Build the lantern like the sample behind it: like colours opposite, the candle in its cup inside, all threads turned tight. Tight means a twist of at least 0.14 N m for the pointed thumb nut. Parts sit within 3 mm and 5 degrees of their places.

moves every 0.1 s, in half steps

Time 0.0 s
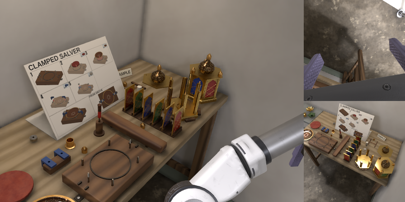C533 R601622369501600502513501401110e528609336

hold
B501499500
B503497500
B506493500
B510489500
B513485500
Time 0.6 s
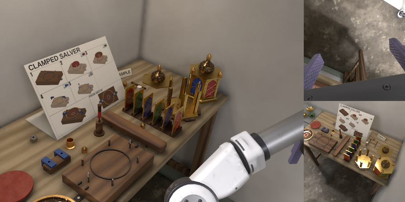C533 R601622372501600502513502401110e528609339

B516482500
B519478500
B522475500
B525471500
B528469500
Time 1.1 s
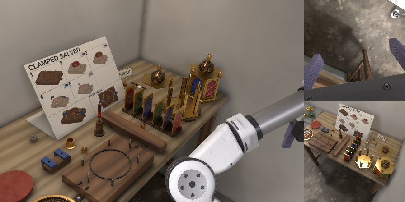C533 R602622387501600502513502401110e529609354

B530466500
B532464500
B534461500
B536459500
B538457500
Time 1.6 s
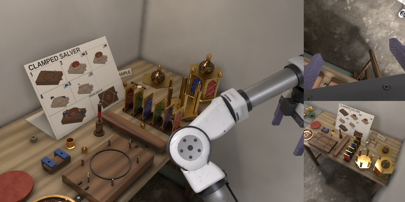C533 R604622412501600502513502401110e531609379

B539455500
B540454500
B541453501
B542453501
B543452500
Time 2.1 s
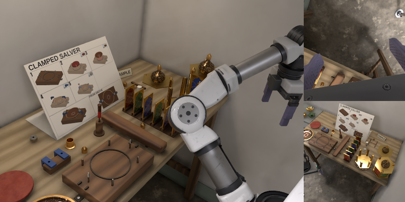C533 R606622443501600502513501401110e533609410

B543452500
B543451500
B542452500
B541453500
B541454500
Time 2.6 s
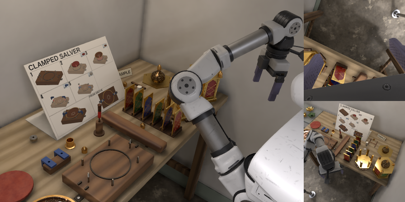C533 R609623475501600502513501401110e536609442

B540455500
B538456500
B536458500
B535461500
B533463500
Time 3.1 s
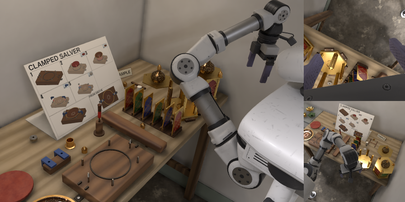C533 R611622504501600502513501401110e538609471

B531466500
B528468500
B525471500
B523474500
B520478500
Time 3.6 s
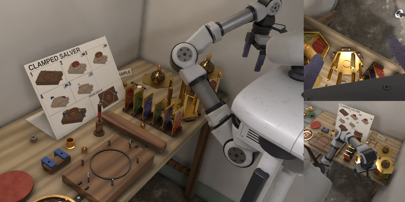C533 R612623525501600502513501401110e540609492

B517481500
B513484500
B510488500
B507492500
B504496500
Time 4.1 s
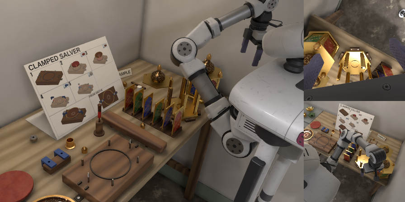C533 R613623535501600502513501401110e540609502

hold
hold
hold
hold
hold
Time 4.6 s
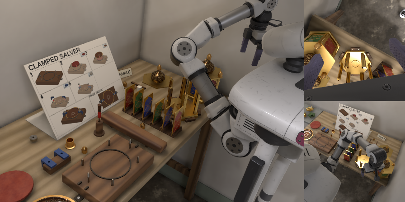C533 R613623535501600502513501401110e540609502

R486504504503488497460
R472510510507476495460
R449518518512456493460
R433524525517442490500
R422526530519432489500
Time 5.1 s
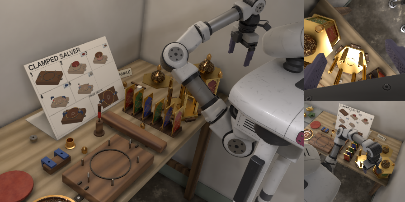C533 R602626539505599512545509411090e532611494

R415526531520430491460
R415528531517430495463
R413528530516430497500
R412528528512428497500
R412528528510428498500
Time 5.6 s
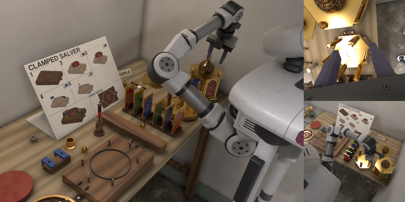C533 R580633547497596526589515456046e521613476

R411528526507428497500e488498453
R411528526507430497500e484514474
R408528525507430497500e482526488
R411528526507430497500e488516488
R410528524507428495500e495502483
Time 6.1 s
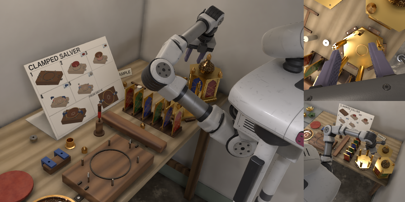C533 R557641553483595526598512517046e518616469

R412526524507428495500
R412528524507430495500e495508498
R412528524507430497500e489524509
R412530524508430499500e490522513
R412530524508430499500
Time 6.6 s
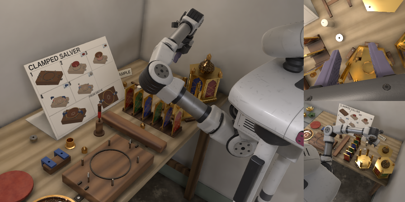C533 R534648559473595518569507572046e516618469

R412534519509430500500
R411542517509434500500
R414556509507440501500
R418570501507446501500
R425584489505458502500
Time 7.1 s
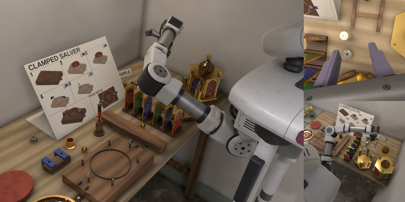C533 R512662561466594507523501597046e515621470

R435588483503470503500
R457576482503484501500
R476556486
R492530492
hold
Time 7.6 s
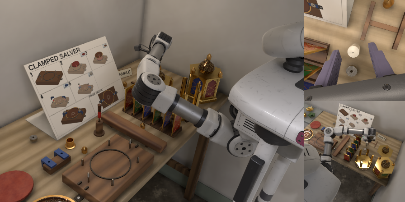C533 R504677558464593505513500599046e511628466

R500500500500500500500
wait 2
R497522497
R493544494498500501500
R493560494
R499556498e490532502
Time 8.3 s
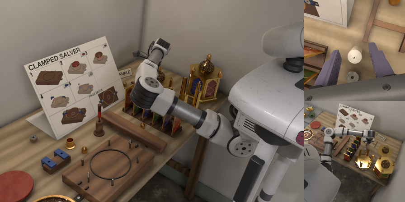C533 R503685557464593504513501599046e510631465

R500536500
hold
R500500500
R502500499500500500460
R500500500500500500460
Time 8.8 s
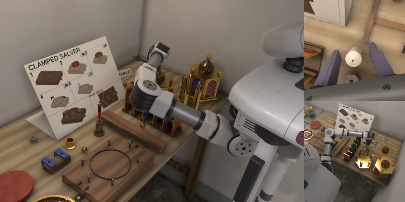C533 R503689557464593504513501599045e509634465

R500500500500500500460
R500498500500500500462
hold
hold
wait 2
R497486499
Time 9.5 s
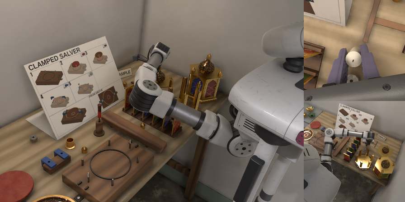C533 R503688557464593504513501599021e509634465

R492468497
R476444491500502500500
R460426483500504500500
R443412475500504500500
R433404468501504502500
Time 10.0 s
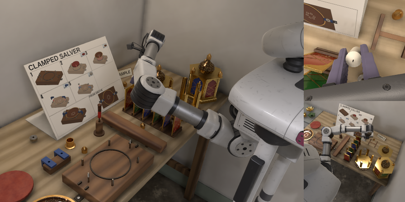C533 R494671553464593505515501599021e510628461

R428404462
R425410454
R424432446500496500500
R423454435500492500500
R423476420500486500500
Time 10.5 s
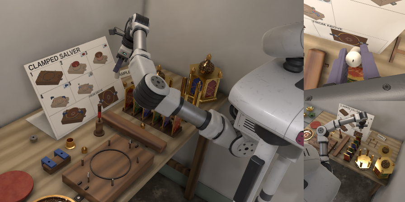C533 R475654539464593504512500599021e512622452

R424488407500482500500
R429494398500480500500
R435494393500480500500
R443500392498484501500
R452508392498486501500
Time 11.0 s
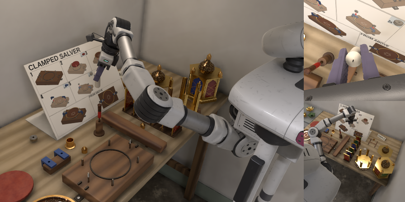C533 R459652513464593498497500600021e514622435

R459524393e509524422
R461540392500496500500
R463552392500500500500
R466558393500502500500
R467562395500504500500
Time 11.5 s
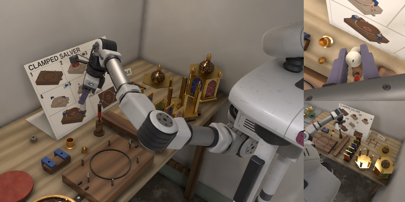C533 R449664486464593498495500600021e517630415

R467564396500504500500
R469560404500506500500
R473554414
R482544440500504500500
R490534467
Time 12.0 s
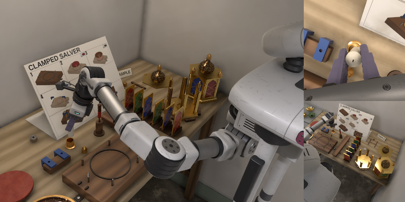C533 R443678465464593499499500600021e523640399

R497518488
hold
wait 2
R498500501
R496504502
R496508502
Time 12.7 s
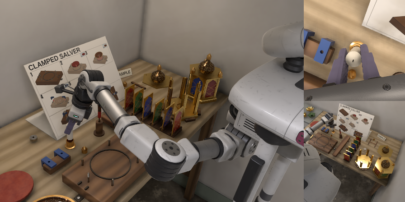C533 R442679464464593499499500600021e523641398

R498512501
R500512500
R500512500
hold
hold
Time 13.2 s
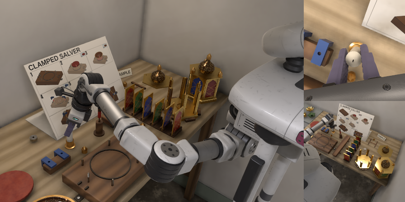C533 R442682464464593499499500600021e523642398

hold
R502512499
R502522499
R499526498
R500520500499500498525
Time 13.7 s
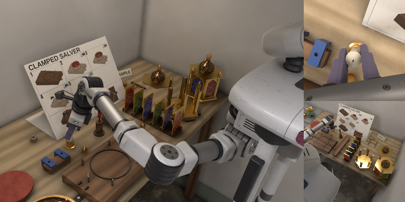C533 R442686464464593499499501600021e523644398

R500512500
hold
hold
hold
hold
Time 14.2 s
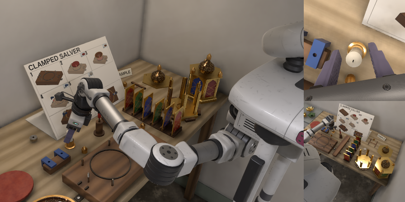C533 R442687464464593499499501600046e523644398

hold
hold
hold
R502506499501500487500
R504510500500500471500
R507512501500500456500
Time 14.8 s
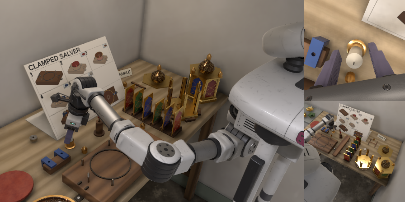C533 R443688464477597499499501600046e521645400

R507514501500500450500
R505520502501500462500
R503526501501500478460
R502518499500500491460
R502506499499500498460
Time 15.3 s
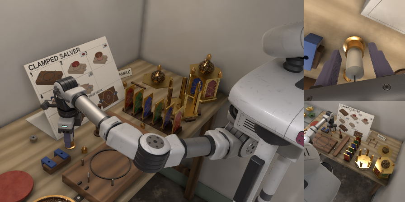C533 R444693464500600500499500600046e515647410

R500500500
R500500500500500500460
hold
hold
hold
R500480500
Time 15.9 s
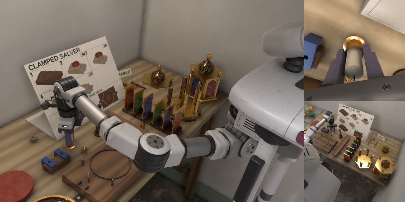C533 R444693464500600499499501600028e515647410

R500456500
R505418502
R512394508500502500500
R523380518500506500500e511428519
R535382524500506500500e518424516
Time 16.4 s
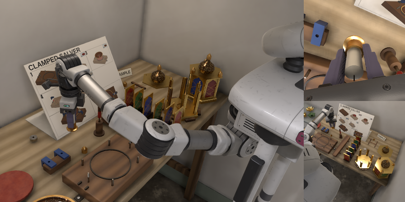C533 R447670467500600500501500600028e516636413

R551390532498508501500e521430513
R564400542500510500500
R577416551500512500500
R587430558500514500500
R595448563499516498500
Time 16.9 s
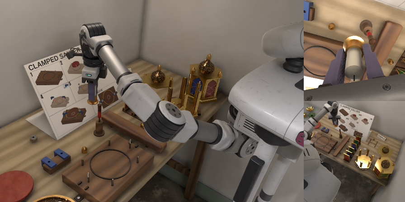C533 R465647479499600500511501599028e521622415

R600462567499516498500
R603474570499516498500e500490511
R605482570500518500500e495496513
R606492571502518499500
R606500571502516499500
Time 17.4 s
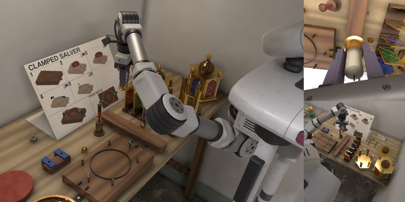C533 R491642497499600500526501597028e522618418

R606506571501516497500
R604508572499518498500
R605508574499518498500
R604508572502516499500
R606508571502516499500e486494558
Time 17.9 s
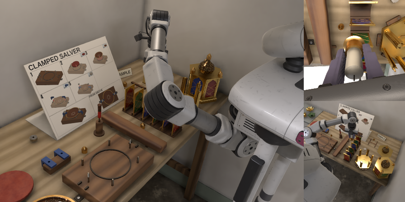C533 R518644515500600500539501592028e521613427

R605510570502518499500e482500569
R604514572500518500500e473516586
R603514570500516500500e478514593
R601518571499516498500e489506594
R598520568501516497500e491514598
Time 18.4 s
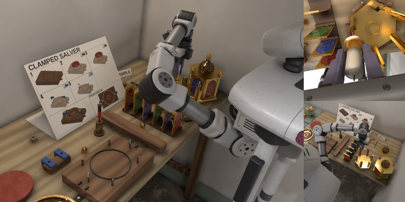C533 R544648533500600499553501585028e516614449

R581526556502514499500e490522587
R560534541502510499500
R533548520
R512562508
R501580502
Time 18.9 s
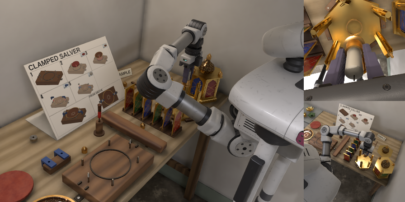C533 R555660540500600500558500582028e514619462

R498590501
R500594500
R499590498e483542501
R499576498
R502556499
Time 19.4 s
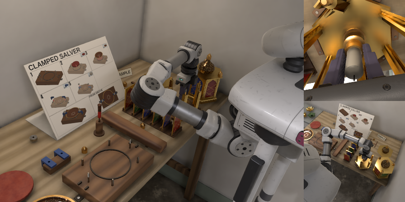C533 R555682540500600500558500582028e510629462

R502530499
R500510500
hold
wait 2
R500500500
R500504500
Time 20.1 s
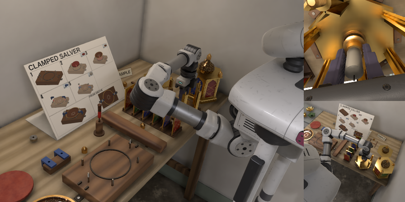C533 R555685540500600500558500582028e510630462

R500508500
R500512500
R500514500
R500514500
R500508500
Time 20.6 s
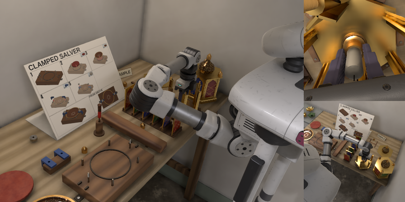C533 R555688540500600500558500582028e509632462

hold
hold
R500500500
R500502500500500500514
hold
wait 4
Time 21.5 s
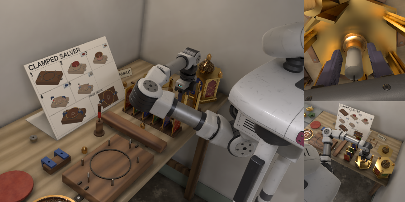C533 R555688540500600500558500582042e509632462

R500480500
R500458500
R500436500
R500428500
R498424501
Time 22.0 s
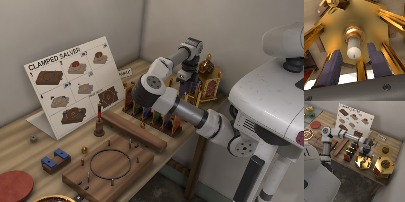C533 R555675540500600500558500582042e511627461

R500424500
R500424500
R498426496498504501500e512476503
R493436490501514502500
R486450478503528503483
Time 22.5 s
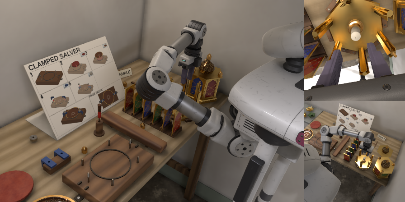C533 R554657539500600501563500578042e514620461

R474468461508550508500
R466484447511568510500
R463498440513578510500e479544422
R464504439514580507500e491530401
R466506438515582504500e501528388
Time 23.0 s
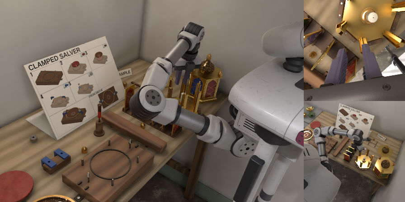C533 R546655525497599513596500528025e510628445

R469510439515582504500e505536388
R469512439516582502500e508550394
R471516439514580498500e511558401
R472522440515578495500e510576415
R474528446513572494500e511576430
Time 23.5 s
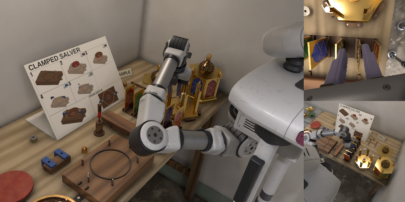C533 R538659510511596525592500460025e512641419

R482534460509554496500e513554446
R490536476504530498500e511530467
R498524490502512499500
R499510498
hold
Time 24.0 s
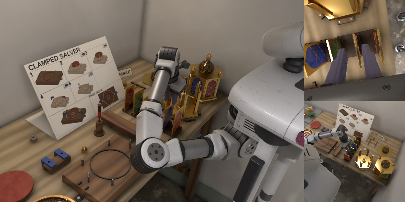C533 R536664505518595526582500443025e514650411

hold
hold
R501522502500502500500
R501546502
R501560502497502499500
R500554500
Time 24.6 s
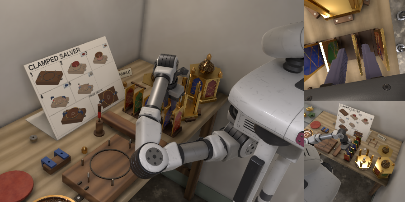C533 R536673506518595525581499442025e514655410

R500534500
R500514500
hold
R500500500501500502475
hold
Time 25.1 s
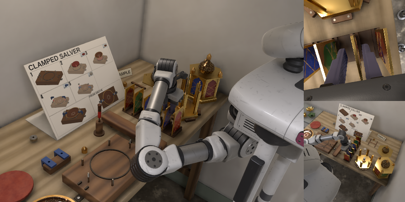C533 R536676506518595525581500441024e514657409

hold
hold
hold
hold
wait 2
R500478500
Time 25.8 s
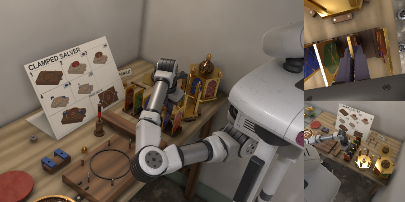C533 R536676506518595525581500441003e514657409

R500454500
R502420504500498500500
R505400507500494500500
R511386519500482500500
R519388533500470500500
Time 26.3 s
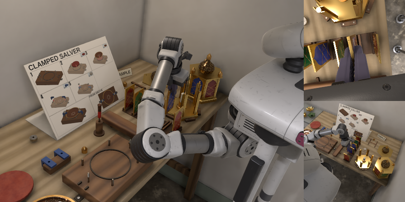C533 R538653508515595526586500449003e514643414

R527402551500456500500
R535422563502444499500
R538444571502436499500e524402549
R539460574500432500500e508430573
R538474577500430500500e498452595
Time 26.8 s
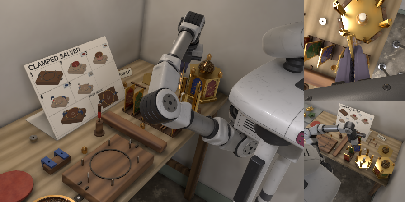C533 R547637525501595530600500498003e518618427

R541484578500428500500e497464606
R541490578502426499500e502466613
R543492577503426501500e508470621
R542496575501426502500e514476627
R543502573500428500500e522486628
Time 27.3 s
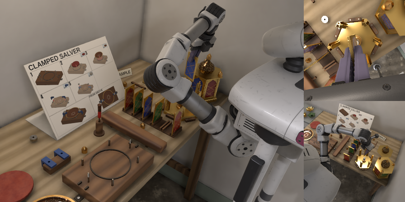C533 R557635545482595524582501558003e519610456

R539512568500434500500e522498619
R534520557502444499500e520508600
R522530534502464499500e508514562
R508536514
R501526502500496500500
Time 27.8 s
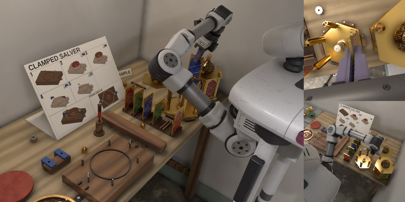C533 R563642554475595518558500581003e523611477

hold
hold
hold
hold
R500502500
R498504501
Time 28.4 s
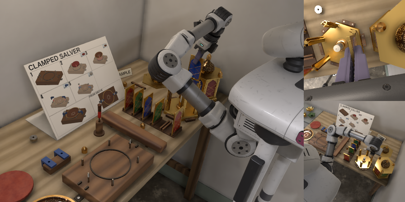C533 R564642554475595517558500582003e523611477

R498512501
R500522500
R499538498
R499554498
R500574500
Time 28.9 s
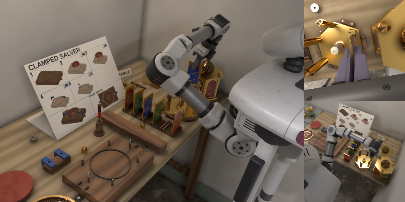C533 R563652554475595517558500582003e521614477

R500586500
R500590500e480540504
R500584500
R502564499
R502540499500500500516
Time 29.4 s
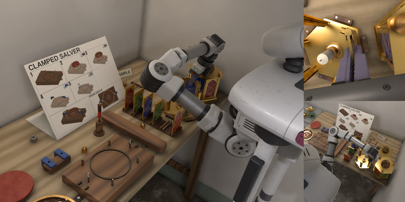C533 R563671554475595517558500582003e517622478

R500518500
R500506500
hold
hold
hold
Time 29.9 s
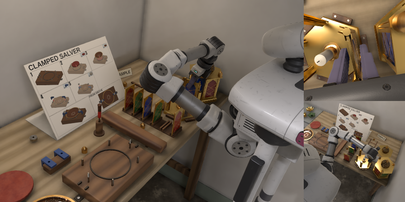C533 R563673554475595517558500581019e516623478

hold
hold
R500480500
R498458501
R497440497500502500500
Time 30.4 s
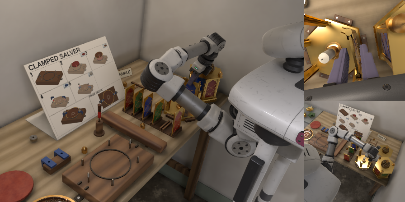C533 R563667554475595517558500581019e517621478

R492438492500508500506
R479448477500526500500
R461462461500546500500
R445478444500562500500
R441488436501570502500
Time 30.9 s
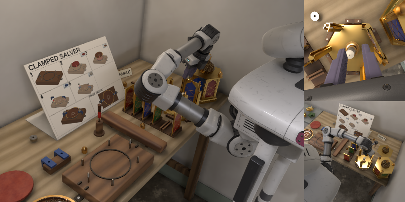C533 R555657545483595525582500557025e512625465

R440496434501574502500e465568391
R440500434500576500500e477564388
R440502433500576500500e490554388
R441504432500574500500e496558397
R441506432500574500500e505550406
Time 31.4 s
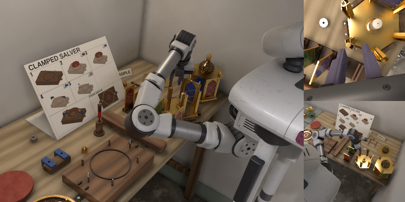C533 R540657528502595532600500496025e507641438

R441510430498574501500e510542415
R441516432498574501500e515530421
R446522437500568500500e518522433
R460530454500550500500e515518450
R477534473500530500500e511512467
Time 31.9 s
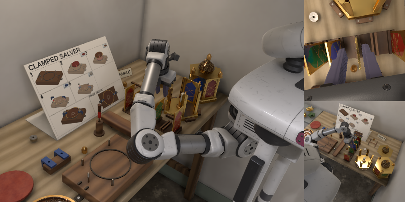C533 R527663514518595526583500445025e511649419

R491524491e506504484
Re503500492
hold
hold
R501522502500502500500
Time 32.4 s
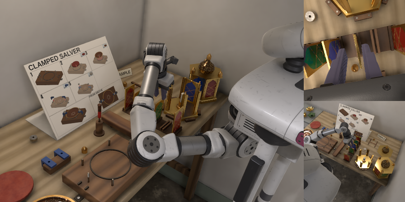C533 R526665513518595526582500442025e511650417

R499544503
R499558503
R498554501
R500536500
hold
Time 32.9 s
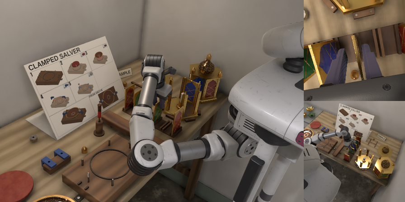C533 R526677513519595526581500442025e511657415

hold
R500498500499500503474
hold
R500500500500500500500
hold
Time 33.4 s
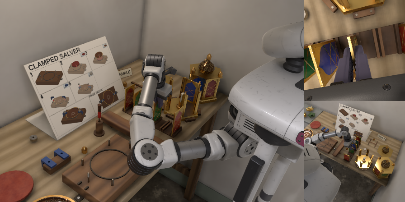C533 R526677513518595525581500442004e511656415

R500500500
hold
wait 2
R500482500
R500460500
R501430502
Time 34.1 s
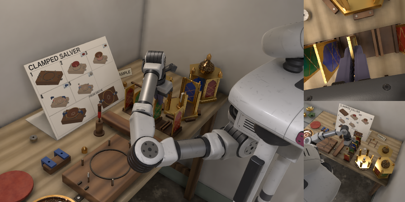C533 R526671513518595525581500442003e511654416

R503408503
R515392509500496500500
R528388514500490500500
R546396526500484500500
R562410536500480500500
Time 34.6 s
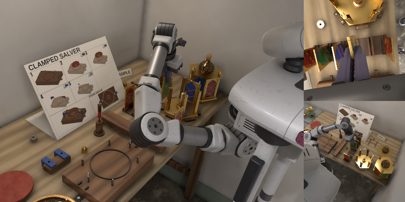C533 R533645517516595527586500449003e512636423

R575432546500476500500
R584452552500472500500
R592470555500470500500e516432556
R595482556500468500500e501462581
R595492556502468499500e491488603
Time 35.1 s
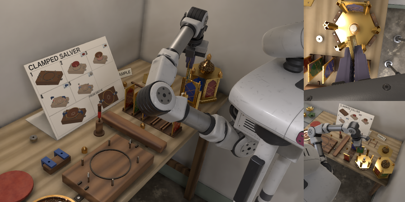C533 R555635531508595530596500472003e515618437

R593500557502468499500e491498613
R581510550502472499500e498496599
R564522537500478500500e500502579
R538532521502486499500e493520553
R515536509e488530527
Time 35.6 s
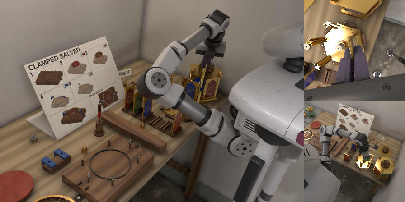C533 R572640540503595532600500491003e514619459

R501524502
hold
hold
hold
R499502498
R500504500
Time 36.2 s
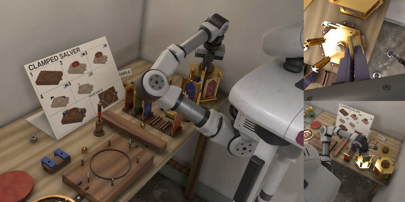C533 R572642540503595532600500491003e513622460

R500508500
R500510500
R500512500
R500510500
R500506500
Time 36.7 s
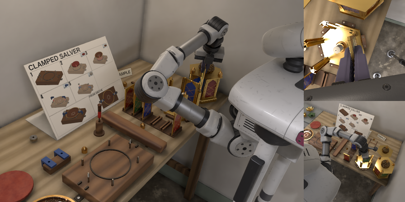C533 R571645540503595532600500491003e513623460

hold
hold
R500520500
R500544500
R500570500
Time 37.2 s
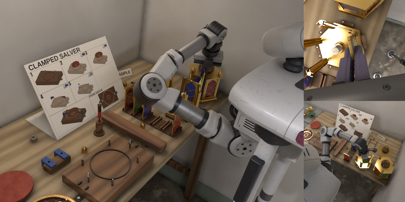C533 R571651540503595532600500490003e512624460

R500584500
R499594498
R499590498
R500568500
R500542500500500500516
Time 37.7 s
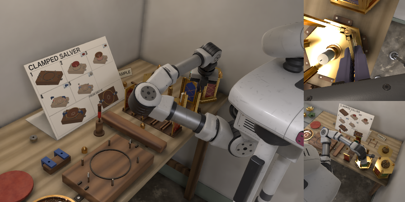C533 R571671540503595532600500490003e508633458

R500520500
hold
hold
hold
hold
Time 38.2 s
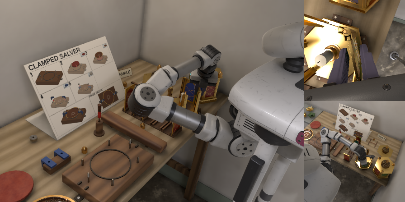C533 R571673540503595532600500490019e508634458

hold
hold
R500478500
R500458500e505488507
R499440498
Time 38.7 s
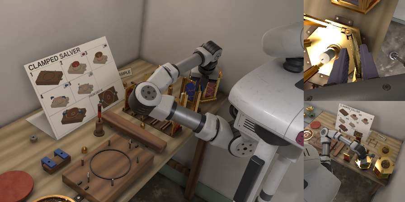C533 R571668540503595532600500490019e508633458

R494438492498504501506
R478444466498512501500
R463460436500522500500
R446478412500532500500
R439490400498536501500
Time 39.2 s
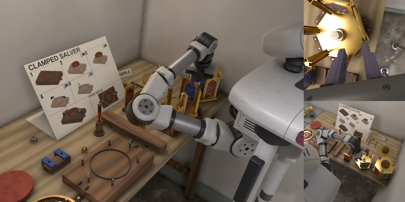C533 R563657527508595531596501473025e507637447

R436500395498538501500e502564381
R438508394498538501500e520544362
R441516395498538501500e535536356
R445526406497534499500e544530371
R462534434497524499500e541518401
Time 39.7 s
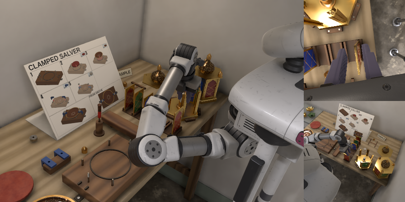C533 R548660501517595526584500445025e512650415

R479538463498514501500e528516440
R492526486
hold
R500502500
hold
hold
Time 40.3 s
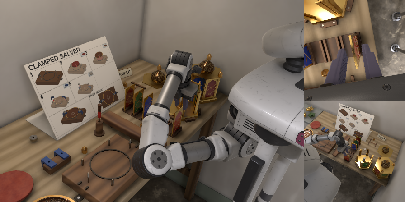C533 R547665499517595525581500442025e516652407

R500522500
R500544500499500498500
R500558500
R503554501
R503536501
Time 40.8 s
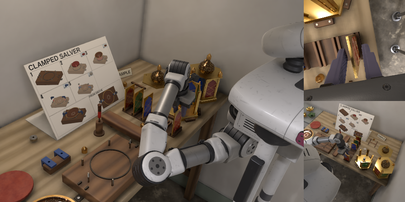C533 R547675499518595525581499442025e516659405

R500514500
hold
R499498498500500500474
hold
R500500500
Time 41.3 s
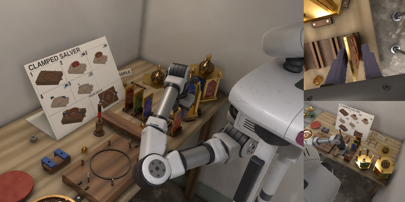C533 R547676498518595525581499442017e516660405

hold
hold
hold
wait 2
R500480500
R500458500
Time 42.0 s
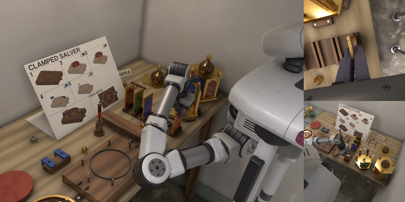C533 R547674498518595525581499442003e516660405

R499426503
R499404507500502500500
R501388522500506500500
R503386536500510500500e501390541
R504396559500516500500e501388556
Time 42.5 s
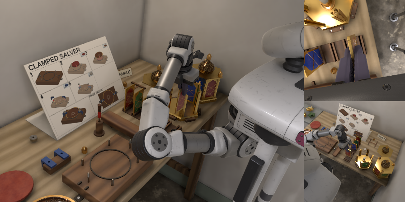C533 R547649504519595523579499438003e515641413

R504412579500522500500e493408584
R504436599500526500500
R505456609503528501500
R506474613503528501500
R505486616502530499500
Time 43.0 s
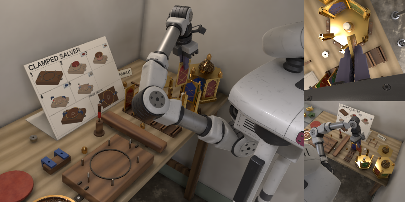C533 R548636529524595519562500422003e512625440

R504494618500530500500
R503502617501530502500
R504514603503526501500
R501526582503522501500
R499536548
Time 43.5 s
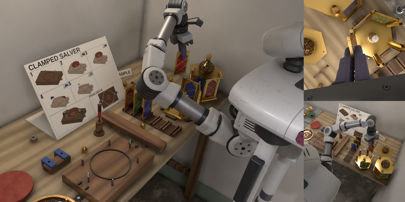C533 R549638555527595513542500409003e513624468

R498538521500506500500
R499526503
hold
hold
hold
R500502500
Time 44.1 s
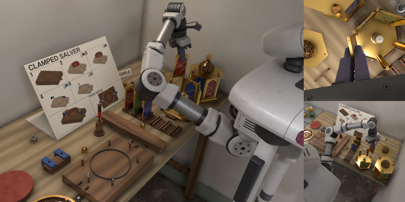C533 R549642556527595513541500409003e513626470

R502504499
R502508499
R500510500
R500512500
R500516500
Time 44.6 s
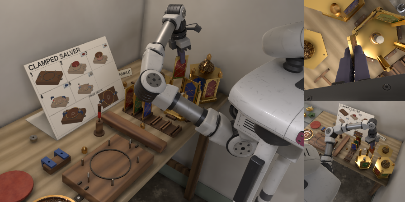C533 R549645556527595513541500409003e512628469

R500532500
R500552500
R500572500
R499584498
R497590499
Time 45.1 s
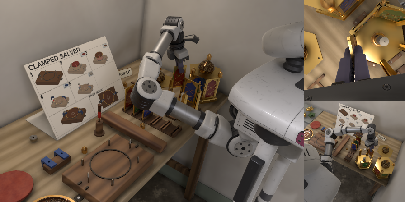C533 R549659556527595513541500409003e509635467

R500586500
R500564500
R500540500500500500516
R500518500
hold
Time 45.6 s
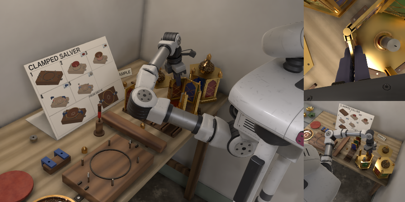C533 R549673556528595513541500409003e507643465

hold
hold
hold
hold
hold
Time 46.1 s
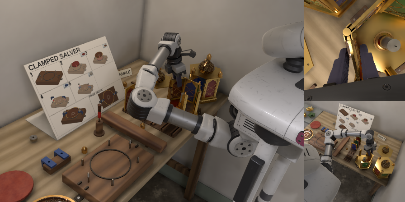C533 R549673556528595513541500409019e507643465

R500480500
R500458500
R497438499501498502500
R492436492500496500506
R471446469500488500500
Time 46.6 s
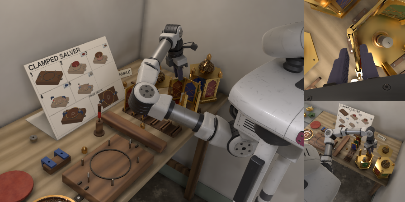C533 R549663555527595513542500409019e508637466

R448460446500478500500
R427476425500468500500
R421490415501464497500
R417500410501462497500e504508380
R415506411500462500500
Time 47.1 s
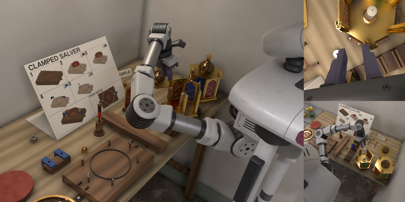C533 R532657537524595521565500424025e507637442

R418514414500464500500
R424524422500466500500
R445534445500476500500
R471538469500488500500
R491526489500496500500
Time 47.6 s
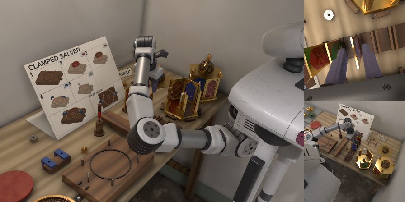C533 R516664520518595526581501441025e511643422

hold
hold
hold
R501524502
R501546502
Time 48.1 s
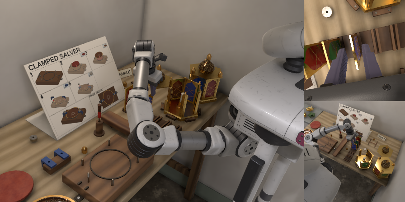C533 R516668520518595526581501442025e511644421

R501558502
R500552500
R502534499
R500514500
hold
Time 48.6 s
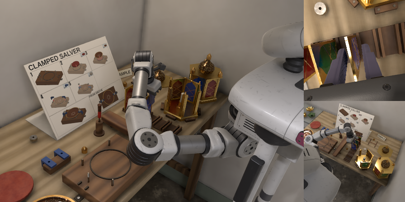C533 R516677520518595526581501442025e510650419

R500500500500500500474
hold
hold
hold
hold
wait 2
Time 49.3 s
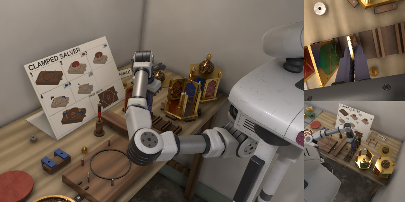C533 R516677520518595526581500442003e510650419

hold
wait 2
R498480501
R500460500500498500500
R505432502500492500500
R511416504500482500500
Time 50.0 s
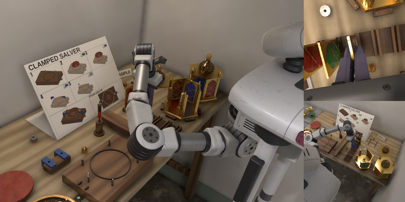C533 R516667520518595527583500445003e511646420

R526412508500464500500
R536422512500444500500
R543434514500432500500
R546444515500428500500e527426501
R548452514500426500500e513454519
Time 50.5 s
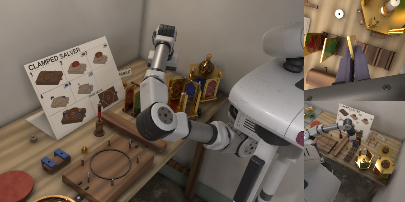C533 R526649524502595532600500494003e516626420

R548456514500424500500e505462531
R547458512500422500500e503464542
R549458511500422500500e503460551
R549464511502420499500e508458558
R547470512502422499500e514450557
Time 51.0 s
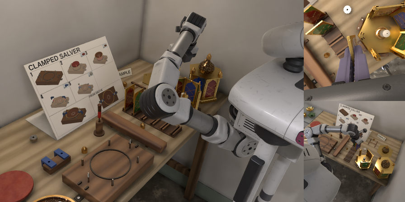C533 R538639527481595526582500558003e518617431

R543484509500432500500e512460556
R536498506500444500500e508472547
R519518505500466500500e493500534
R507530501500486500500e482524523
R500524500e482528514
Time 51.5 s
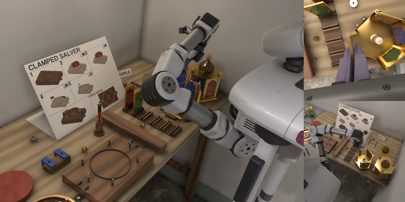C533 R544642528474595519558500581003e518613442

R500510500e492514506
Re498502501
hold
hold
R500502500
R500504500
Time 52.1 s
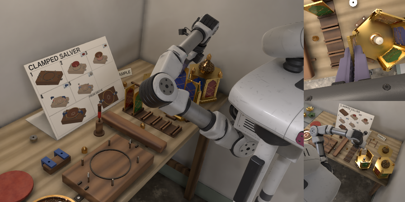C533 R544642528474595519558500581003e517614442

R500508500
R500510500
R500512500
R500514500
R499532498
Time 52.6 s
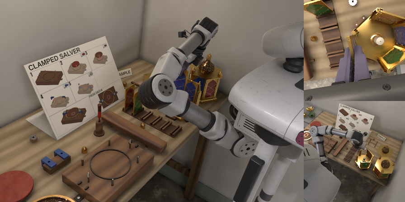C533 R544646528474595519558500581003e516615442

R499552498
R500574500
R500584500
R500588500e482536499
R500584500e483536501
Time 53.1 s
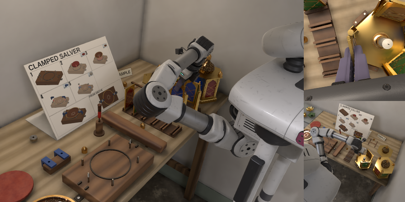C533 R544665528474595519558500581003e513622441

R500564500
R500542500500498500516
R502518499
hold
hold
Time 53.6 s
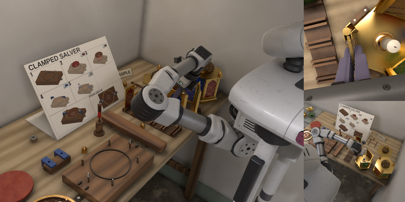C533 R544673528473595518558500582011e511625441

hold
hold
hold
hold
R498482501
R498462501
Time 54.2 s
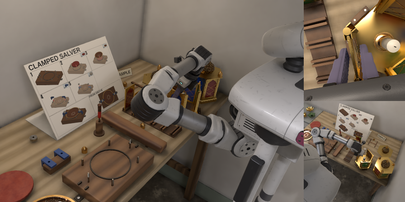C533 R544672528474595518558500582019e511625441

R500444500500502500500
R496440500500506500506
R480446500500522500500
R461460502500542500500
R444474503500560500500
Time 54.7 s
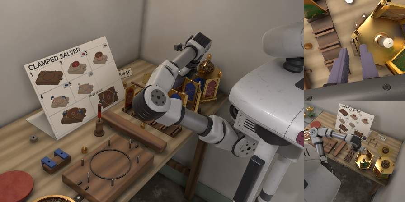C533 R541659528477595522569500572021e512625438

R438486503500570500500
R435494502500576500500e489558461
R433498501501578502500e494552466
R432500499501578502500
R435504500500578500500
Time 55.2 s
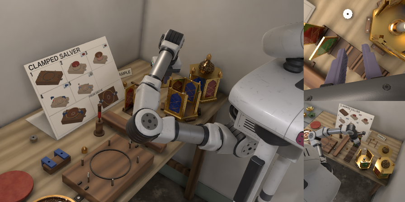C533 R524657528495595532599500516025e508641430

R435506500500578500500e494534496
R436510498501578502500e498512501
R437516495501576502500e501498497
R444524496501568502500e500496504
R460530498501548502500e502490499
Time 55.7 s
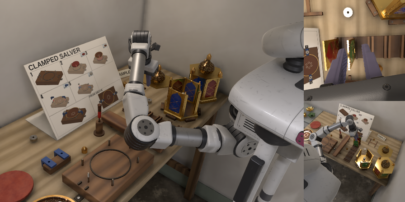C533 R508661528515595529588500453025e507646430

R478532499501528502500e501498497
R491522500
hold
R500500500500500500500
hold
hold
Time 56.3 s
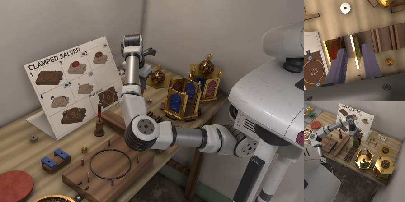C533 R505665527518595527581501442025e508646430

R503522501
R503544501
R500560500
R500556500
R500534500
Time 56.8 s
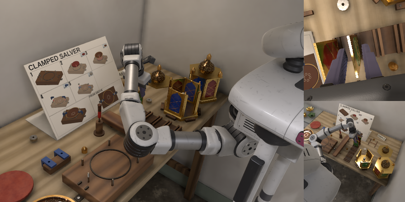C533 R505675527518595527582500442025e507652428

R502514499
R500500500
R500500500500500500474
hold
hold
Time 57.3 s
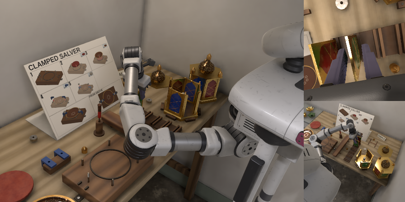C533 R505677527518595527582500442023e507653428

hold
hold
hold
hold
hold
R498478501
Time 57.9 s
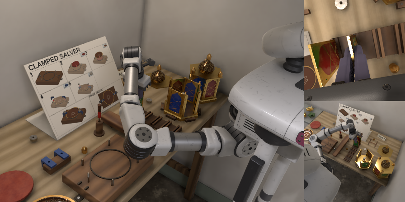C533 R505677527519595526581500442003e507653428

R501456502
R511432506501494502500
R525422511501488502500
R546412521500480500500
R566412530500472500500
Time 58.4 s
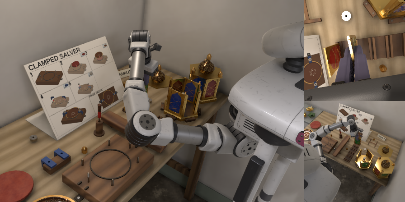C533 R512658530515595528587501451003e508642431

R580416537500466500500
R583422540500462500500
R585428539501462497500
R582436538502462499500e520436541
R571456532502468499500e510464543
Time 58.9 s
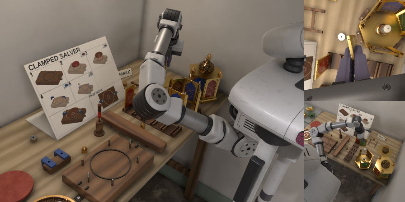C533 R533640540505594532598501481003e513623439

R556480528500474500500e504480538
R533508516500484500500e492508527
R514526507e484532518
R500526500e484534509
hold
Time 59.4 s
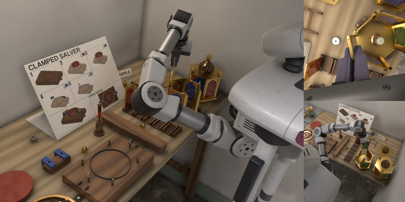C533 R538642543502594533600501490003e511625446

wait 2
R500500500
hold
R502502499
R502506499
R500510500
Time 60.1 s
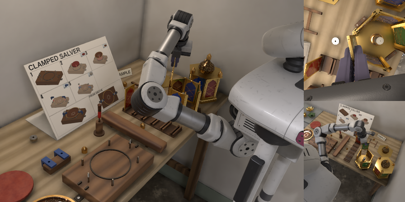C533 R539643543502594533600501490003e511625446

R500512500
R500512500
R500510500
hold
hold
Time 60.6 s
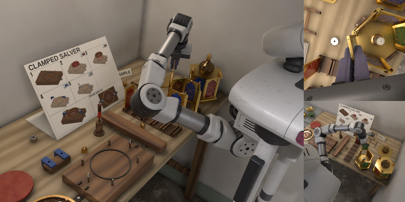C533 R539646543502594533600501490003e510627446

hold
R500520500
R500542500
R500570500
R500586500499500498500
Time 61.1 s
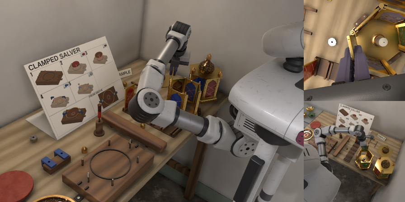C533 R539656543502594533600501490003e509630444

R500594500
R499588498
R499566498
R500542500500500500516
R500520500
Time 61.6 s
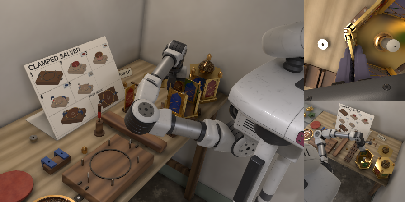C533 R539673543503595532600500490005e507639442

hold
R500500500
hold
hold
hold
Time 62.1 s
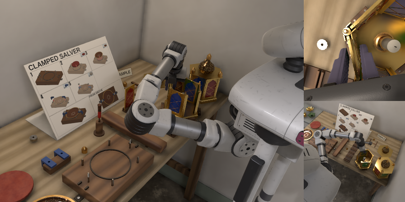C533 R539673543503595532600500490019e507640442

R500480500
R500460500
R499442498
R493436499500502500506
R466444493500512500500
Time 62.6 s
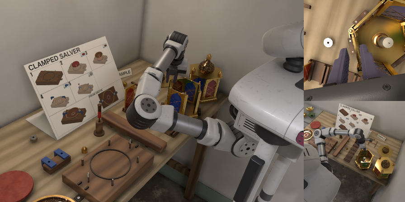C533 R538661543503595532599500489019e508635442

R436458489500522500500
R408476484500530500500
R393490481500536500500
R387500478501540502500
R387506478501540502500
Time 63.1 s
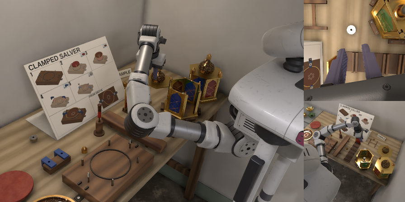C533 R513657538513595530592500461025e507641439

R393516480501538502500e497520497
R401526483500534500500e499506498
R431534487500524500500e499506498
R462536493501514502500
R488524499
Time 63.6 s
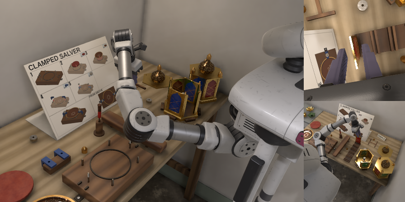C533 R495665534519594527581500442025e506645439

R496510500
hold
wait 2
R503522501
R503546501
R503560501499500498500
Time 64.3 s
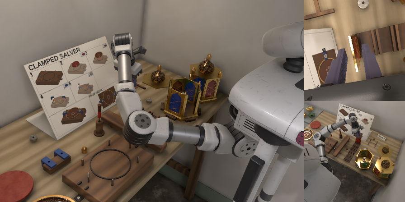C533 R495669535518595527581501442025e506649438

R500554500
R500534500
R500514500
hold
R500500500500500500474
R500500500
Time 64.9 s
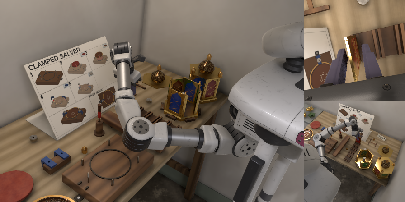C533 R495677535519594527581500442025e505653437

hold
hold
hold
hold
hold
hold
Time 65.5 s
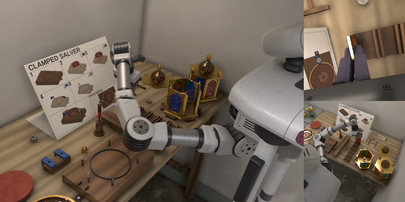C533 R495677535519594527581500442003e505653437

R500480500
R502454499
R508422499501502502500
R519402498501504502500
R543394494500510500500e515418504
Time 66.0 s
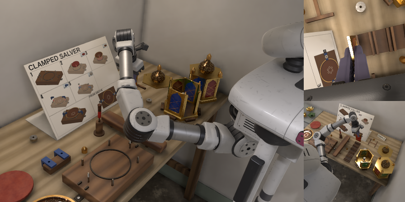C533 R498660534519594527580501440003e506645439

R570400491500516500500e519418498
R593416487500520500500
R605432486499524498500
R612448486499526498500
R618456485500526500500
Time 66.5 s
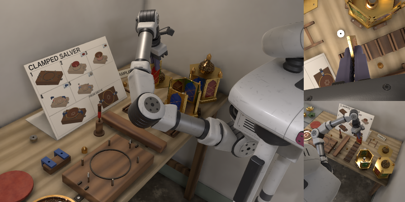C533 R523642531524594523567501426003e510631439

R622464483500526500500
R624470483499528498500
R624476484499528498500
R620482484499528498500
R607500485499524498500
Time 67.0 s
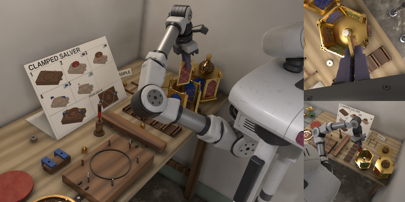C533 R553635527528594516548501412003e511626443

R587518488501520497500
R552534494501512497500
R522538499
R504528500
R500512500500500500500
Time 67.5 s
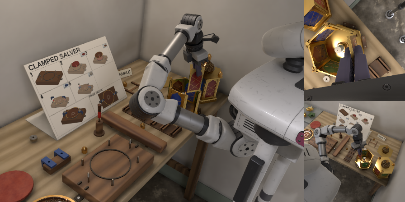C533 R563642526531594514542500409003e510628446

hold
hold
R500500500
R500504500
R500508500
R500510500e500500496
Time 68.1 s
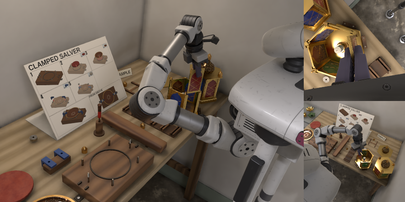C533 R563643526530594514542500409003e510629445

R500512500e501498493
R500514500e500502496
R500532500
R500552500
R500574500
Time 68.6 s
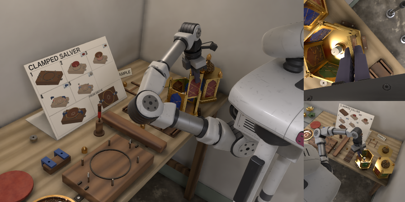C533 R563652526530594514542500409003e509632444

R500584500
R499590498
R499584498
R500564500
R500540500500500500516
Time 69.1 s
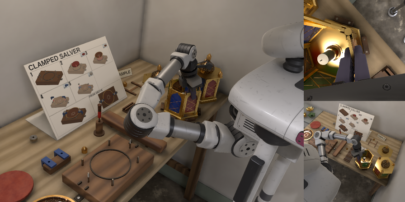C533 R563672526530594514542500409003e506643441

R500518500
hold
hold
hold
hold
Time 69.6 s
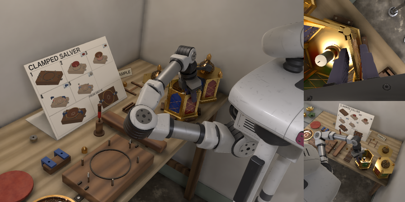C533 R563673526530594514542500409019e506644441

hold
hold
hold
hold
R500482500
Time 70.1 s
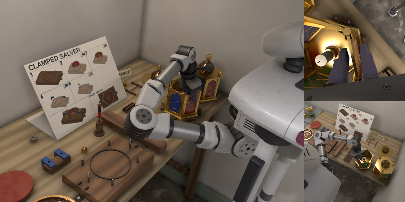C533 R563673526530594514542500409019e506644441

R500462500
R498446501
R498442505498498501528
R490450526500488500500
R481464552500474500500
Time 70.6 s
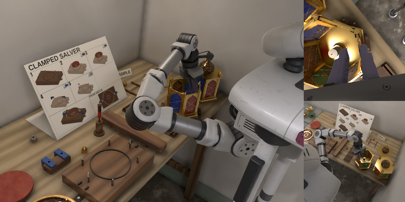C533 R562660530529594516547500411019e507637443

R469480577500462500500
R461490596500454500500
R458498604502450499500
R456502604502448499500
R456504604503448501500e508488562
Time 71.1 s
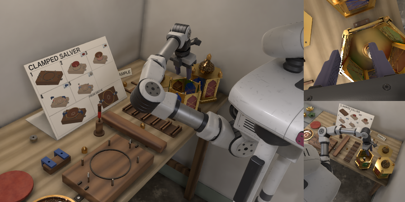C533 R552659553521594526578500437047e510628454

R456506604503446501500e508494568
R456508604503448501500e507506576
R454508603503448501500e510508577
R454512603502448499500e517502578
R456514603502446499500e524492575
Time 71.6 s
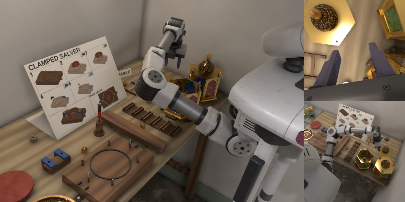C533 R540661579508594533598500478047e513628473

R456516603501448502500
R457518600501448502500
R458524597503450501500
R460530588503454501500
R473536562501468502500
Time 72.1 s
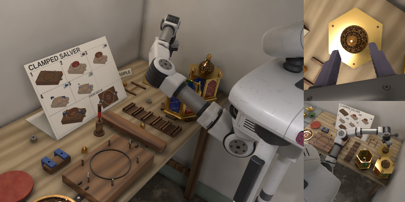C533 R530666603493594534598501520047e522627493

R485536535501482502500
R493524514
hold
hold
hold
R500522500
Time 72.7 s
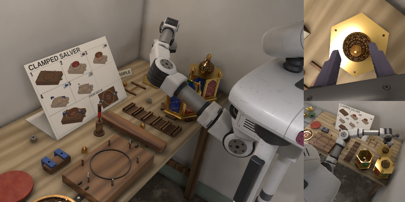C533 R529670605490594534597501524047e523629497

R500544500
R498558501
R498554501
R500534500
hold
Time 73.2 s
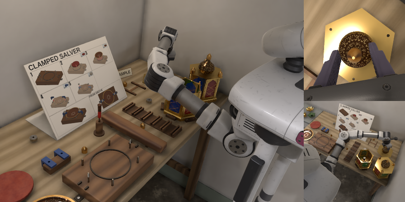C533 R529681606490594534597501524047e521633497

hold
R500500500500500500460
R500500500500500500460
R500500500500500500460
hold
R500500500500500500460
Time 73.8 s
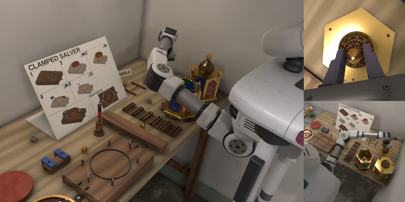C533 R529681606490594534597501524022e521633496

R500500500500500500470
hold
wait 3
R499484494500498500500
R501466487500496500500
R501436467500494500500
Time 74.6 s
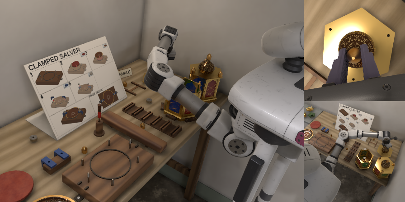C533 R528678604490594533597501526021e521632496

R503412446502490499500e490466457
R503392427501488502500e482478449
R502388420501488502500e480488450
R504390420500488500500e486480447
R503396418502488499500e487482451
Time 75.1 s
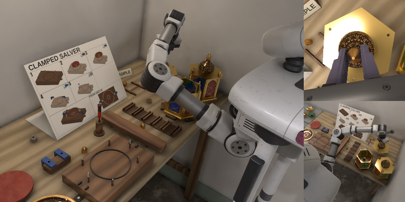C533 R529654586487594532594501535021e517626484

R503396413503490501500e490478448
R505400408e494470442
R510410404500500500500e496466432
R515426400500504500500
R525456397500512500500
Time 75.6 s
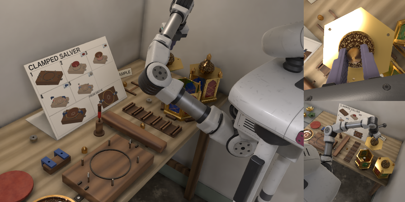C533 R532633562486594532593501537021e515620469

R539484400500520500500
R565512410499520498500
R584526423500516500500
R592534442500510500500
R580532458500506500500
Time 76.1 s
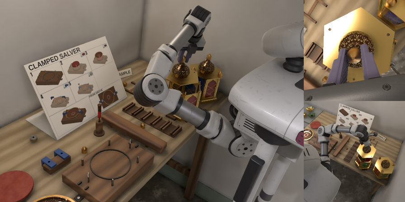C533 R550638543491594533597501524021e512622455

R553528477
R526524489
R509514496
hold
hold
hold
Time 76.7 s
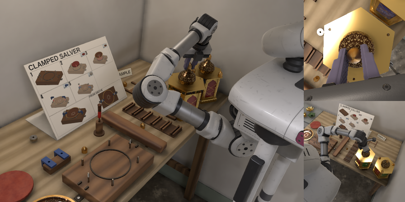C533 R555643541492594533597500523021e512623454

R500496500500504500500
R500498500499504498500e494512507
R500504500e494514507
R502506499e496510502
R501508497e498506496
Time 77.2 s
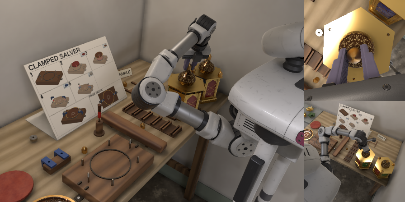C533 R555645542493594533598500521021e511626455

R501506497e498504496
Re499502498
R500498500
hold
hold
R502498499
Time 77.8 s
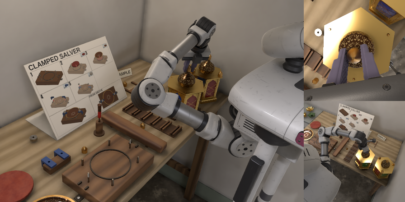C533 R555646541493594533598500522021e510627454

R501502497
R499506498
R500510500500500500519
R500506500
hold
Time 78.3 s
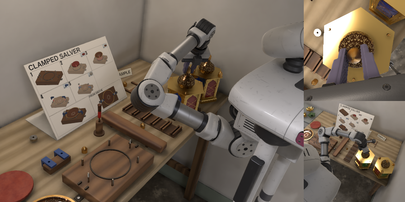C533 R555648542493594533598500521021e510628454

hold
hold
hold
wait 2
R500482500
R500462500
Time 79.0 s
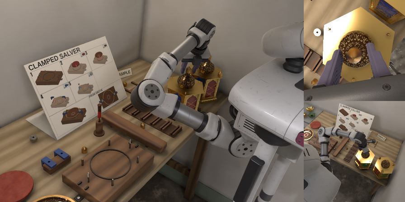C533 R555647541493594533598500522040e510627454

R500444500
R495440504501502502500
R476460515500504504500
R454488529500504509500
R428522545501504513500
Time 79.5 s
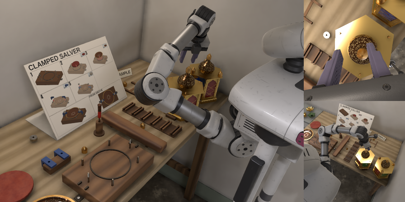C533 R550637544491594533598503520040e513622456

R414544553500506515500
R406558559499508513500
R406562559499508512500
R408564558498508510500
R409564557494508507500
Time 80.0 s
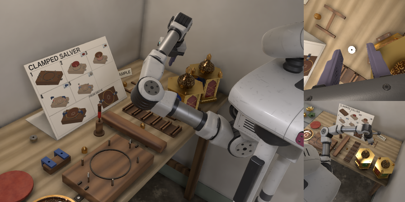C533 R527650558483593532598513513040e510630460

R409564557490508502500
R409564557486510498500e497536552
R411566555482510495500e501536567
R412566554479510492500
R416566552475510489500
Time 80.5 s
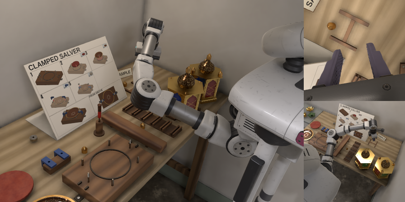C533 R505667572488597520599512503040e510638474

R418566552475510487500
R423572547475508487500
R433576541478506490500
R456568528486504493500
R478554514492504497500
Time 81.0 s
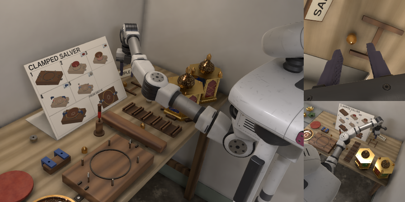C533 R488684582499600501600501496040e519644498

R492528506
hold
R500502500
hold
hold
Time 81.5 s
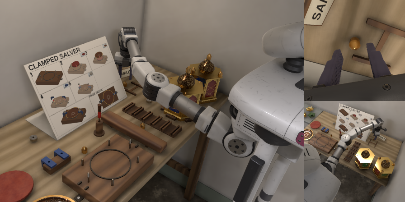C533 R486688583499600500600501495040e520646500

R500516500
R501532497
R501544497
R500540500
R501526502
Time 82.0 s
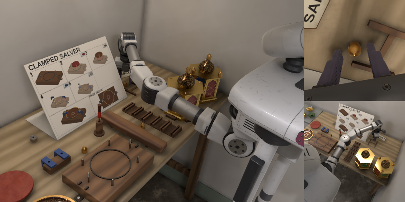C533 R487695582499600500600501495040e518649498

R500510500
hold
R500500500500498500460
hold
R500500500500500500500
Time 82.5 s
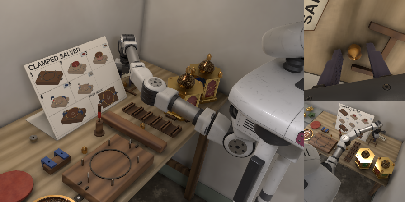C533 R487696582499600500600501495040e518650498

hold
hold
hold
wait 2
R500482500
R502464499
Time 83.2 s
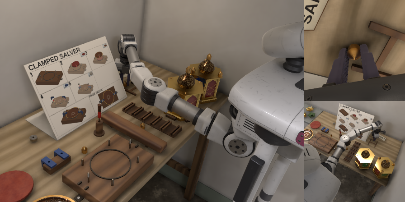C533 R487696582499600500600501495021e518650498

R517450495
R538444488500498500500
R561432480501490497500
R578418474503480497500
R585418469505466496500e486450449
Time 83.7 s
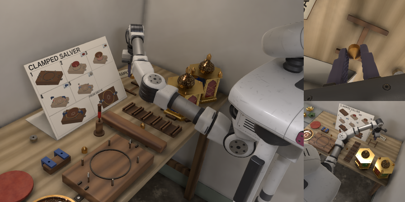C533 R498680579499600501600500502021e516642492

R582426468508452494500e488448442
R569442467512436493500
R557454470516424493500
R548464470517414495500
R544470470514410498500e489480446
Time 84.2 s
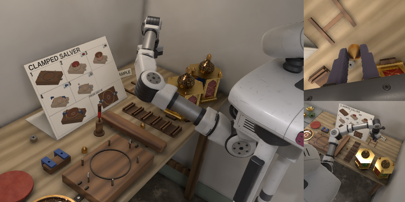C533 R514666571499599514583493555021e512632476

R541472469511408500500e497478458
R538474468507408501500e504468470
R539472465503408501500
R539472465497408499500
R543474464495408493500
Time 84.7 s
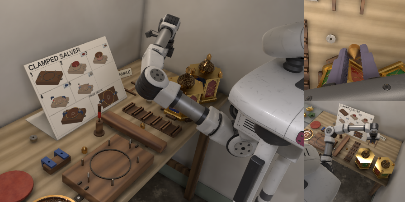C533 R524659563487598514520489597021e514623469

R543476464493410490500e519464503
R544474461494410485500e514474502
R546476465495410483500e513476499
R546486466496414482500
R542500471496422482500
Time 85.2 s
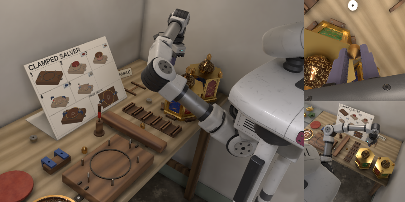C533 R536653554493600501445495583021e518615468

R528520479499446487500
R515532489499470494500
R505524496
R502510499
R500500500502500499500
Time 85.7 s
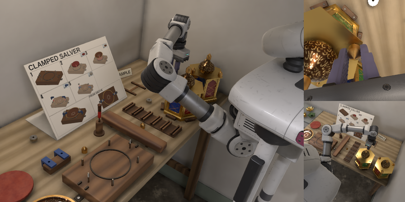C533 R540658551499600500425500566021e518614465

hold
hold
R498502501
R498504501
R498510501
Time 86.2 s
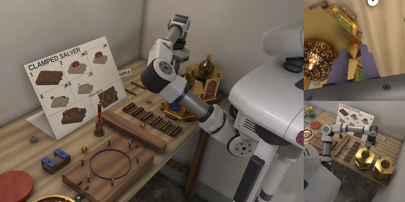C533 R539658551500600500424499566021e517615465

R500514500
R500516500
R500514500
hold
hold
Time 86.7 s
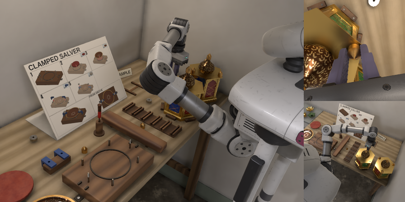C533 R539661551499600500425500566021e517616464

hold
R501502502500550500500
R501500502500598500500
R498500501500626500500e477554517
R498500501502628499500
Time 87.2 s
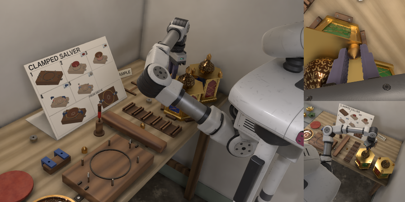C533 R539661551499600500469500595021e514622467

R498500501500628500500
R499500503500628500500
R499500503500628500500e494516507
R499500503500628500500e498504501
R498500501500628500500e501496497
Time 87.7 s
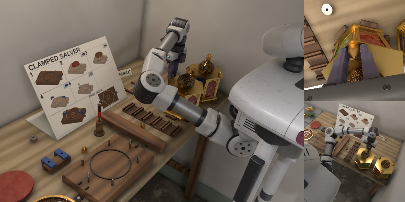C533 R540662551499600500571501570021e511629469

R499500503500628500500e500502500
R499500503500628500500e501498497
R499500503500628500500e500500500
R499500503500628500500e499500498
R499500503500628500500e498504501
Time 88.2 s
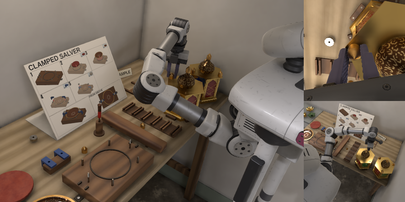C533 R540662551499600500594501467021e511629469

R499500503500628500500e500500500
R499500503500628500500e500502500
R499500503500626500500e501496497
R499500503500626500500e500500500
R499500503500628500500e500498500
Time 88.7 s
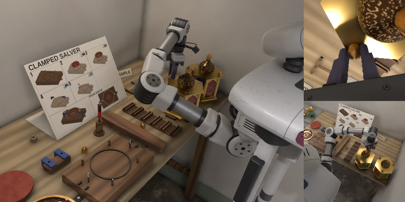C533 R540662551499600500513500401021e511629469

R499500503500628500500e499504503
R499500503500628500500e500498500
R498500501500628500500e501500502
R498500501500628500500e502496499
R498500501500626500510
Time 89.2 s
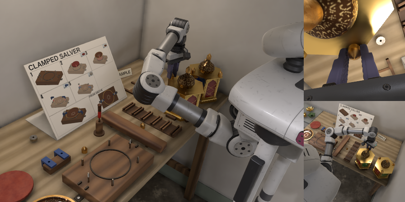C533 R540662551500600500417500445021e511629469

R498500501500610500508
R498500501500586500500e499504503
R499500503501536502500e507474490
R498500501501484502500
R500500500500430500500
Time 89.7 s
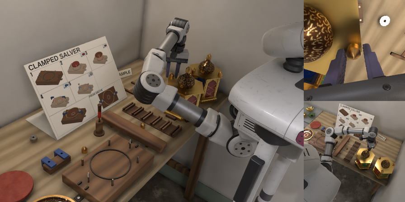C533 R539662551499600500400499494029e512628469

R502500499499392498500
R500500500500374500500e512466488
R500500500500372500500
R500500500500372500500e513470490
R500498500500372500500e503492497
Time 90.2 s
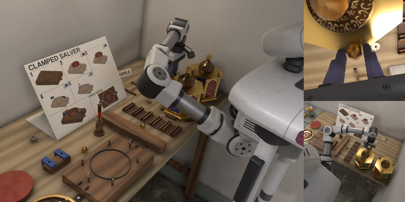C533 R539662551499600500453500412029e515620466

R500500500500372500500e500498500
R500502500500372500500e497504499
R500500500500370500500e500502500
R500500500500370500500e499502498
R500500500500372500500e498504501
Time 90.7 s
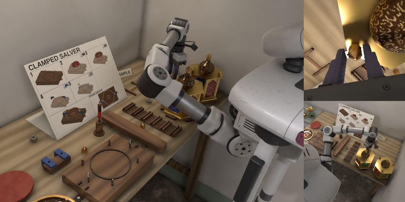C533 R539662551500600500559500420029e515620466

R500500500500372500500e501496497
R500500500500372500500e497504499
R500500500500370500500e499500498
R502500499500372500500e500502500
R500500500501372502500e500502500
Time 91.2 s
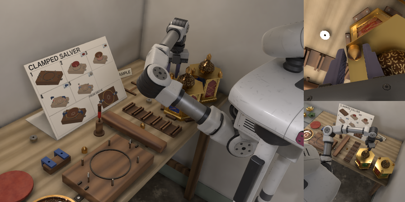C533 R539662551500600500598500518029e514620466

R500500500501372502500e502496499
R500500500500370500500e498502501
R500500500500370500500e501496497
R500500500500372500500e498504501
R500500500500372500500e500502500
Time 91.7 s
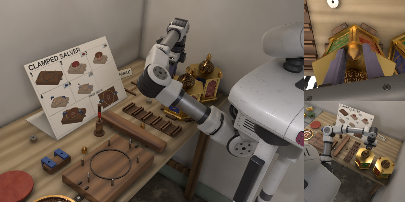C533 R539662551499600500527500596029e515620466

R500500500500372500500e500502500
R500500500500370500500e507486495
R500500500500376500471e503492497
R500500500500404500500
R500500500500444500500e502496499
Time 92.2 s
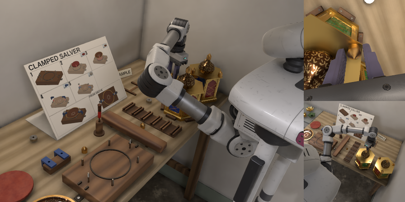C533 R539662551500600500430500572029e515619466

R500498500500502500500
R500500500500554500500
R498500501500596500500
R498500501500618500500
R498500501500626500500
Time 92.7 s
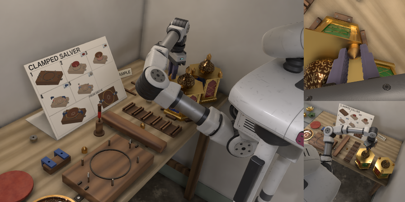C533 R540662551499600500471500596021e513624467

R498500501500628500500
R498500501500630500500e492522508
R498500501500630500500e497508503
R499500503500630500500e502496499
R499500503500630500500e501500502
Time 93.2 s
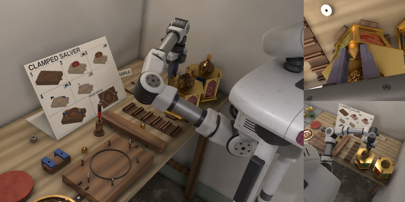C533 R540662551499600500573500568021e511629469

R499500503500630500500e500498500
R499500503500630500500e499502503
R499500503500630500500e500500500
R499500503500630500500e501502502
R499500503500630500500e502496499
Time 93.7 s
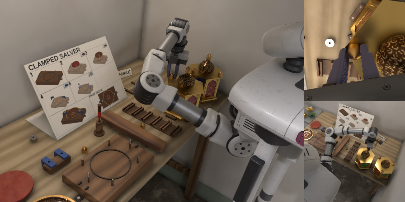C533 R539662551499600500593500463021e511629469

R499500503500630500500e500500500
R499500503500630500500e500498500
R499500503500630500500e499504503
R501500502500630500500e500500500
R501498502500628500500e501500502
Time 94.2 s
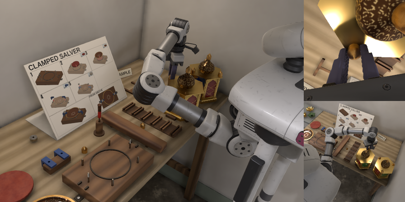C533 R539662551499600500507500400021e511630469

R501498502500628500500e502496499
R501498502500630500500e499504503
R500498500500630500500e501498502
R500498500500630500510e501498502
R500498500500628500508e502494499
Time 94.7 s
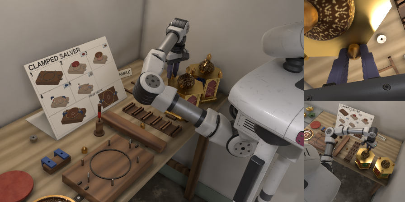C533 R539662551500600500413500450021e511630469

R500498500500620500500
R500498500500580500500
hold
hold
hold
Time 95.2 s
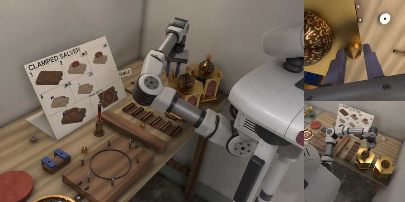C533 R540662551500600500400500505029e511632470

hold
hold
R500500500500450500500
R500500500500402500500e511462486
R500500500498374501500
R500500500500372500500
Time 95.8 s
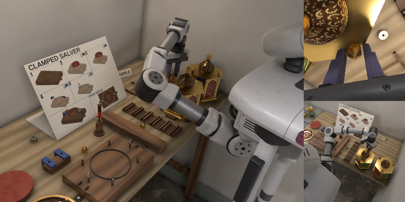C533 R540662551499600500417499444029e512626468

R500500500500370500500
R500500500500370500500e508480492
R500500500500372500500e502496499
R500502500500372500500e499502498
R500500500500372500500e497504499
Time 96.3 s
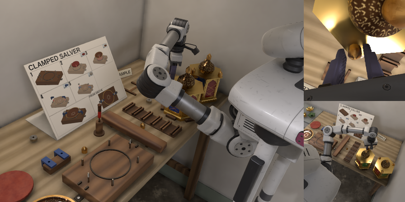C533 R539662551499600500515500401029e514621466

R500498500500370500500e501496497
R500500500500370500500e498504501
R500500500501370502500e499500498
R500500500500372500500e498502501
R500500500500372500500e500500500
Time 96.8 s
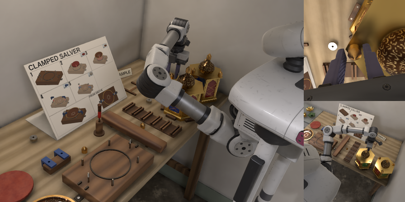C533 R539662551500600500596500471029e514621466

R500502500500372500500e501500497
R500500500501372502500e498504501
R500500500501370502500e503494497
R500500500500370500500e500498500
R500500500500370500500e503494497
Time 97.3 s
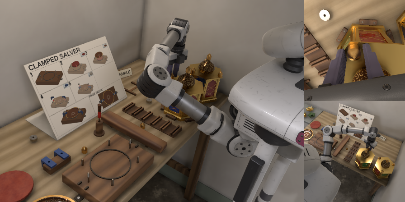C533 R539662551500600500568500573029e515620466

R500498500500372500500e498502501
R500500500500372500500e500502500
R500500500500372500500e500500500
R500500500500370500500e500502500
R500500500500374500471e502494499
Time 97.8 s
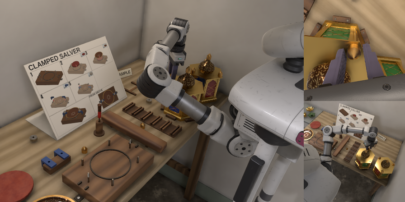C533 R540662551500600500464500593029e514620466

R500502500500388500500
R500500500500412500500
R500500500500464500500
R500500500500516500500e495512504
R500500500500570500500
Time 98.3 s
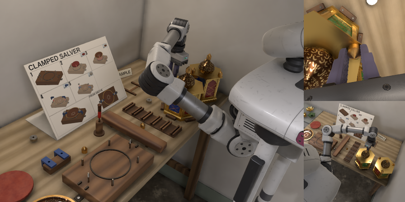C533 R539662551500600500433500574021e516617465

R500500500500606500500
R498500501500626500500
R498500501500630500500
R498500501500630500500
R498500501500628500500e493522510
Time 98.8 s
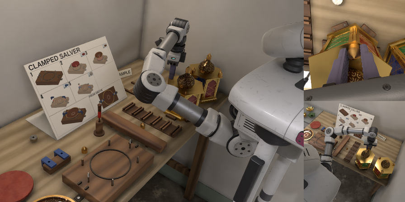C533 R540662551499600500534500594021e512628469

R498500501500628500500
R499500503500628500500e500500500
R499500503500628500500e499502503
R499500503500628500500e503490497
R499500503500630500500
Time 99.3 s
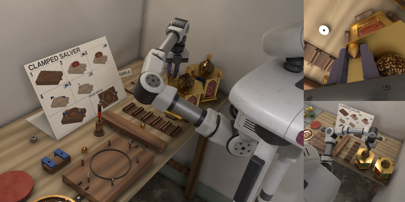C533 R539662551499600500599501511021e511629469

R501500502502630499500e501496497
R501500502502628499500e500500500
R501500502500628500500e503490497
R501500502500628500500e500504504
R501500502500630500500e502496499
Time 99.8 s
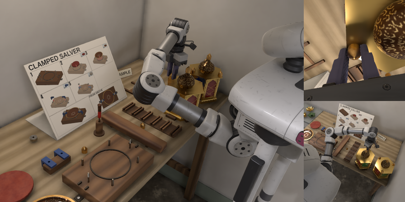C533 R539662551499600500553500415021e511629469

R501500502500630500500e499504503
R501500502500628500500e502494499
R501498502500628500500e499504503
R501498502500628500500e502494499
R501498502500630500500e499504503
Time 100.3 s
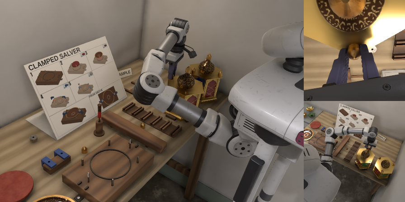C533 R539662551499600500447500415021e511630469

R503498501500630500500e502494499
R500498500500630500500e499504503
R500498500500622500510
R500498500500596500508e497514508
R500498500500558500500e505486496
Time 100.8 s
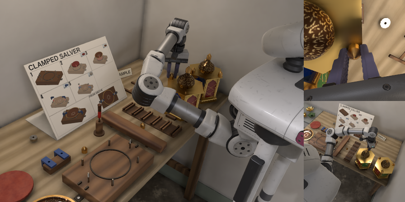C533 R539662551500600500400500497021e511632470

R500498500500498500500
R500500500500446500500
R500502500500404500500
R500500500500382500500
R502500499500372500500
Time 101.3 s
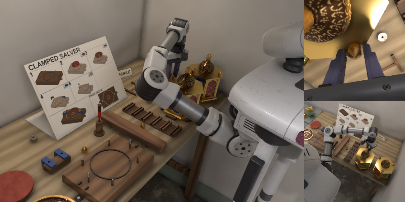C533 R539662551499600500422500438029e513624467

R502500499500372500500e513468490
R500500500500372500500e505488496
R498500501500372500500e500500500
R500500500500370500500e496508502
R500500500500370500500e499500498
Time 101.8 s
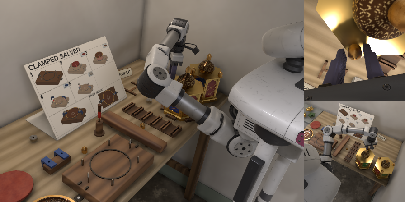C533 R539662551499600500522500402029e514621466

R500500500500372500500e497504499
R500500500500372500500e501498497
R500500500500372500500e499502498
R500500500500370500500e498502501
R500500500500370500500e499498498
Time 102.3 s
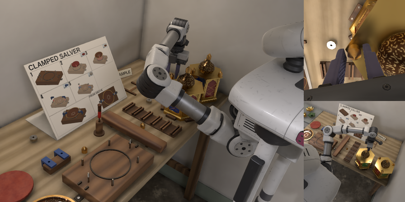C533 R539662551500600500597500477029e514621466

R500500500500370500500e498504501
R500500500501372502500e502498499
R500500500500372500500e500502500
R500500500500372500500e500500500
R500500500500370500500e500500500
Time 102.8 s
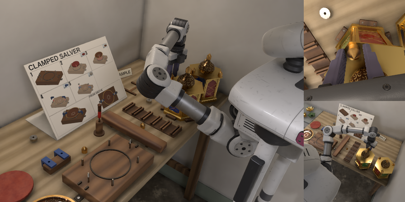C533 R539662551500600500563500578029e514621466

R500500500500370500500e498504501
R500500500500372500500e502496499
R500500500500372500500e498502501
R500500500500370500471e505488498
R500500500500370500500e507486497
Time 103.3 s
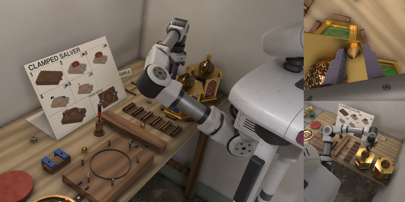C533 R539662551500600500457500590029e514620466

R500500500500380500500e505488498
R500500500500422500500
R500500500500466500500
hold
hold
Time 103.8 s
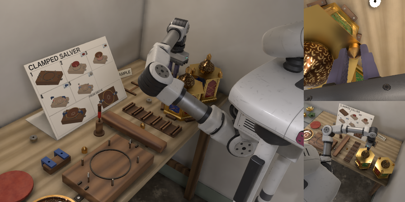C533 R539662551499600500421499561021e515618465

hold
hold
R500500500500550500500
R500500500500600500500e482544514
R500500500500628500500
R498500501500628500500
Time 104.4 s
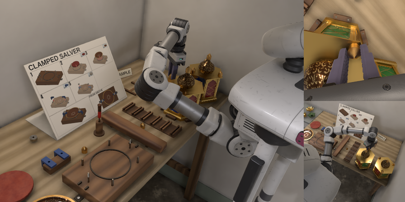C533 R540662551499600500475500597021e513625467

R498500501500628500500
R498500501500628500500e494516507
R498500501500630500500e497508503
R498500501500630500500e502496499
R499500503500630500500e500502500
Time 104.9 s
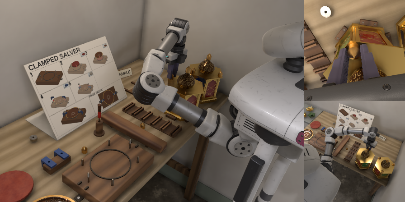C533 R540662551500600500577500564021e511630469

R499500503500628500500e502496499
R499500503500628500500e499504503
R499500503500628500500e501496497
R499500503502630499500e498504501
R501500502502630499500e501496497
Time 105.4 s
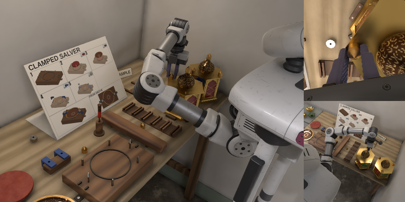C533 R539662551500600500591500459021e511630469

R501500502500628500500e499504503
R501500502500628500500e502494499
R501500502500630500500e499502503
R501500502500630500500e502496499
R501500502500630500500e499504503
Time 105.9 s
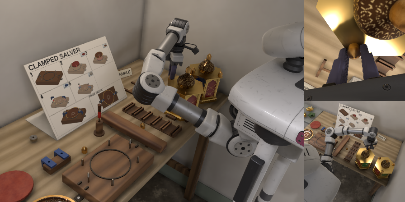C533 R539662551499600500503500400021e511630469

R503500501500628500500e502496499
R503500501500628500500e499504503
R503500501500628500500e502496499
R502500499499630498500e502494499
R502500499498628501510e503490497
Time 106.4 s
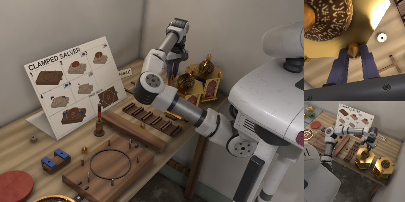C533 R539662551500600500411500454021e511629469

R502498499498612501508
R502498499500586500500
R500498500500536500500
R499500498500484500500
R500502500500430500500
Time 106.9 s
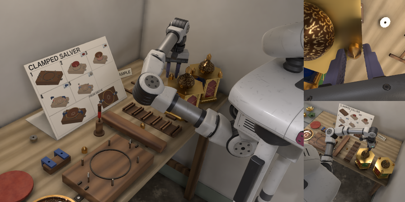C533 R540662551500600500401500488029e511631470

R500502500500394500500
R500500500500376500500e516452482
R500498500500372500500
R500498500500370500500e510472489
R500500500500370500500e505486496
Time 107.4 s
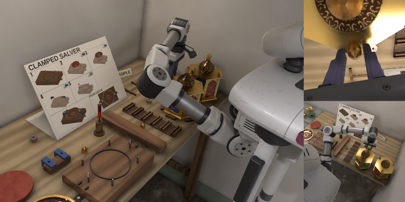C533 R539662551499600500464500407029e514621466

R500502500502372499500e497504499
R500500500502372499500
R500500500500372500500e499502498
R500500500500370500500e502498499
R500502500500372500500e498506501
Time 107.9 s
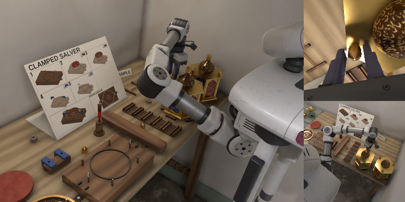C533 R539662551499600500568501427029e514621466

R500500500500372500500e500500500
R500498500500372500500e500498500
R500500500500370500500e498504501
R500500500500370500500e501498497
R500500500500372500500e498504501
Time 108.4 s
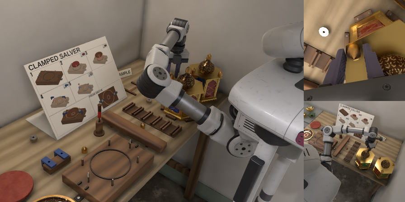C533 R539662551500600500596500529029e514621466

R500498500500372500500e499500498
R500500500500372500500e499500498
R500500500501370502500e500500500
R500500500501370502500e502496499
R500500500500372500500e498504501
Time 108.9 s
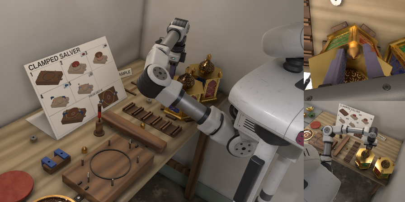C533 R539662551499600500515500599029e514621466

R500500500500372500500e500500500
R500500500500372500500e498504501
R500500500500376500471
R500500500500404500500
R500500500500442500500
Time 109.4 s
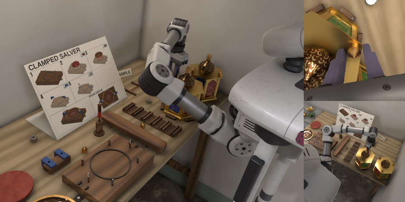C533 R539662551499600500427499568029e516618465

R500500500500502500500
R500502500500554500500e486528508
R500500500500596500500
R500500500500618500500
R500500500500628500500
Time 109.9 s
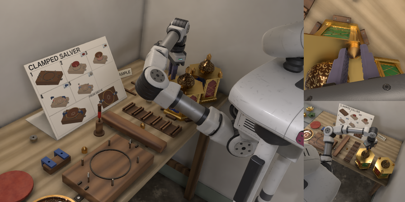C533 R540662551499600500482500598021e513623467

R498500501500630500500
R498500501500628500500e491528510
R498500501500628500500e496516506
R499500503500628500500e500500500
R499500503500630500500e499504503
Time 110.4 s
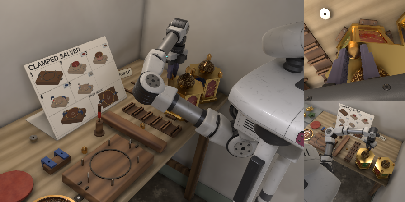C533 R540662551500600500581500559021e511629469

R499500503500630500500e502496499
R499500503500628500500e501500502
R499500503500628500500e501494497
R499500503500630500500e499504503
R501500502502630499500e501496497
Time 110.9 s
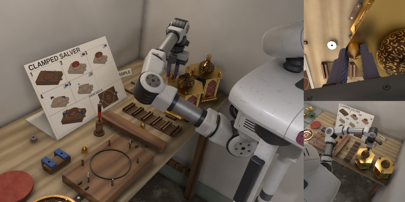C533 R539662551499600500588500453021e511629469

R501500502502628499500e498506501
R501500502500628500500e502494499
R501500502500630500500e500504504
R501500502500630500500e502496499
R501500502500630500500e499504503
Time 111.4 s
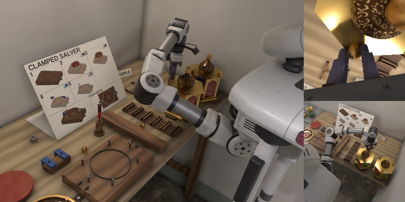C533 R540662551500600500497500400021e511630469

R500500500500630500500e502494499
R501500502500630500500e499504503
R499500503500630500500e502496499
R500500500500630500500e499504503
R500500500500632500500e496514506
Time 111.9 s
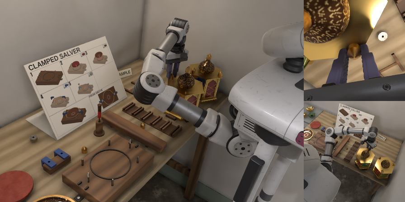C533 R539662551500600500409500459022e511629469

R500500500500622500500e499504503
R500500500500580500500
R500500500500534500500
hold
R500500500
hold
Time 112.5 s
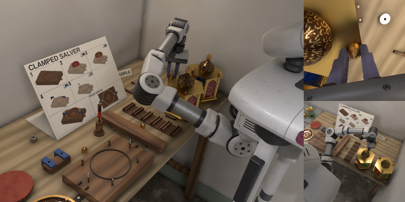C533 R539662551500600500400500505021e511631470

R500500500500510500500
R500500500500526500500
R500500500500530500500
hold
hold
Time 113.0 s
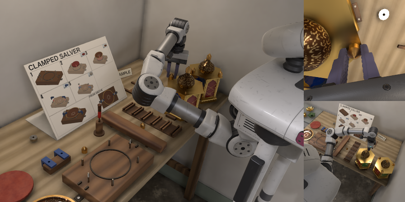C533 R539662551500600500402500519021e511632470

R500500500500502500500
hold
R500500500500502500515
hold
hold
hold
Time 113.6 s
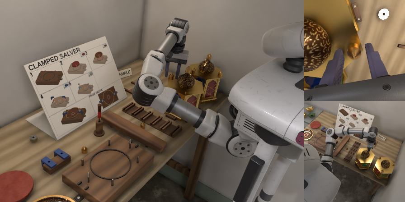C533 R539662551500600500402500520036e511632470

R500496500
R500480500
R499462498500498500500
R494450492502490499500e509468490
R486450482503478497504
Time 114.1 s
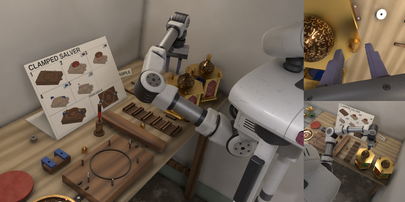C533 R539654550500600501401500516036e512629470

R470460467506456493500
R457476453509436491500
R450488446511424491500
R449492444513422490500
R447498445514422492500
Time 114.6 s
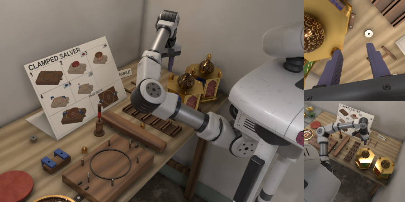C533 R528649538505599512409509459040e510626452

R445500444514422496500e509496397
R445502444513422499500e517492401
R444500442513422501500e523490404
R444502442513422501500
R441502441512422501500
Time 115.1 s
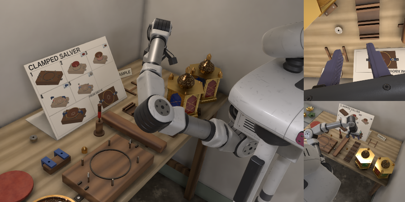C533 R513650523493597524455518413040e515625427

R441502441508420503500
R442502438505420502500
R441502436503420503500e522496455
R440502434501422502500e517500464
R440502434501422502500e522488471
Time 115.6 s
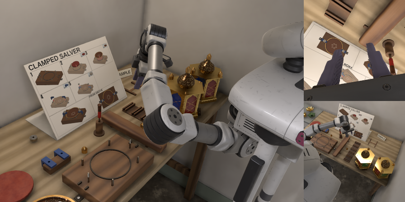C533 R498650507476596516521521404040e521623413

R444502433500420500500e517490479
R446502432499420498500e507502486
R447502434498420496500e508496492
R447502434498420495500e507494495
R449502435499422494500e505494496
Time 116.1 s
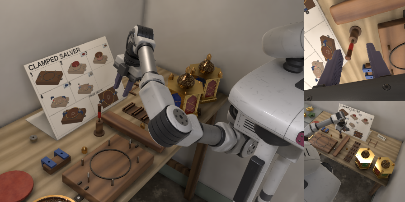C533 R484650490474597497578519441040e524621409

R448504436502422490500e497508497
R449504435504422489500e498506496
R450504437506422489500e500504496
R452502440509422490500
R452510440510422489500
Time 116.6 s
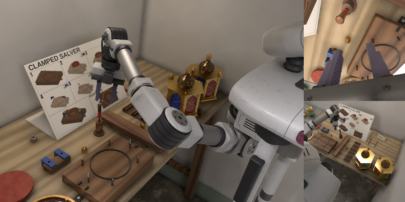C533 R472651474489599489599511505040e524622408

R453520442511422491500
R454538446512426493500e508508483
R456554450513432494500e508514479
R460574454512440497500e503532472
R467594464510450498500
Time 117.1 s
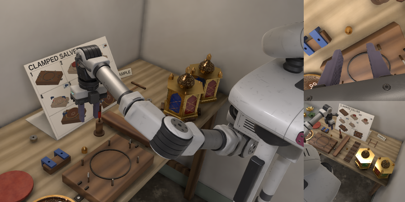C533 R461665461500600497579502561040e525626404

R476610476506464499500
R485612485504478500500
R492594492503490501500
R497566497501496502500
R500534500
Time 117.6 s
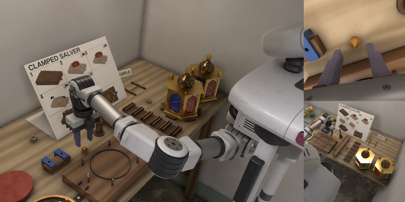C533 R458688458500600499569501572040e525638398

hold
hold
hold
hold
R500516500
R500532500
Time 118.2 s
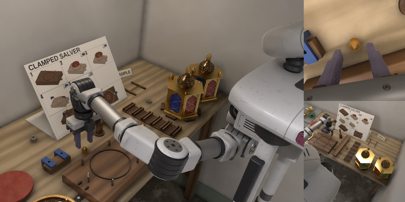C533 R458690458499600499569501572040e525639397

R500544500
R500540500
R502526499
hold
R500500500
R500500500500500500460
hold
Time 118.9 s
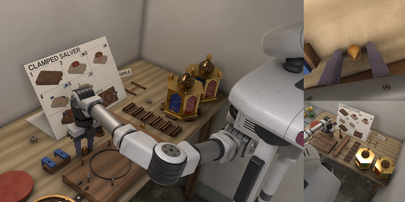C533 R458697458499600499569501572040e524642397

R500500500
hold
hold
hold
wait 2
R500480500
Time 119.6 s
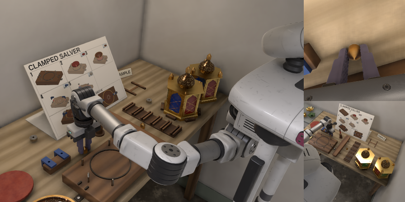C533 R458697458500600499570501572021e524642397

R501458502
R510428509503494501500
R525412517505488502500
R548410534509480505500
R567424547514472507500
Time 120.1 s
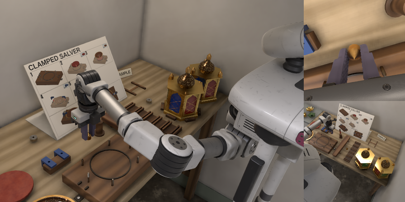C533 R463680462497600503564500577021e527634396

R578444557516464511500
R584460561518462512500
R587470564516460512500e532478477
R589472563515460513500e517496484
R589474563511460510500e504496498
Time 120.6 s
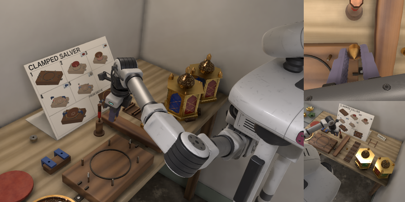C533 R484669477483598513536493593021e535628391

R590474561509458509500e490498511
R590474561505458507500e483480527
R590474561503458503500e471478543
R592474560500458500500e459478562
R594474559498458496500e454478575
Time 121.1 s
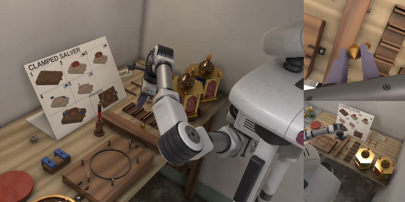C533 R507662493474596510501490600021e530624399

R596476558499458492500e453478586
R594476559499458487500e462468591
R594474559499460483500e464472597
R596474558498460481500e478464593
R598478559499460478500e479474592
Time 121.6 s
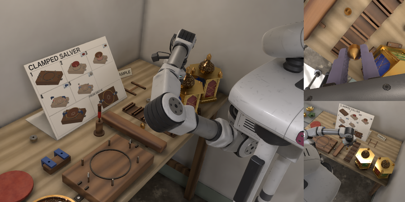C533 R531655508483598500466494594021e521616422

R597482560501460478500e484480588
R590492556504462479500e491482574
R579504550505466481500e490492561
R554518533503476488500e481518546
R528528518503488492500e479528527
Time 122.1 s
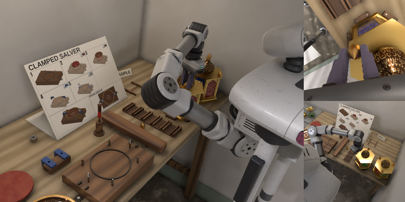C533 R552655521499600499439500579021e517614440

R507524506e488518507
Re497504499
hold
hold
hold
R500500500
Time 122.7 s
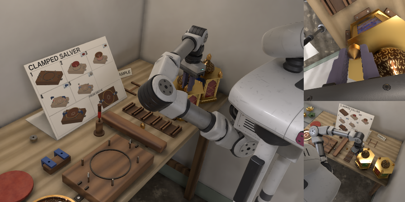C533 R553658522500600500438500578021e516616441

R500504500
R498510501
R498514501
R500516500
R500514500
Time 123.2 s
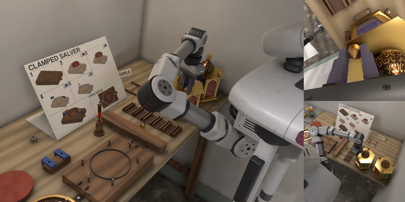C533 R553660522500600500438500578021e516617441

R500508500
hold
hold
R500500500500548500500
R500500500500598500500e467560530
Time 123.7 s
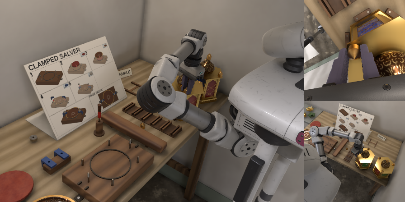C533 R553661522500600500446500584021e515618441

R500500500500626500500
R500500500502626499500e476552526
R500500500500626500500e492518508
R500500500500628500500e501498497
R500500500500628500500e498504501
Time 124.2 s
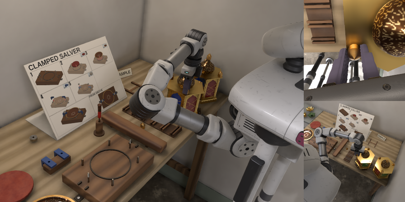C533 R553661522500600500550500586021e510628447

R500500500500628500500e497506503
R500500500500626500500e499500498
R499500498500626500500e504492494
R499500498500628500500e501498497
R499500498500628500500e498504501
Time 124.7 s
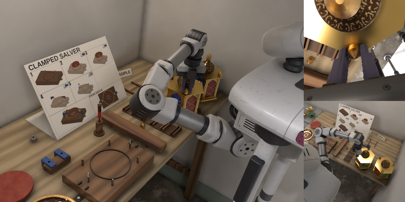C533 R553661522500600500600500494021e510628446

R499500498500628500500e500502500
R499500498500628500500e502498499
R499500498500628500500e502498499
R499500498500628500500e502496499
R497500499500626500500e500504504
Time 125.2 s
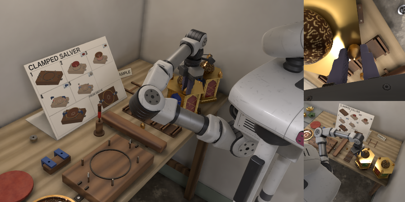C533 R553661522500600500539500408021e510629446

R497500499501626502500e498508505
R497500499501628502500e500502500
R498500501501628502500e505490496
R498500501500628500500e502496499
R498500501500626500500e501500502
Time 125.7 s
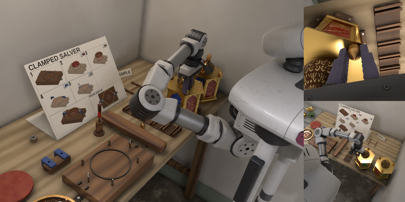C533 R553661522500600500435501424021e510629446

R497500499501628502500e499504503
R498500501501626502510e500500500
R498500501501610502508e496512511
R498500501498586501500
R500500500500536500500
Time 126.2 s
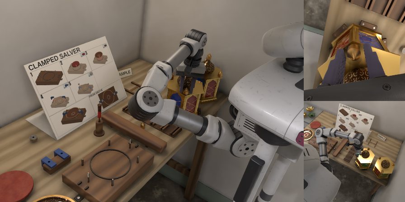C533 R553661522500600500401500512031e508632448

R500500500500484500500e505486491
R501500497500430500500
R502500499500394500500
R500500500500374500500
R500500500500370500500e524452476
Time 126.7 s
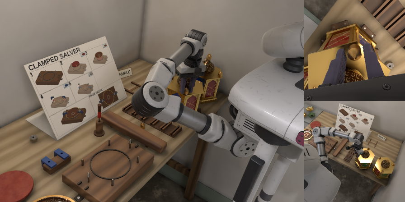C533 R553662522500600500411500454029e513622443

R500500500500372500500e509482491
R501500502500372500500e502496499
R500500500500372500500e502498499
R500500500500372500500e501498497
R500500500500372500500e499500498
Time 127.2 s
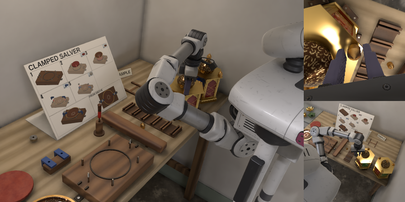C533 R553662522500600500502500400029e514619442

R500500500500370500500e500500500
R500500500500370500500e498502501
R500500500500372500500e496506502
R500500500500372500500e496506502
R500500500500372500500e503496497
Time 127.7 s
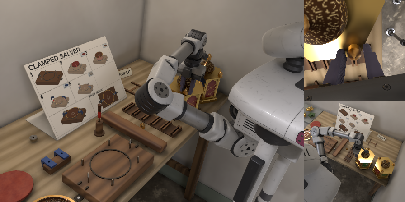C533 R553662522500600500591500458029e514620442

R500500500501372502500e504492494
R500500500501372502500e503494497
R500500500500370500500e500500500
R500500500500370500500e498504501
R500500500500372500500e496506502
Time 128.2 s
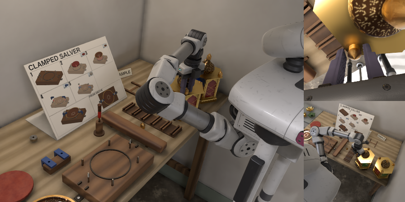C533 R553661522500600500577500564029e514619441

R500500500500372500500e496506502
R500500500500372500500e498502501
R500500500500372500500e500502500
R500500500500372500500e504494498
R500500500500376500471e516472486
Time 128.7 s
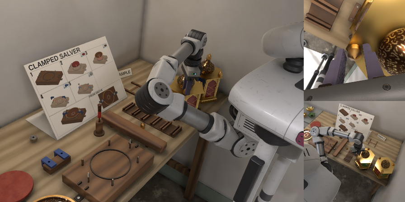C533 R553662522500600500477500597029e514619441

R500500500500404500500e519470487
R500500500500442500500e502498499
R500500500500502500500e482530514
R500500500500554500500e473546523
R500500500500596500500e476546524
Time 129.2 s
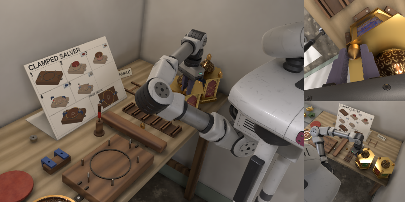C533 R553661522500600500450500586021e513621442

R500500500500616500500
R500500500500626500500e476554530
R500500500500628500500e487528515
R500500500500630500500e500500500
R500500500500630500500e504490494
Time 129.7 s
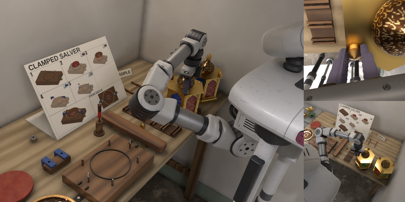C533 R553662522500600500551500586021e510629447

R499500498500630500500e498506501
R499500498500628500500e497508503
R500500500500628500500e500500500
R500500500500628500500e505490496
R500500500500630500500e502498499
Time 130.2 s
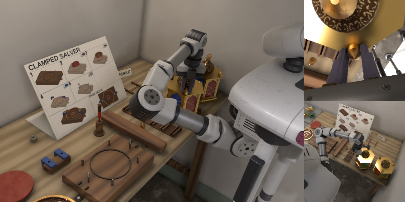C533 R553662522500600500600500491021e510629447

R499500498500630500500e498504501
R499500498500630500500e498504501
R499500498500628500500e500500500
R500500500501628502500e501500502
R500500500501628502500e502496499
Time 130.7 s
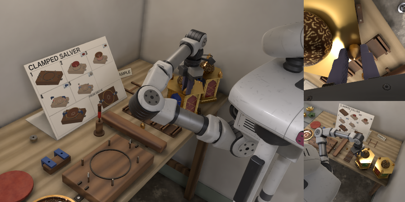C533 R553662522500600500535500406021e509629447

R498500501500630500500e503494497
R497500499500630500500e500502500
R497500499500630500500e499504503
R500500500501628502500e500498500
R500500500501628502500e503492497
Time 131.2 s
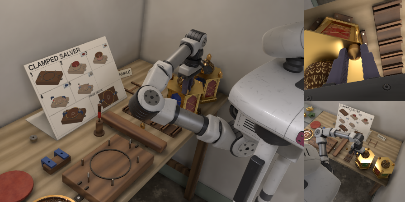C533 R553662522500600500431500428021e509629447

R498500501501628502510e499504503
R498500501498630501508e496510506
R497500499498622501500
R498498501500580500500
R500500500e495514509
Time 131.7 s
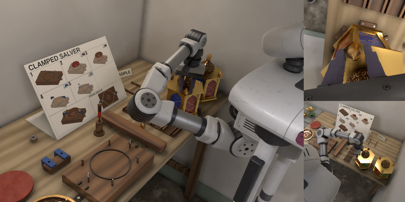C533 R553662522500600500402500519030e508634450

hold
hold
hold
hold
hold
R500500500500452500500
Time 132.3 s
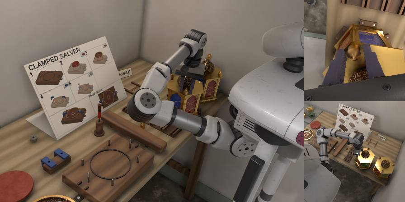C533 R553662522500600500402500521029e508634449

R501500502500402500500
R502500499500374500500e532424459
R502500499500372500500e534430463
R500500500500370500500e524454476
R500500500500370500500e509482491
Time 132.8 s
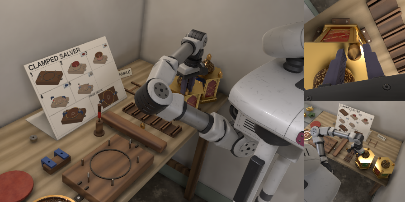C533 R553662522500600500428500430029e514619442

R498500501500372500500e501498497
R500500500500372500500e498504501
R500500500500372500500e498504501
R500500500500370500500e498502501
R500500500500370500500e499500498
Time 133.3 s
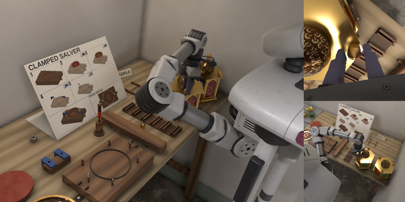C533 R553662522500600500532500405029e514619442

R500500500500370500500e499500498
R500500500500372500500e498502501
R500500500500372500500e496506502
R500500500501372502500e496508502
R500500500501370502500e503496497
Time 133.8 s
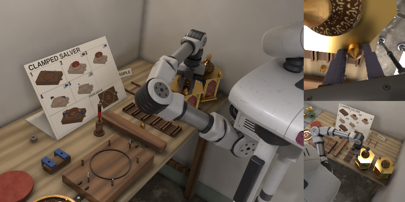C533 R553662522500600500599500487029e514620442

R500500500500370500500e505492496
R500500500500372500500e503494497
R500500500500372500500e500500500
R500500500500372500500e498504501
R500500500500370500500e496506502
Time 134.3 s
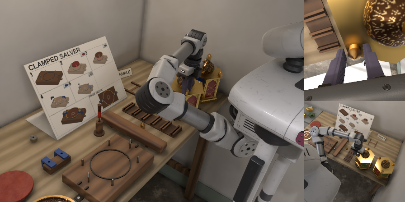C533 R553662522500600500555500584029e514619441

R500500500500370500500e497506503
R500500500500372500500e503492497
R500500500500374500471e507488495
R500500500500388500500e515476489
R502500499500412500500e512482493
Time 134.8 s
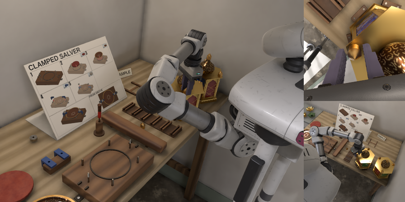C533 R553662522500600500452500588027e515617440

R500500500500464500500
R500500500500518500500
R500500500500572500500e473546523
R500498500500606500500
R500498500500624500500
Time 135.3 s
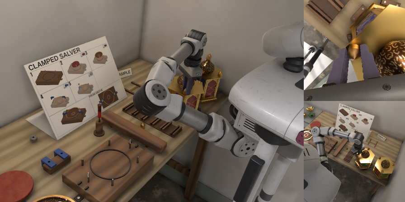C533 R553662522500600500473500596021e512623444

R500500500500628500500e483540521
R500500500500628500500e492522512
R500500500500628500500e497508503
R500500500500630500500e499500498
R500500500500630500500e502492495
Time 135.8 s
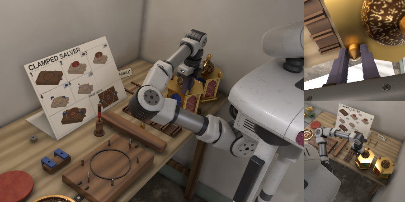C533 R553662522500600500575500566021e509629447

R499500498500628500500e501498497
R499500498500628500500e500502500
R499500498500628500500e500502500
R499500498500630500500e500500500
R499498498500630500500e500500500
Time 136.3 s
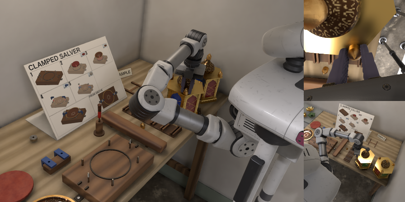C533 R553662522500600500592500461021e509629447

R499498498500628500500e502498499
R499498498500628500500e503496497
R497498499501628502500e500504504
R497498499499628503500e499500503
R497498499499628503500e501494497
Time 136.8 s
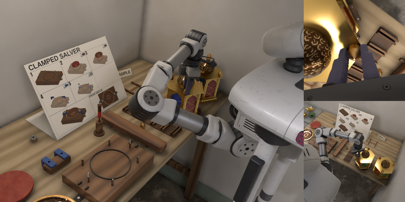C533 R553662522500600500506500400021e509630447

R497498499500628500500e504490494
R497498499500630500500e500502500
R498498501500630500500e499504503
R498498501501628502500e501500502
R498498501501628502500e501494497
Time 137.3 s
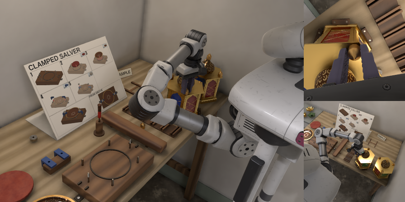C533 R553662522500600500413500451021e509630447

R498498501501624502510e495512509
R498498501500596500508
R498498501500556500500e495514509
R500498500500498500500
R500498500501446502500e517454475
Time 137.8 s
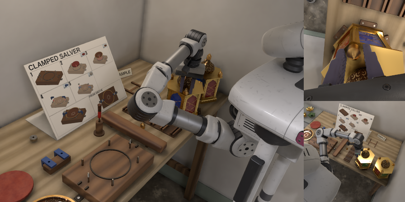C533 R553662522500600500401500513031e509631448

R500500500500404500500
R500500500500382500500
R500500500500374500500e523454477
R500500500500372500500e511480491
R500500500502372499500e505494496
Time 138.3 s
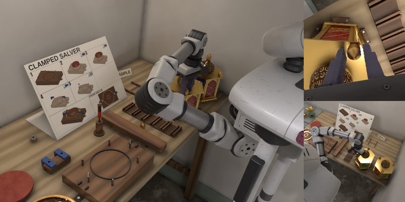C533 R553662522499600500433500426029e514620442

R500500500502370499500e503496497
R502500499500372500500e500498500
R500500500499372498500e499504503
R500500500500372500500e498504501
R500500500500370500500e500502500
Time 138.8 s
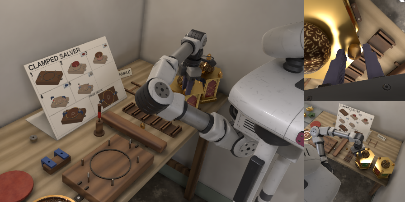C533 R553662522500600500538500407029e514619442

R500500500500370500500e500498500
R500500500500370500500e500500500
R500500500500372500500e498502501
R500500500500372500500e496506502
R500500500500372500500e501498497
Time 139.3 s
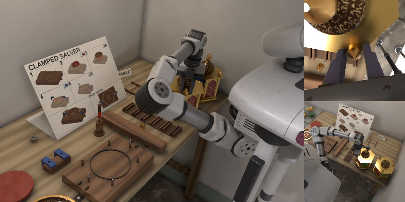C533 R553662522500600500600500494029e514620442

R500500500500370500500e503494497
R500500500500370500500e503494497
R500500500500372500500e500500500
R500502500500372500500e500502500
R500500500500372500500e499504503
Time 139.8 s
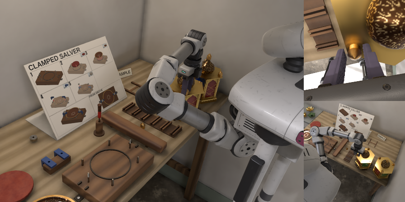C533 R553662522500600500549500587029e514619441

R500500500500370500500e497506503
R500500500500370500471e502496499
R500500500500370500500e509486496
R500500500498380501500
R500500500500422500500e521468488
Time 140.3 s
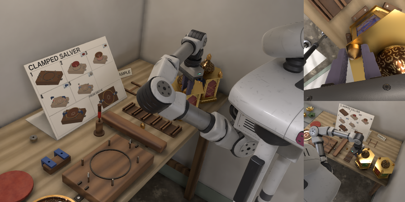C533 R553662522500600500444500583021e516616440

R500500500500466500500
hold
hold
hold
hold
R500500500500550500500
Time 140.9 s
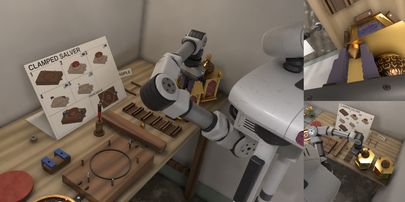C533 R553662522500600500432500573020e517614439

R500500500500600500500
R500500500500628500500e456580539
R500498500500630500500
R500500500500628500500e478548525
R500500500500628500500e496510506
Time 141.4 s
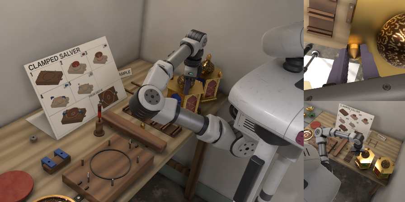C533 R553662522500600500525500597020e509629447

R500500500500628500500e500500500
R500500500500630500500e498504501
R500500500500630500500e498504501
R500500500500628500500e500500500
R500500500500628500500e501498497
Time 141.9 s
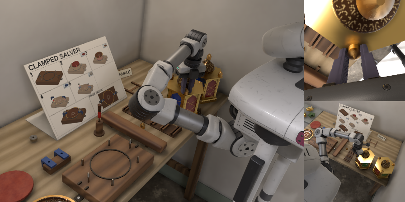C533 R553662522500600500598500520020e509629447

R500500500500628500500e501496497
R500498500500630500500e501496497
R500498500500630500500e499504503
R500498500500630500500e499504503
R500498500500628500500e500498500
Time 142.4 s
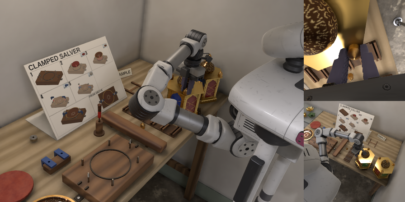C533 R553662522500600500560500420020e509630447

R500498500500628500500e503492497
R500498500500630500500e500500500
R500498500500630500500e499504503
R500498500501628502500e498502501
R500498500501628502500e501496497
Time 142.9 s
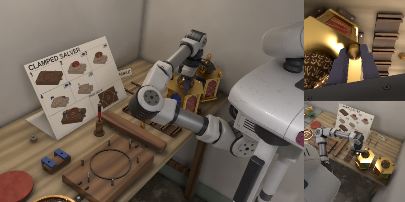C533 R553662522500600500455500411020e509630447

R500498500500630500500e501496497
R500498500500630500500e502498499
R500498500500626500510e497506503
R500498500500612500508e494512507
R500498500500588500500e499502503
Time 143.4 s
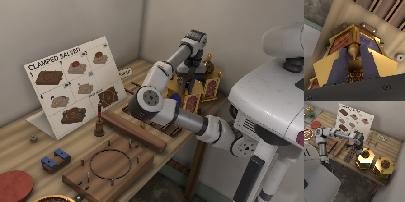C533 R553662522500600500400500498020e509631447

R500498500500536500500
R500498500500484500500
R500498500500430500500
R500498500500392500500e523450472
R500500500500374500500
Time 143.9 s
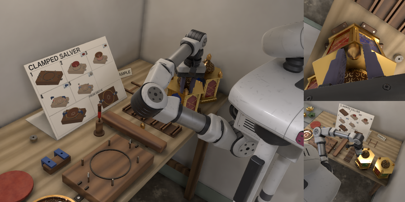C533 R553662522500600500403500475028e512624444

R500500500500372500500e517468484
R500500500500372500500e505490496
R500500500500372500500e498502501
R500500500500372500500e498502501
R500500500500372500500e499500498
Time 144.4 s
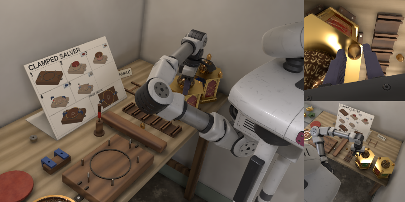C533 R553662522500600500480500402028e514620442

R500500500500370500500e501498497
R500500500500370500500e500498496
R500500500500372500500e499502498
R500500500502372499500e499502498
R500500500500372500500e499500498
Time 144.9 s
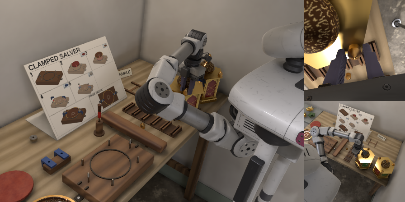C533 R553662522500600500579500439028e514619442

R500500500500372500500e500500500
R500500500500372500500e498504501
R500500500500370500500e496506502
R500500500500370500500e502496499
R500500500500372500500e503494497
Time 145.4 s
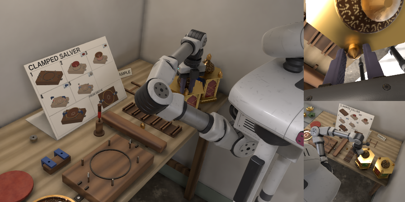C533 R553662522500600500589500545028e514619442

R500500500500372500500e503496497
R500500500500372500500e500500500
R500500500500370500500e498502501
R500500500500372500500e497504503
R500500500500372500500e507488495
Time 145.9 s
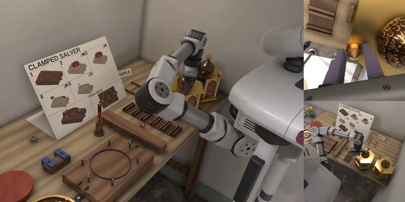C533 R553662522500600500499500600028e514619441

R500500500500376500471e510484493
R500500500500404500500e512480493
R500500500500444500500
R500500500500502500500
R502500499500554500500
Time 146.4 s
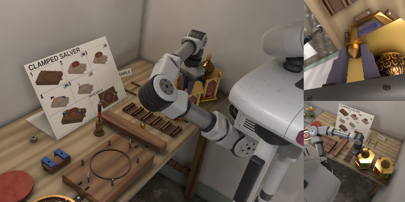C533 R553662522500600500439499579021e516616440

R500500500500596500500e467562530
R500500500500618500500
R500500500500626500500e471564533
R500500500500628500500e486532517
R500500500500628500500e495510504
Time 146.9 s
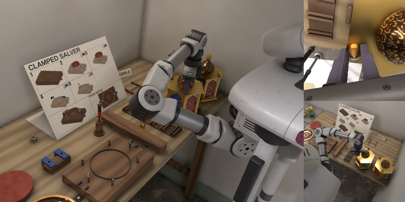C533 R553662522500600500531500595021e509629447

R500500500500630500500e501500502
R500500500500630500500e501500502
R500500500498630501500e502494499
R499500498498628501500e503492497
R499500498500628500500e499502498
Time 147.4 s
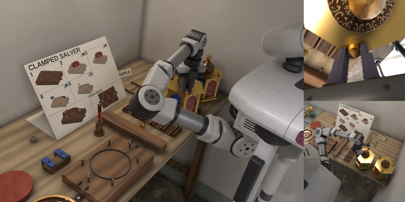C533 R553662522500600500599500513021e510629447

R499500498500628500500e499504503
R500500500501630502500e500500500
R500500500501630502500e503492497
R499500498500630500500e500500500
R499500498500628500500e499504503
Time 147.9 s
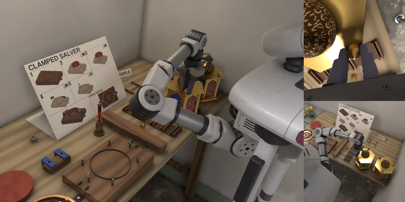C533 R553662522500600500555500416021e509629446

R497500499500628500500e501502502
R498500501501628502500e502496499
R498500501501630502500e502496499
R500500500501630502500e500500500
R500500500498630501500e497508508
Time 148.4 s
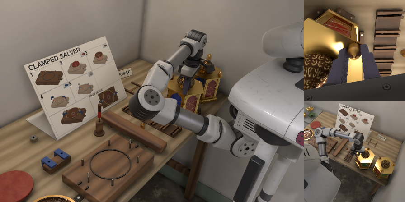C533 R553662522500600501449500414022e509629447

R499500498500630500500e498508505
R499500498500630500500e501498497
R499500498500630500500e498508505
R499500498498622501500e497508508
R500500500500582500500
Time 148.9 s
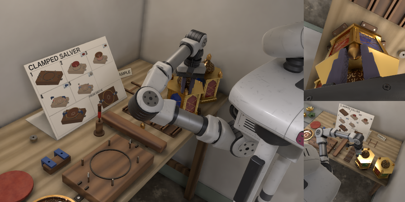C533 R553662522500600500400500506021e509631448

hold
Re502498499
hold
hold
hold
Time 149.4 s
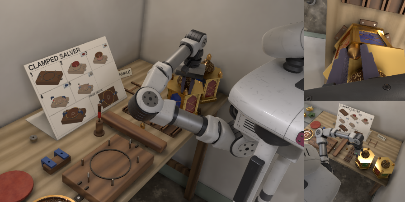C533 R553662522500600501402500521021e509631448

R497500499498518501500
R497500499498532501500
R498500501500526500500
hold
hold
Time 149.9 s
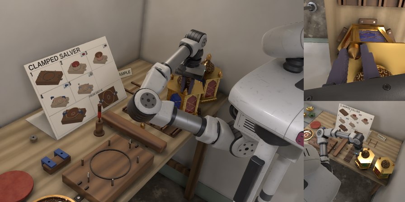C533 R553662522501600500406500535021e508634449

R498500501501502502515
hold
hold
hold
R500500500
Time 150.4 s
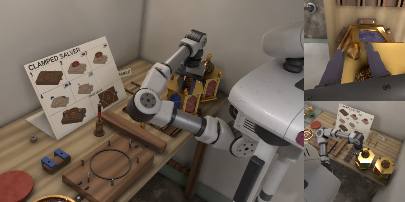C533 R553662522500600500407500536036e508634449

hold
R500496500
R500478500
R499460498500498500500
R494450496500486500500
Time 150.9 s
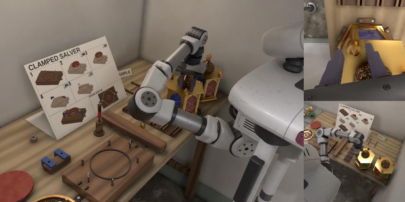C533 R553658522500600500407500536036e508632450

R486454493502470499504e514464476
R473472488505444496500e515468450
R461496482507422497500e515476430
R454514479507408497500e517482420
R454522479508406499500e523482422
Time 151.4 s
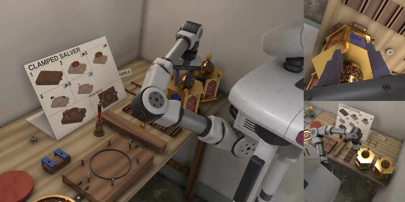C533 R546653518500600505401501484040e512625437

R454524479507406501500e525482428
R452524480505408502500e529476437
R451526478503406501500
R451526478503406501500e515496460
R452526475501406502500e510502469
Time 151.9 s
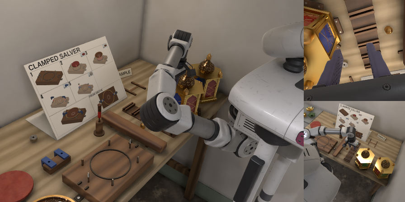C533 R533659513494600507444502417040e518620422

R452526475500408500500e505510476
R454524474499406498500e505506481
R455526476498406496500
R455526476500406496500e503508483
R455526476499408494500e501516482
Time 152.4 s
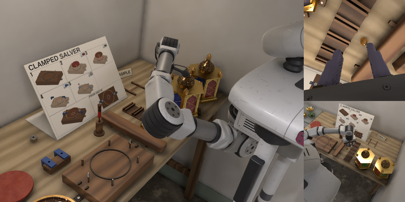C533 R521666506493600500523502403040e520622417

R457534477501408493500
R458544479501412493500
R466564482502424495500e492540477
R472580486503440497500e483558481
R483580492503462497500
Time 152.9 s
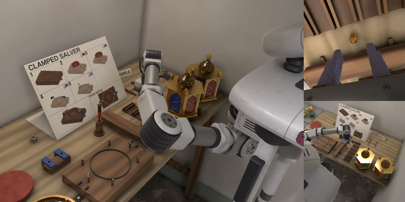C533 R512680501499600499580500440040e519629412

R492560497502482499500
R497534499
hold
hold
hold
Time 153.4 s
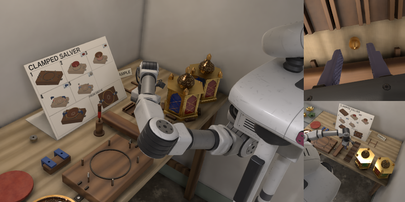C533 R511688501500600500585500447040e518633411

hold
R500516500
R500534500
R500544500
R500540500
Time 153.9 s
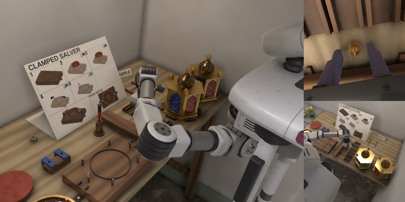C533 R510694501500600500585500447040e517636411

R502524499
hold
R500500500
R500500500500500500460
hold
R500500500
hold
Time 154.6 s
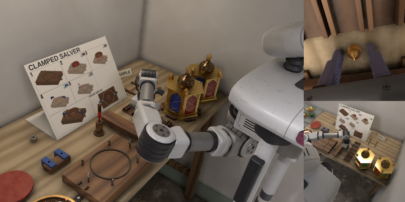C533 R511697501500600500585500447040e517637410

hold
hold
hold
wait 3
R500482500
R503464501
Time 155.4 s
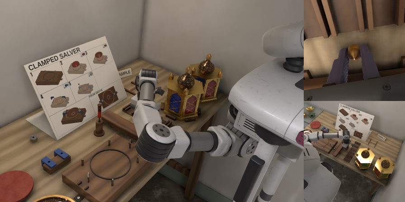C533 R511696501500600500585500447021e517637411

R517450508500498500500
R538444516500494500500
R560430526500492500500
R575416532500488500500
R583408535501484497500e493468544
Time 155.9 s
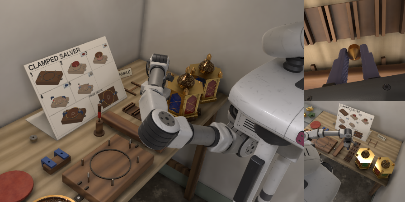C533 R521679506499600500587501451021e518627415

R583408535501482497500e493470549
R582410536503480497500e495470553
R582410536503476497500e496466556
R582412536507470495500e494476560
R579418535508462494500e496476556
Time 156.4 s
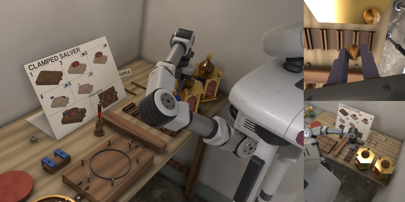C533 R543656515502600503595499470021e517619429

R569434533513448494500e497486543
R557450530517436495500e497494528
R536474523522422495500e497504508
R522488516525412498500e497506497
R516498512520404500500e498500505
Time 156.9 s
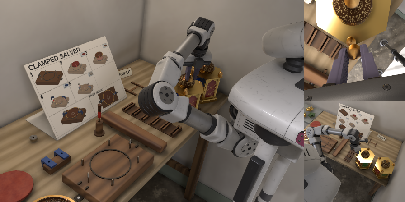C533 R555645522499598520596496527021e516617434

R516498511513402501500e503486527
R517498508503400501500e509472544
R517498503497400497500e513466553
R521498502489400490500e507476560
R524500505487402481500e503488562
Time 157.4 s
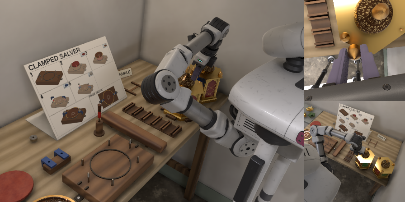C533 R560645523484598513542495591021e518612445

R528508518488406477500e500498564
R531516536492412477500e497504563
R534526562496424482500e498510575
R534536581501436487500e501512582
R533542590500450491500e509510584
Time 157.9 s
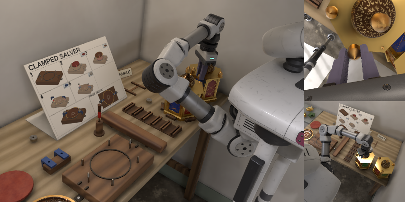C533 R568650535498600500472500596021e518613463

R529542586502464495500e506524587
R519534562502478499500e501528567
R510528537502488499500
R504514514
R502504504
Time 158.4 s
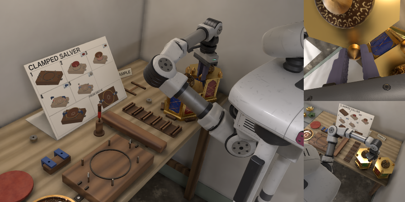C533 R572658548500600500454500589021e519617477

hold
hold
R498502501
R498504501
R500510500
R500514500
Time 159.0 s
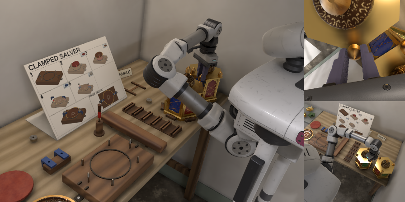C533 R572659548500600500454500589021e519617477

R500516500
R500514500
R500508500
R500504500
hold
hold
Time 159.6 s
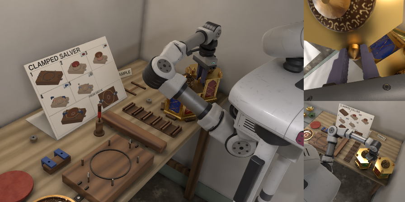C533 R572661548500600500454500589021e519618477

R500500500500548500500
R500500500500598500500
R500500500500626500500e481564532
R500500500500628500500e485554526
R500500500500628500500e493530514
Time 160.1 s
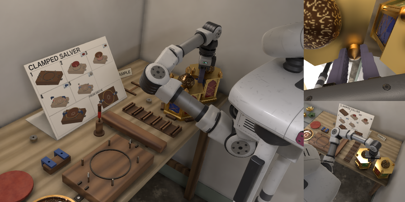C533 R572662548500600500528500596021e516628482

R500500500500628500500e498506501
R500500500500628500500e497504499
R500500500500628500500e499498498
R500500500500628500500e499500498
R500500500500626500500e500502500
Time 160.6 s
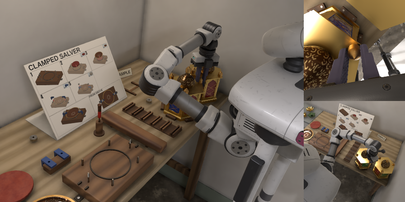C533 R572662548500600500598500517021e516629482

R500500500500626500500e499500498
R500500500500628500500e500500500
R500500500500628500500e500500500
R500500500500628500500e501494497
R500500500500628500500e498502501
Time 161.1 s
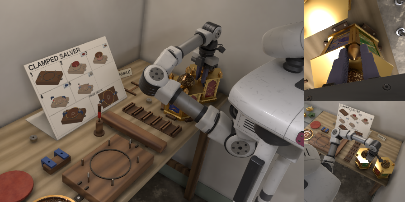C533 R572662548500600500560500420021e516629482

R500500500500628500500e501502502
R500500500500628500500e501496497
R500500500501628502500e500502500
R500500500501628502500e500500500
R500500500500628500500e501496497
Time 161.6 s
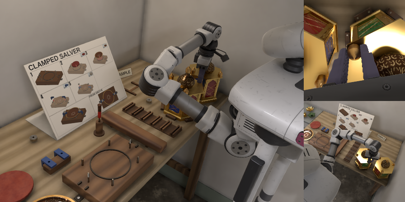C533 R572662548500600501455500411021e516629482

R500500500500628500500e500500500
R500500500500628500500e500500500
R500500500500628500500e498508505
R500500500500626500510e501500502
R500500500501612502508
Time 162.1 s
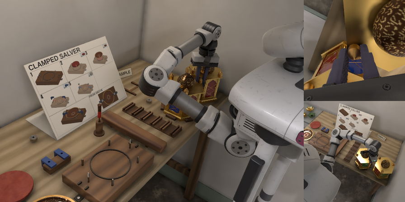C533 R572662548500600500400500501021e515629483

R500500500501588502500
R500500500500536500500e499510507
R500500500500484500500
R500500500500430500500
R499500498500394500500
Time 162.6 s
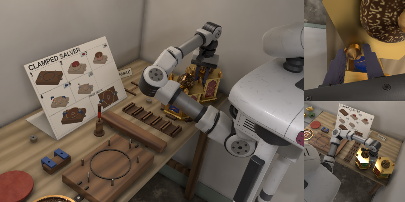C533 R572662548500600501402500517029e515629483

R500500500500374500500
R500500500500370500500
R500500500499370498500e510468483
R500500500499372498500e502494495
R500500500500372500500e498504501
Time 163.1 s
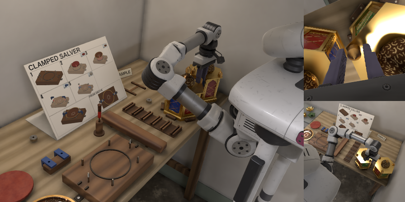C533 R572662548500600500441500420029e518620478

R500500500500372500500e500500500
R500498500500372500500e498502501
R500500500500372500500e498504501
R500500500500372500500e500500500
R500500500500370500500e500500500
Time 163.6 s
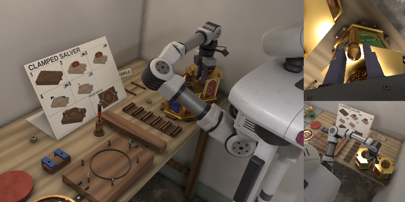C533 R572662548500600500546500411029e518620478

R500500500500370500500e498504501
R500500500500372500500e500502500
R500500500500372500500e502498499
R500500500500372500500e498502501
R500500500500372500500e499502503
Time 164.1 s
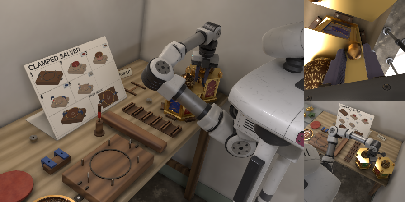C533 R572662548500600500600500503029e518620478

R500500500500372500500e502498499
R500500500500370500500e500500500
R500500500500370500500e499504503
R500500500500372500500e501500502
R500500500500372500500e501500502
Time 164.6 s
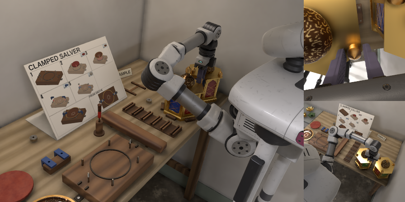C533 R572662548500600500541500591029e518621478

R500500500500372500500e506486493
R500500500500376500471e505490496
R500500500500404500500
R500500500500442500500
R500500500500502500500e498506505
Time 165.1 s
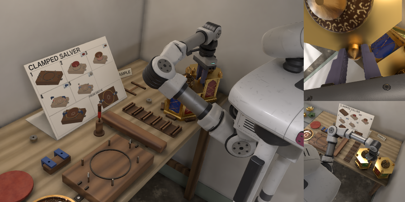C533 R572662548500600501455499589021e519617476

R500500500500554500500
R500500500500596500500
R500500500500618500500
R500500500500628500500
R500500500500628500500e493534518
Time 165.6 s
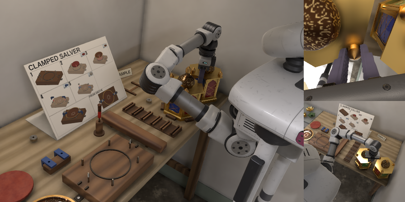C533 R572662548500600500531500595021e516628482

R500500500500628500500e499506503
R500500500500628500500e501502502
R500500500500630500500e500500500
R500500500500630500500e502496499
R500500500500630500500e500500500
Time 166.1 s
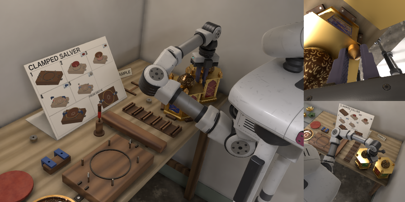C533 R572662548500600500599500514021e516629482

R500500500500628500500e500500500
R500500500501628502500e500498500
R500500500501628502500e500500500
R500500500500630500500e500500500
R500500500500630500500e500500500
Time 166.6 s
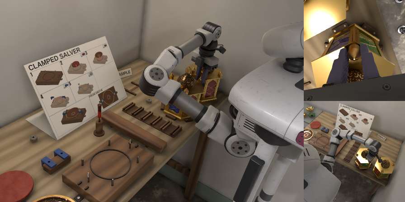C533 R572662548500600500556500417021e516629482

R500500500500630500500e500498500
R500500500500628500500e500500500
R500500500500628500500e501502502
R500500500500630500500e502498499
R500500500501630502500e500500500
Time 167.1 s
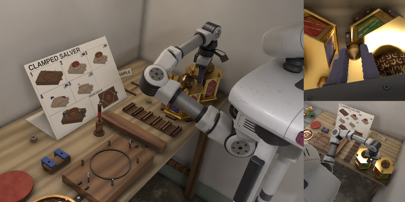C533 R572662548500600500449500414021e516629482

R500498500501628502500e499502503
R500498500500628500500e499498498
R500498500500630500510e500500500
R500498500500630500508e500502500
R500498500500622500500
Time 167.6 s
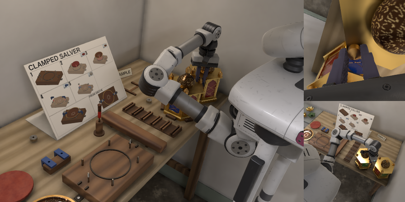C533 R572662548500600500400500508021e515630483

R500498500500580500500
hold
hold
hold
hold
hold
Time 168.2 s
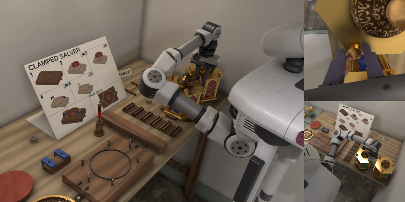C533 R572662548500600500409500542029e515633484

R500500500500450500500e504472485
R500500500500400500500
R499500498500374500500
R500502500500372500500
R500500500500372500500e510464483
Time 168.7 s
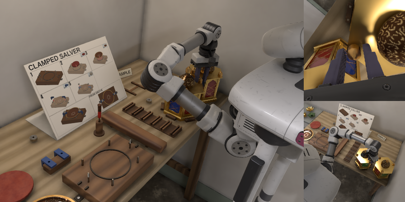C533 R572662548500600500410500457029e517622479

R500498500500372500500e505488496
R500500500499372498500e499498498
R500502500499370498500e500502500
R500500500500370500500e501496497
R500500500500372500500e503494497
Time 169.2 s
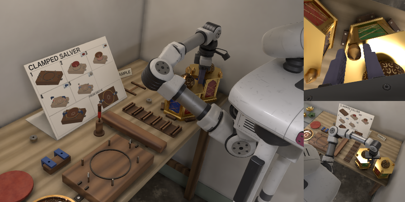C533 R572662548500600500500500400029e518620478

R500500500500372500500e501496497
R500500500500370500500e498504501
R500500500500370500500e500500500
R500500500500372500500e500498500
R500500500500372500500e498502501
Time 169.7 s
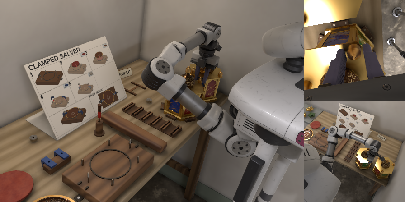C533 R572662548500600500590500456029e518620477

R500500500500372500500e500502500
R500500500500370500500e502498499
R500500500500370500500e498504501
R500500500500370500500e499502503
R500500500500372500500e502498499
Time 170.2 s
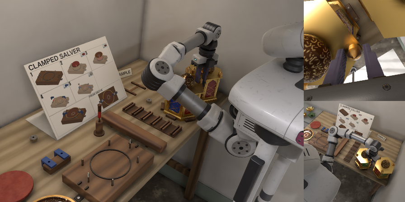C533 R572662548500600500578500562029e518620478

R500500500500372500500e500500500
R500500500500372500500e499504503
R500500500500370500500e502494499
R500500500500374500471e502496499
R500500500500388500500e505490496
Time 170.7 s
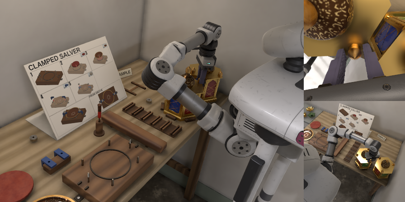C533 R572662548500600501480499598028e518619477

R500500500500414500500
R500500500500464500500
R500500500500516500500
R500500500500570500500
R500500500500606500500e482554530
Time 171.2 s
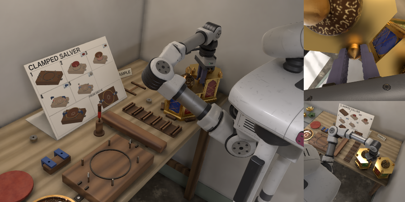C533 R572662548500600501484499599021e518620477

R499500498500626500500
R498500501500628500500
R498500501500628500500e495526513
R498500501500628500500e502498499
R498500501501628502500e501496497
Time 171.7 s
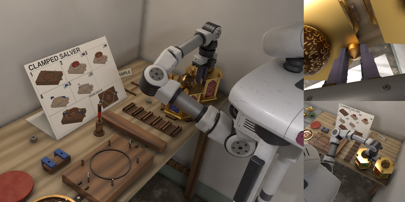C533 R572662548500600500581500558021e515629482

R498500501501628502500e500500500
R498500501500628500500e501494497
R500500500500628500500e500500500
R500500500500630500500e500500500
R500500500500630500500e501494497
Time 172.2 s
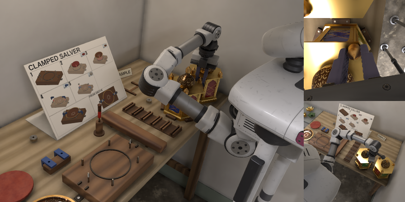C533 R572662548500600500588500452021e515630483

R500498500500628500500e500500500
R500498500500628500500e500500500
R500498500500630500500e500500500
R500498500500630500500e500498500
R500498500500628500500e500498500
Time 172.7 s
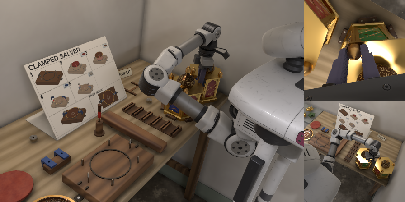C533 R572662548500600500495500400021e515629482

R500498500500628500500e500498500
R500498500500628500500e502496499
R500498500500630500500e501496497
R500498500500630500500e500502500
R500498500500628500500e499500498
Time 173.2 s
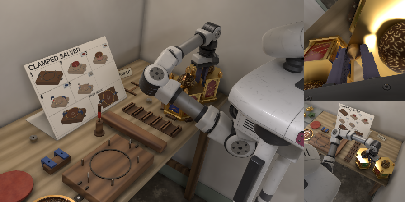C533 R572662548500600500408500461021e516629482

R500498500500628500500e498504501
R499498498500624500510e497502499
R499498498500596500508
R499498498500556500500
R499498498500498500500
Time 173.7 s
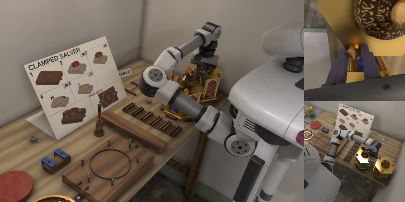C533 R572662548500600500407500537029e515631484

R500498500500446500500
R500500500500404500500e511452475
R502500499500384500500
R502500499500374500500e513454475
R500500500500372500500e507474486
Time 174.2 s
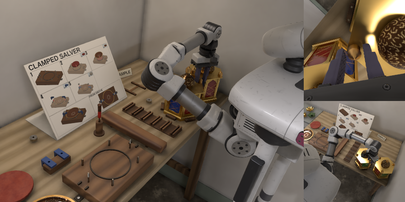C533 R572662548500600500413500451029e518621478

R499500503502370499500e500496496
R498500501500370500500e498504501
R500502500500372500500e500500500
R500500500500372500500e500500500
R500500500500372500500e498504501
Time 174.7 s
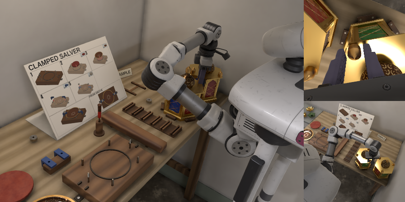C533 R572662548500600500506500400029e518620478

R500500500500370500500e498504501
R500500500500370500500e499498498
R502500499500370500500e501496497
R500500500500372500500e502492495
R500500500500372500500e501496497
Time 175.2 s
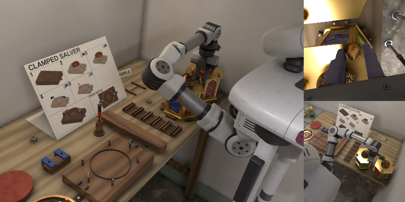C533 R572662548500600500593500462029e518620478

R500498500500372500500e498504501
R500500500500370500500e500502500
R500500500500370500500e501498497
R500500500500370500500e500500500
R500500500500372500500e499504503
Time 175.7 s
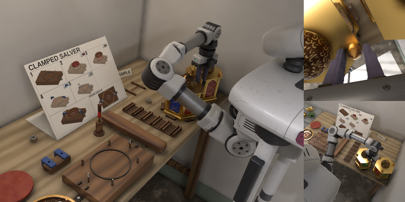C533 R572662548500600500574500567029e518620477

R500500500500372500500e500498500
R500500500500372500500e500500500
R500500500500372500471e502496499
R500502500500372500500e509478490
R500500500500378500500e508482492
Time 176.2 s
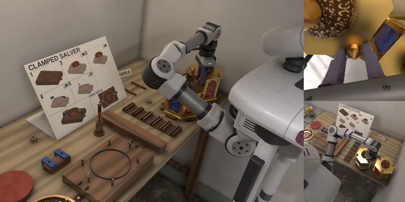C533 R572662548500600501472499596029e518618477

R502498499500420500500e502498499
R500500500500466500500
hold
hold
hold
hold
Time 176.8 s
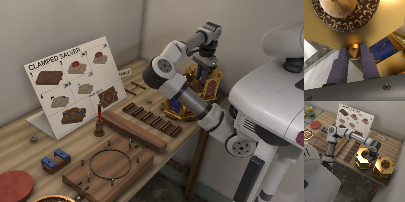C533 R572662548500600501449499586021e519618476

R500500500500550500500
R500500500500600500500
R500500500500628500500e482562534
R500500500500628500500
R500500500500628500500e494528516
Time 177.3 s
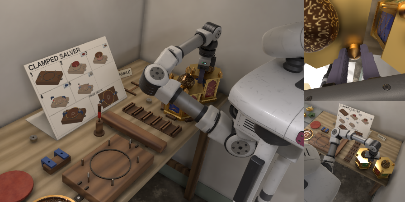C533 R572662548500600501535500594021e516628482

R500500500500628500500e499504503
R500500500500630500500e500500500
R500500500500630500500e500500500
R500500500500630500500e500500500
R500500500501628502500e501502502
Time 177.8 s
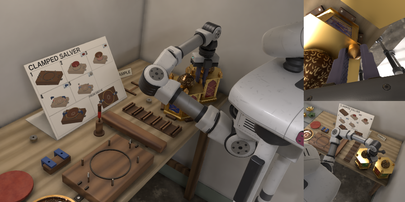C533 R572662548500600500600500509021e515629482

R500500500501628502500e502496499
R500500500500630500500e501500502
R500500500500630500500e501500502
R500500500500630500500e502496499
R500500500500628500500e501502502
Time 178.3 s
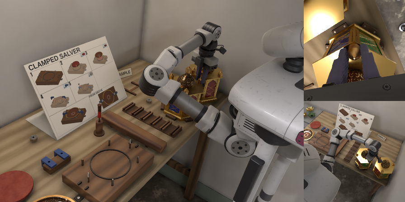C533 R572662548500600500552500414021e515629482

R500500500500628500500e501502502
R500500500500630500500e502496499
R500500500501630502500e501500502
R500500500501628502500e500500500
R500500500500628500500e501494497
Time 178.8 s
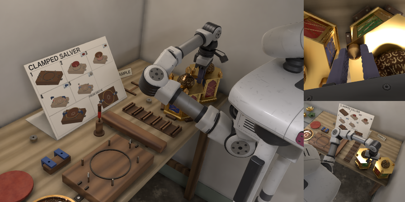C533 R572662548500600501446500416021e515629482

R500500500500628500500e498504501
R500500500500630500500e500500500
R500500500500630500500e500500500
R500500500500626500510e500498500
R500498500500612500508
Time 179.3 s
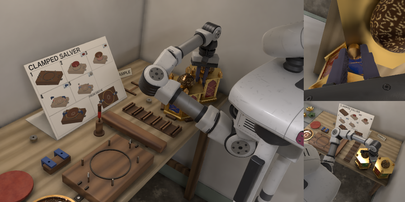C533 R572662548500600500401500511021e515629482

R500498500500588500500
R500498500500536500500
R500500500501484502500
R500500500501430502500e506462480
R500500500500394500500
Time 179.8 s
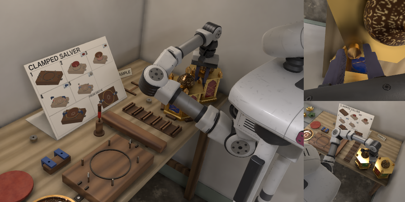C533 R572662548499600501400499507029e515630483

R499500498499374498500
R500500500499372498500
R500500500500370500500e510468483
R500500500500372500500e501496497
R500502500500372500500e498504501
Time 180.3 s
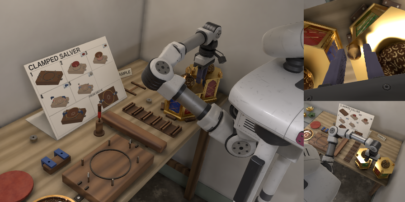C533 R572662548500600500449500414029e518620478

R500500500500372500500e500498500
R500500500500370500500e500502500
R500500500500370500500e498506501
R500500500500372500500e500502500
R500498500500372500500e500498500
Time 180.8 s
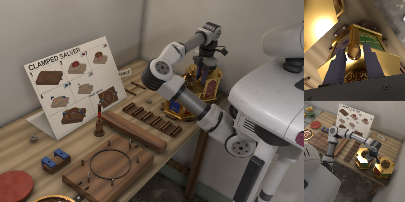C533 R572662548500600500556500417029e518621478

R500500500500372500500e496504502
R500502500500370500500e501494497
R500500500500372500500e501496497
R500498500500372500500e501498497
R500500500500372500500e502498499
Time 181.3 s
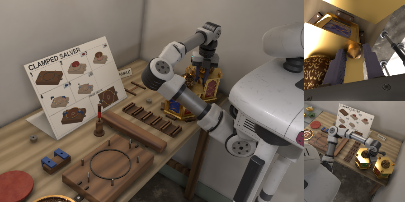C533 R572662548500600500599500513029e518620478

R500500500500370500500e502498499
R500500500500370500500e499504503
R500500500500372500500e498502501
R500500500500372500500e500498500
R500500500500372500500e501502502
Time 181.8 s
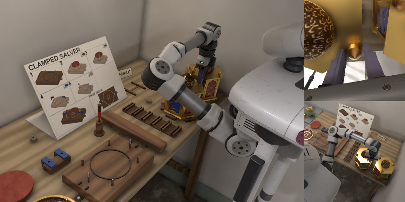C533 R572662548500600500531500595029e518620477

R500500500500372500500e507488495
R500500500500376500471e503492497
R500500500500404500500e504492498
R500500500500444500500
R500502500498502501500
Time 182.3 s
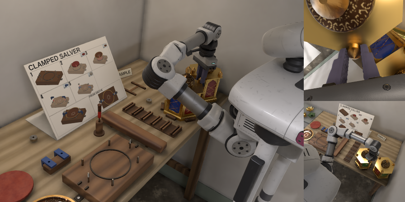C533 R572662548500600501454499589021e518618477

R500502500498552501500
R500502500500596500500e485550526
R500502500500618500500
R498502501500628500500e486548524
R498502501500630500500e493528514
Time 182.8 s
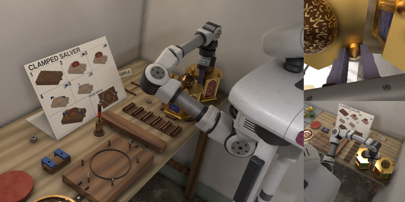C533 R572662548500600500540500592021e516627482

R498502501500632500500e497510503
R498502501500632500500e500502500
R498502501500630500500e499500498
R498502501500630500500e500500500
R498502501500628500500e498504501
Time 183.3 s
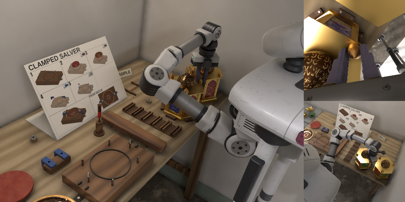C533 R572662548500600500600500503021e516629482

R500502500500628500500e500500500
R500500500500628500500e500502500
R500500500500630500500e497504499
R500500500500630500500e499498498
R500500500500630500500e500500500
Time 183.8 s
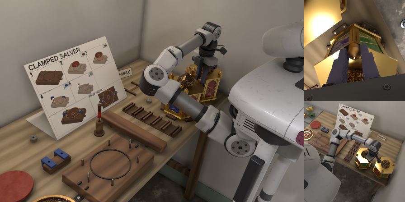C533 R572662548500600500546500411021e515629482

R500500500500628500500e500502500
R500500500500630500500e501496497
R500500500500630500500e498502501
R500500500500630500500e498502501
R500500500500630500500e501496497
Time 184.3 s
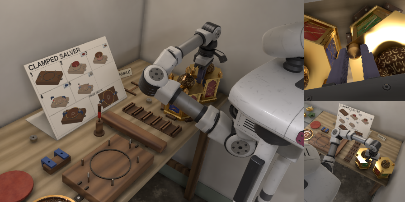C533 R572662548500600500440500420022e515629483

R500500500501630502500e500502500
R500500500500630500500e500500500
R500500500500630500500e499498498
R500500500500630500500e498504501
R499500498501622502500
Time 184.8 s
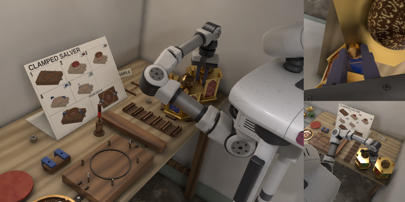C533 R572662548500600500402500518021e515629482

R500500500500580500500
R500500500500534500500
hold
hold
R498500501500518500500
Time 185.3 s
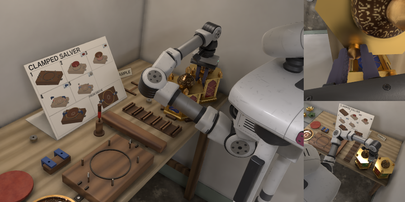C533 R572662548500600500409500542021e515633484

R498500501500532500500
R498500501500526500500
hold
hold
R500500500501502502515
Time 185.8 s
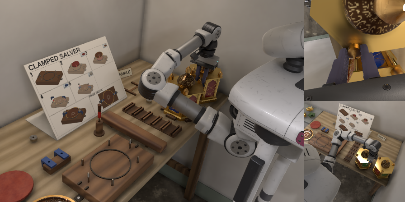C533 R572662548500600500416500555021e515635486

hold
hold
R500500500500500500500
R500498500
R500482500
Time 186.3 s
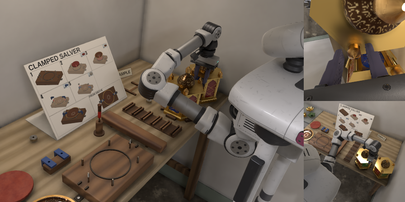C533 R572662548500600500416500555036e515635486

R499464498e507474497
R506446493502496499500
R513436485505488498500
R531434471510474493500
R544438456516462491500
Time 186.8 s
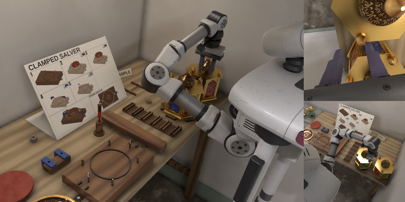C533 R576647544502600506410500544036e517627483

R555448445520454491500
R556454443523452492500
R556458443522452495500
R551462447520456496500e517444444
R539470459516466497500
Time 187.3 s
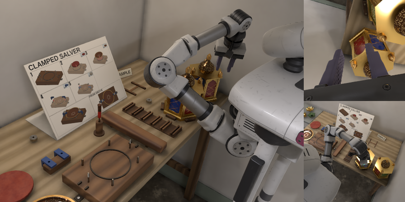C533 R590636530501597526400499506036e519614470

R525480473513476499500
R512490488506486499500
R505498496
hold
hold
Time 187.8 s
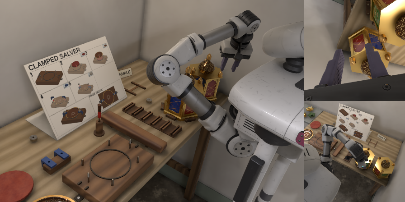C533 R592634528499595530400500497036e521610466

hold
hold
hold
hold
hold
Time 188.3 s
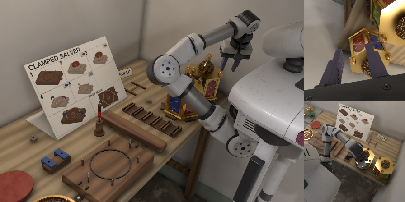C533 R592634528499596530400500498036e521610466

done
